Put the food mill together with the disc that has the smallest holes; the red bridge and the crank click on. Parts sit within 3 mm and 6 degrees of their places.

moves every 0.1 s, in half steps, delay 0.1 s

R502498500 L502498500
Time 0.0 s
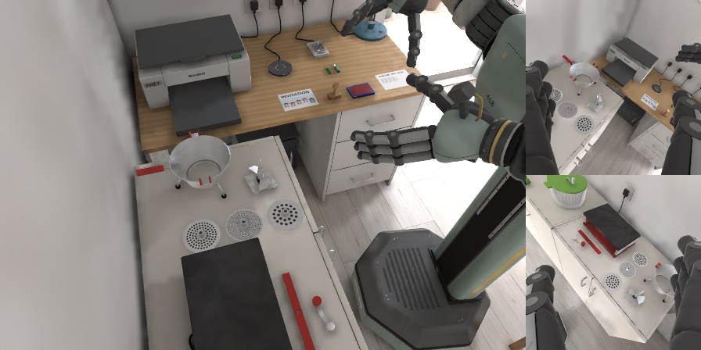C552 R557610420449549429414469540126t500425645i523574647m500574647r477574647e600608537 L548603359433530568563475573126t500576645i523426647m500426647r477426647e624632264

B502503502
B509510506
R502500498 L502500498 B518520511
B526529516
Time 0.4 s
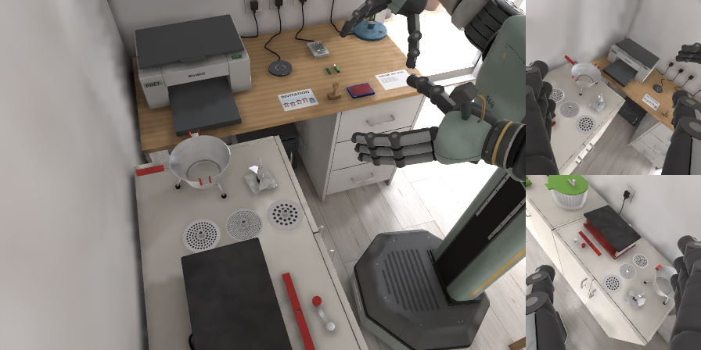C552 R555609416450549428413469539126t500425645i523574647m500574647r477574647e595608531 L546602355432530567562476575126t500576645i523426647m500426647r477426647e622632259

B532537521
B537544525
B539547527
B541549528
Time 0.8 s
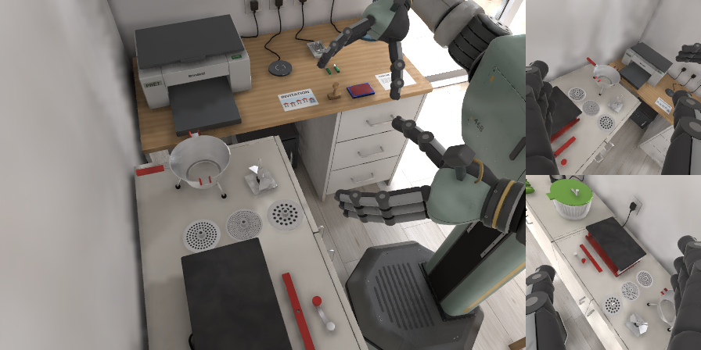C552 R539610387456549425410470533126t500425645i523574647m500574647r477574647e572607506 L535603325427530562556475579126t500576645i523426647m500426647r477426647e620632237

B540547526
B538545525
B533539522
B528533519
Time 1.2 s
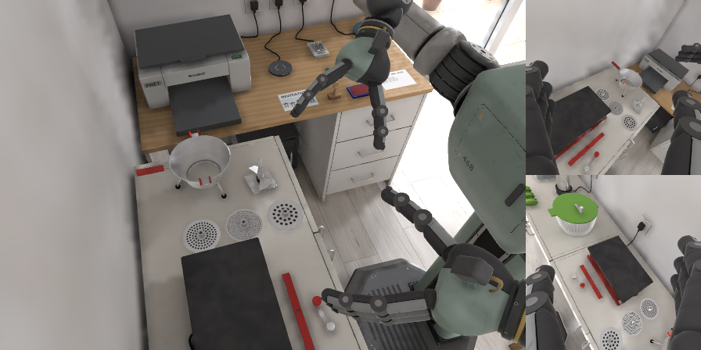C552 R527610356462550422408469526126t500425645i523574647m500574647r477574647e551607479 L527603294423530556550475583126t500576645i523426647m500426647r477426647e618632213

B520524514
B512514509
hold
hold
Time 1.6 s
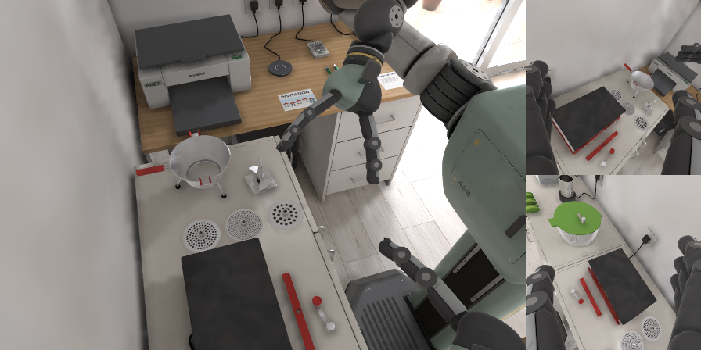C552 R523610344464550421408469523126t500425645i523574647m500574647r477574647e543608468 L525603282421529554548475584126t500576645i523426647m500426647r477426647e618631204

hold
hold
hold
hold
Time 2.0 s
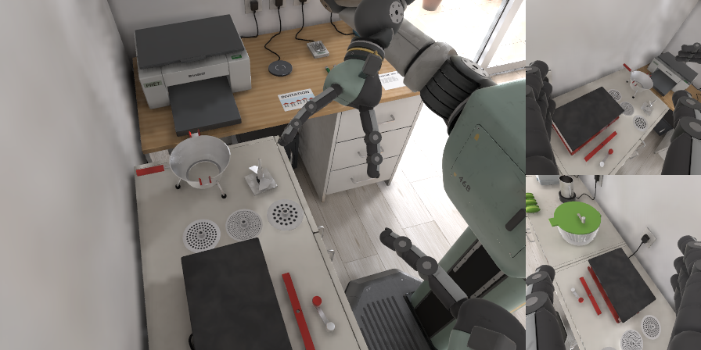C552 R523610346464549421408469523126t500425645i523574647m500574647r477574647e543608468 L526603284421530554548475584126t500576645i523426647m500426647r477426647e618632205

hold
hold
hold
hold
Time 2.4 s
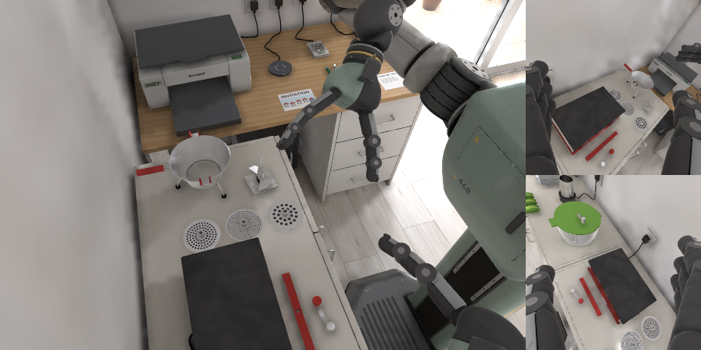C552 R523610345464549421408469523126t500425645i523574647m500574647r477574647e543607468 L526603284421530554548475584126t500576645i523426647m500426647r477426647e618632204

R502498501 L502498501
R500492500e498492499 L500492500e497494501
R502480501e498482499 L502480501e498482499
R504468501e500470500 L504468501e500468500
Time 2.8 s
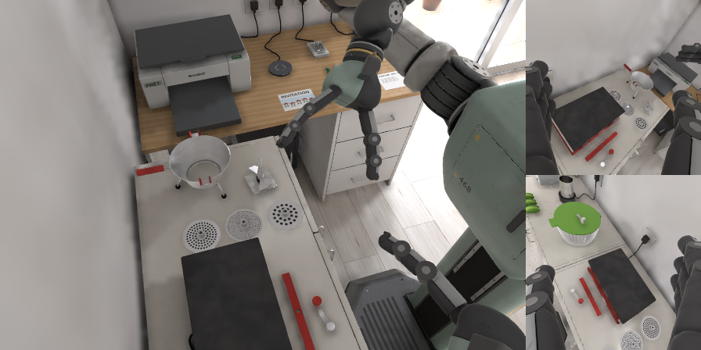C552 R523608345464549421408469523126t500425645i523574647m500574647r477574647e543605468 L525601284421529554548475584126t500576645i523426647m500426647r477426647e618630204

R506458502e499462497 L506458502e496462501
R504448501e498454495 L504446501e489456502
R502450501e497456497 L502450501e489456501
R502456501e499458497 L501456503e496458501
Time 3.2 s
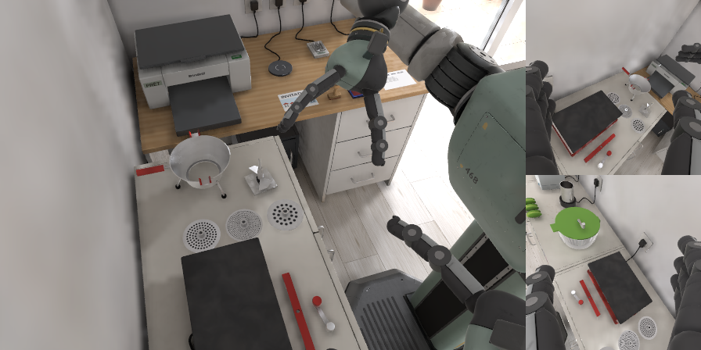C552 R523598346464549421408469523126t500425645i523574647m500574647r477574647e543596468 L526591284421530554548475584126t500576645i523426647m500426647r477426647e617621205

R502458501e498462499 L501460503e498460499
R502458501e498462499 L502458501e500462500
R504460501e498462499 L504460501e497464501
R504458501e498460499 L504458501e497460501
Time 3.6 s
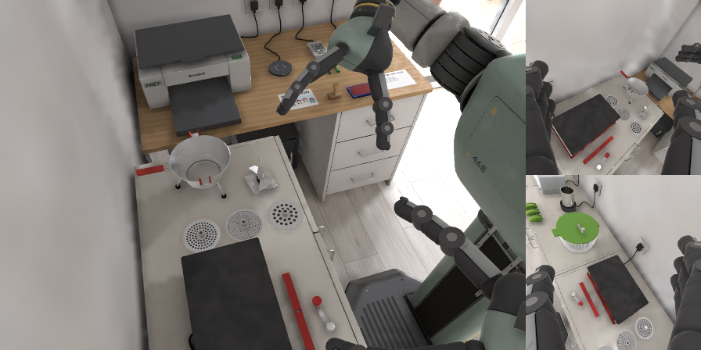C552 R523589345464549421408469523126t500425645i523574647m500574647r477574647e543588468 L525582284421530554548475584126t500576645i523426647m500426647r477426647e617612205

R504456501e498458499 L504456501e498458499
R501456503e500458500 L502456501e500458500
R501458503e500460500 L502458501e500460500
R502460501e500462500 L502458501e498460499
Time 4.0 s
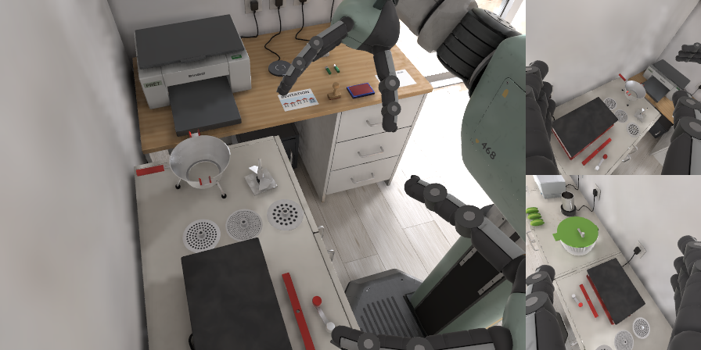C552 R523580346464549421408469523126t500425645i523574647m500574647r477574647e543579468 L525573284421530554548475584126t500576645i523426647m500426647r477426647e617603205

R504462501e498464499 L503460503e496464501
R504460501e498462499 L503462503e497464501
R504460501e498460499 L504460501e500462500
R502460501e500460500 L504458501e502460501
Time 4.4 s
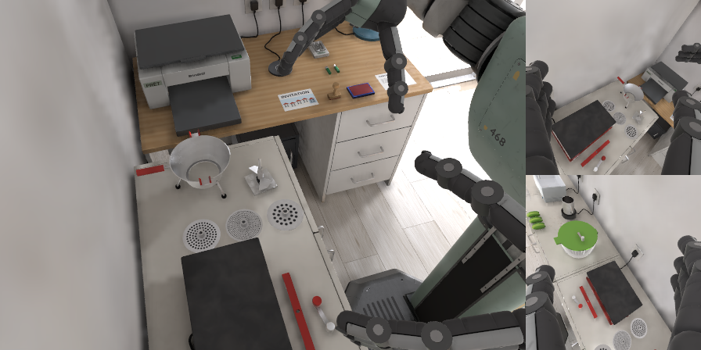C552 R523572345464549421408469523126t500425645i523574647m500574647r477574647e543570468 L525565284421530554548475584126t500576645i523426647m500426647r477426647e617594205

R502464501e500464500 L504462501e502462501
R503474503e499470502 L502474501e506470500
R503484503e499482502 L502486501e504484499
hold
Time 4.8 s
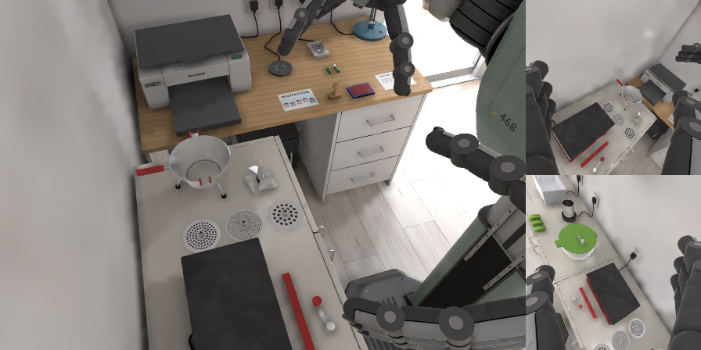C552 R523566345464549421408469523126t500425645i523574647m500574647r477574647e543563468 L525559284421530554548475584126t500576645i523426647m500426647r477426647e618588204

hold
hold
hold
R504498501
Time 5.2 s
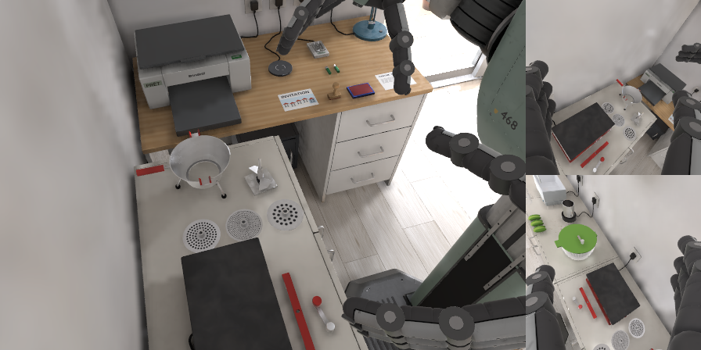C552 R523566345464549421408469523126t500425645i523574647m500574647r477574647e543564468 L525559284421530554548475584126t500576645i523426647m500426647r477426647e618588204

E490503
E465509
E432518
E405525
E396527
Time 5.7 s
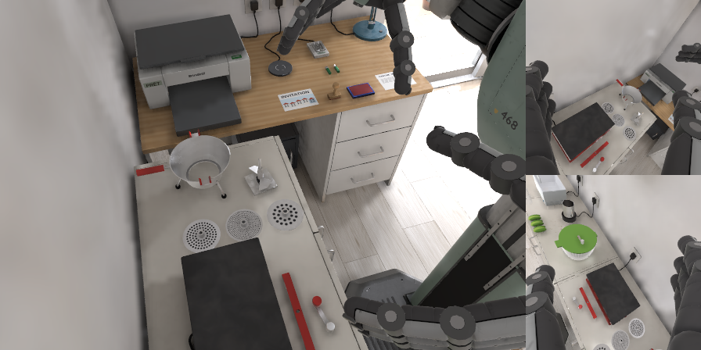C552 R523566345464549421408469523126t500425645i523574647m500574647r477574647e543564468 L525559284421530554548475584126t500576645i523426647m500426647r477426647e618588204

E407524
E437516
hold
hold
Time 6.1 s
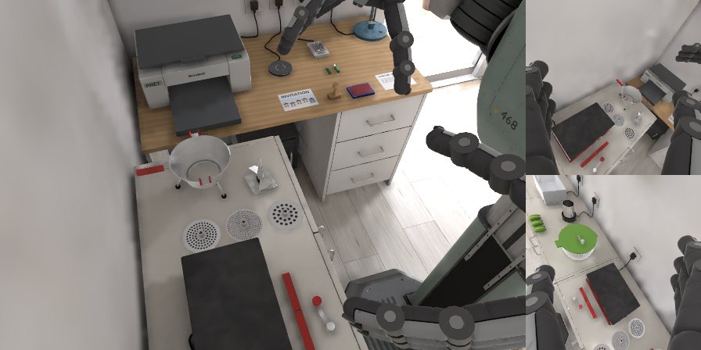C552 R523566346464549421408469523126t500425645i523574647m500574647r477574647e543564468 L525559284421530554548475584126t500576645i523426647m500426647r477426647e618588204

hold
hold
hold
hold
R499502504499510494500t500501500i500499500m500499500r500499500
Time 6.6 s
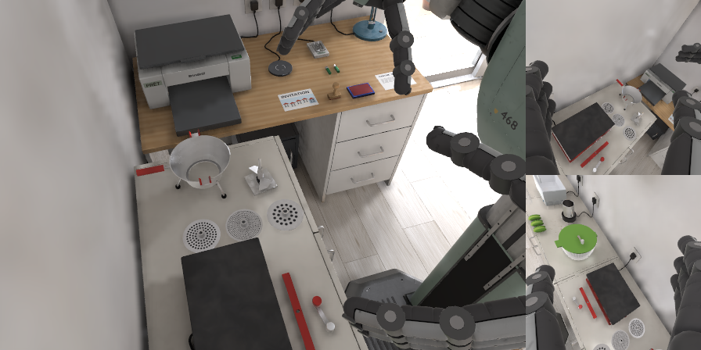C552 R523566345464549421408469523126t500425645i523574647m500574647r477574647e543564468 L525559284421530554548475584126t500576645i523426647m500426647r477426647e618588204

R496504507499520488500t500504500i500496500m500496500r500496500
R496506509498528484500t500508500i500492500m500492500r500492500
R494508510498532482500t500510500i500490500m500490500r500490500
R494510510500534482500t500510500i500490500m500490500r500490500e490464478
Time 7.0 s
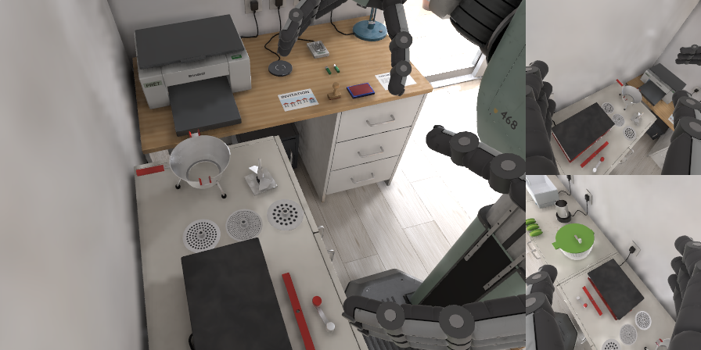C552 R522567347457552426410479538119t500430645i523567647m500567647r477567647e541559465 L525559284421530554548475584126t500576645i523426647m500426647r477426647e618588204

R492512510500534482500t500508499i500490499m500490499r500490499e504454481
R491518513498534482500t500507499i500490499m500490499r500490499e511456487
R488526517498534482500t500506500i500489500m500489500r500489500e515460492
R486536518499532480500t500507500i500489500m500489500r500489500e515464492
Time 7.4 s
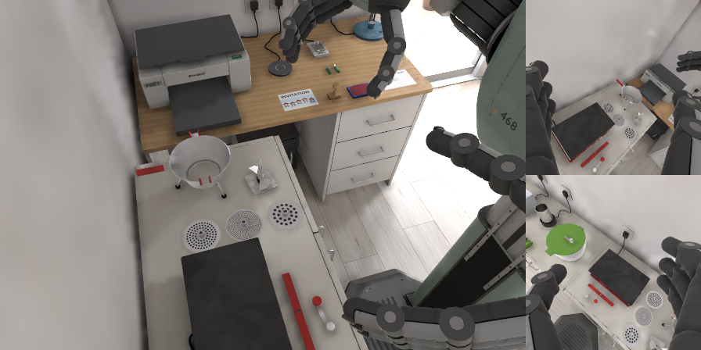C552 R519571349447558438420492560097t500440645i523554646m500554646r477554646e543550462 L525559283421530554548475584126t500576645i523426647m500426647r477426647e618588204

R486542518499532480500t500508500i500489500m500489500r500489500e514464490
R486544518498532482500t500509500i500488500m500488500r500488500e513464487
R486546518498534482500t500509500i500488500m500488500r500488500e512462483
R486550518499534480500t500509500i500488500m500488500r500488500e510464481
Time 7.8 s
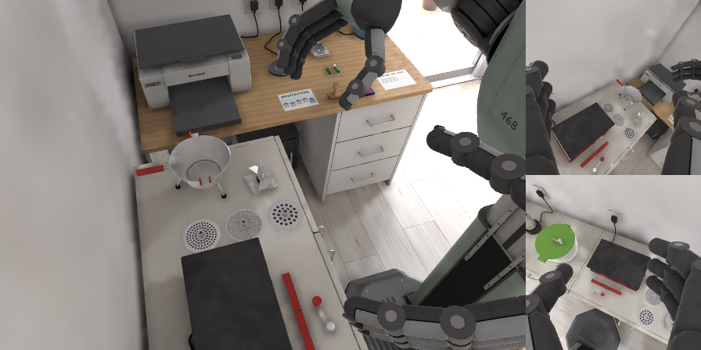C552 R515581353443565450436503577076t500448645i523541647m500541647r477541647e546542460 L525559284421530554548475584126t500576645i523426647m500426647r477426647e618588204

R486554518499532480500t500510500i500488500m500488500r500488500e505468476
R483562516498532482500t500510500i500488500m500488500r500488500e476492471
R482570519498534482500t500510500i500495500m500495500r500495500e457512465
R482576521500534482500t500510500i500495500m500495500r500495500e464508470
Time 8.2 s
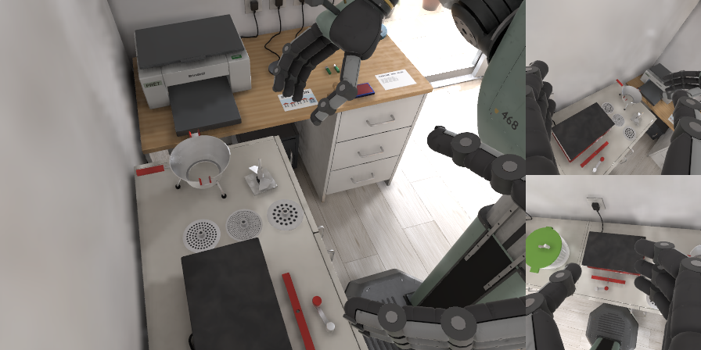C552 R511594357443573463458512590052t500458645i523527647m500527647r477527647e543540454 L526559283421530554548475584126t500576645i523426647m500426647r477426647e618588204

R482576521500532482500t500511499e485490471
R484576518498532482500t500512499e497476472
R484578520497534480500t500506498i500497499m500497499r500497499e496476468
R482584521497534480500t500520494i500489497m500489497r500489497e477496466
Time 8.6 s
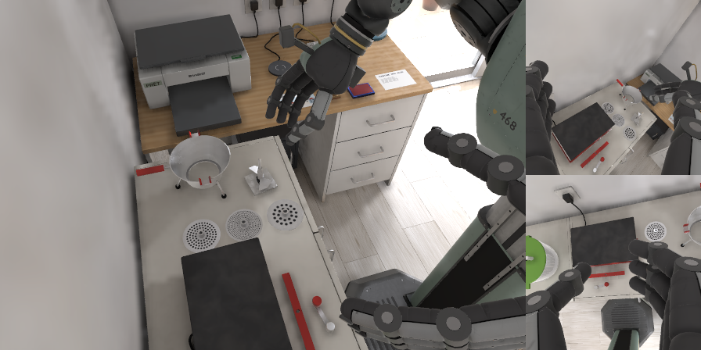C552 R507611361446581476484518597037t500470645i523524647m500524647r477524647e541537448 L525559284421530554548475584126t500576645i523426647m500426647r477426647e618588204

R480594521498532482500t500501500i500500501m500500501r500500501e459520467
R477600522498532482500t500501501i500501501m500501501r500501501e454538470
R477602524497532480500i500505501m500505501r500505501e455546474
R479598524498532482500e454558480
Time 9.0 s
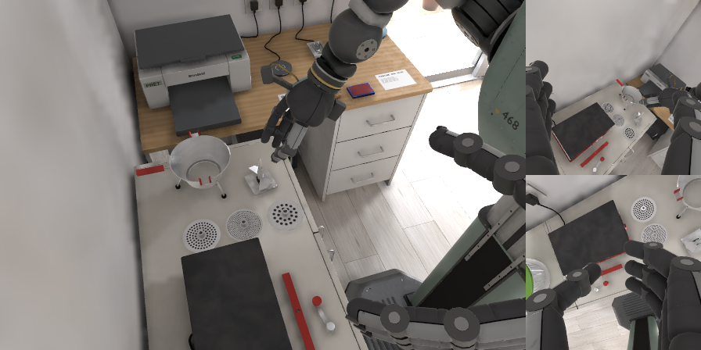C552 R502632365454588487511520597029t500475644i523522647m500522647r477522647e532543441 L525559283421530554548475584126t500576645i523426647m500426647r477426647e618588204

R481598523498530482500t500499501i500502500m500502500r500502500
R481602523498530482500
R479604524498530484500
R479604524498528484500
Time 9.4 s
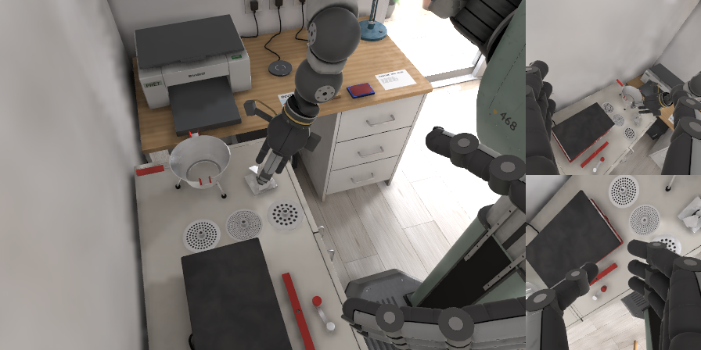C552 R497655370465594495536518591032t500474645i523524646m500524646r477524646e523557438 L525559284421530554548475584126t500576645i523426647m500426647r477426647e618588204

R479604524498528484500e474560486
R477604524498528484500e477570489
R475606523498528484500e480584495
R475606525499526486500e483580490
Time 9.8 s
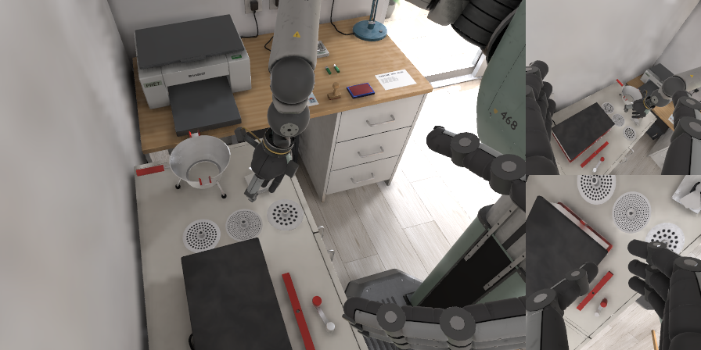C552 R492678375477597501557512581032t500474645i523524646m500524646r477524646e518573436 L525559283421530554548475584126t500576645i523426647m500426647r477426647e618588204

R476604527499526486500e486572485
R474604527497526486500e494580491 Le498502500
R474602529497524486500e495580487
R474594527497522488500e495568481 Le490502502
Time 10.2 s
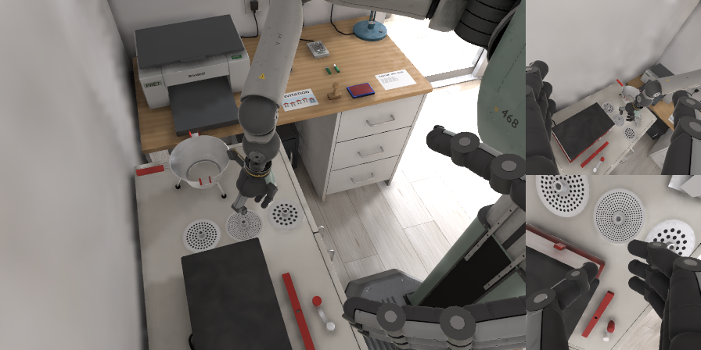C552 R486702380489599503573506568032t500474645i523524646m500524646r477524646e516589434 L525559283421530554548475584126t500576645i523426647m500426647r477426647e618588204

R473584525498520490500
R480566521498516492500
R490546517501512494500
R494520508
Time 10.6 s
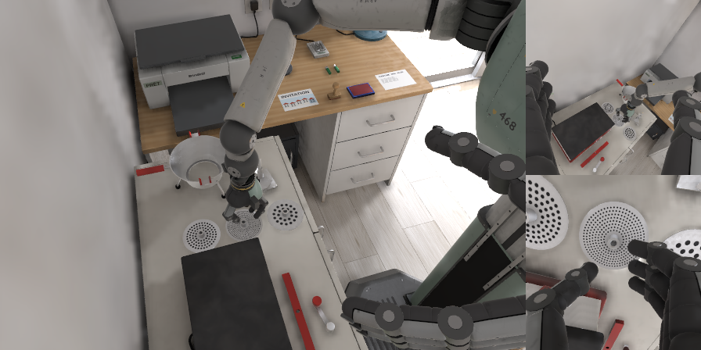C552 R481719385498600503582500558032t500474645i523524646m500524646r477524646e516599429 L525559284421530554548475584126t500576645i523426647m500426647r477426647e619588204

R500506502
hold
R502498501
hold
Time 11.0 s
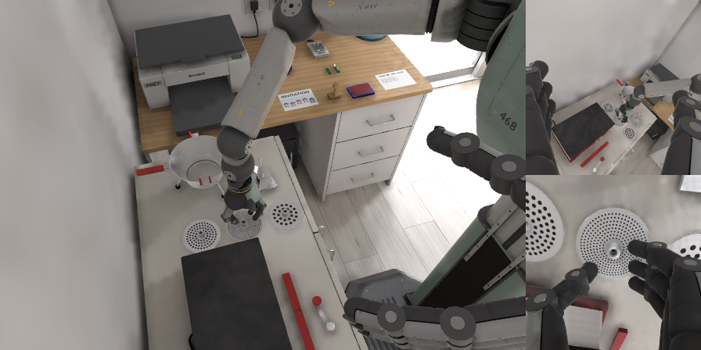C552 R480721386498600503583500556032t500474645i523524646m500524646r477524646e516600429 L525559284421530554548475584126t500576645i523426647m500426647r477426647e619588204

hold
hold
R502496501
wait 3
R501516504
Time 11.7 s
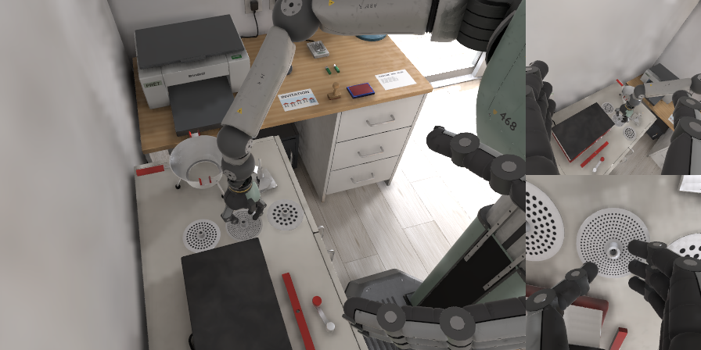C552 R480720386498600503583500556032t500474645i523524646m500524646r477524646e516600429 L525559284421530554548475584126t500576645i523426647m500426647r477426647e619588204

R499534506t500502500i500499500m500499500r500499500
R501536506t500501500i500499500m500499500r500499500
R501528504t500504499i500498500m500498500r500498500
R500522502t500501500i500499500m500499500r500499500
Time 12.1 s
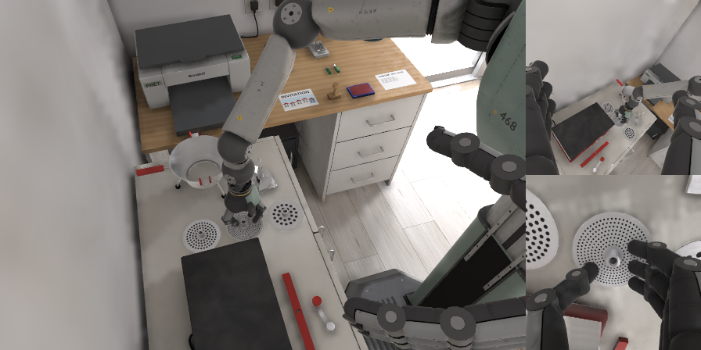C552 R480727386498600503583500556030t500475645i523523646m500523646r477523646e516604427 L525559283421530554548475584126t500576645i523426647m500426647r477426647e619588204

R504520501
R502510501t500504500i500498500m500498500r500498500
Rt500501500i500499500m500499500r500499500
Rt500501500
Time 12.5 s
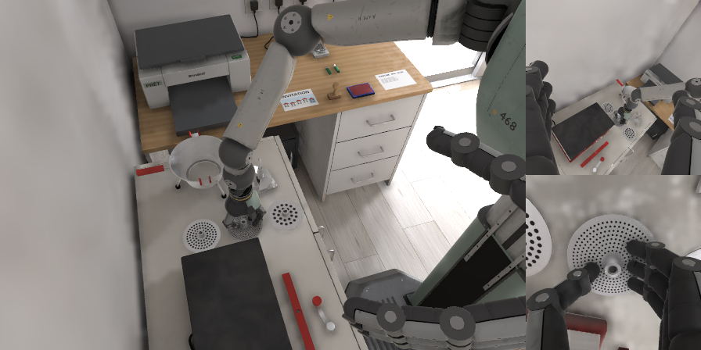C552 R480730386498600503583500556027t500477645i523522646m500522646r477522646e516606426 L525559284421530554548475584126t500576645i523426647m500426647r477426647e619588204

Rt500504499i500497500m500497500r500497500
Rt500503500
Rt500504500i500496500m500496500r500496500
Rt500504500i500496500m500496500r500496500
Ri500496500m500496500r500496500
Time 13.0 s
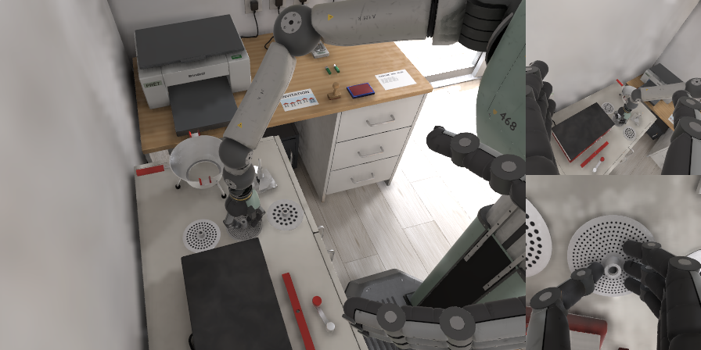C552 R480730387498600503583500556018t500481644i523518646m500518646r477518646e516606426 L525559283421530554548475584126t500576645i523426647m500426647r477426647e619588204

Rt500504500i500496500m500496500r500496500
Rt500501500i500495500m500498500r500495500
Rt500499500m500501500
Rt500501500i500501500m500499500r500501500
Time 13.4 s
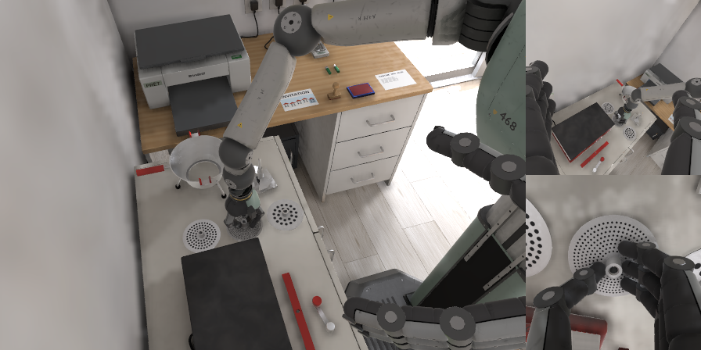C552 R480730387498600503583500556017t500482645i523512646m500517647r477512646e516606426 L525559284421530554548475584126t500576645i523426647m500426647r477426647e619588204

Rt500504499i500500499m500497499r500500499
Rt500508498i500499499m500495499r500499499
Rt500508497i500497499m500494498r500497499
hold
Ri500497500m500493498r500497500
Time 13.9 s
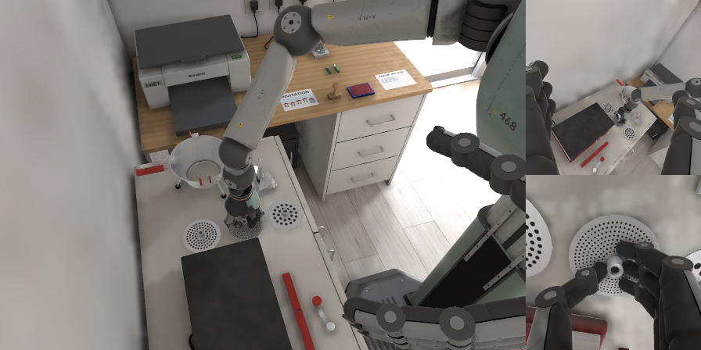C552 R480730387498600503583500556014t500485644i523511645m500517647r477511645e516606426 L525559284421530554548475584126t500576645i523426647m500426647r477426647e619588204

Rt500506498m500492498
Ri500499500r500499500
hold
R502496500
R504476501
R507452504498502500500
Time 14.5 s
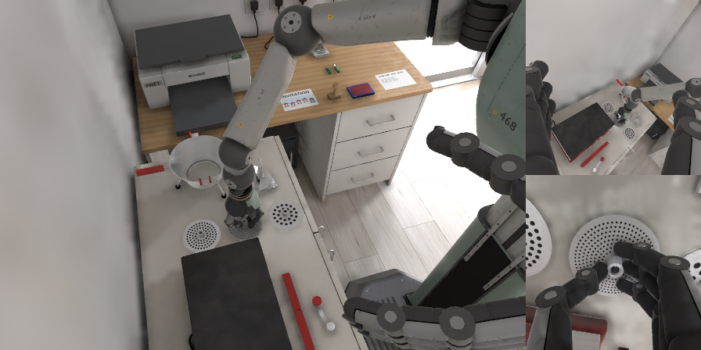C552 R480728386498600503583500557013t500486644i523509645m500517647r477509645e516605427 L525559283421530554548475584126t500576645i523426647m500426647r477426647e619588204

R513426511498506500500t500506498i500499500m500490497r500499500
R519408518500508500500
R518400524500508500500
R514398532500510500500e511440545
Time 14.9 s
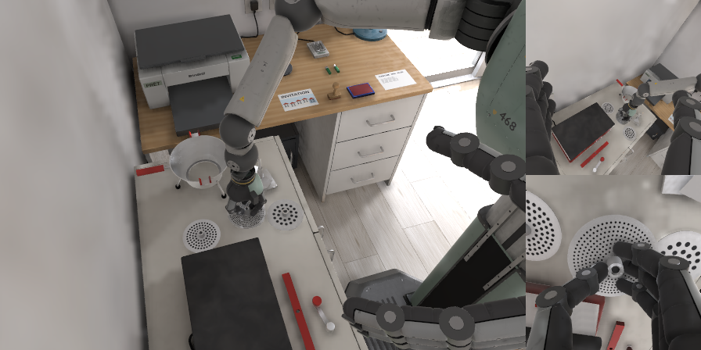C552 R483710390498600503585501552013t500486644i523509645m500517648r477509645e518594438 L525559284421530554548475584126t500576645i523426647m500426647r477426647e619588204

R502406543500510498500
R490412552500510498500
R473432566501510498500
R454450575502510500500
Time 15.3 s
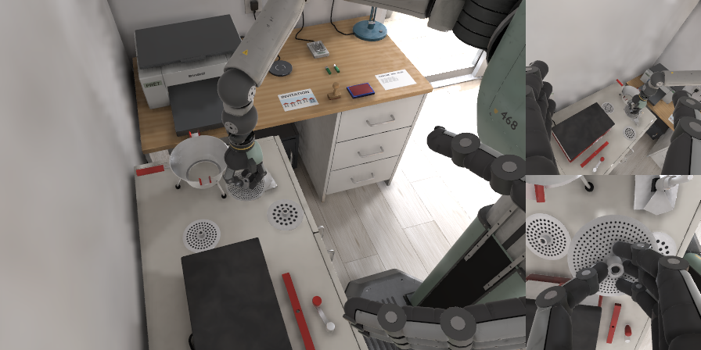C552 R481692401498600503589500546013t500486644i523509645m500517648r477509645e523584448 L525559284421530554548475584126t500576645i523426647m500426647r477426647e619587204

R439474579500510500500
R430494577500508500500
R424508568500508500500
R420514561500510502500
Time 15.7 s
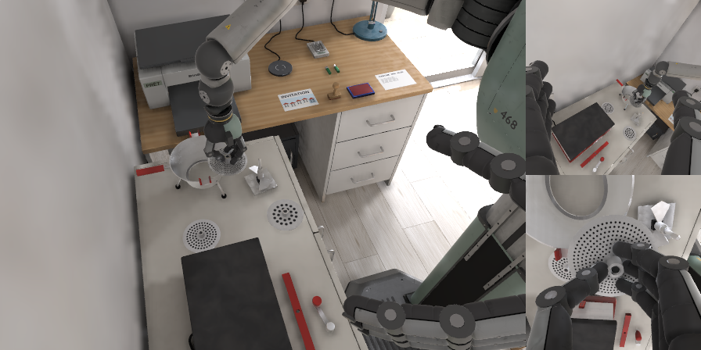C552 R466690417499600503592500540013t500486644i523509645m500517648r477509645e523584449 L525559284421530554548475584126t500576645i523426647m500426647r477426647e619587204

R423518549502508501500
R428518542502508501500
R445514528500506502500
R462508520500504502500
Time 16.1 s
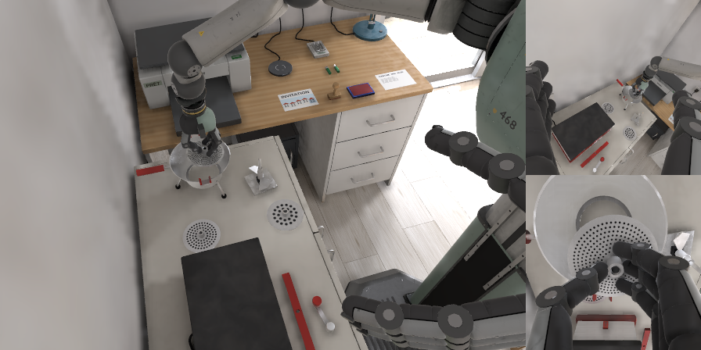C552 R451694426499600503594500534013t500486644i523509645m500517648r477509645e518589437 L525559284421530554548475584126t500576645i523426647m500426647r477426647e619587204

R482502511
hold
hold
hold
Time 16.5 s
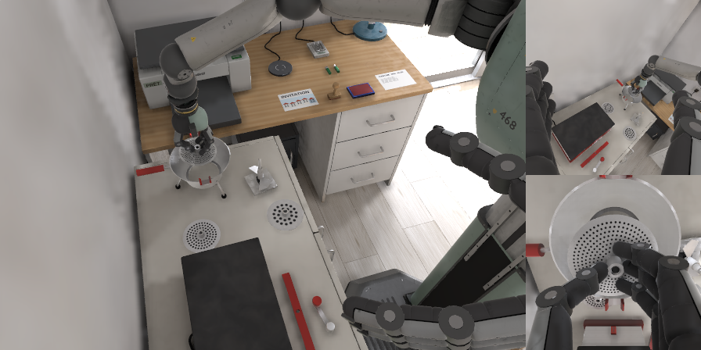C552 R448695427499600503594500533013t500486644i523509645m500517648r477509645e516591434 L525559284421530554548475584126t500576645i523426647m500426647r477426647e619587204

hold
Rm500489496
hold
R504498499
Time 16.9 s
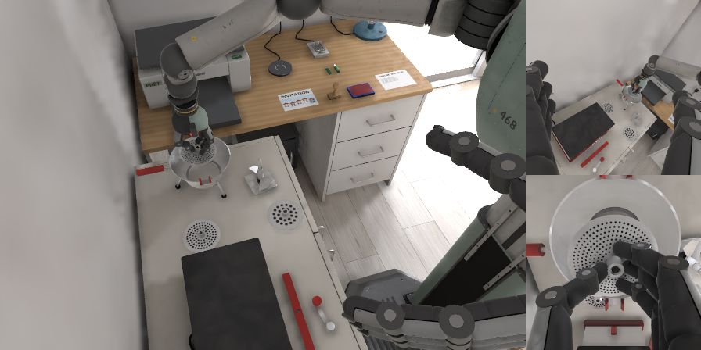C552 R448695427499600503594500533013t500486644i523509645m500517647r477509645e516591434 L525559284421530554548475584126t500576645i523426647m500426647r477426647e619587204

hold
hold
hold
hold
R502522501502500493500
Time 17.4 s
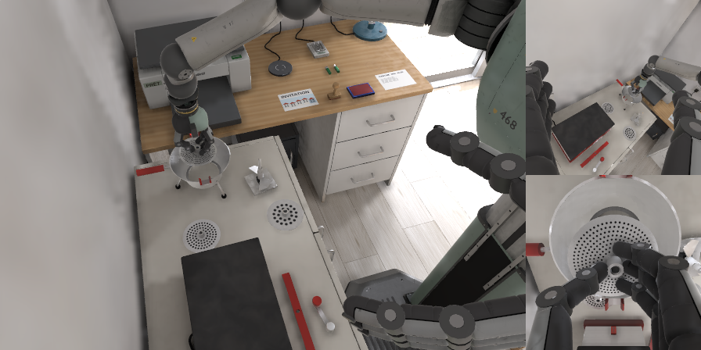C552 R448695427499600503594500533013t500486644i523509645m500517647r477509645e516591434 L525559284421530554548475584126t500576645i523426647m500426647r477426647e619587204

R502548500505500488500
R501560496507500494500
R503558497508500506500
R506548501507500511500
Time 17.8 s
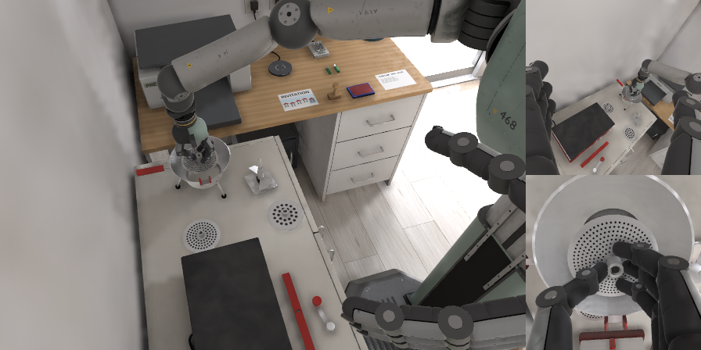C552 R448707427502600508594495533013t500486644i523509645m500517647r477509645e514601423 L525559283421530554548475584126t500576645i523426647m500426647r477426647e619587204

R507536504505500513500
R509528502506500517500
R510522500509500518500
R505516497
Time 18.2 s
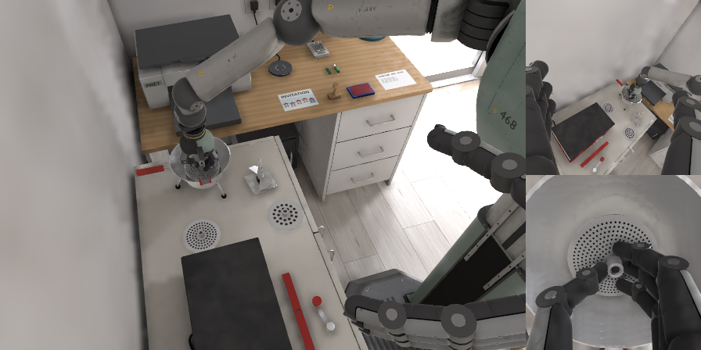C552 R449714427491599513594504533013t500486644i523509645m500517647r477509645e517602431 L526559284421530554548475584126t500576645i523426647m500426647r477426647e619587204

R503514497501500504500
R507510494
R511504495
R508506500497500495500
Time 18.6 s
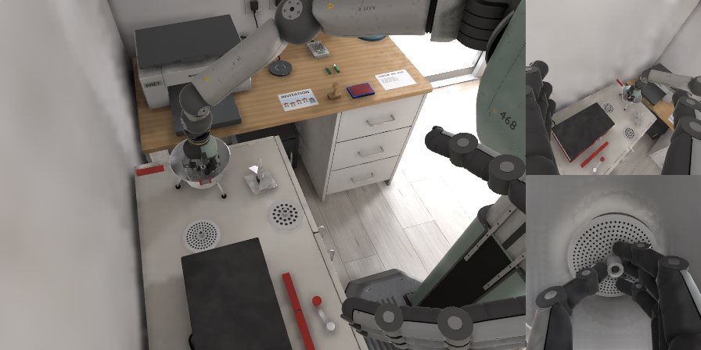C552 R449716426489598514594505533013t500486644i523509645m500517647r477509645e517603432 L525559283421530554548475584126t500576645i523426647m500426647r477426647e619587204

R503510503495500489500
R501514506494500485500
R499512504492500483500e493550413
R499510504490502484500e503558411
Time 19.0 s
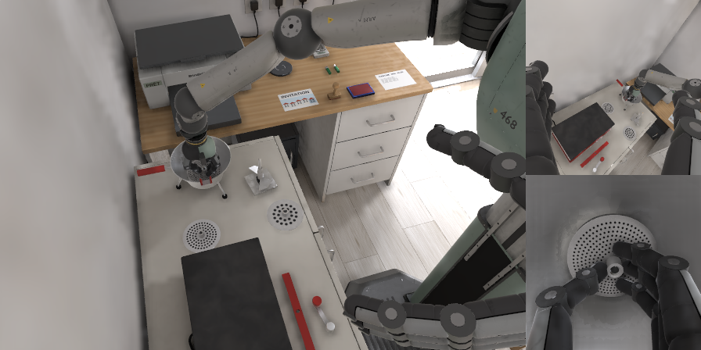C552 R449720427500600509594498533013t500485645i523509645m500516647r477509645e516610420 L525559284421530554548475584126t500576645i523426647m500426647r477426647e619587204

R499496496492500485500e509556426
R501488494496498493500
hold
hold
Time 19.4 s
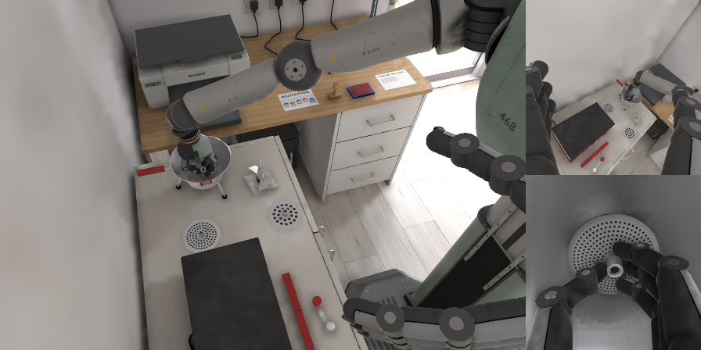C552 R448719426506600505594492533013t500485644i523509645m500516647r477509645e517616411 L525559284421530554548475584126t500576645i523426647m500426647r477426647e619588204

hold
hold
R504500501e507520488
Rt500504499m500492497e512530481
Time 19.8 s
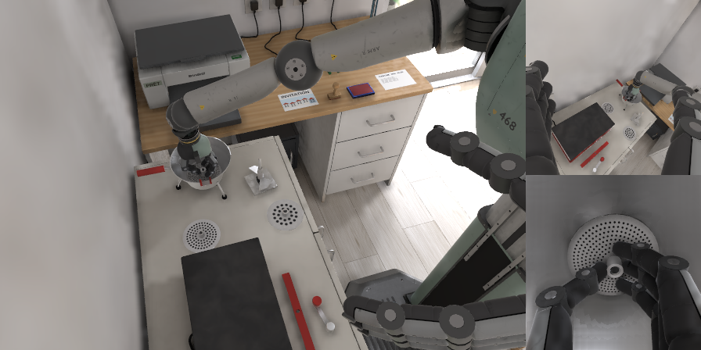C552 R448720427506600505594492533013t500485644i523509645m500516647r477509645e517618410 L525559284421530554548475584126t500576645i523426647m500426647r477426647e619588204

R506500501t500501500m500497499
Rt500499500m500501500
Ri500501500r500501500
Rt500499500i500502500m500501500r500502500
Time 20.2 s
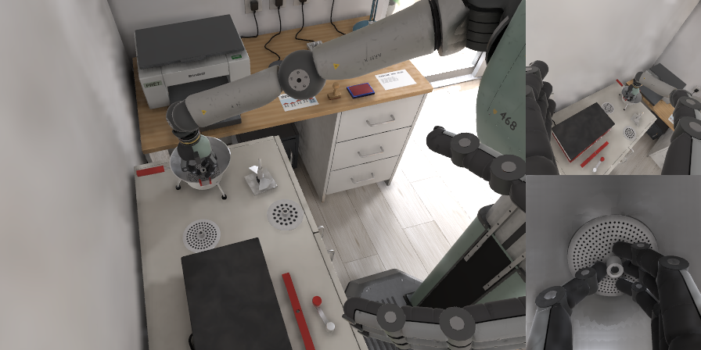C552 R448720426506600505594492533016t500484645i523509645m500518647r477509645e518620408 L525559284421530554548475584126t500576645i523426647m500426647r477426647e619587204

Rm500501500
Rt500497500i500504500m500503500r500504500
Rt500494500i500509501m500505500r500509501
Rt500494500i500509501m500504499r500509501
Ri500508501m500501499r500508501
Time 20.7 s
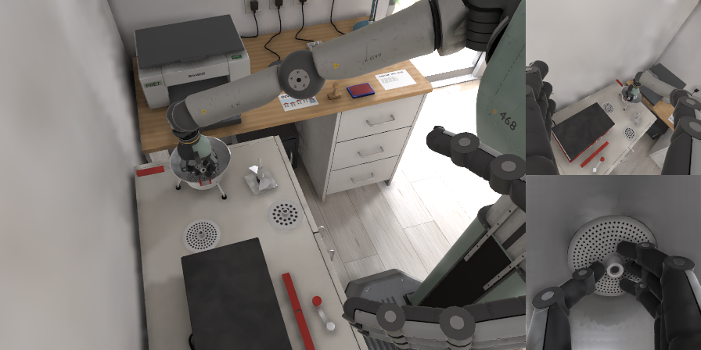C552 R448720427506600505594492533024t500480645i523516646m500522647r477516646e518620408 L525559284421530554548475584126t500576645i523426647m500426647r477426647e619587204

hold
Rm500499500
R504492501
R503468503e488468509
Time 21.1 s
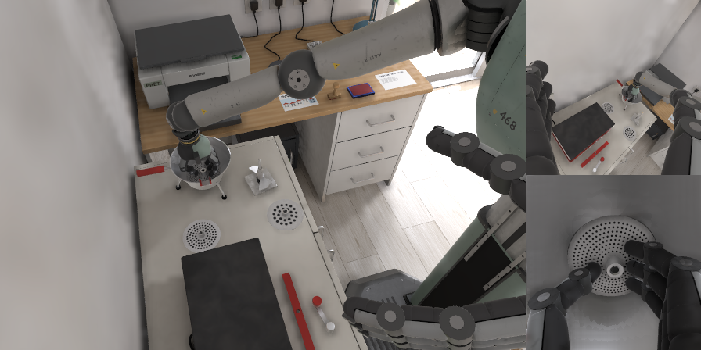C552 R448720427506600505594492533026t500477645i523521647m500521647r477521647e518620408 L525559284421530554548475584126t500576645i523426647m500426647r477426647e619587204

R503440503e477436524
R504414501500500500500e476418537
R513406501501502498500t500498500i500502500m500501500r500502500e483412556
R531422501500512498500t500497500i500503500m500503500r500503500e501420590
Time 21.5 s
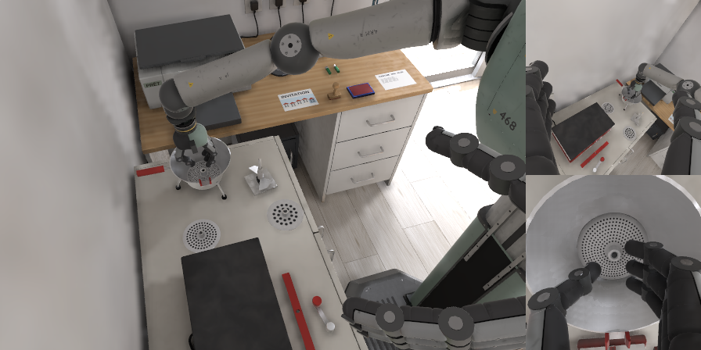C552 R448704427506600506594492532026t500477645i523521647m500521647r477521647e514603418 L525559284421530554548475584126t500576645i523426647m500426647r477426647e619588204

R549444500498522500500e519440613
R562468499497530503500
R569484498495532503500
R573492495495534503500
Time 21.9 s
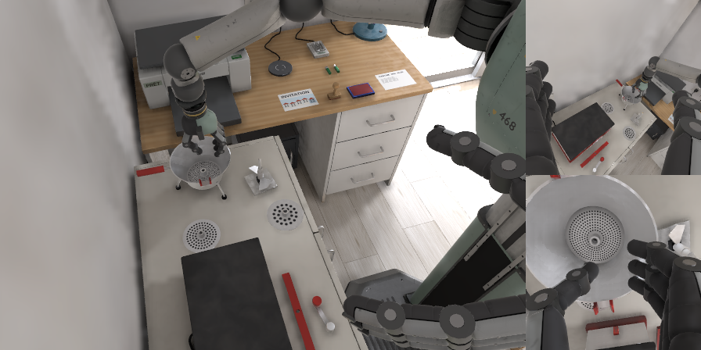C552 R459696427504600503599495513032t500475645i523524647m500524647r477524647e521593444 L525559284421530554548475584126t500576645i523426647m500426647r477426647e619588204

R572494493495534503500
R572498493497534503500
R575502494497534503500
R573506497494534501500
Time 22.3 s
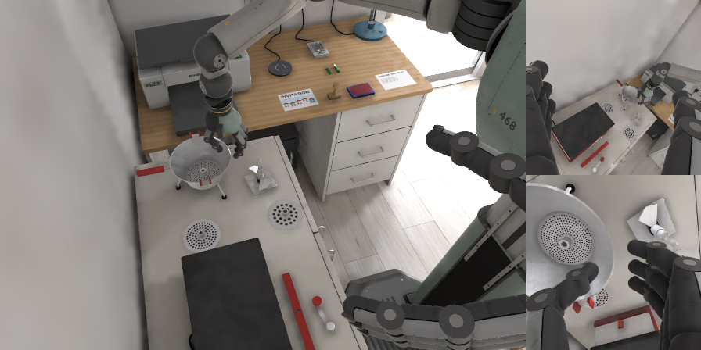C552 R474695425502600499599498487032t500475645i523524647m500524647r477524647e531593459 L525559284421530554548475584126t500576645i523426647m500426647r477426647e619588204

R572508499495536503500
R565510497495532503500
R559512496496528501500
R545512497496522501500
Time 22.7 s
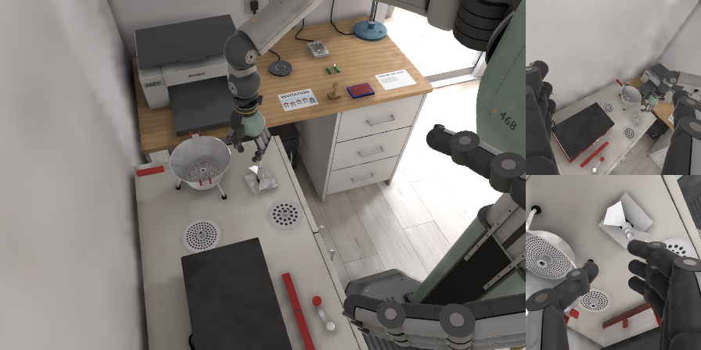C552 R488698425499600496593500464032t500475645i523524647m500524647r477524647e541594469 L525559284421530554548475584126t500576645i523426647m500426647r477426647e618588204

R531508499499516502500
R518504498
R508500498500502500500
hold
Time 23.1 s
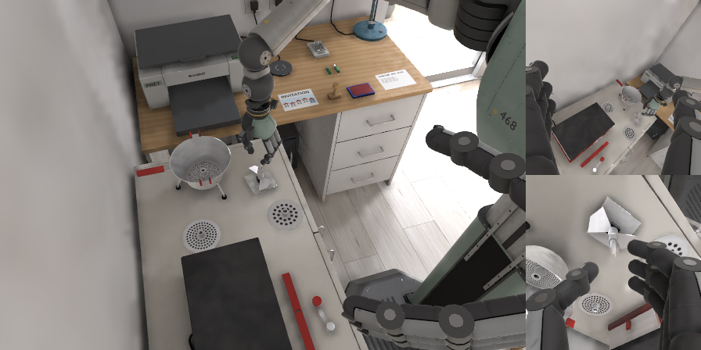C552 R492699425498600496590500457032t500475645i523524647m500524647r477524647e543595471 L525559284421530554548475584126t500576645i523426647m500426647r477426647e618588204

hold
R503528503
R503556505500500498500
R505570503
R502570500t500502500i500498500m500498500r500498500e480524478
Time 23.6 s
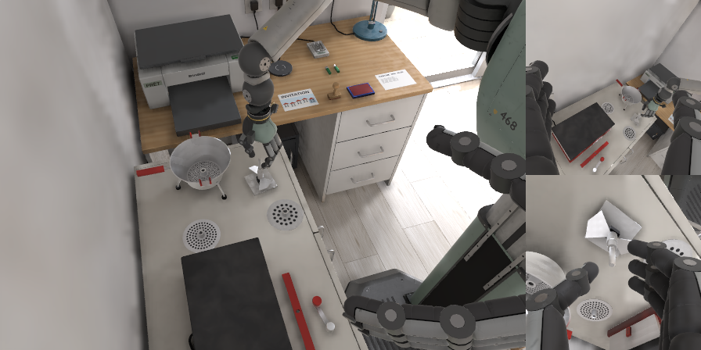C552 R492707425499600495590499457032t500475645i523524647m500524647r477524647e541599469 L525559284421530554548475584126t500576645i523426647m500426647r477426647e618588204

R502556500i500499500m500499500r500499500
R502540500t500505498i500497499m500497499r500497499
R504530501t500502500i500498500m500497500r500498500
R502522501t500503500m500498500
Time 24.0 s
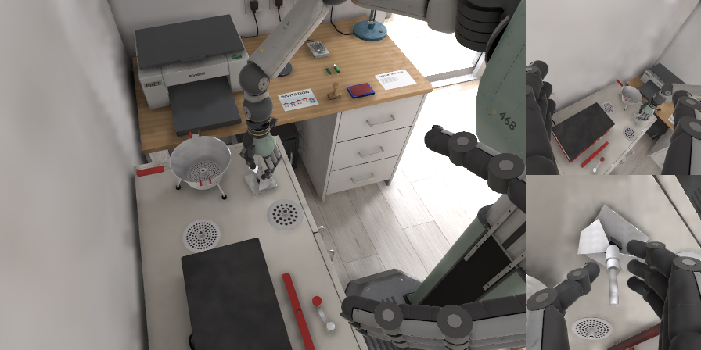C552 R492719425499600495590499457027t500477644i523522646m500522646r477522646e539602466 L525559284421530554548475584126t500576645i523426647m500426647r477426647e618588204

R502512500t500500501
Rt500501500i500499500m500499500r500499500
Rt500499500
Rt500502500i500498500m500498500r500498500
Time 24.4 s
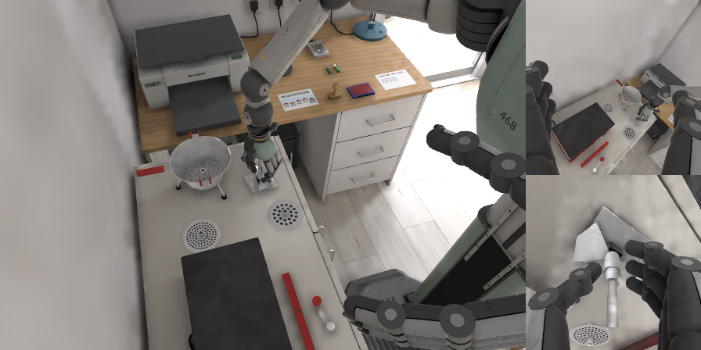C552 R492721425499600495590499457024t500478645i523520646m500520647r477520646e539603466 L525559284421530554548475584126t500576645i523426647m500426647r477426647e618588204

Rt500505500i500495500m500495500r500495500
hold
Rt500505500i500495500m500495500r500495500
Rt500505500i500495500m500495500r500495500
Rt500499500i500495500m500499500r500495500
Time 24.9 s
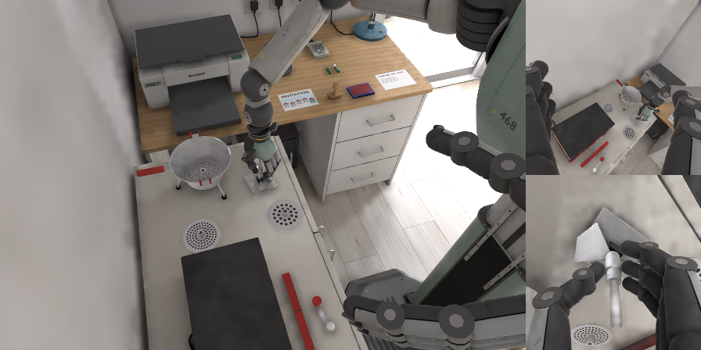C552 R492721425499600495590499457016t500483645i523515647m500516647r477515647e539603466 L525559284421530554548475584126t500576645i523426647m500426647r477426647e618588204

Rt500499500i500495500r500495500
Ri500495500r500495500
Ri500495500r500495500
Ri500495500r500495500
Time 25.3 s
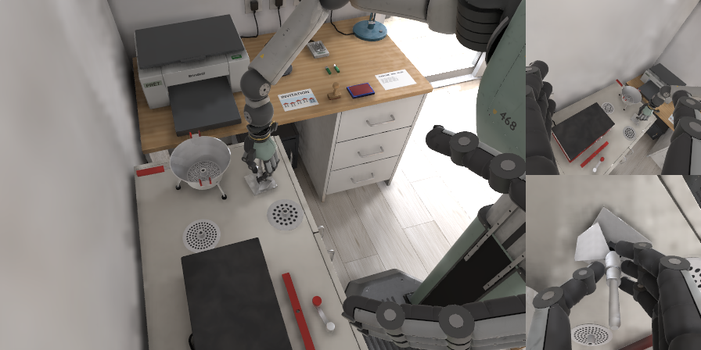C552 R492721425499600495590499457016t500482645i523510647m500516647r477510647e539603466 L525559284421530554548475584126t500576645i523426647m500426647r477426647e618588204

Rt500502500i500499500r500499500
Rt500505498i500499499m500497499r500499499
Rt500508497i500499498m500496498r500499498
Rt500509496i500497498m500494498r500497498
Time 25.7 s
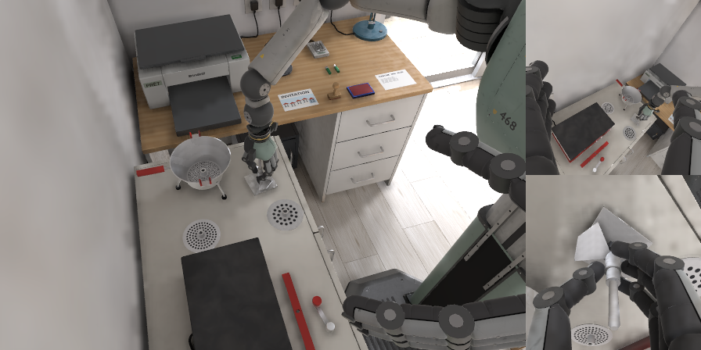C552 R492721425499600495590499457015t500483645i523507646m500516647r477507646e539603466 L525559284421530554548475584126t500576645i523426647m500426647r477426647e618588204

Rt500507497i500498499r500498499
Rt500506498m500493498
hold
hold
R502476500
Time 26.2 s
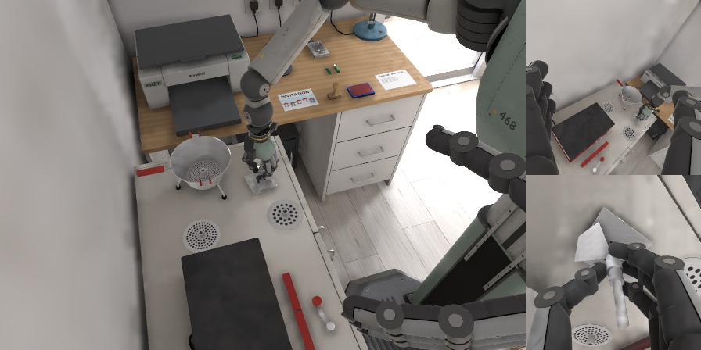C552 R492721425499600495590499457013t500485644i523505645m500516647r477505645e539603466 L525559284421530554548475584126t500576645i523426647m500426647r477426647e618588204

R502454500500502500500m500492497
R500440500500508502500
R496432501500516500500
R486422501500524500500
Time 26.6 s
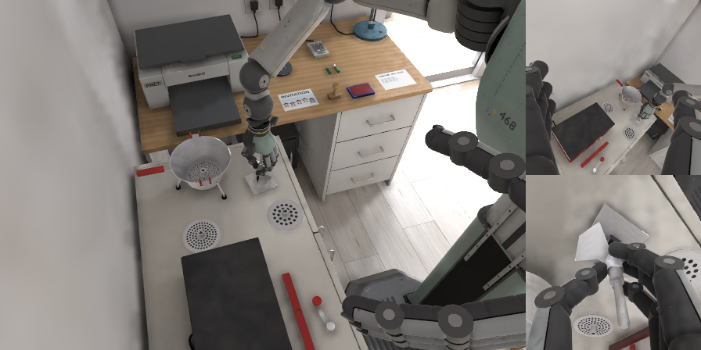C552 R492712425498600496588500453013t500485644i523504645m500516647r477504645e541599469 L525559284421530554548475584126t500576645i523426647m500426647r477426647e618588204

R471412501500532500500
R457414500500536500500
R443426502502536500500e474476479
R428440501502536500500e463480466
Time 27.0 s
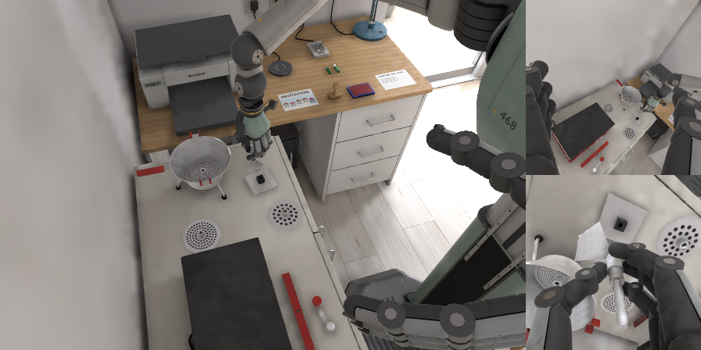C552 R484694426497600496575500434013t500485644i523504645m500516647r477504645e540593469 L525559284421530554548475584126t500576645i523426647m500426647r477426647e618588204

R416452502500538500500e454488456
R411470505500536500500e452496446
R408482504500536502500e443502436
R410496503500534502500e443506425
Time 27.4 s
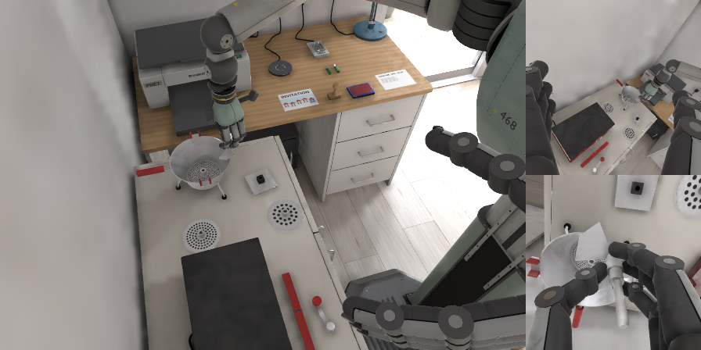C552 R466686427496600497554499416013t500485644i523504645m500516647r477504645e530592458 L525559284421530554548475584126t500576645i523426647m500426647r477426647e619588204

R423506504502530501500
R441508502502524501500
R459508502500516502500
R480502503500508502500
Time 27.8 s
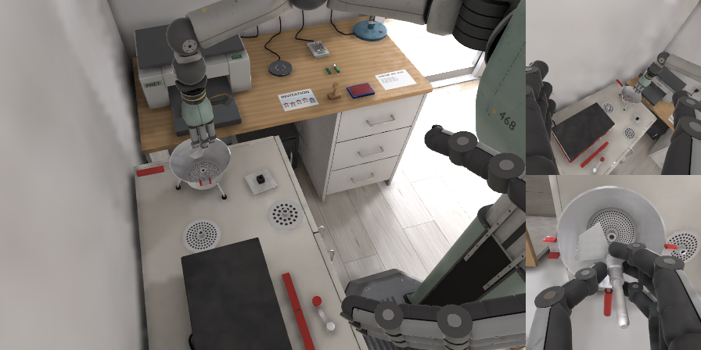C552 R450687427496600498535500406013t500485644i523504645m500516647r477504645e521594444 L525559284421530554548475584126t500576645i523426647m500426647r477426647e619588204

hold
R504498501
Rt500504499m500491497
R502504500
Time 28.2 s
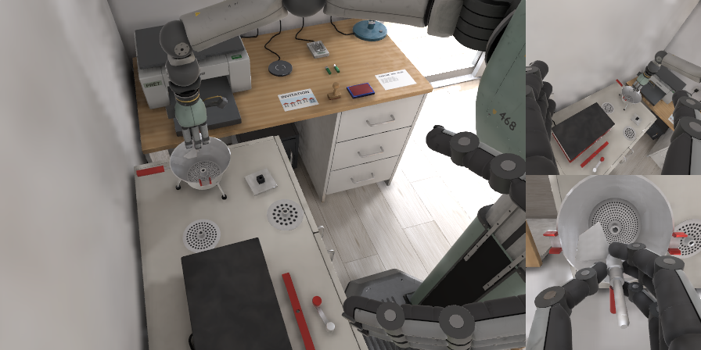C552 R449688427495600498533500406013t500485644i523504645m500516647r477504645e521594443 L525559284421530554548475584126t500576645i523426647m500426647r477426647e619588204

R502528500496500499500
R502552500493500496500
R504564501493500496500
R502562500493500498500
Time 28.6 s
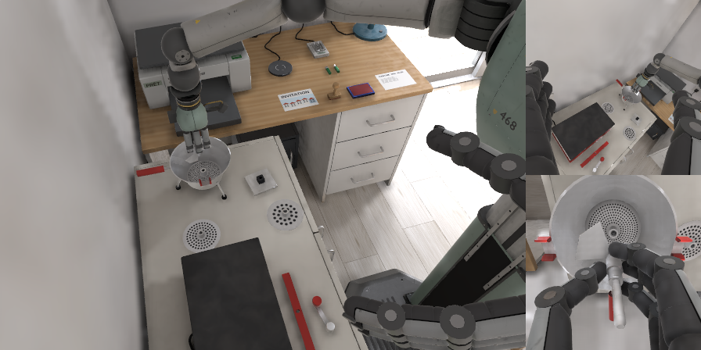C552 R448696427497600495533496406013t500485644i523504645m500516647r477504645e519600438 L525559284421530554548475584126t500576645i523426647m500426647r477426647e619588204

R504552501
R504540501
R504528501
R504520499
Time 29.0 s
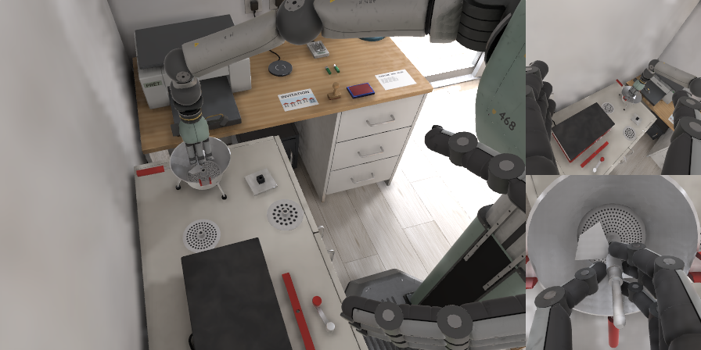C552 R448707427498600492533493406013t500485644i523504645m500516647r477504645e518606432 L525559284421530554548475584126t500576645i523426647m500426647r477426647e619588204

R504514499
R504516499
R504520501
R504520501
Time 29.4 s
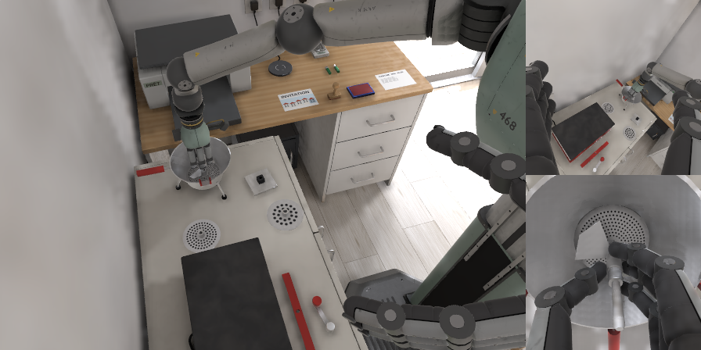C552 R448711427498600493533494406013t500485644i523504645m500516647r477504645e517609427 L525559284421530554548475584126t500576645i523426647m500426647r477426647e619588204

R504510499
hold
hold
hold
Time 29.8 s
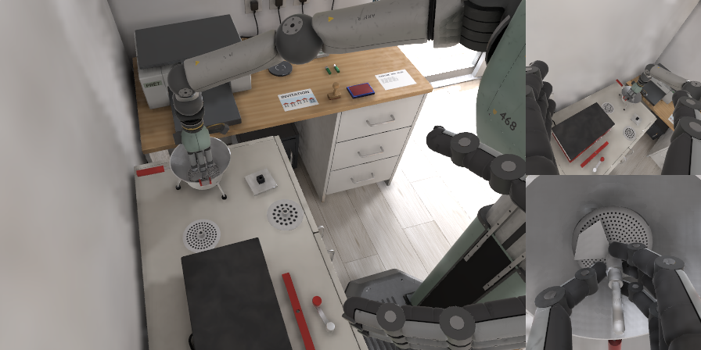C552 R448713427498600493533494406013t500485644i523504645m500516647r477504645e517611425 L525559284421530554548475584126t500576645i523426647m500426647r477426647e619588204

Rt500504499m500493498
Rt500501500m500498499
Rt500499500m500501500
Ri500501500r500501500
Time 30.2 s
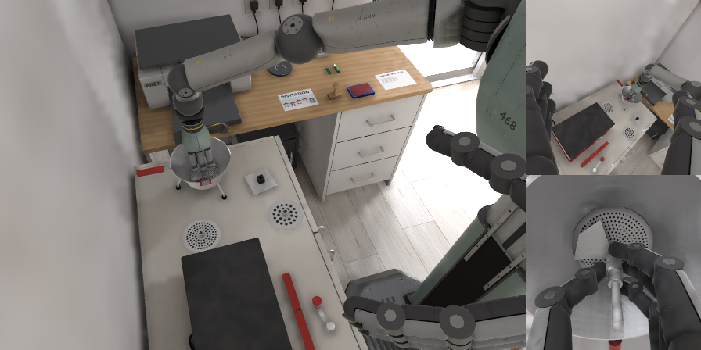C552 R448713427498600493533494406015t500484645i523504645m500517647r477504645e517611425 L525559284421530554548475584126t500576645i523426647m500426647r477426647e619588204

Rt500499500i500502500m500501500r500502500
R506498501t500499500m500501500
Rt500497500i500504500m500503500r500504500
Rt500493500i500510501m500506500r500510501
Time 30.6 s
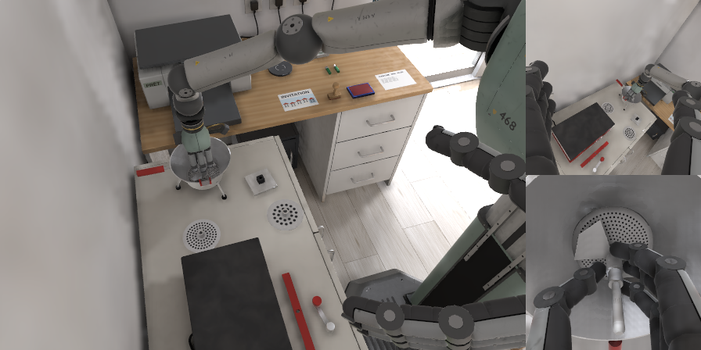C552 R448714427498600493533494406018t500483645i523507645m500518647r477507645e517611425 L525559284421530554548475584126t500576645i523426647m500426647r477426647e619588204

Ri500513502m500505500r500513502
Rt500496500i500511502m500502500r500511502
Rt500499500i500507501m500499500r500507501
hold
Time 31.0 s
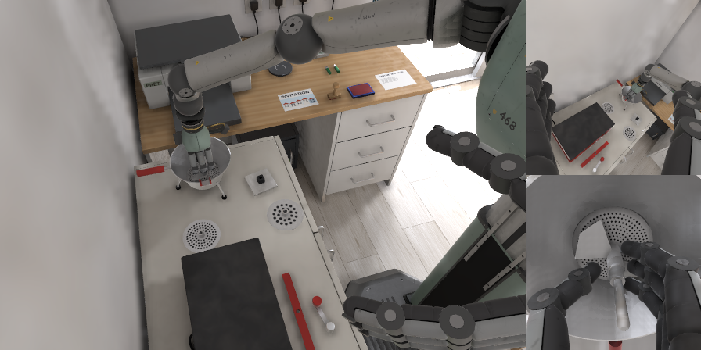C552 R448714427498600493533494406027t500477645i523519647m500522647r477519647e517611425 L525559284421530554548475584126t500576645i523426647m500426647r477426647e619588204

R506492501i500502500r500502500
R506468501
R506436501
R506410501
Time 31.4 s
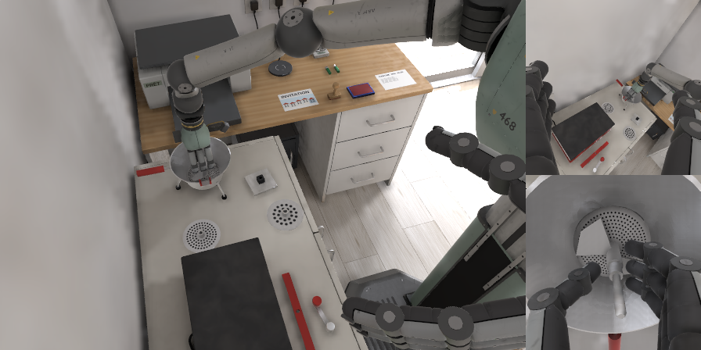C552 R448707427498600493533494406026t500477645i523521647m500521647r477521647e518606432 L525559284421530554548475584126t500576645i523426647m500426647r477426647e619588204

R511402495500502498500t500499500i500502500m500501500r500502500
R526422473500514498500t500495500i500505500m500505500r500505500
R543446448501526498500t500492500i500509500m500508500r500509500e515466544
R556468433501534498500t500489500i500511500m500511500r500511500e513470536
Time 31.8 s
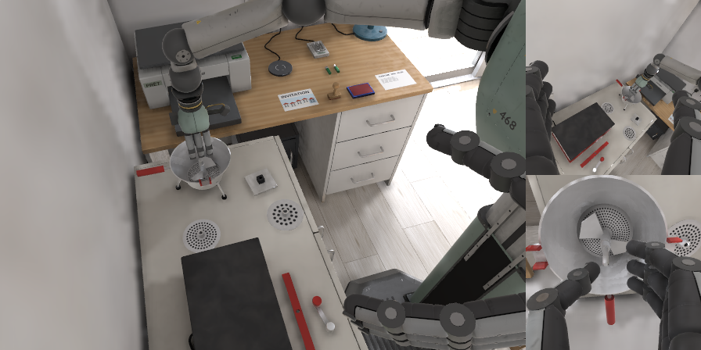C552 R453691422498600494524494403033t500474645i523525647m500525647r477525647e522597445 L525559284421530554548475584126t500576645i523426647m500426647r477426647e619588204

R564480425501536498500t500488500i500512500m500512500r500512500e508480523
R568492424501536498500t500487500i500512500m500512500r500512500e503488512
R566498422501536498500t500490500i500509500m500509500r500509500e500492500
R566502424501538496500e496502491
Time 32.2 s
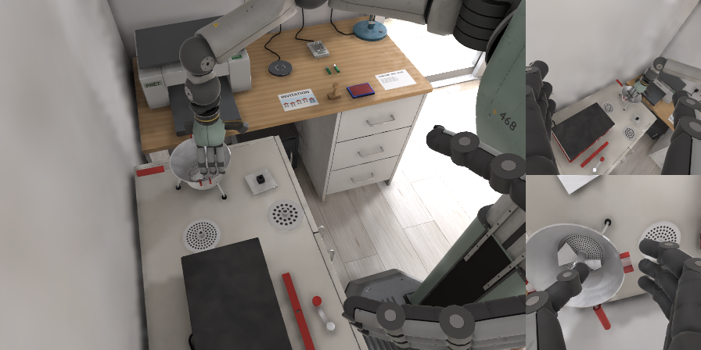C552 R466688406498600496497496400059t500461645i523538647m500538647r477538647e524593449 L525559284421530554548475584126t500576645i523426647m500426647r477426647e619588204

R566502424501536496500e495512487
R564506425501536498500e491514482
R564508423501536498500e485500473
R563510427501536498500t500499500e481498465
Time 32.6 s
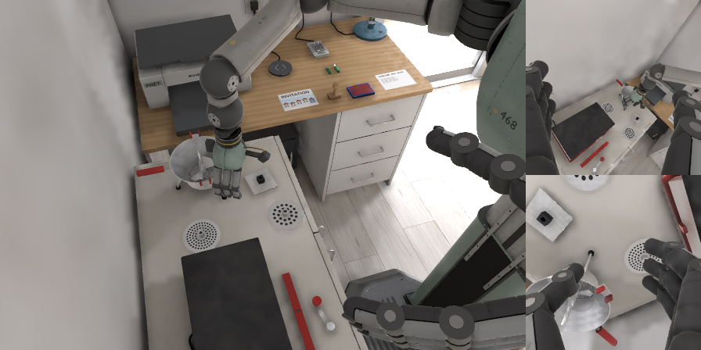C552 R479690389499600498470498404064t500458645i523540647m500540647r477540647e522594446 L525559284421530554548475584126t500576645i523426647m500426647r477426647e619588204

R564510425501536498500e480500460
R564514425501536498500e478504452
R563516427501536498500e480508449
R563518427501536498500e481510445
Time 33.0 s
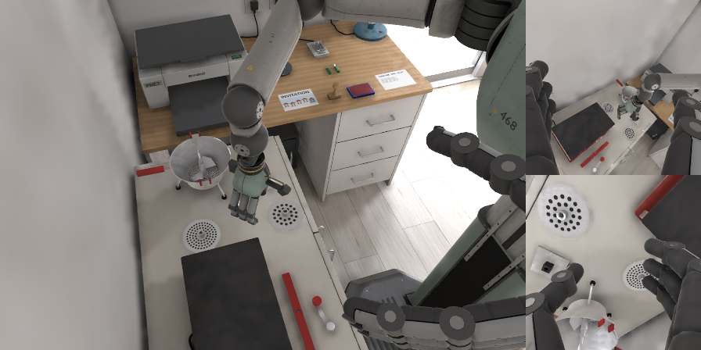C552 R493693373500600499446500416065t500458645i523540647m500540647r477540647e518595436 L525559284421530554548475584126t500576645i523426647m500426647r477426647e619587204

R563522429501536498500e479504437
R561524430501536498500
R561526430501536498500
R561532430501536498500
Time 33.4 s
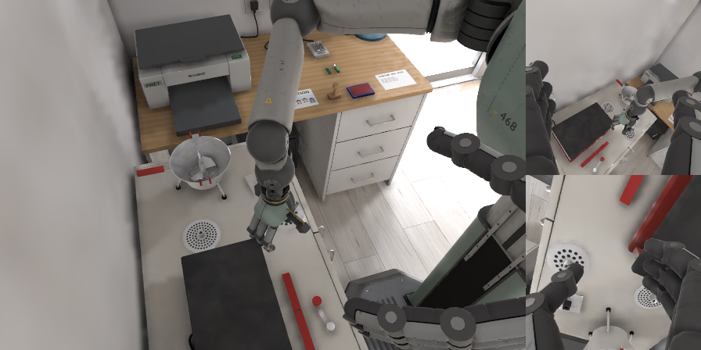C552 R506698357502600501426502433065t500458645i523540647m500540647r477540647e514598423 L525559283421530554548475584126t500576645i523426647m500426647r477426647e618588204

R560540434502536500500
R555546439502536500500
R550552443500536498500
R540554453500534498500e510542446
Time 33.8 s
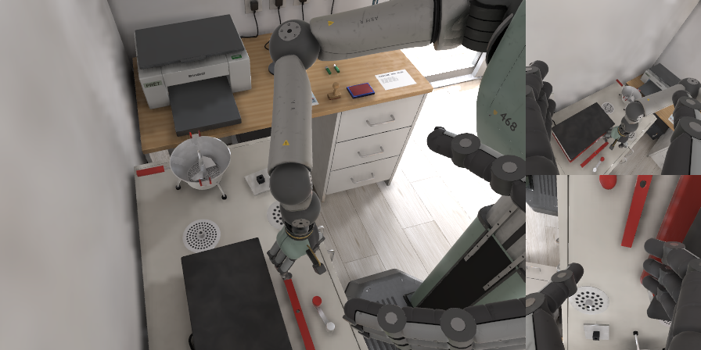C552 R518709343504600502411504455065t500458645i523540647m500540647r477540647e514609409 L525559283421530554548475584126t500576645i523426647m500426647r477426647e618588204

R533554465500530500500
R523548476500522500500
R517536486500516500500
R509516496
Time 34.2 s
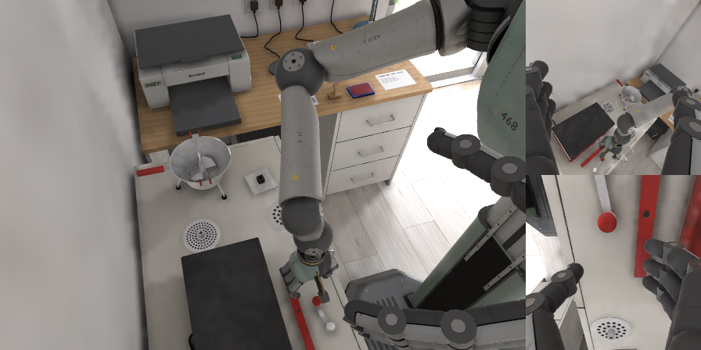C552 R523719337505600502404505472065t500458645i523540647m500540647r477540647e517616402 L525559283421530554548475584126t500576645i523426647m500426647r477426647e619587204

R504504501500502500500
hold
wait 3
R499498504
hold
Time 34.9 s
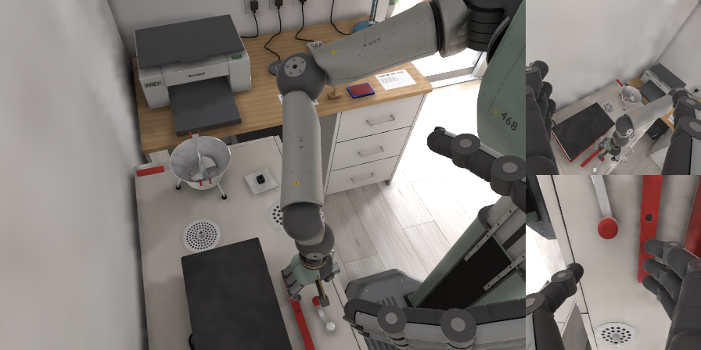C552 R523720336505600502404505473065t500458645i523540647m500540647r477540647e517617401 L525559283421530554548475584126t500576645i523426647m500426647r477426647e619587204

hold
hold
R500518500500502500500
R499536496500504500500
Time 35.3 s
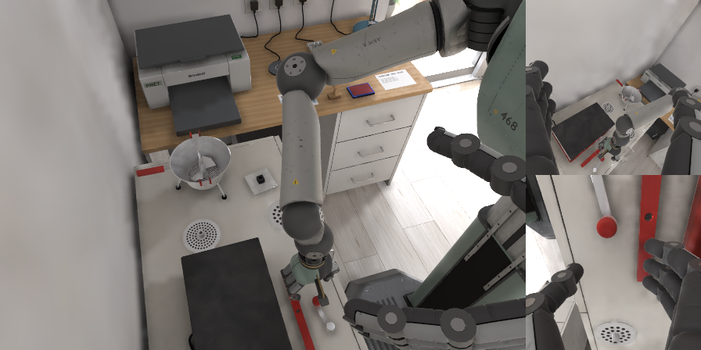C552 R523720337505600502404505473065t500458645i523540647m500540647r477540647e517618401 L525559283421530554548475584126t500576645i523426647m500426647r477426647e619587204

R500540498
R500530500
R501522504
R505516511 L503498505
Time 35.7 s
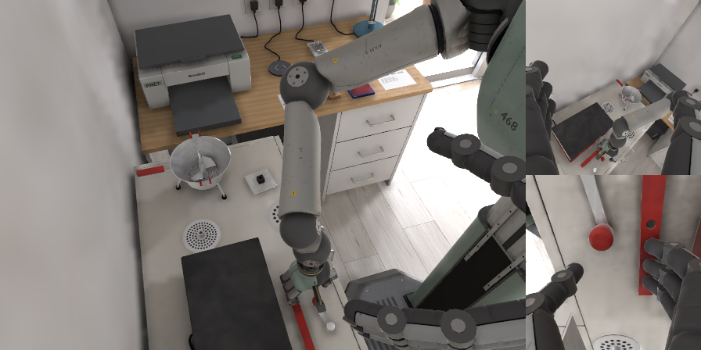C552 R522728336505600502403505475065t500458645i523540647m500540647r477540647e519622399 L525559283421530554548475584126t500576645i523426647m500426647r477426647e619587204

R508508525
R512508542i500501500m500501500
R514508550e497496540
R513506552
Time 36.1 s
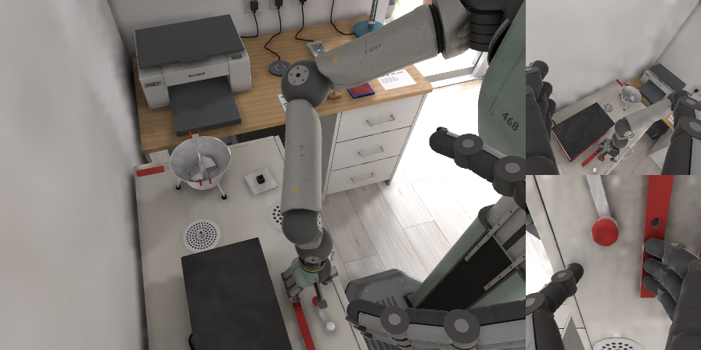C552 R524729340504600501403504474066t500458645i523541646m500541647r477541647e519621406 L526559283421529554548475584126t500576645i523426647m500426647r477426647e619588204

R511496545
R510484533t500502500i500498500m500498500r500498500
R502468508500502500500t500505500i500495500m500495500r500495500
R490460486499502502500t500509500i500491500m500491500r500491500
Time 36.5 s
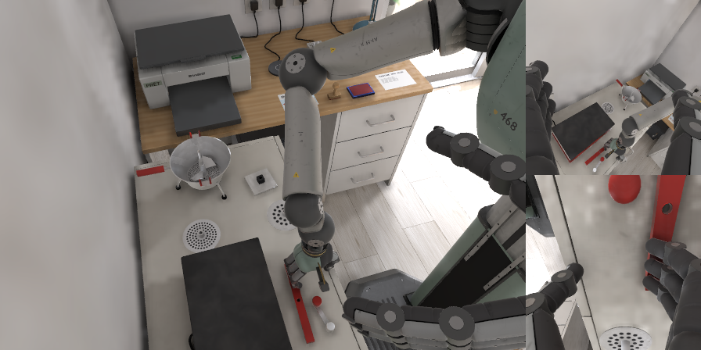C552 R525727348504600501403504475065t500458645i523541646m500541647r477540647e518619411 L525559284421530554548475584126t500576645i523426647m500426647r477426647e619588204

R478472462499500504500t500511500i500489500m500489500r500489500
R471492447498500507500t500512500i500488500m500488500r500488500
R474502451498500507500t500503500i500499500m500499500r500499500
R482502467499500506500t500506498i500497499m500497499r500497499
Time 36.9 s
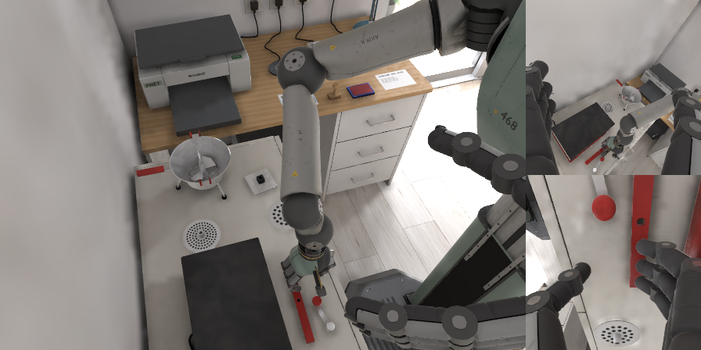C552 R520723339500600500403500475042t500469645i523529647m500529647r477528647e517618404 L526559283421530554548475584126t500576645i523426647m500426647r477426647e619588204

R490500486t500502500i500498500m500498500r500498500
R498498499i500499500m500499500r500499500
Rt500504500i500499500m500498500r500498500
Rt500502500i500498500m500498500r500498500
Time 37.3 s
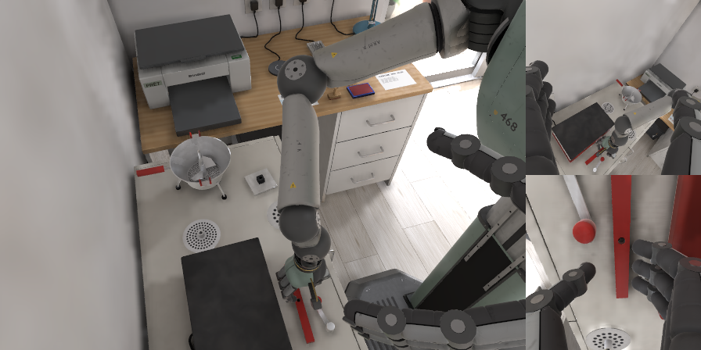C552 R518723336498600500403498475039t500471645i523528646m500528646r477527646e518618402 L525559283421530554548475584126t500576645i523426647m500426647r477426647e618588204

R501500504498500499500i500499500m500499500r500499500
R500498510489500497500m500499500r500499500e497494532
R502496518480500495500t500501500
R502494526471502493500t500504499i500499500m500498500r500498500
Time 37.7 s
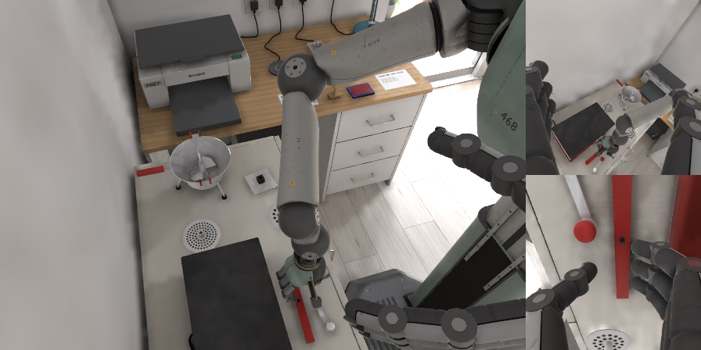C552 R518723337500600495403499475036t500473645i523527646m500527646r477526646e517618408 L525559283421530554548475584126t500576645i523426647m500426647r477426647e619588204

R501492531467502492500t500500501m500499500r500499500
R501488531465502492500t500501500
R501486529465502490500t500498500i500498500m500499500
R502488526465502490500t500499500
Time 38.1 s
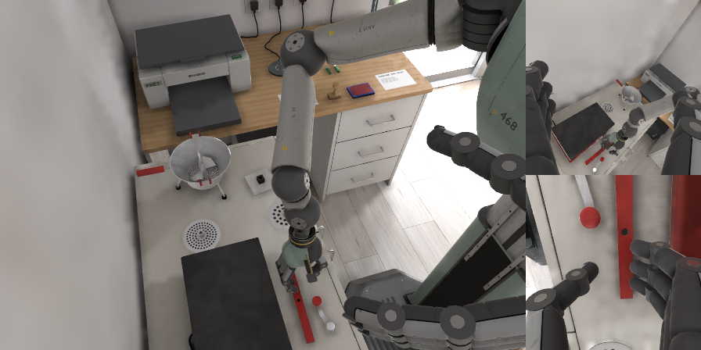C552 R518721342505596471403499477034t500474645i523526646m500526646r477525646e522618431 L525559284421530554548475584126t500576645i523426647m500426647r477426647e619588204

R502488524465502490500
R500488527465502490500
R500488527465502492500e536498563
R500492527467502492500e531498550
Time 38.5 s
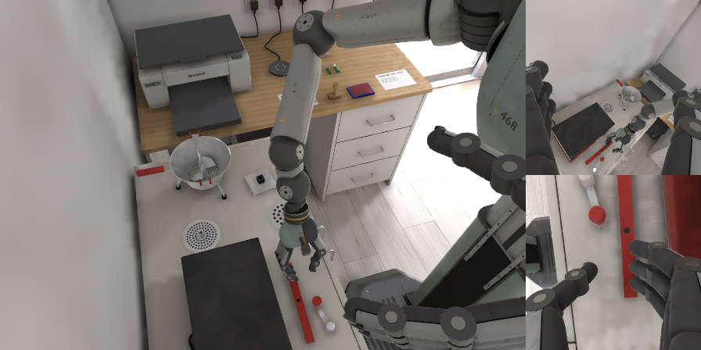C552 R518718347511585448402500478034t500474645i523525646m500525646r477525646e530618448 L525559283421530554548475584126t500576645i523426647m500426647r477426647e619588204

R502494524469500493500
R503498520476500495500
R501498514485502496500
hold
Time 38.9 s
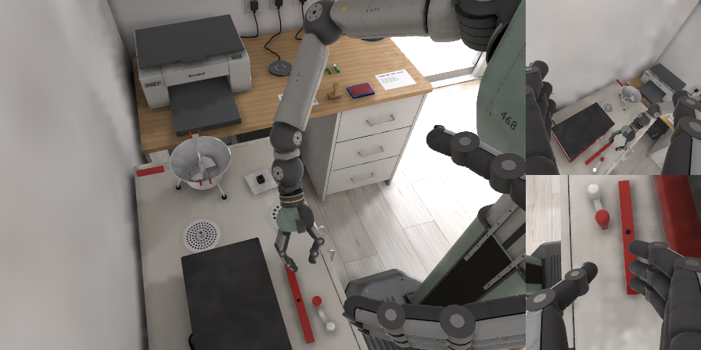C552 R518717351514572433402500479034t500473645i523525646m500525646r477525646e535619455 L525559284421530554548475584126t500576645i523426647m500426647r477426647e619588204

R500498502498500499500
R502498500498500500500
hold
hold
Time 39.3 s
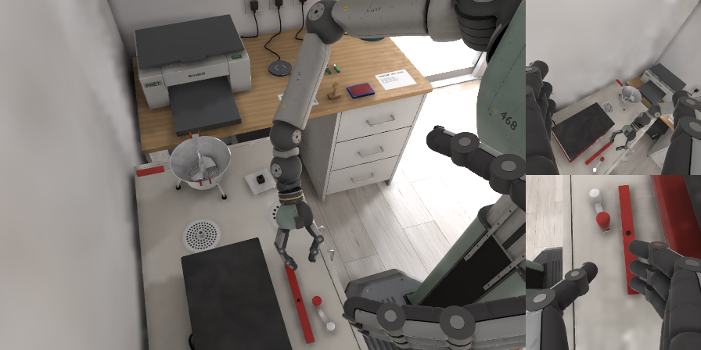C552 R518717351515571431402500479034t500473645i523525646m500525646r477525646e536619455 L525559284421530554548475584126t500576645i523426647m500426647r477426647e619588204

hold
hold
hold
R502500500
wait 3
R500520502
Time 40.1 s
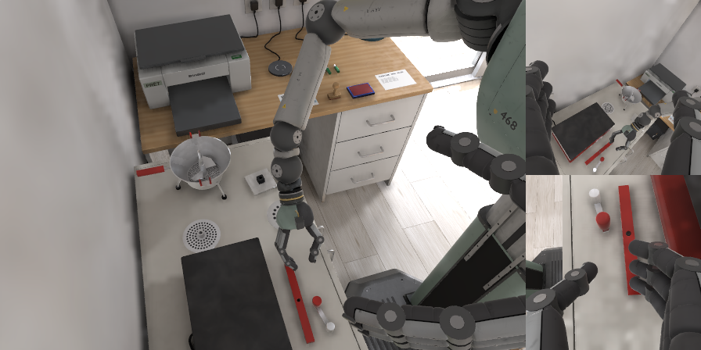C552 R518717351515571431402500479034t500473645i523525646m500525646r477525646e536619455 L525559284421530554548475584126t500576645i523426647m500426647r477426647e619588204

R499542502
R500542500
R502532501
R506520509
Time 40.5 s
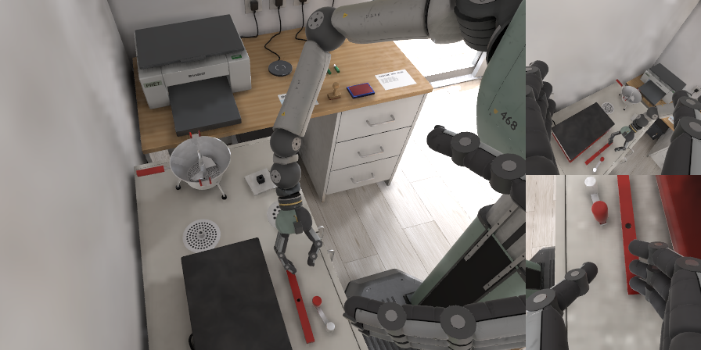C552 R518724351515571431402500479034t500473645i523525646m500525646r477525646e536624451 L525559284421530554548475584126t500576645i523426647m500426647r477426647e619588204

R511512518
R521510534
R528510547
R531510552
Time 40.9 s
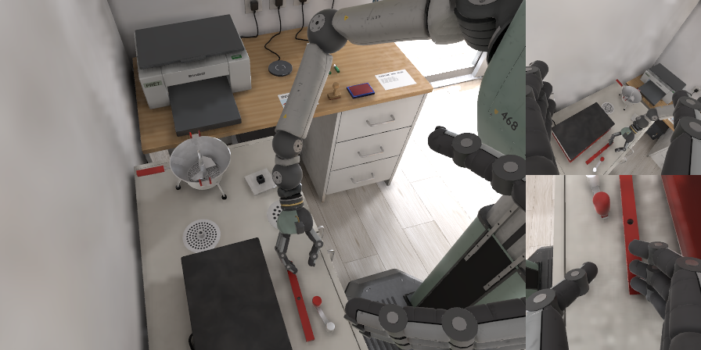C552 R520726355514570430402499479034t500473645i523525646m500525646r477527646e538623455 L526559283421530554548475584126t500576645i523426647m500426647r477426647e619588204

R532508554
R532508554r500496500
R533506550
R526494539e511480522
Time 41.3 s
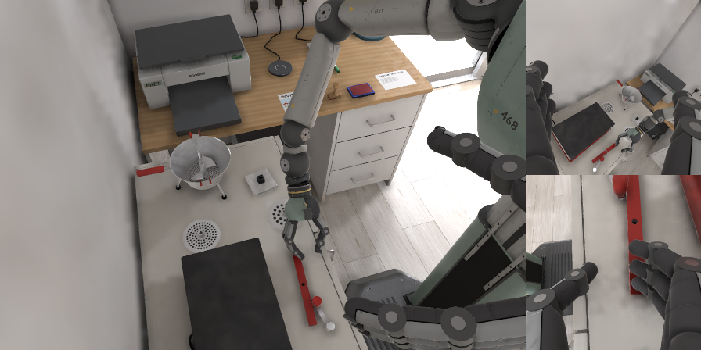C552 R525726364514570430402498479034t500473645i523525646m500525646r477527646e543620462 L525559284421530554548475584126t500576645i523426647m500426647r477426647e619588204

R519480526503502497500r500496501
R505472503510504500500r500498500
R499476488518506500500r500501500
R493484473527508502500
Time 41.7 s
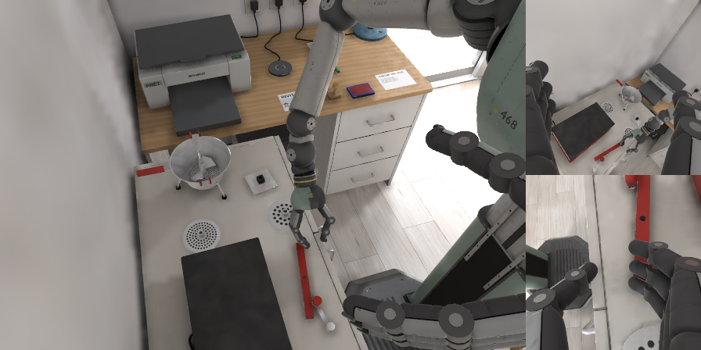C552 R527722368513574434402500481034t500473645i523525646m500525646r477523647e543616465 L525559284421530554548475584126t500576645i523426647m500426647r477426647e619588204

R490494465533510502500
R489498464536510504500
R489500464538512503500
R489502464538512503500e444510421
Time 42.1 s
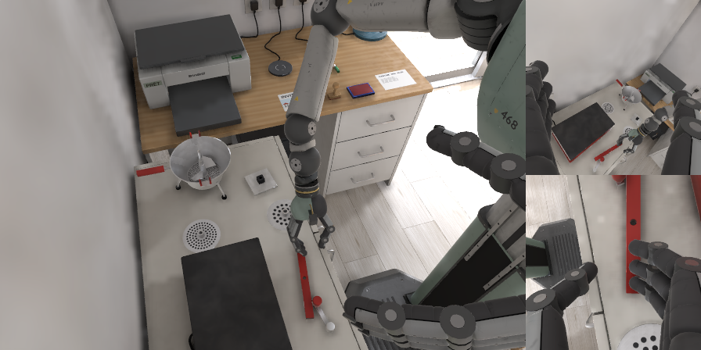C552 R525721361507588453401502489034t500473645i523525646m500525646r477525647e535618455 L525559284421530554548475584126t500576645i523426647m500426647r477426647e619587204

R489502464536510506500e443508409
R489502464536510506500e444508396
R490502465536512504500e453508390
R490502465534510504500e460508386
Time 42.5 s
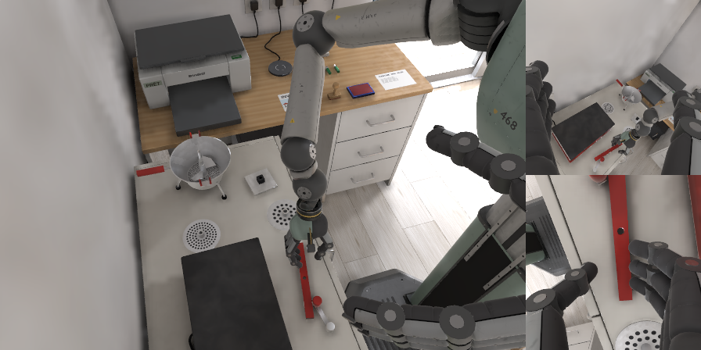C552 R522723354502597478400501498034t500473645i523525646m500525646r477525647e524620434 L525559284421530554548475584126t500576645i523426647m500426647r477426647e619588204

R490500467530510505500e472510392
R492500477524508505500e493528421
R496498484517506502500e512544448
R501500496e514536474
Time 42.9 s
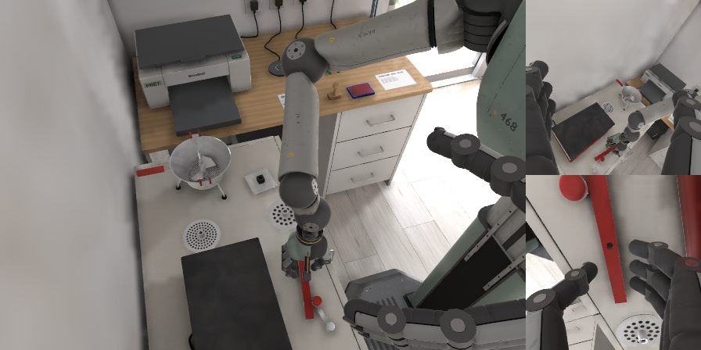C552 R520723348498600498400498505034t500473645i523525646m500525646r477525647e521625417 L525559283421530554548475584126t500576645i523426647m500426647r477426647e618588204

hold
hold
R500500502500500500500
hold
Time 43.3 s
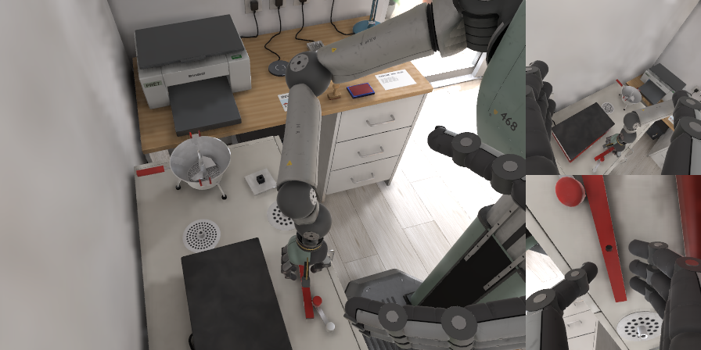C552 R520723347498600500400498505034t500473645i523525646m500525646r477525647e522627416 L526559284421530554548475584126t500576645i523426647m500426647r477426647e618588204

R503500505500498500500
R504498524500492500500
R503498545500486500500
R504498549500486500500
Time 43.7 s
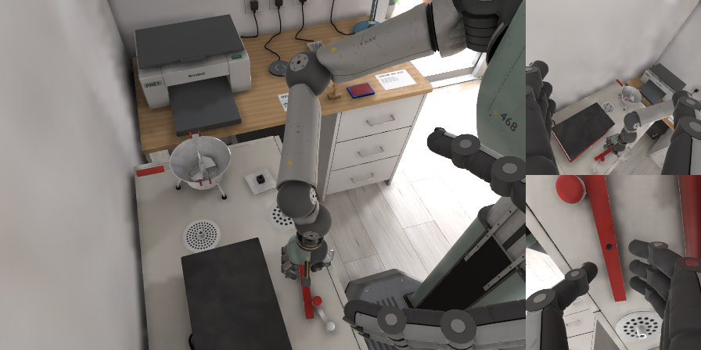C552 R520723350498600500400498502034t500473645i523525646m500525646r477525647e523626420 L525559283421530554548475584126t500576645i523426647m500426647r477426647e619588204

R504500540500488500500
R503500522
hold
hold
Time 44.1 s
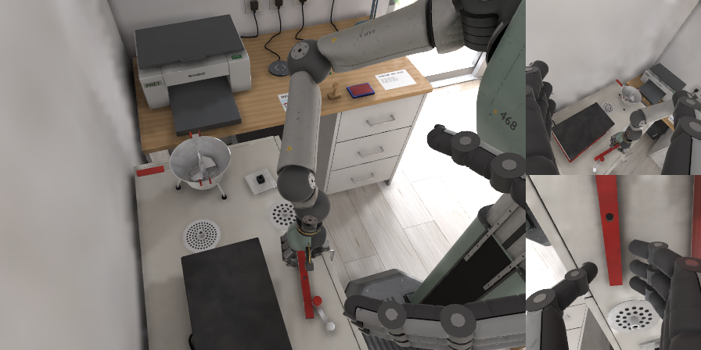C552 R520723357498600500400498495034t500473645i523525646m500525646r477525647e523625425 L525559284421530554548475584126t500576645i523426647m500426647r477426647e619588204

R500498500
R501498498
R502500481
R503504462
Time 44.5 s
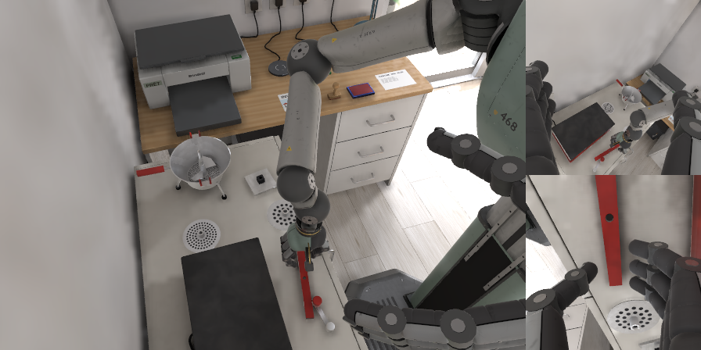C552 R520723356498600500400498495034t500473645i523525646m500525646r477525647e523626423 L525559283421530554548475584126t500576645i523426647m500426647r477426647e619588204

R505516460
R505526468
R502528483
R501524496
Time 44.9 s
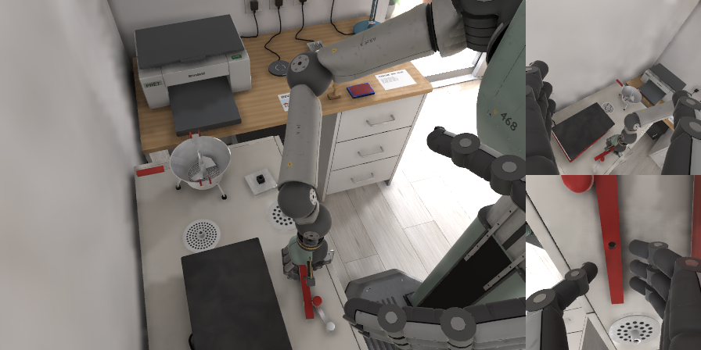C552 R520727348499600500400499495034t500473645i523525646m500525646r477525647e523629416 L525559283421530554548475584126t500576645i523426647m500426647r477426647e618588204

R501522504
R501518504
R500510502
hold
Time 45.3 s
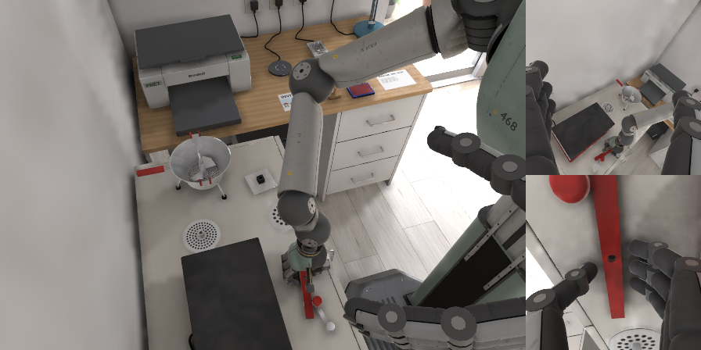C552 R520732348499600500400499495033t500474645i523525646m500525646r477525647e524631415 L526559284421530554548475584126t500576645i523426647m500426647r477426647e619588204

Rt500503500i500497500m500497500r500497500
Rt500507500i500494500m500494500r500493500
R500502502t500510500i500491500m500491500r500490500
Rt500512500i500490500m500489500r500490500
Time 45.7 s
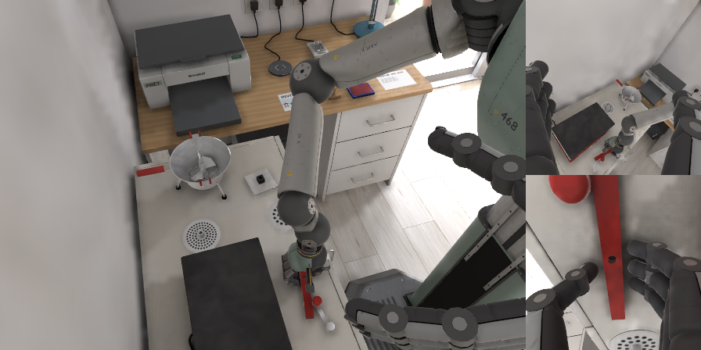C552 R520732348499600500400499495028t500476645i523521646m500521646r477521647e524631415 L526559283421530554548475584126t500576645i523426647m500426647r477426647e619588204

Rt500503499i500499500m500499500r500499500
Rt500507498i500497499m500497499r500497499
Rt500510496i500496498m500496498r500496498
Rr500495498
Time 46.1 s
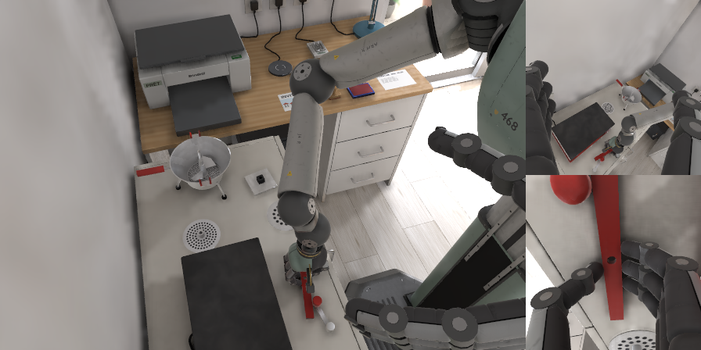C552 R520732348499600500400499495016t500482644i523516646m500516646r477516646e524631415 L525559283421530554548475584126t500576645i523426647m500426647r477426647e618588204

Rt500510497
Rt500509497
Ri500495499
Rr500495499
hold
R496492509t500514495i500493498m500493498r500492498
R488478519t500518492i500490496m500490496r500490496
R481458531t500519492e489470530
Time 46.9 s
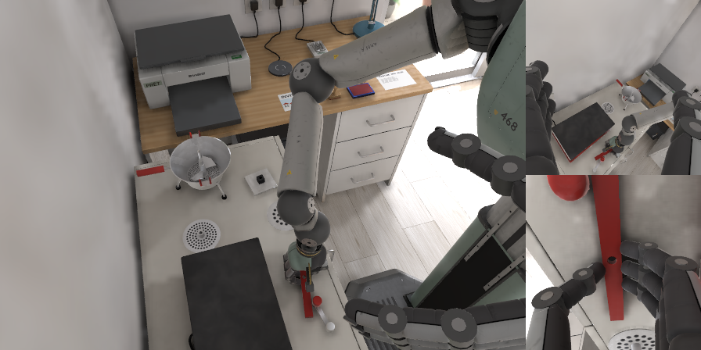C552 R519730349498600500400498495015t500483644i523516646m500515646r477515646e524630417 L525559283421530554548475584126t500576645i523426647m500426647r477426647e618588204

R477442543500498500500i500489496r500489496e488460542
R469430551500496500500m500490497e488452550
R458424555500496500500e488446552
R444422559500496500500e488436550
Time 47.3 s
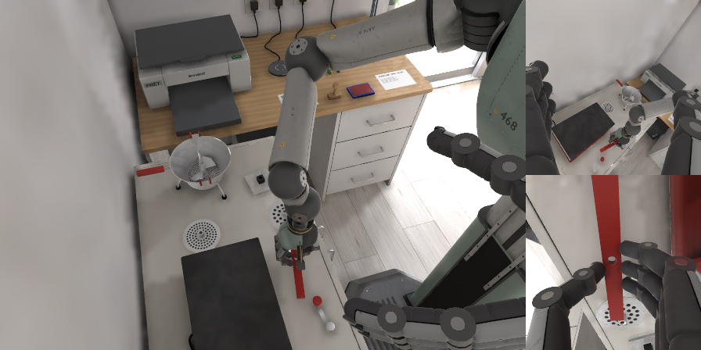C552 R512716359498600500400498493014t500483644i523515646m500515646r477515646e521619428 L526559283421530554548475584126t500576645i523426647m500426647r477426647e619588204

R438428560500494500500e489430546
R434434565500494500500e492426543
R433442570501494498500e498432544
R433448572e503446536
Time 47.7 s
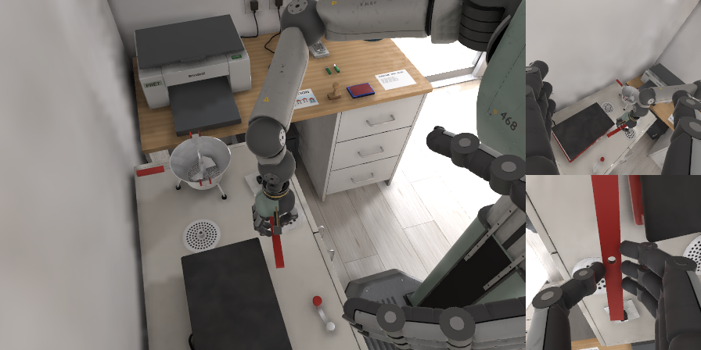C552 R498702373498600500401498488014t500483644i523515646m500515646r477515646e520604438 L525559283421530554548475584126t500576645i523426647m500426647r477426647e619587204

R429454573500496500500
R427462573500494500500
R424468576500494500500
R422472579500494502500
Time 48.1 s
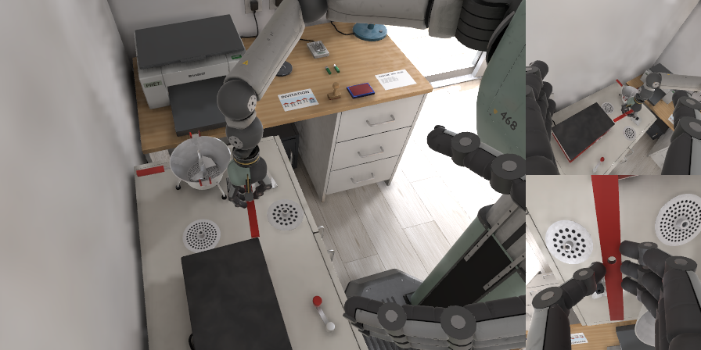C552 R482693389499600499401499484014t500483644i523515646m500515646r477515646e522597445 L525559284421530554548475584126t500576645i523426647m500426647r477426647e619588204

R422478579500494502500
R420482579
R424488576502496500500e487482481
R422494579502494500500e482476467
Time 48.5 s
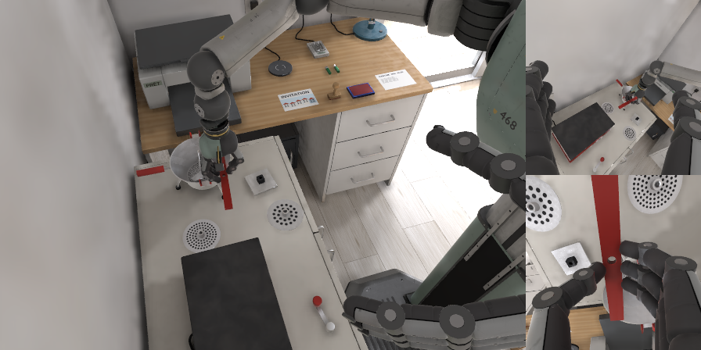C552 R465690406499600499402499481014t500483644i523515646m500515646r477515646e522594446 L525559284421530554548475584126t500576645i523426647m500426647r477426647e619588204

R420496579500494502500e478482460
R426500576500496502500
R431504570500496502500
R444506559502496501500e470516419
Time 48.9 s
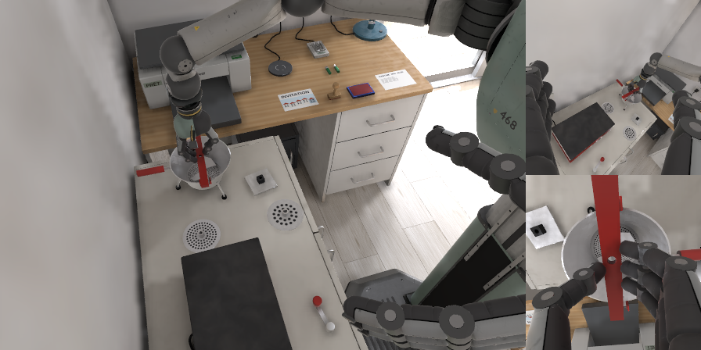C552 R448690422499600499403499477014t500483644i523515646m500515646r477515646e517593435 L525559284421530554548475584126t500576645i523426647m500426647r477426647e619587204

R459504543502496501500e473522414
R471496526e482522426
R492496510
hold
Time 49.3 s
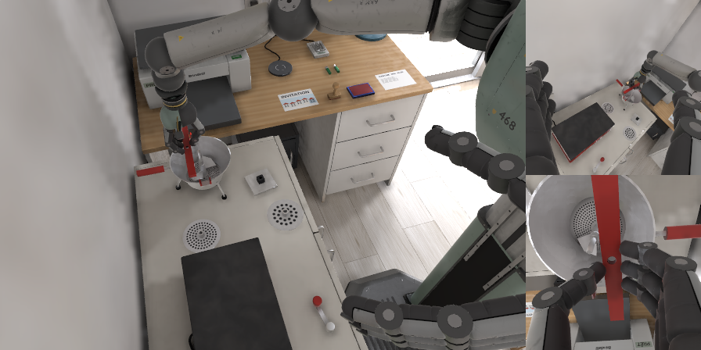C552 R441691428499600500403499475014t500483644i523515646m500515646r477515646e514596423 L525559284421530554548475584126t500576645i523426647m500426647r477426647e619587204

hold
hold
hold
hold
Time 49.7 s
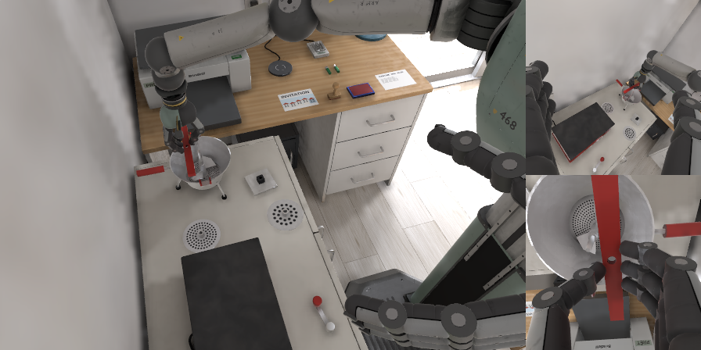C552 R441691428498600500403498475014t500483644i523515646m500515646r477515646e514596423 L525559284421530554548475584126t500576645i523426647m500426647r477426647e619588204

R508498498
hold
hold
hold
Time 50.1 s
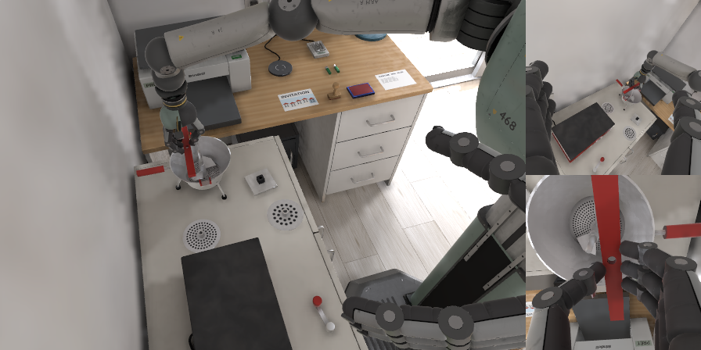C552 R441691428498600500403498475014t500483644i523515646m500515646r477515646e514596424 L525559284421530554548475584126t500576645i523426647m500426647r477426647e619588204

hold
R526504504500498498500
R542508504
R541508507500498498500
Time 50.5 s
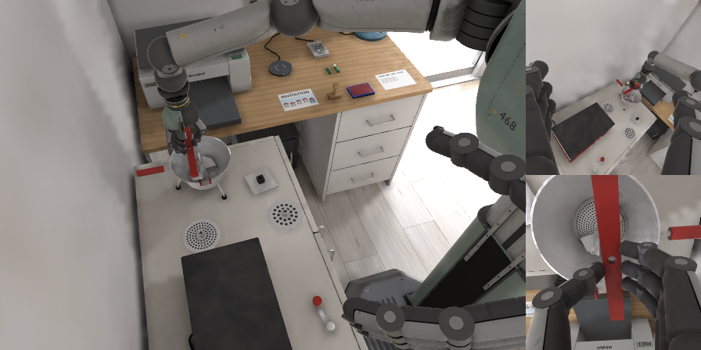C552 R445692428499600500403499475014t500483644i523515646m500515646r477515646e516594432 L525559283421530554548475584126t500576645i523426647m500426647r477426647e619588204

R528508504
R515512501
R506516499
R501520498
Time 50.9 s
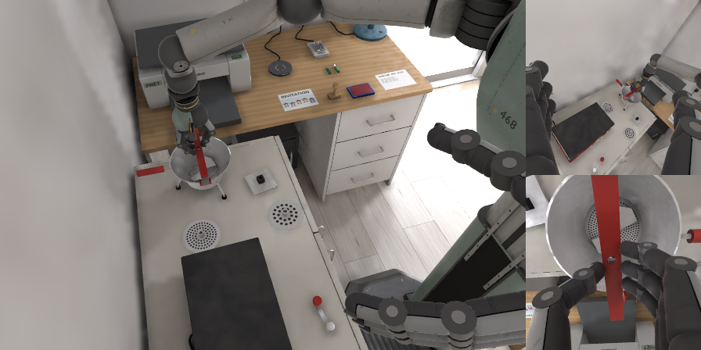C552 R448695429500600500403500474014t500483644i523515646m500515646r477515646e517595435 L525559284421530554548475584126t500576645i523426647m500426647r477426647e619588204

R504522499
R504522501
R504520501
R504518501
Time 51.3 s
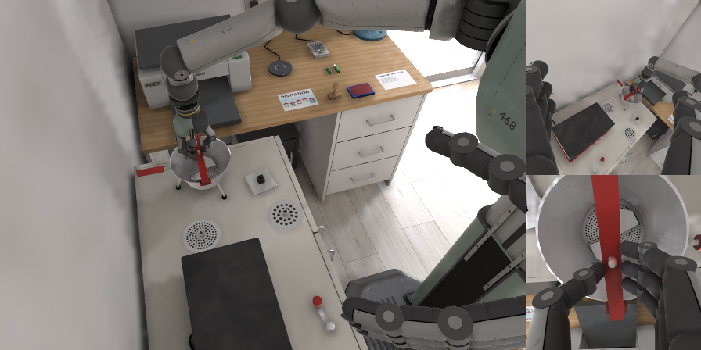C552 R448700429500600500403500474014t500483644i523515646m500515646r477515646e517599433 L525559284421530554548475584126t500576645i523426647m500426647r477426647e619588204

R504516499
R504510499
hold
hold
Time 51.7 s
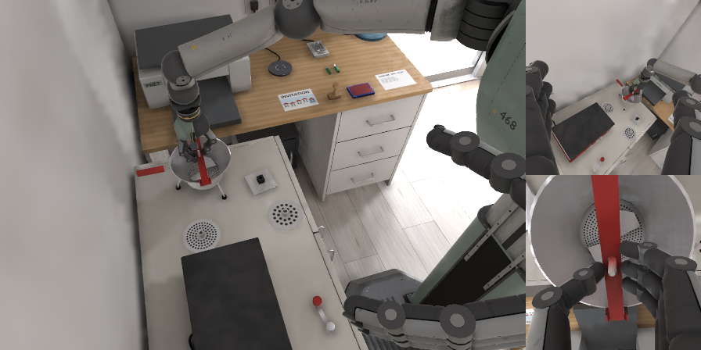C552 R448702429500600500403500474014t500483644i523515646m500515646r477515646e517600431 L526559284421530554548475584126t500576645i523426647m500426647r477426647e619588204

hold
R506510499t500522490i500487495m500487495r500487495
R506516499t500523489
R506522499t500524489m500487495
R506528499r500487495
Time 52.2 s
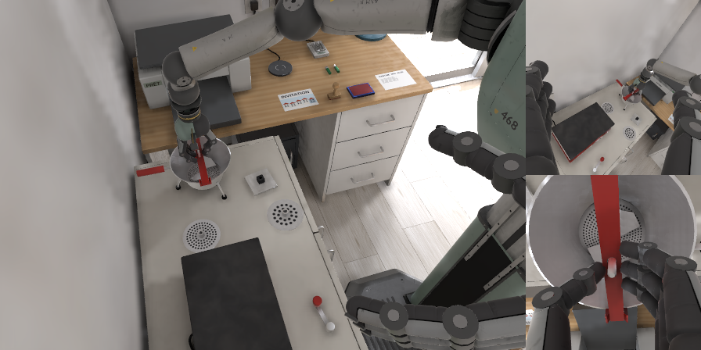C552 R448703429499600500403499474014t500483644i523515645m500514645r477514646e516601430 L526559284421529554548475584126t500576645i523426647m500426647r477426647e619588204

Rt500525488m500488496
hold
R506518499
R506508499
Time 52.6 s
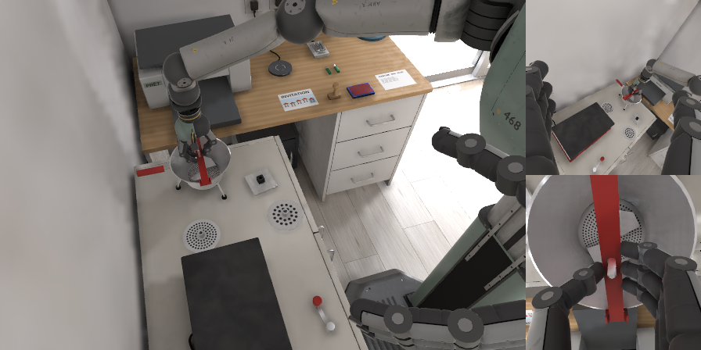C552 R448703429499600500403499474014t500483644i523515645m500514645r477514646e516602429 L526559283421529554548475584126t500576645i523426647m500426647r477426647e618588204

R506500499
R506494499
R506494499
hold
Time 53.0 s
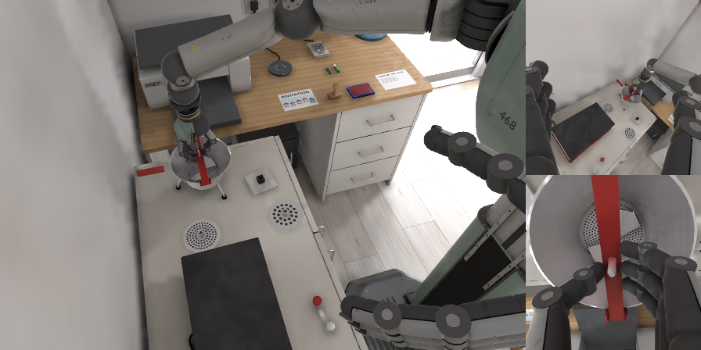C552 R448703429500600500403500474014t500483644i523515646m500515646r477514646e517600431 L525559284421530554548475584126t500576645i523426647m500426647r477426647e619588204

hold
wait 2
R504498499
R504500501t500519491i500490496m500490496r500490496
Rt500507498i500497499m500497499r500497499
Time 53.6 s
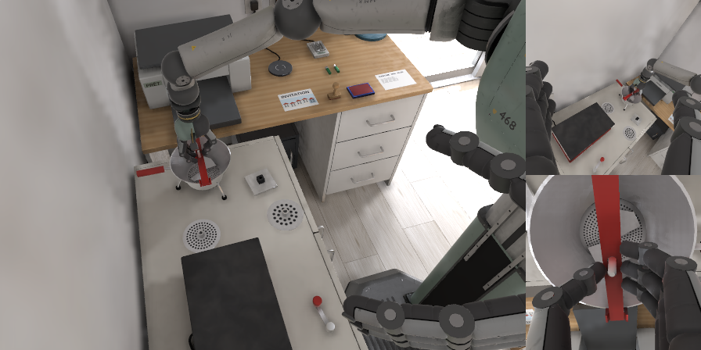C552 R448703429500600500403500474014t500483644i523515646m500515646r477515646e517600431 L525559284421530554548475584126t500576645i523426647m500426647r477426647e619587204

Rt500499500i500501500m500501500r500501500
hold
Rt500499500i500501500m500501500
Rr500501500
Rt500498500i500503500m500503500r500503500
Rt500497500i500503500m500503500r500504500
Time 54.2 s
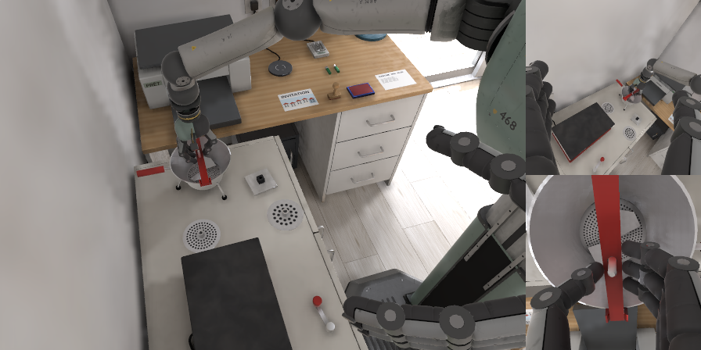C552 R448703429500600500403500474019t500481644i523518646m500517646r477517646e517601431 L525559284421530554548475584126t500576645i523426647m500426647r477426647e619588204

R504498499r500503500
Ri500502500m500502500r500503500
R504492499t500498500m500502500
R504466501i500502500
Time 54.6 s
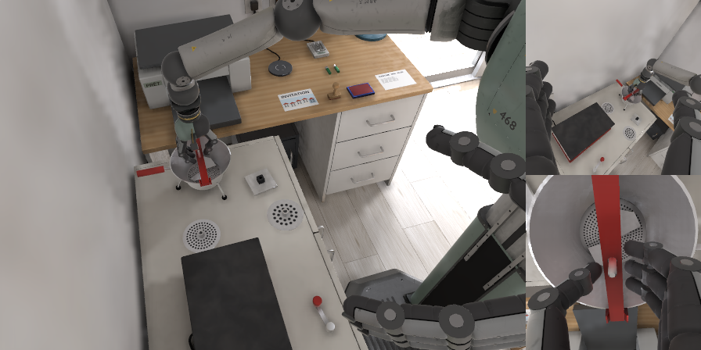C552 R448703429500600500403500474025t500478645i523520646m500520646r477521646e517600431 L525559284421530554548475584126t500576645i523426647m500426647r477426647e619588204

R507438496t500498500i500502500m500502500r500502500
R525432475494504499500t500495500i500506500m500505500r500505500
R547444449487506499500t500494500m500506500r500505500e521464561
R564466431484508500500r500504500e526478564
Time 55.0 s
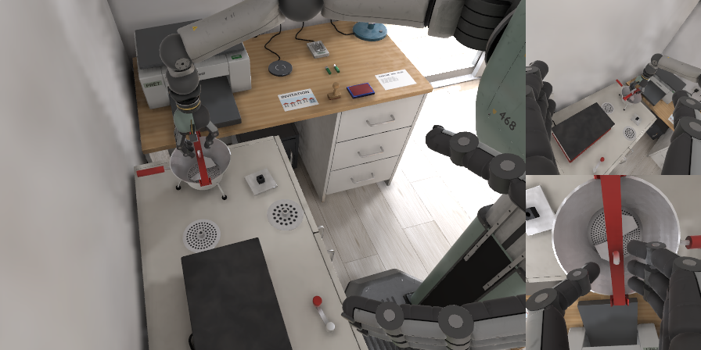C552 R453690423500600496403499476033t500474645i523525646m500525646r477525646e520592443 L525559284421530554548475584126t500576645i523426647m500426647r477426647e619588204

R571486419483510498500
R570502417483510498500
R571510413481510498500
R572512415481510498500
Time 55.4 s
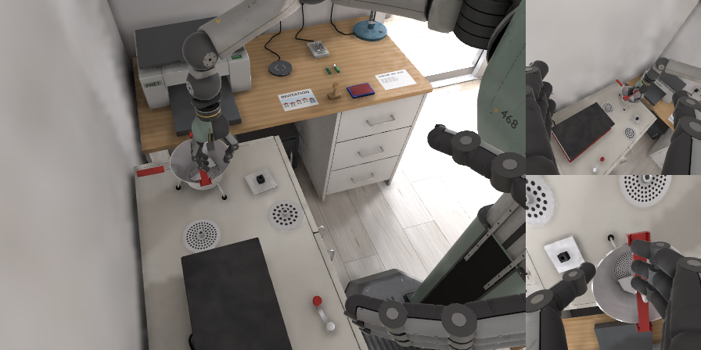C552 R467689405500599484401497484038t500471645i523527646m500527646r477527646e527593453 L525559284421530554548475584126t500576645i523426647m500426647r477426647e619587204

R570514415481510498500e518516522
R570516417481510498500
R572520417483510498500
R569520419483508498500
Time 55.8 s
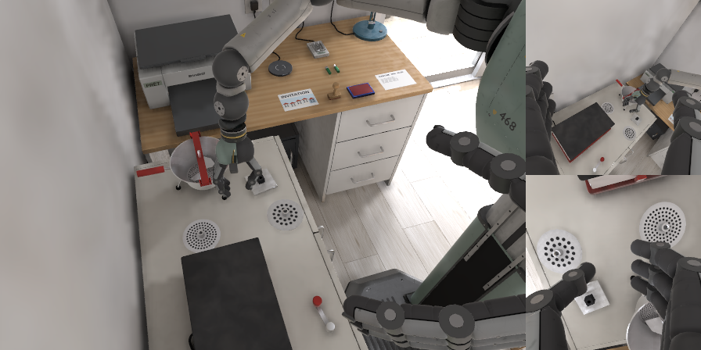C552 R482693386499596471400496492038t500471645i523527646m500527646r477527646e530598458 L525559284421530554548475584126t500576645i523426647m500426647r477426647e618588204

R569522419481508498500
R570524417481510498500e506528499
R571526419482510500500e502528493
R571528419482510500500
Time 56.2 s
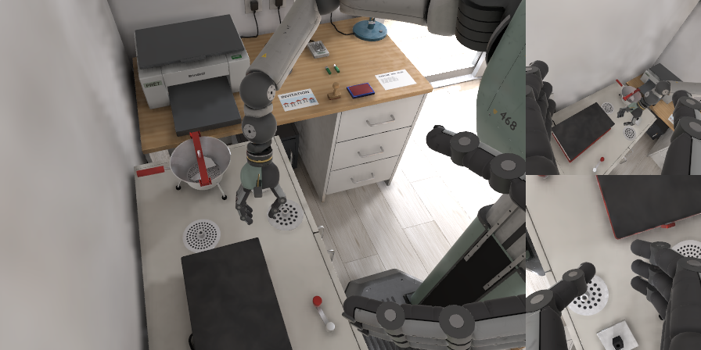C552 R496698368497591460400496499038t500471645i523527646m500527646r477527646e532603458 L525559284421530554548475584126t500576645i523426647m500426647r477426647e619588204

R571530419481510498500
R569530418483510498500
R567532420484510500500
R568536422482508500500e502550473
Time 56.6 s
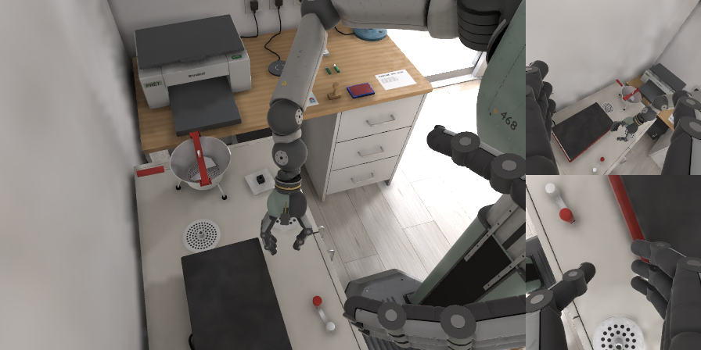C552 R511705350495586449400498507038t500471645i523527646m500527646r477527646e532614454 L525559284421530554548475584126t500576645i523426647m500426647r477426647e619588204

R566538424482508500500e503552470
R561536430484510500500e507554469
R557534437485508499500e509554469
R542526453488506501500
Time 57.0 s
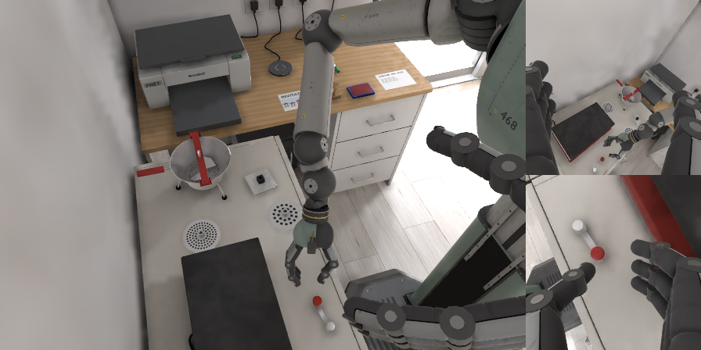C552 R524713334491579439401500513038t500471645i523527646m500527646r477527646e534625448 L525559284421530554548475584126t500576645i523426647m500426647r477426647e619588204

R531520468492504500500
R519510483
R505502497498502500500
hold
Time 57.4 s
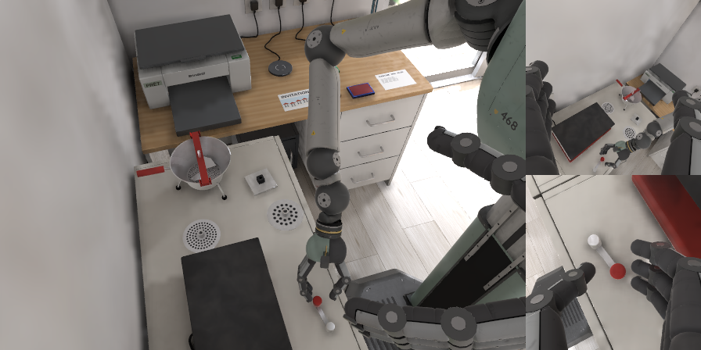C552 R528716329490577437401500516038t500471645i523527646m500527646r477527646e535629445 L525559283421530554548475584126t500576645i523426647m500426647r477426647e619588204

hold
R502498501
hold
R500498502
R499498502
hold
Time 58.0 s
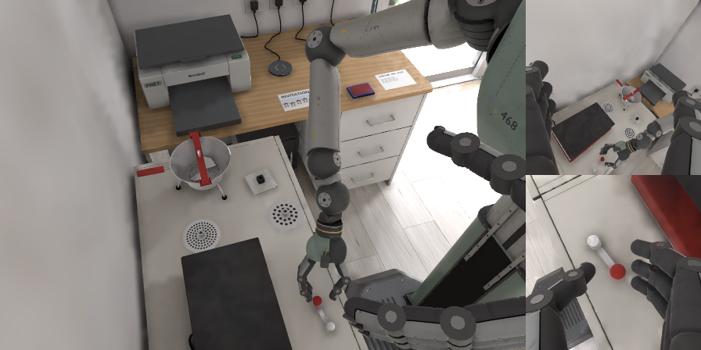C552 R528716330490577437401500516038t500471645i523527646m500527646r477527646e535629445 L525559284421530554548475584126t500576645i523426647m500426647r477426647e619588204

hold
hold
R500522502
R500542500t500501500i500499500m500499500r500499500
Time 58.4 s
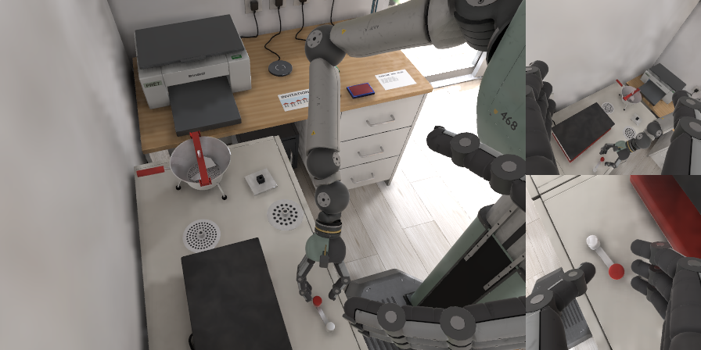C552 R527718330490577437401500516038t500471645i523527646m500527646r477527646e535630445 L525559284421530554548475584126t500576645i523426647m500426647r477426647e619588204

R502544501t500500501i500501500m500500501r500500501
R500536502t500503500i500499500m500498500r500498500
R500528502t500501500m500499500r500499500e499510488
R502522501i500500501e497506488
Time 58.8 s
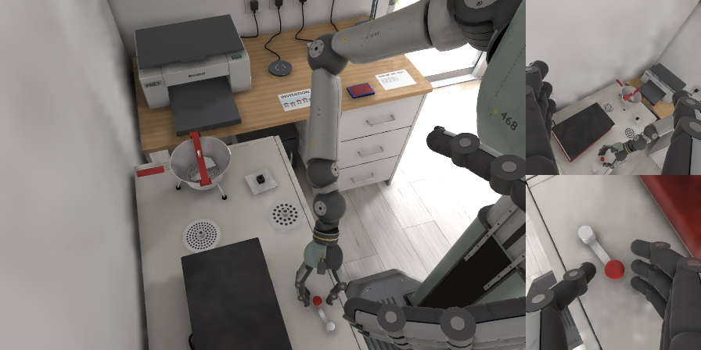C552 R527726329490577436401500516036t500472645i523526646m500526647r477526647e536634442 L525559284421530554548475584126t500576645i523426647m500426647r477426647e619588204

R502512501t500504499i500499500m500498499r500498499
Rt500501500m500499500r500498500
Rr500499500
Rt500503500i500498500m500498500r500498500
Rt500501500i500499500m500499500r500499500
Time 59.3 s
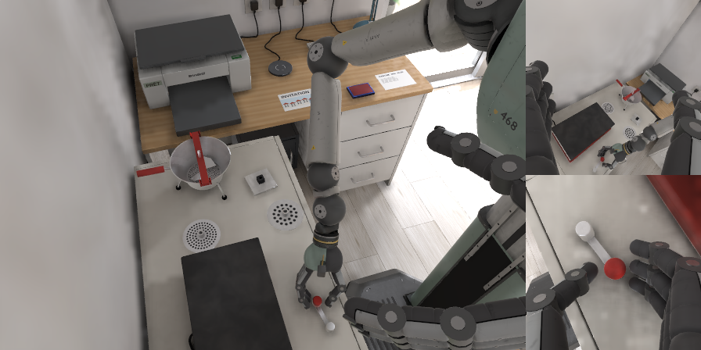C552 R527728329490577437401500516031t500475645i523525646m500524646r477524646e536635442 L525559284421530554548475584126t500576645i523426647m500426647r477426647e619588204

Rt500504500i500496500m500496500r500496500
Rt500506500i500493500m500493500r500493500
Rt500510500i500490500m500490500r500490500
Rt500510500i500489500m500490500r500495500
Rt500501500i500496500m500499500r500495500
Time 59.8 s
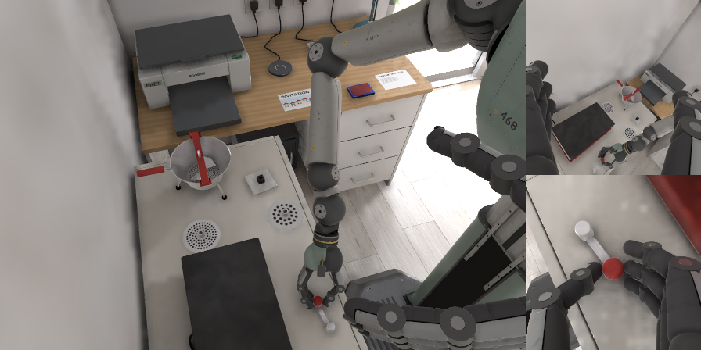C552 R527728329490577437401500516019t500481645i523516646m500518647r477516647e536634442 L525559283421530554548475584126t500576645i523426647m500426647r477426647e619588204

Rt500498500i500496500m500500499r500496500
Rt500504499i500501500m500496499r500499500
Rt500508497i500499499m500494498r500498499
Rt500511496i500498498m500493498r500498498
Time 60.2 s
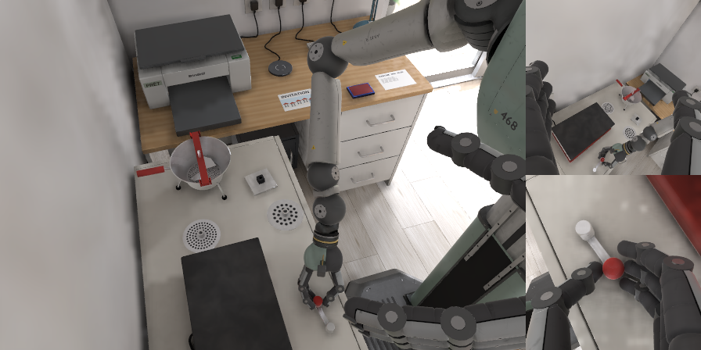C552 R527728329490577437401500516019t500482645i523514646m500519647r477513646e536634442 L525559283421530554548475584126t500576645i523426647m500426647r477426647e619588204

Ri500498499r500498499
Rm500491498
Rt500507498i500499500m500490497
Rt500506498
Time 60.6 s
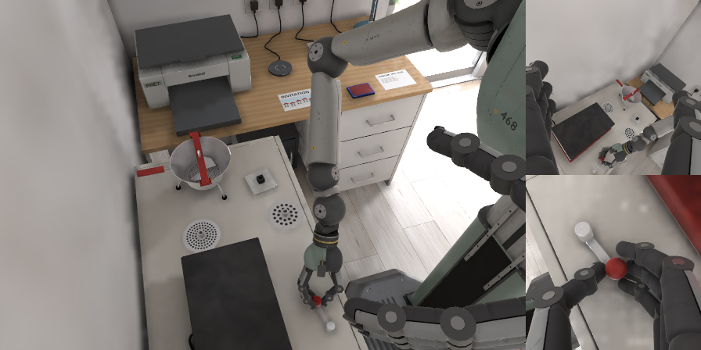C552 R527728329490577437401500516018t500484644i523512645m500520648r477511645e536634442 L525559284421530554548475584126t500576645i523426647m500426647r477426647e619588204

R500496502
R498476507500502500500
R493454514500506500500
R482440535500512500500
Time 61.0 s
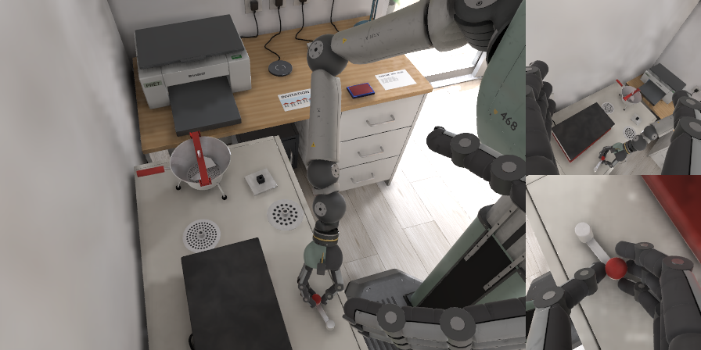C552 R526723331489577437402500518018t500484644i523511645m500520648r477511645e536632444 L525559283421530554548475584126t500576645i523426647m500426647r477426647e619588204

R470436557500518500500
R458436574500522500500e514448565
R454446581500522500500e520446565
R450456584500522500500e525448562
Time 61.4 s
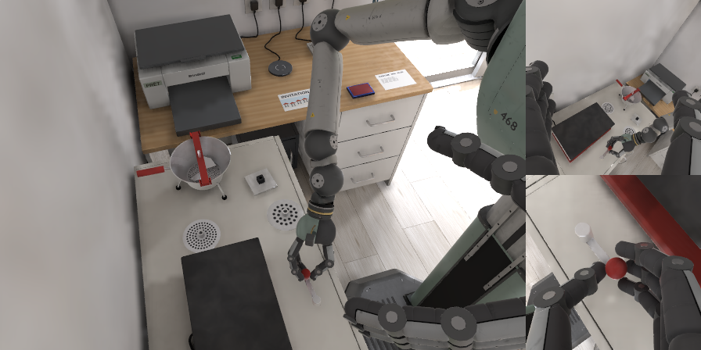C552 R518711345479577440405500532018t500484644i523511645m500520648r477511645e540622458 L526559284421530554548475584126t500576645i523426647m500426647r477426647e619588204

R449458586498524500500e531450558
R450462584498524500500e531454552
R450464584500522500500
R447466589500522500500
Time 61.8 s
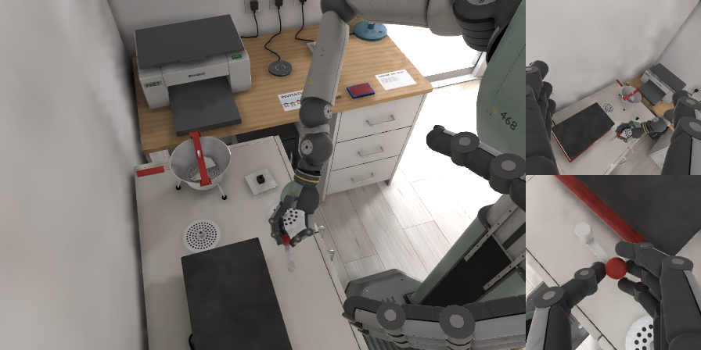C552 R506702364469577444413500548018t500484644i523511645m500520648r477511645e547611470 L525559284421530554548475584126t500576645i523426647m500426647r477426647e618588204

R449470588500522500500
R448472591500524500500
R449472586500524500500
R449474586500522500500
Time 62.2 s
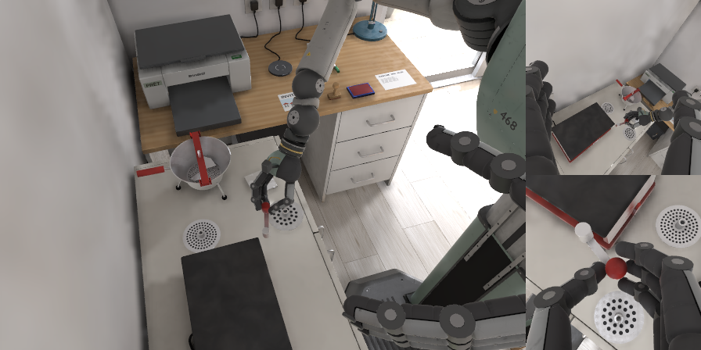C552 R495696383460577450422501563018t500484644i523511645m500520648r477511645e555603478 L525559284421530554548475584126t500576645i523426647m500426647r477426647e618588204

R447474589500522502500
R447476589502524501500
R448476585500522500500
R458482572500518500500
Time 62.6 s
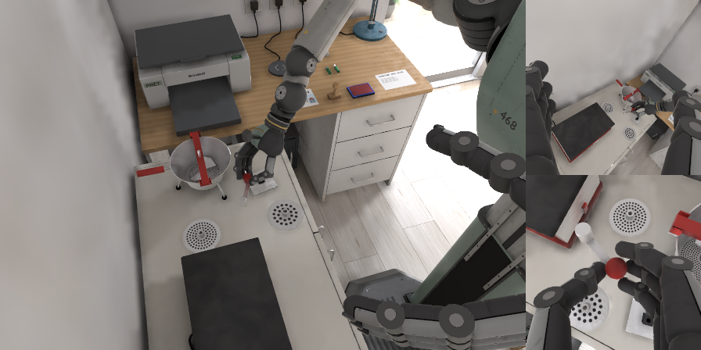C552 R483691402452577457434500575018t500484644i523511645m500520648r477511645e561597482 L525559284421530554548475584126t500576645i523426647m500426647r477426647e618588204

R467486557500516500500
R472488548500514500500
R474488545500512502500t500505499m500488496
R480490536500508502500
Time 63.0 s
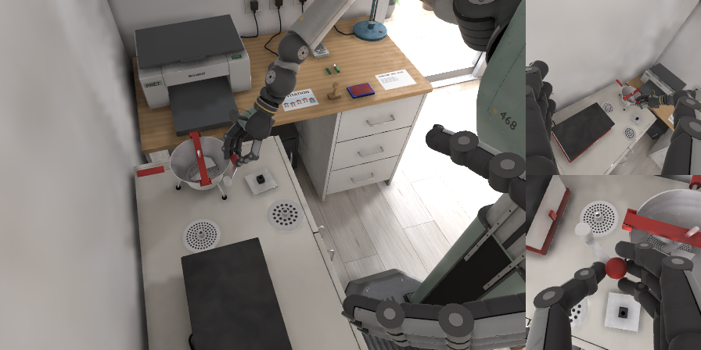C552 R476688414448577462442500581018t500484644i523511645m500520647r477511645e563594484 L525559284421530554548475584126t500576645i523426647m500426647r477426647e618588204

R484492529500508500500e506506501
R486494526500508500500e511516502
R489498530502508500500e513524501
R485492530500508500500t500507497m500490497r500499500e511518502
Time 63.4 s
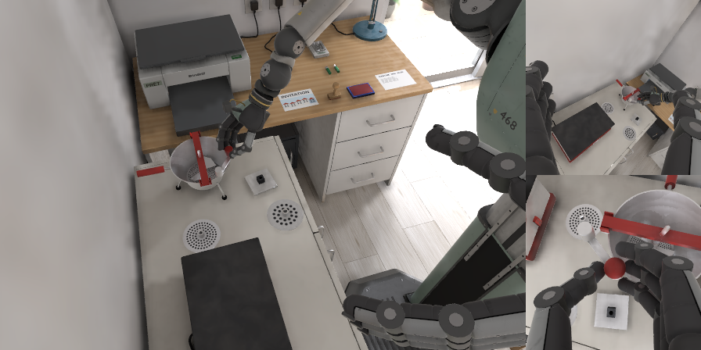C552 R472688420446577465446500584018t500483645i523511645m500519647r477511645e565596484 L525559284421530554548475584126t500576645i523426647m500426647r477426647e618588204

R483492533500508500500e511518502
R474494545500512502500e508520500
R465494560500516502500e506520499
R465496560500516500500e503522497
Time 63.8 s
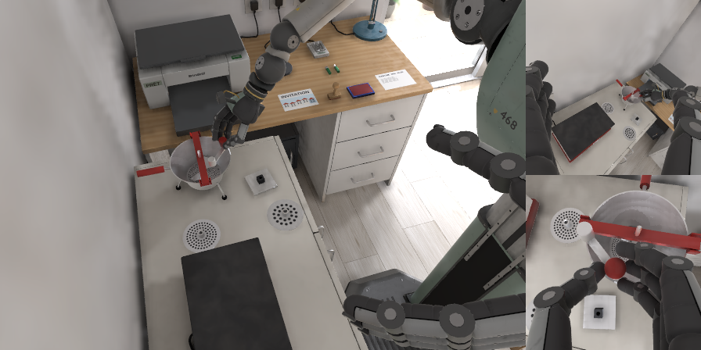C552 R466687430443577470454500589018t500483645i523511645m500519647r477510645e568599485 L525559284421530554548475584126t500576645i523426647m500426647r477426647e618588204

R474498545500512500500
R487500524
R498498507
hold
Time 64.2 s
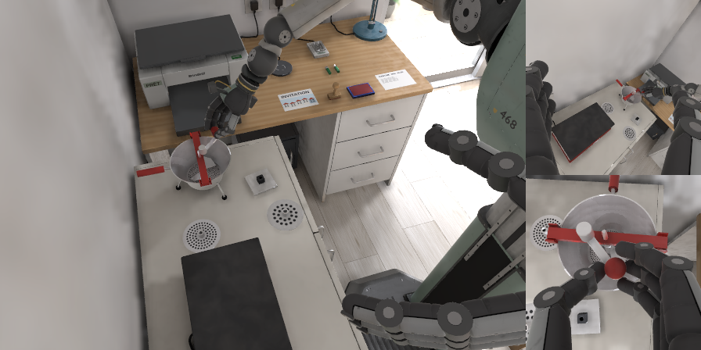C552 R462687436442577473458500591018t500483645i523511645m500519647r477510645e568601485 L525559284421530554548475584126t500576645i523426647m500426647r477426647e619588204

hold
hold
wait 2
R501496498
hold
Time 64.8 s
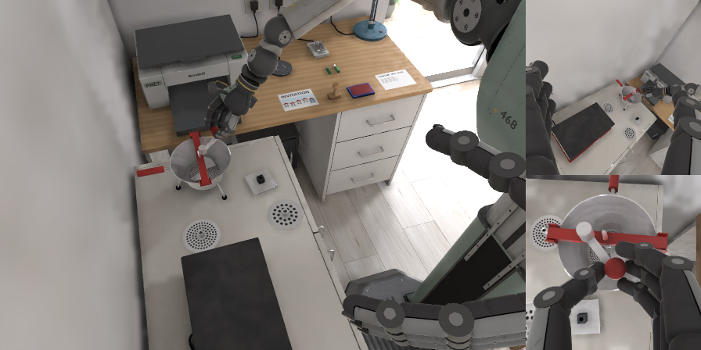C552 R462687436442577473459500591018t500483645i523511645m500519647r477510645e568601484 L525559284421530554548475584126t500576645i523426647m500426647r477426647e619588204

hold
R491498514503500503500
R480500528504500507500
R483506523
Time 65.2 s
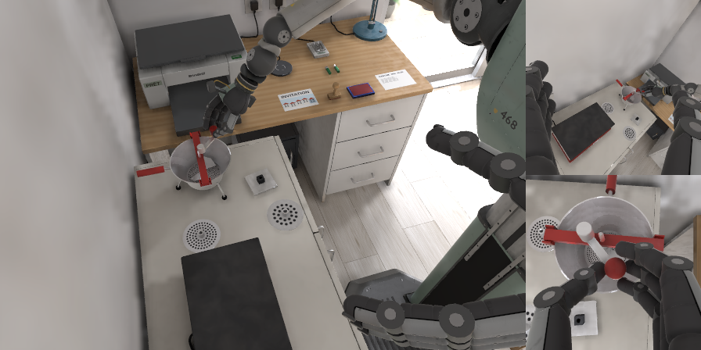C552 R459687439440576475458498591018t500483645i523511645m500519647r477510645e568602484 L525559284421530554548475584126t500576645i523426647m500426647r477426647e619588204

R494514510
R500516502502500501500
R502516500
R504516499
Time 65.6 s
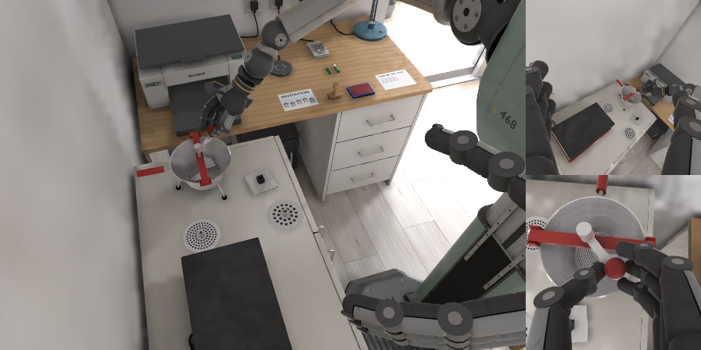C552 R458691440439575475458496591018t500483645i523511645m500519647r477510645e567606483 L525559284421530554548475584126t500576645i523426647m500426647r477426647e619588204

R504514499
hold
hold
R502498500
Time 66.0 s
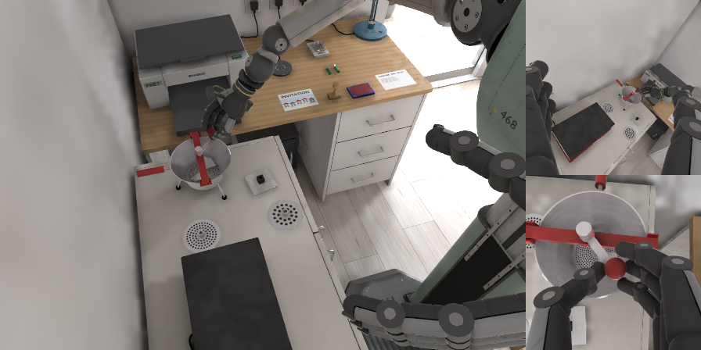C552 R458693440439575475459496591018t500483645i523511645m500519647r477510645e567607483 L525559284421530554548475584126t500576645i523426647m500426647r477426647e619588204

hold
Rt500505499m500492497
Rt500502500m500497499
Rt500499500m500501500
Ri500501500r500501500
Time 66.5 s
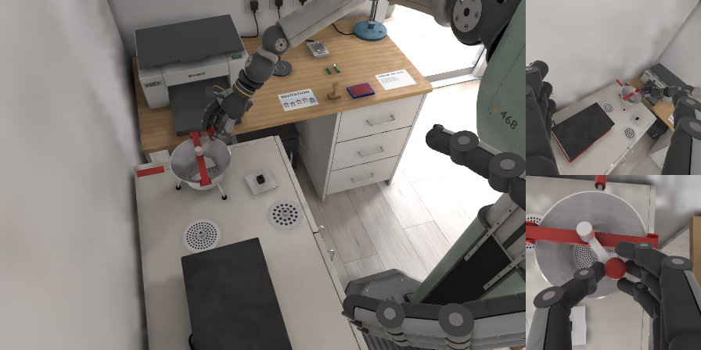C552 R458693440439575475458496591019t500483645i523511645m500520647r477510645e567608483 L525559284421530554548475584126t500576645i523426647m500426647r477426647e619588204

Rt500499499i500502500m500501500r500502500
Rm500501500
Rt500497500i500504500m500503500r500504500
Rt500493500i500508501m500505500r500510501
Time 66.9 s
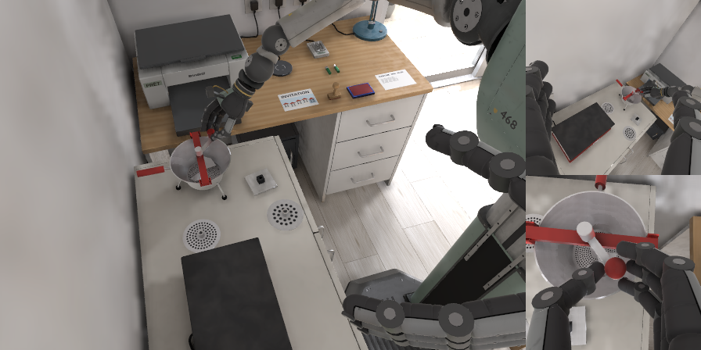C552 R458693440439575475458496591022t500481645i523513645m500522648r477512645e567608483 L525559284421530554548475584126t500576645i523426647m500426647r477426647e619588204

Ri500509501m500504499r500511501
Ri500508501m500502499
Rm500499499
hold
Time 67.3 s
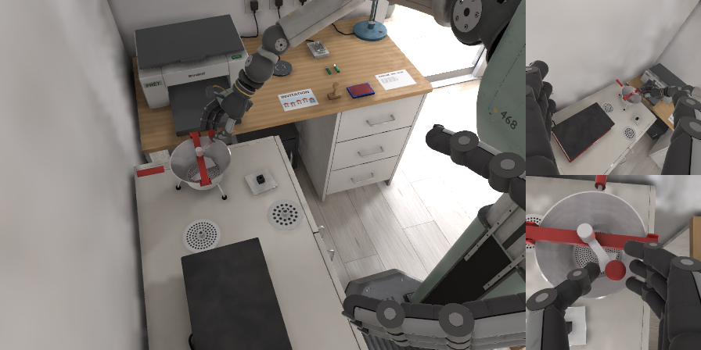C552 R458693440439575475458496591032t500475645i523522646m500525647r477522646e567608483 L525559284421530554548475584126t500576645i523426647m500426647r477426647e619588204

R504494501r500501500
R502474501
R501454496
R492454477
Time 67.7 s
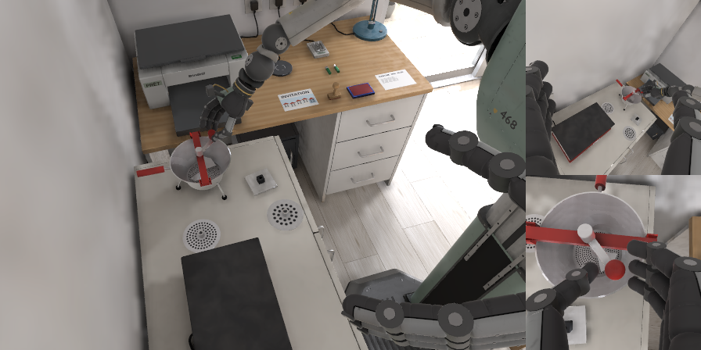C552 R458689440439575475458496591032t500475645i523523646m500524646r477523646e567604484 L525559284421530554548475584126t500576645i523426647m500426647r477426647e619588204

R481466457
R473482441
R471492433
R471498433
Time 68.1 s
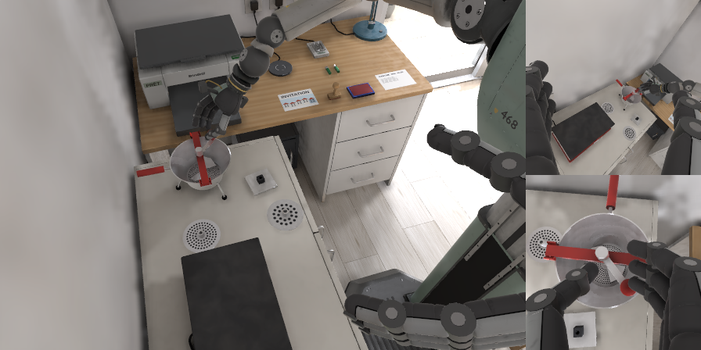C552 R454684431439575475459496591032t500475645i523523646m500524646r477524646e563613479 L525559284421530554548475584126t500576645i523426647m500426647r477426647e619588204

R476500442
R486510460
R495522481
R501528494
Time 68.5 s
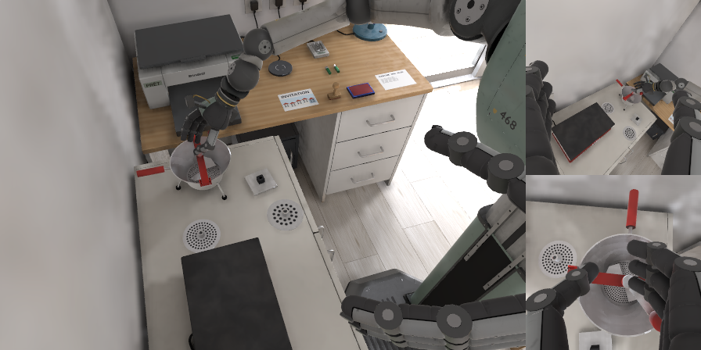C552 R449686420439575475459496591032t500475645i523523646m500524646r477524646e559621474 L525559284421530554548475584126t500576645i523426647m500426647r477426647e619588204

R502526501
R504524501
R506524501
R508524500r500502501
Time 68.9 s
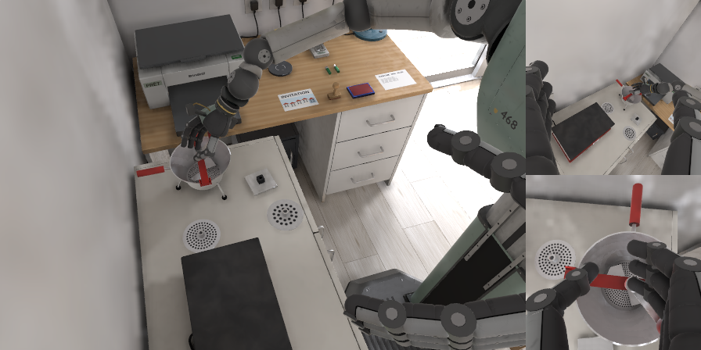C552 R448689420438575476459496591032t500475645i523523646m500524646r477522645e559623473 L526559284421530554548475584126t500576645i523426647m500426647r477426647e619588204

R508524500r500503502
Rr500503503
Rr500503503
Rr500504503
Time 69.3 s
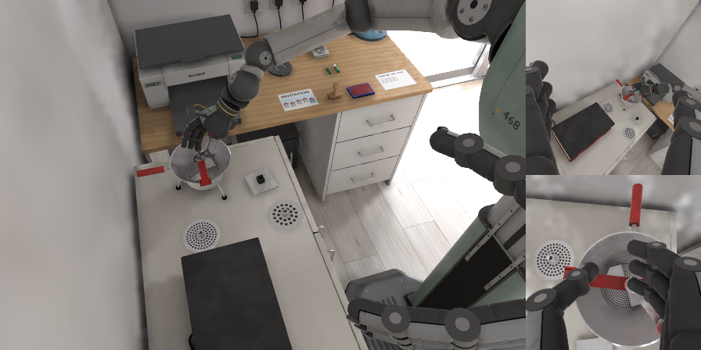C552 R448690420438575476459495591032t500475645i523523646m500524646r477522645e559623472 L526559283421530554548475584126t500576645i523426647m500426647r477426647e618588204

Rr500504504
R507518502r500505504
R506504501
R504484501t500498500i500503500m500502500r500508503
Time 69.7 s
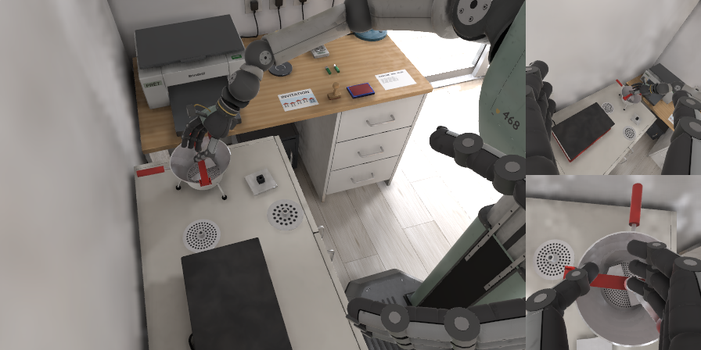C552 R449689420438575476459495591032t500475645i523523646m500524646r477523647e559623473 L526559283421530554548475584126t500576645i523426647m500426647r477426647e618588204

R503464503t500494500i500506500m500505500r500512502e497476511
R505444505t500491500i500509500m500509500r500511500
R527438510t500489500i500511500m500511500r500508498
R545438516498500500500t500488500i500512500m500512500r500507498
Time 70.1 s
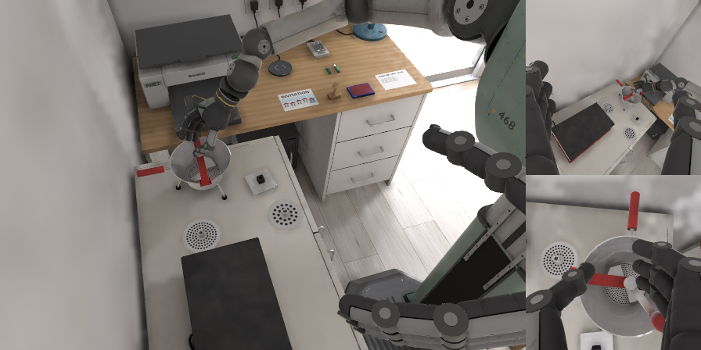C552 R450680421439575476459496591047t500468645i523531646m500532647r477535648e560616477 L525559284421530554548475584126t500576645i523426647m500426647r477426647e618588204

R552442518t500487500i500512500m500512500r500509498e538470530
R554452520t500487500i500512500m500512500r500511499e550510519
R557462521t500487500i500512500m500512500r500511500e556532511
R558460527t500487500i500512500m500512500r500512500e560536508
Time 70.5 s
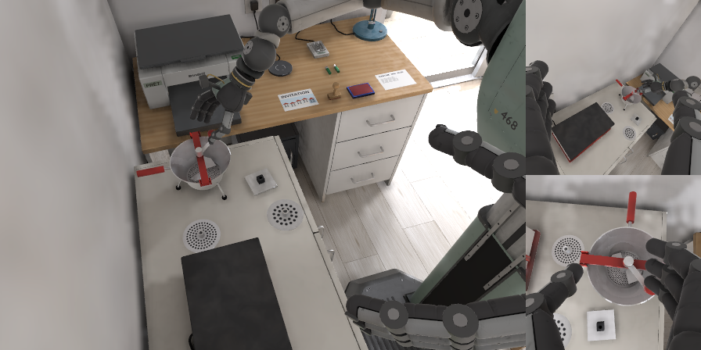C552 R462669425439575475458497591074t500454645i523545646m500546647r477546647e570614482 L526559284421530554548475584126t500576645i523426647m500426647r477426647e618588204

R565458530t500487500i500512500m500512500r500512500e564542503
R564464528t500487500i500512500m500511500r500512500e560540500
R555472522t500487500i500512500m500511500r500512500e547532497
R536482514t500487500i500512500m500511500r500511500e526520496
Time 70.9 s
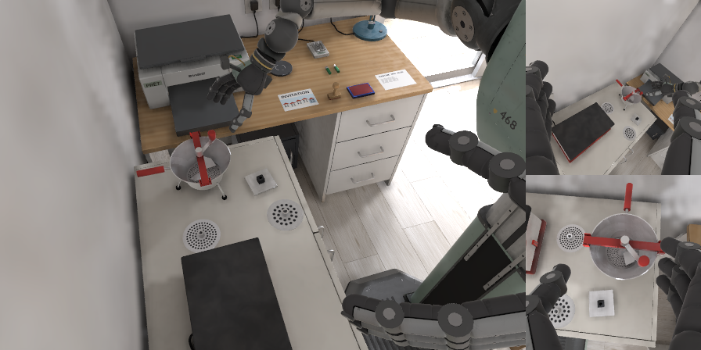C552 R475662430439575475458496591103t500439645i523560647m500560647r477560647e583622482 L526559284421530554548475584126t500576645i523426647m500426647r477426647e618588204

R516490506t500487500i500511500m500512500r500511500e510508498
Rt500490500i500510500m500511500r500510500e498500499
Rt500493500
hold
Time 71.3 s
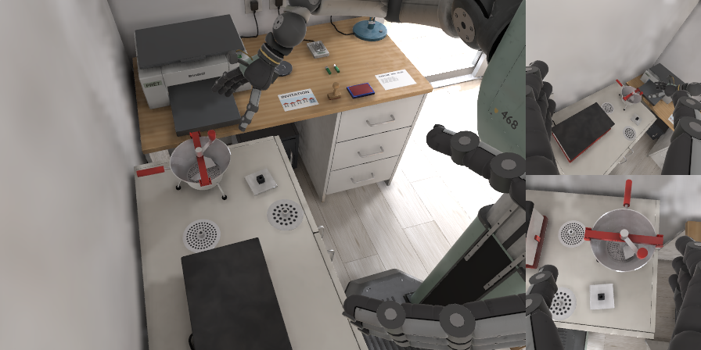C552 R476661431439575475458496591126t500426645i523574647m500574647r477574647e585623482 L525559284421530554548475584126t500576645i523426647m500426647r477426647e618588204

hold
hold
hold
hold
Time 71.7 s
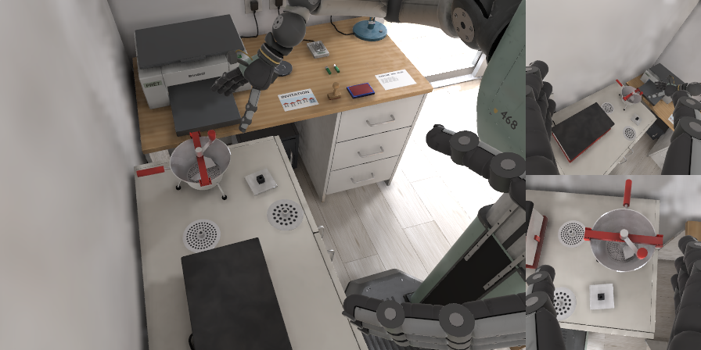C552 R476661431439575475459497591126t500425645i523574647m500575647r477574647e585623482 L526559284421530554548475584126t500576645i523426647m500426647r477426647e618588204

hold
hold
R504498501
R504498501
hold
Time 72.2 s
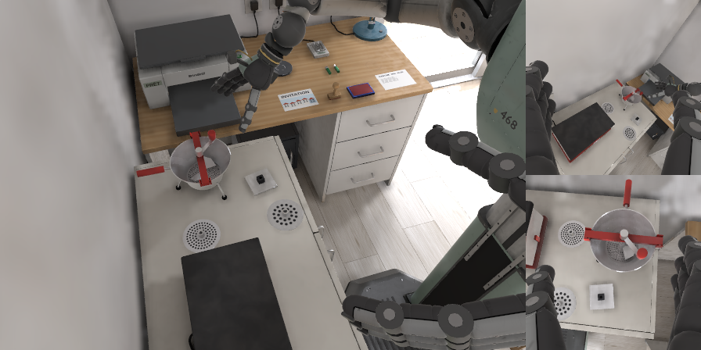C552 R476661431439575475459496591126t500425645i523574647m500575647r477574647e585623482 L525559284421530554548475584126t500576645i523426647m500426647r477426647e618588204

hold
hold
hold
hold
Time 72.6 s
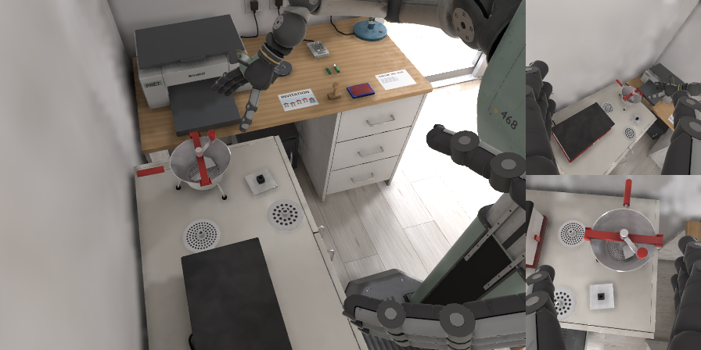C552 R476661431439575475459497591126t500425645i523574647m500575647r477574647e585623482 L525559284421530554548475584126t500576645i523426647m500426647r477426647e618588204

hold
hold
hold
hold
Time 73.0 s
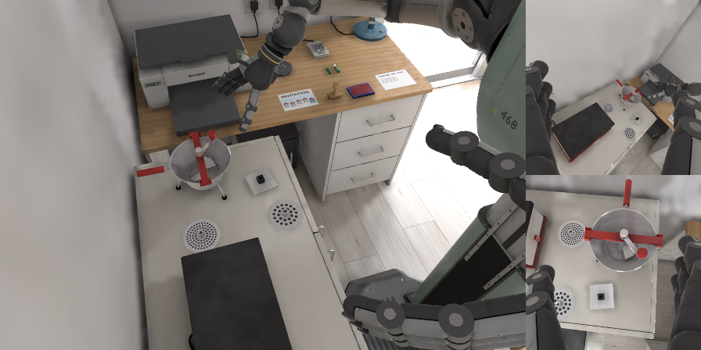C552 R476661431439575475459496591126t500425645i523574647m500575647r477574647e585623482 L525559284421530554548475584126t500576645i523426647m500426647r477426647e618588204

done
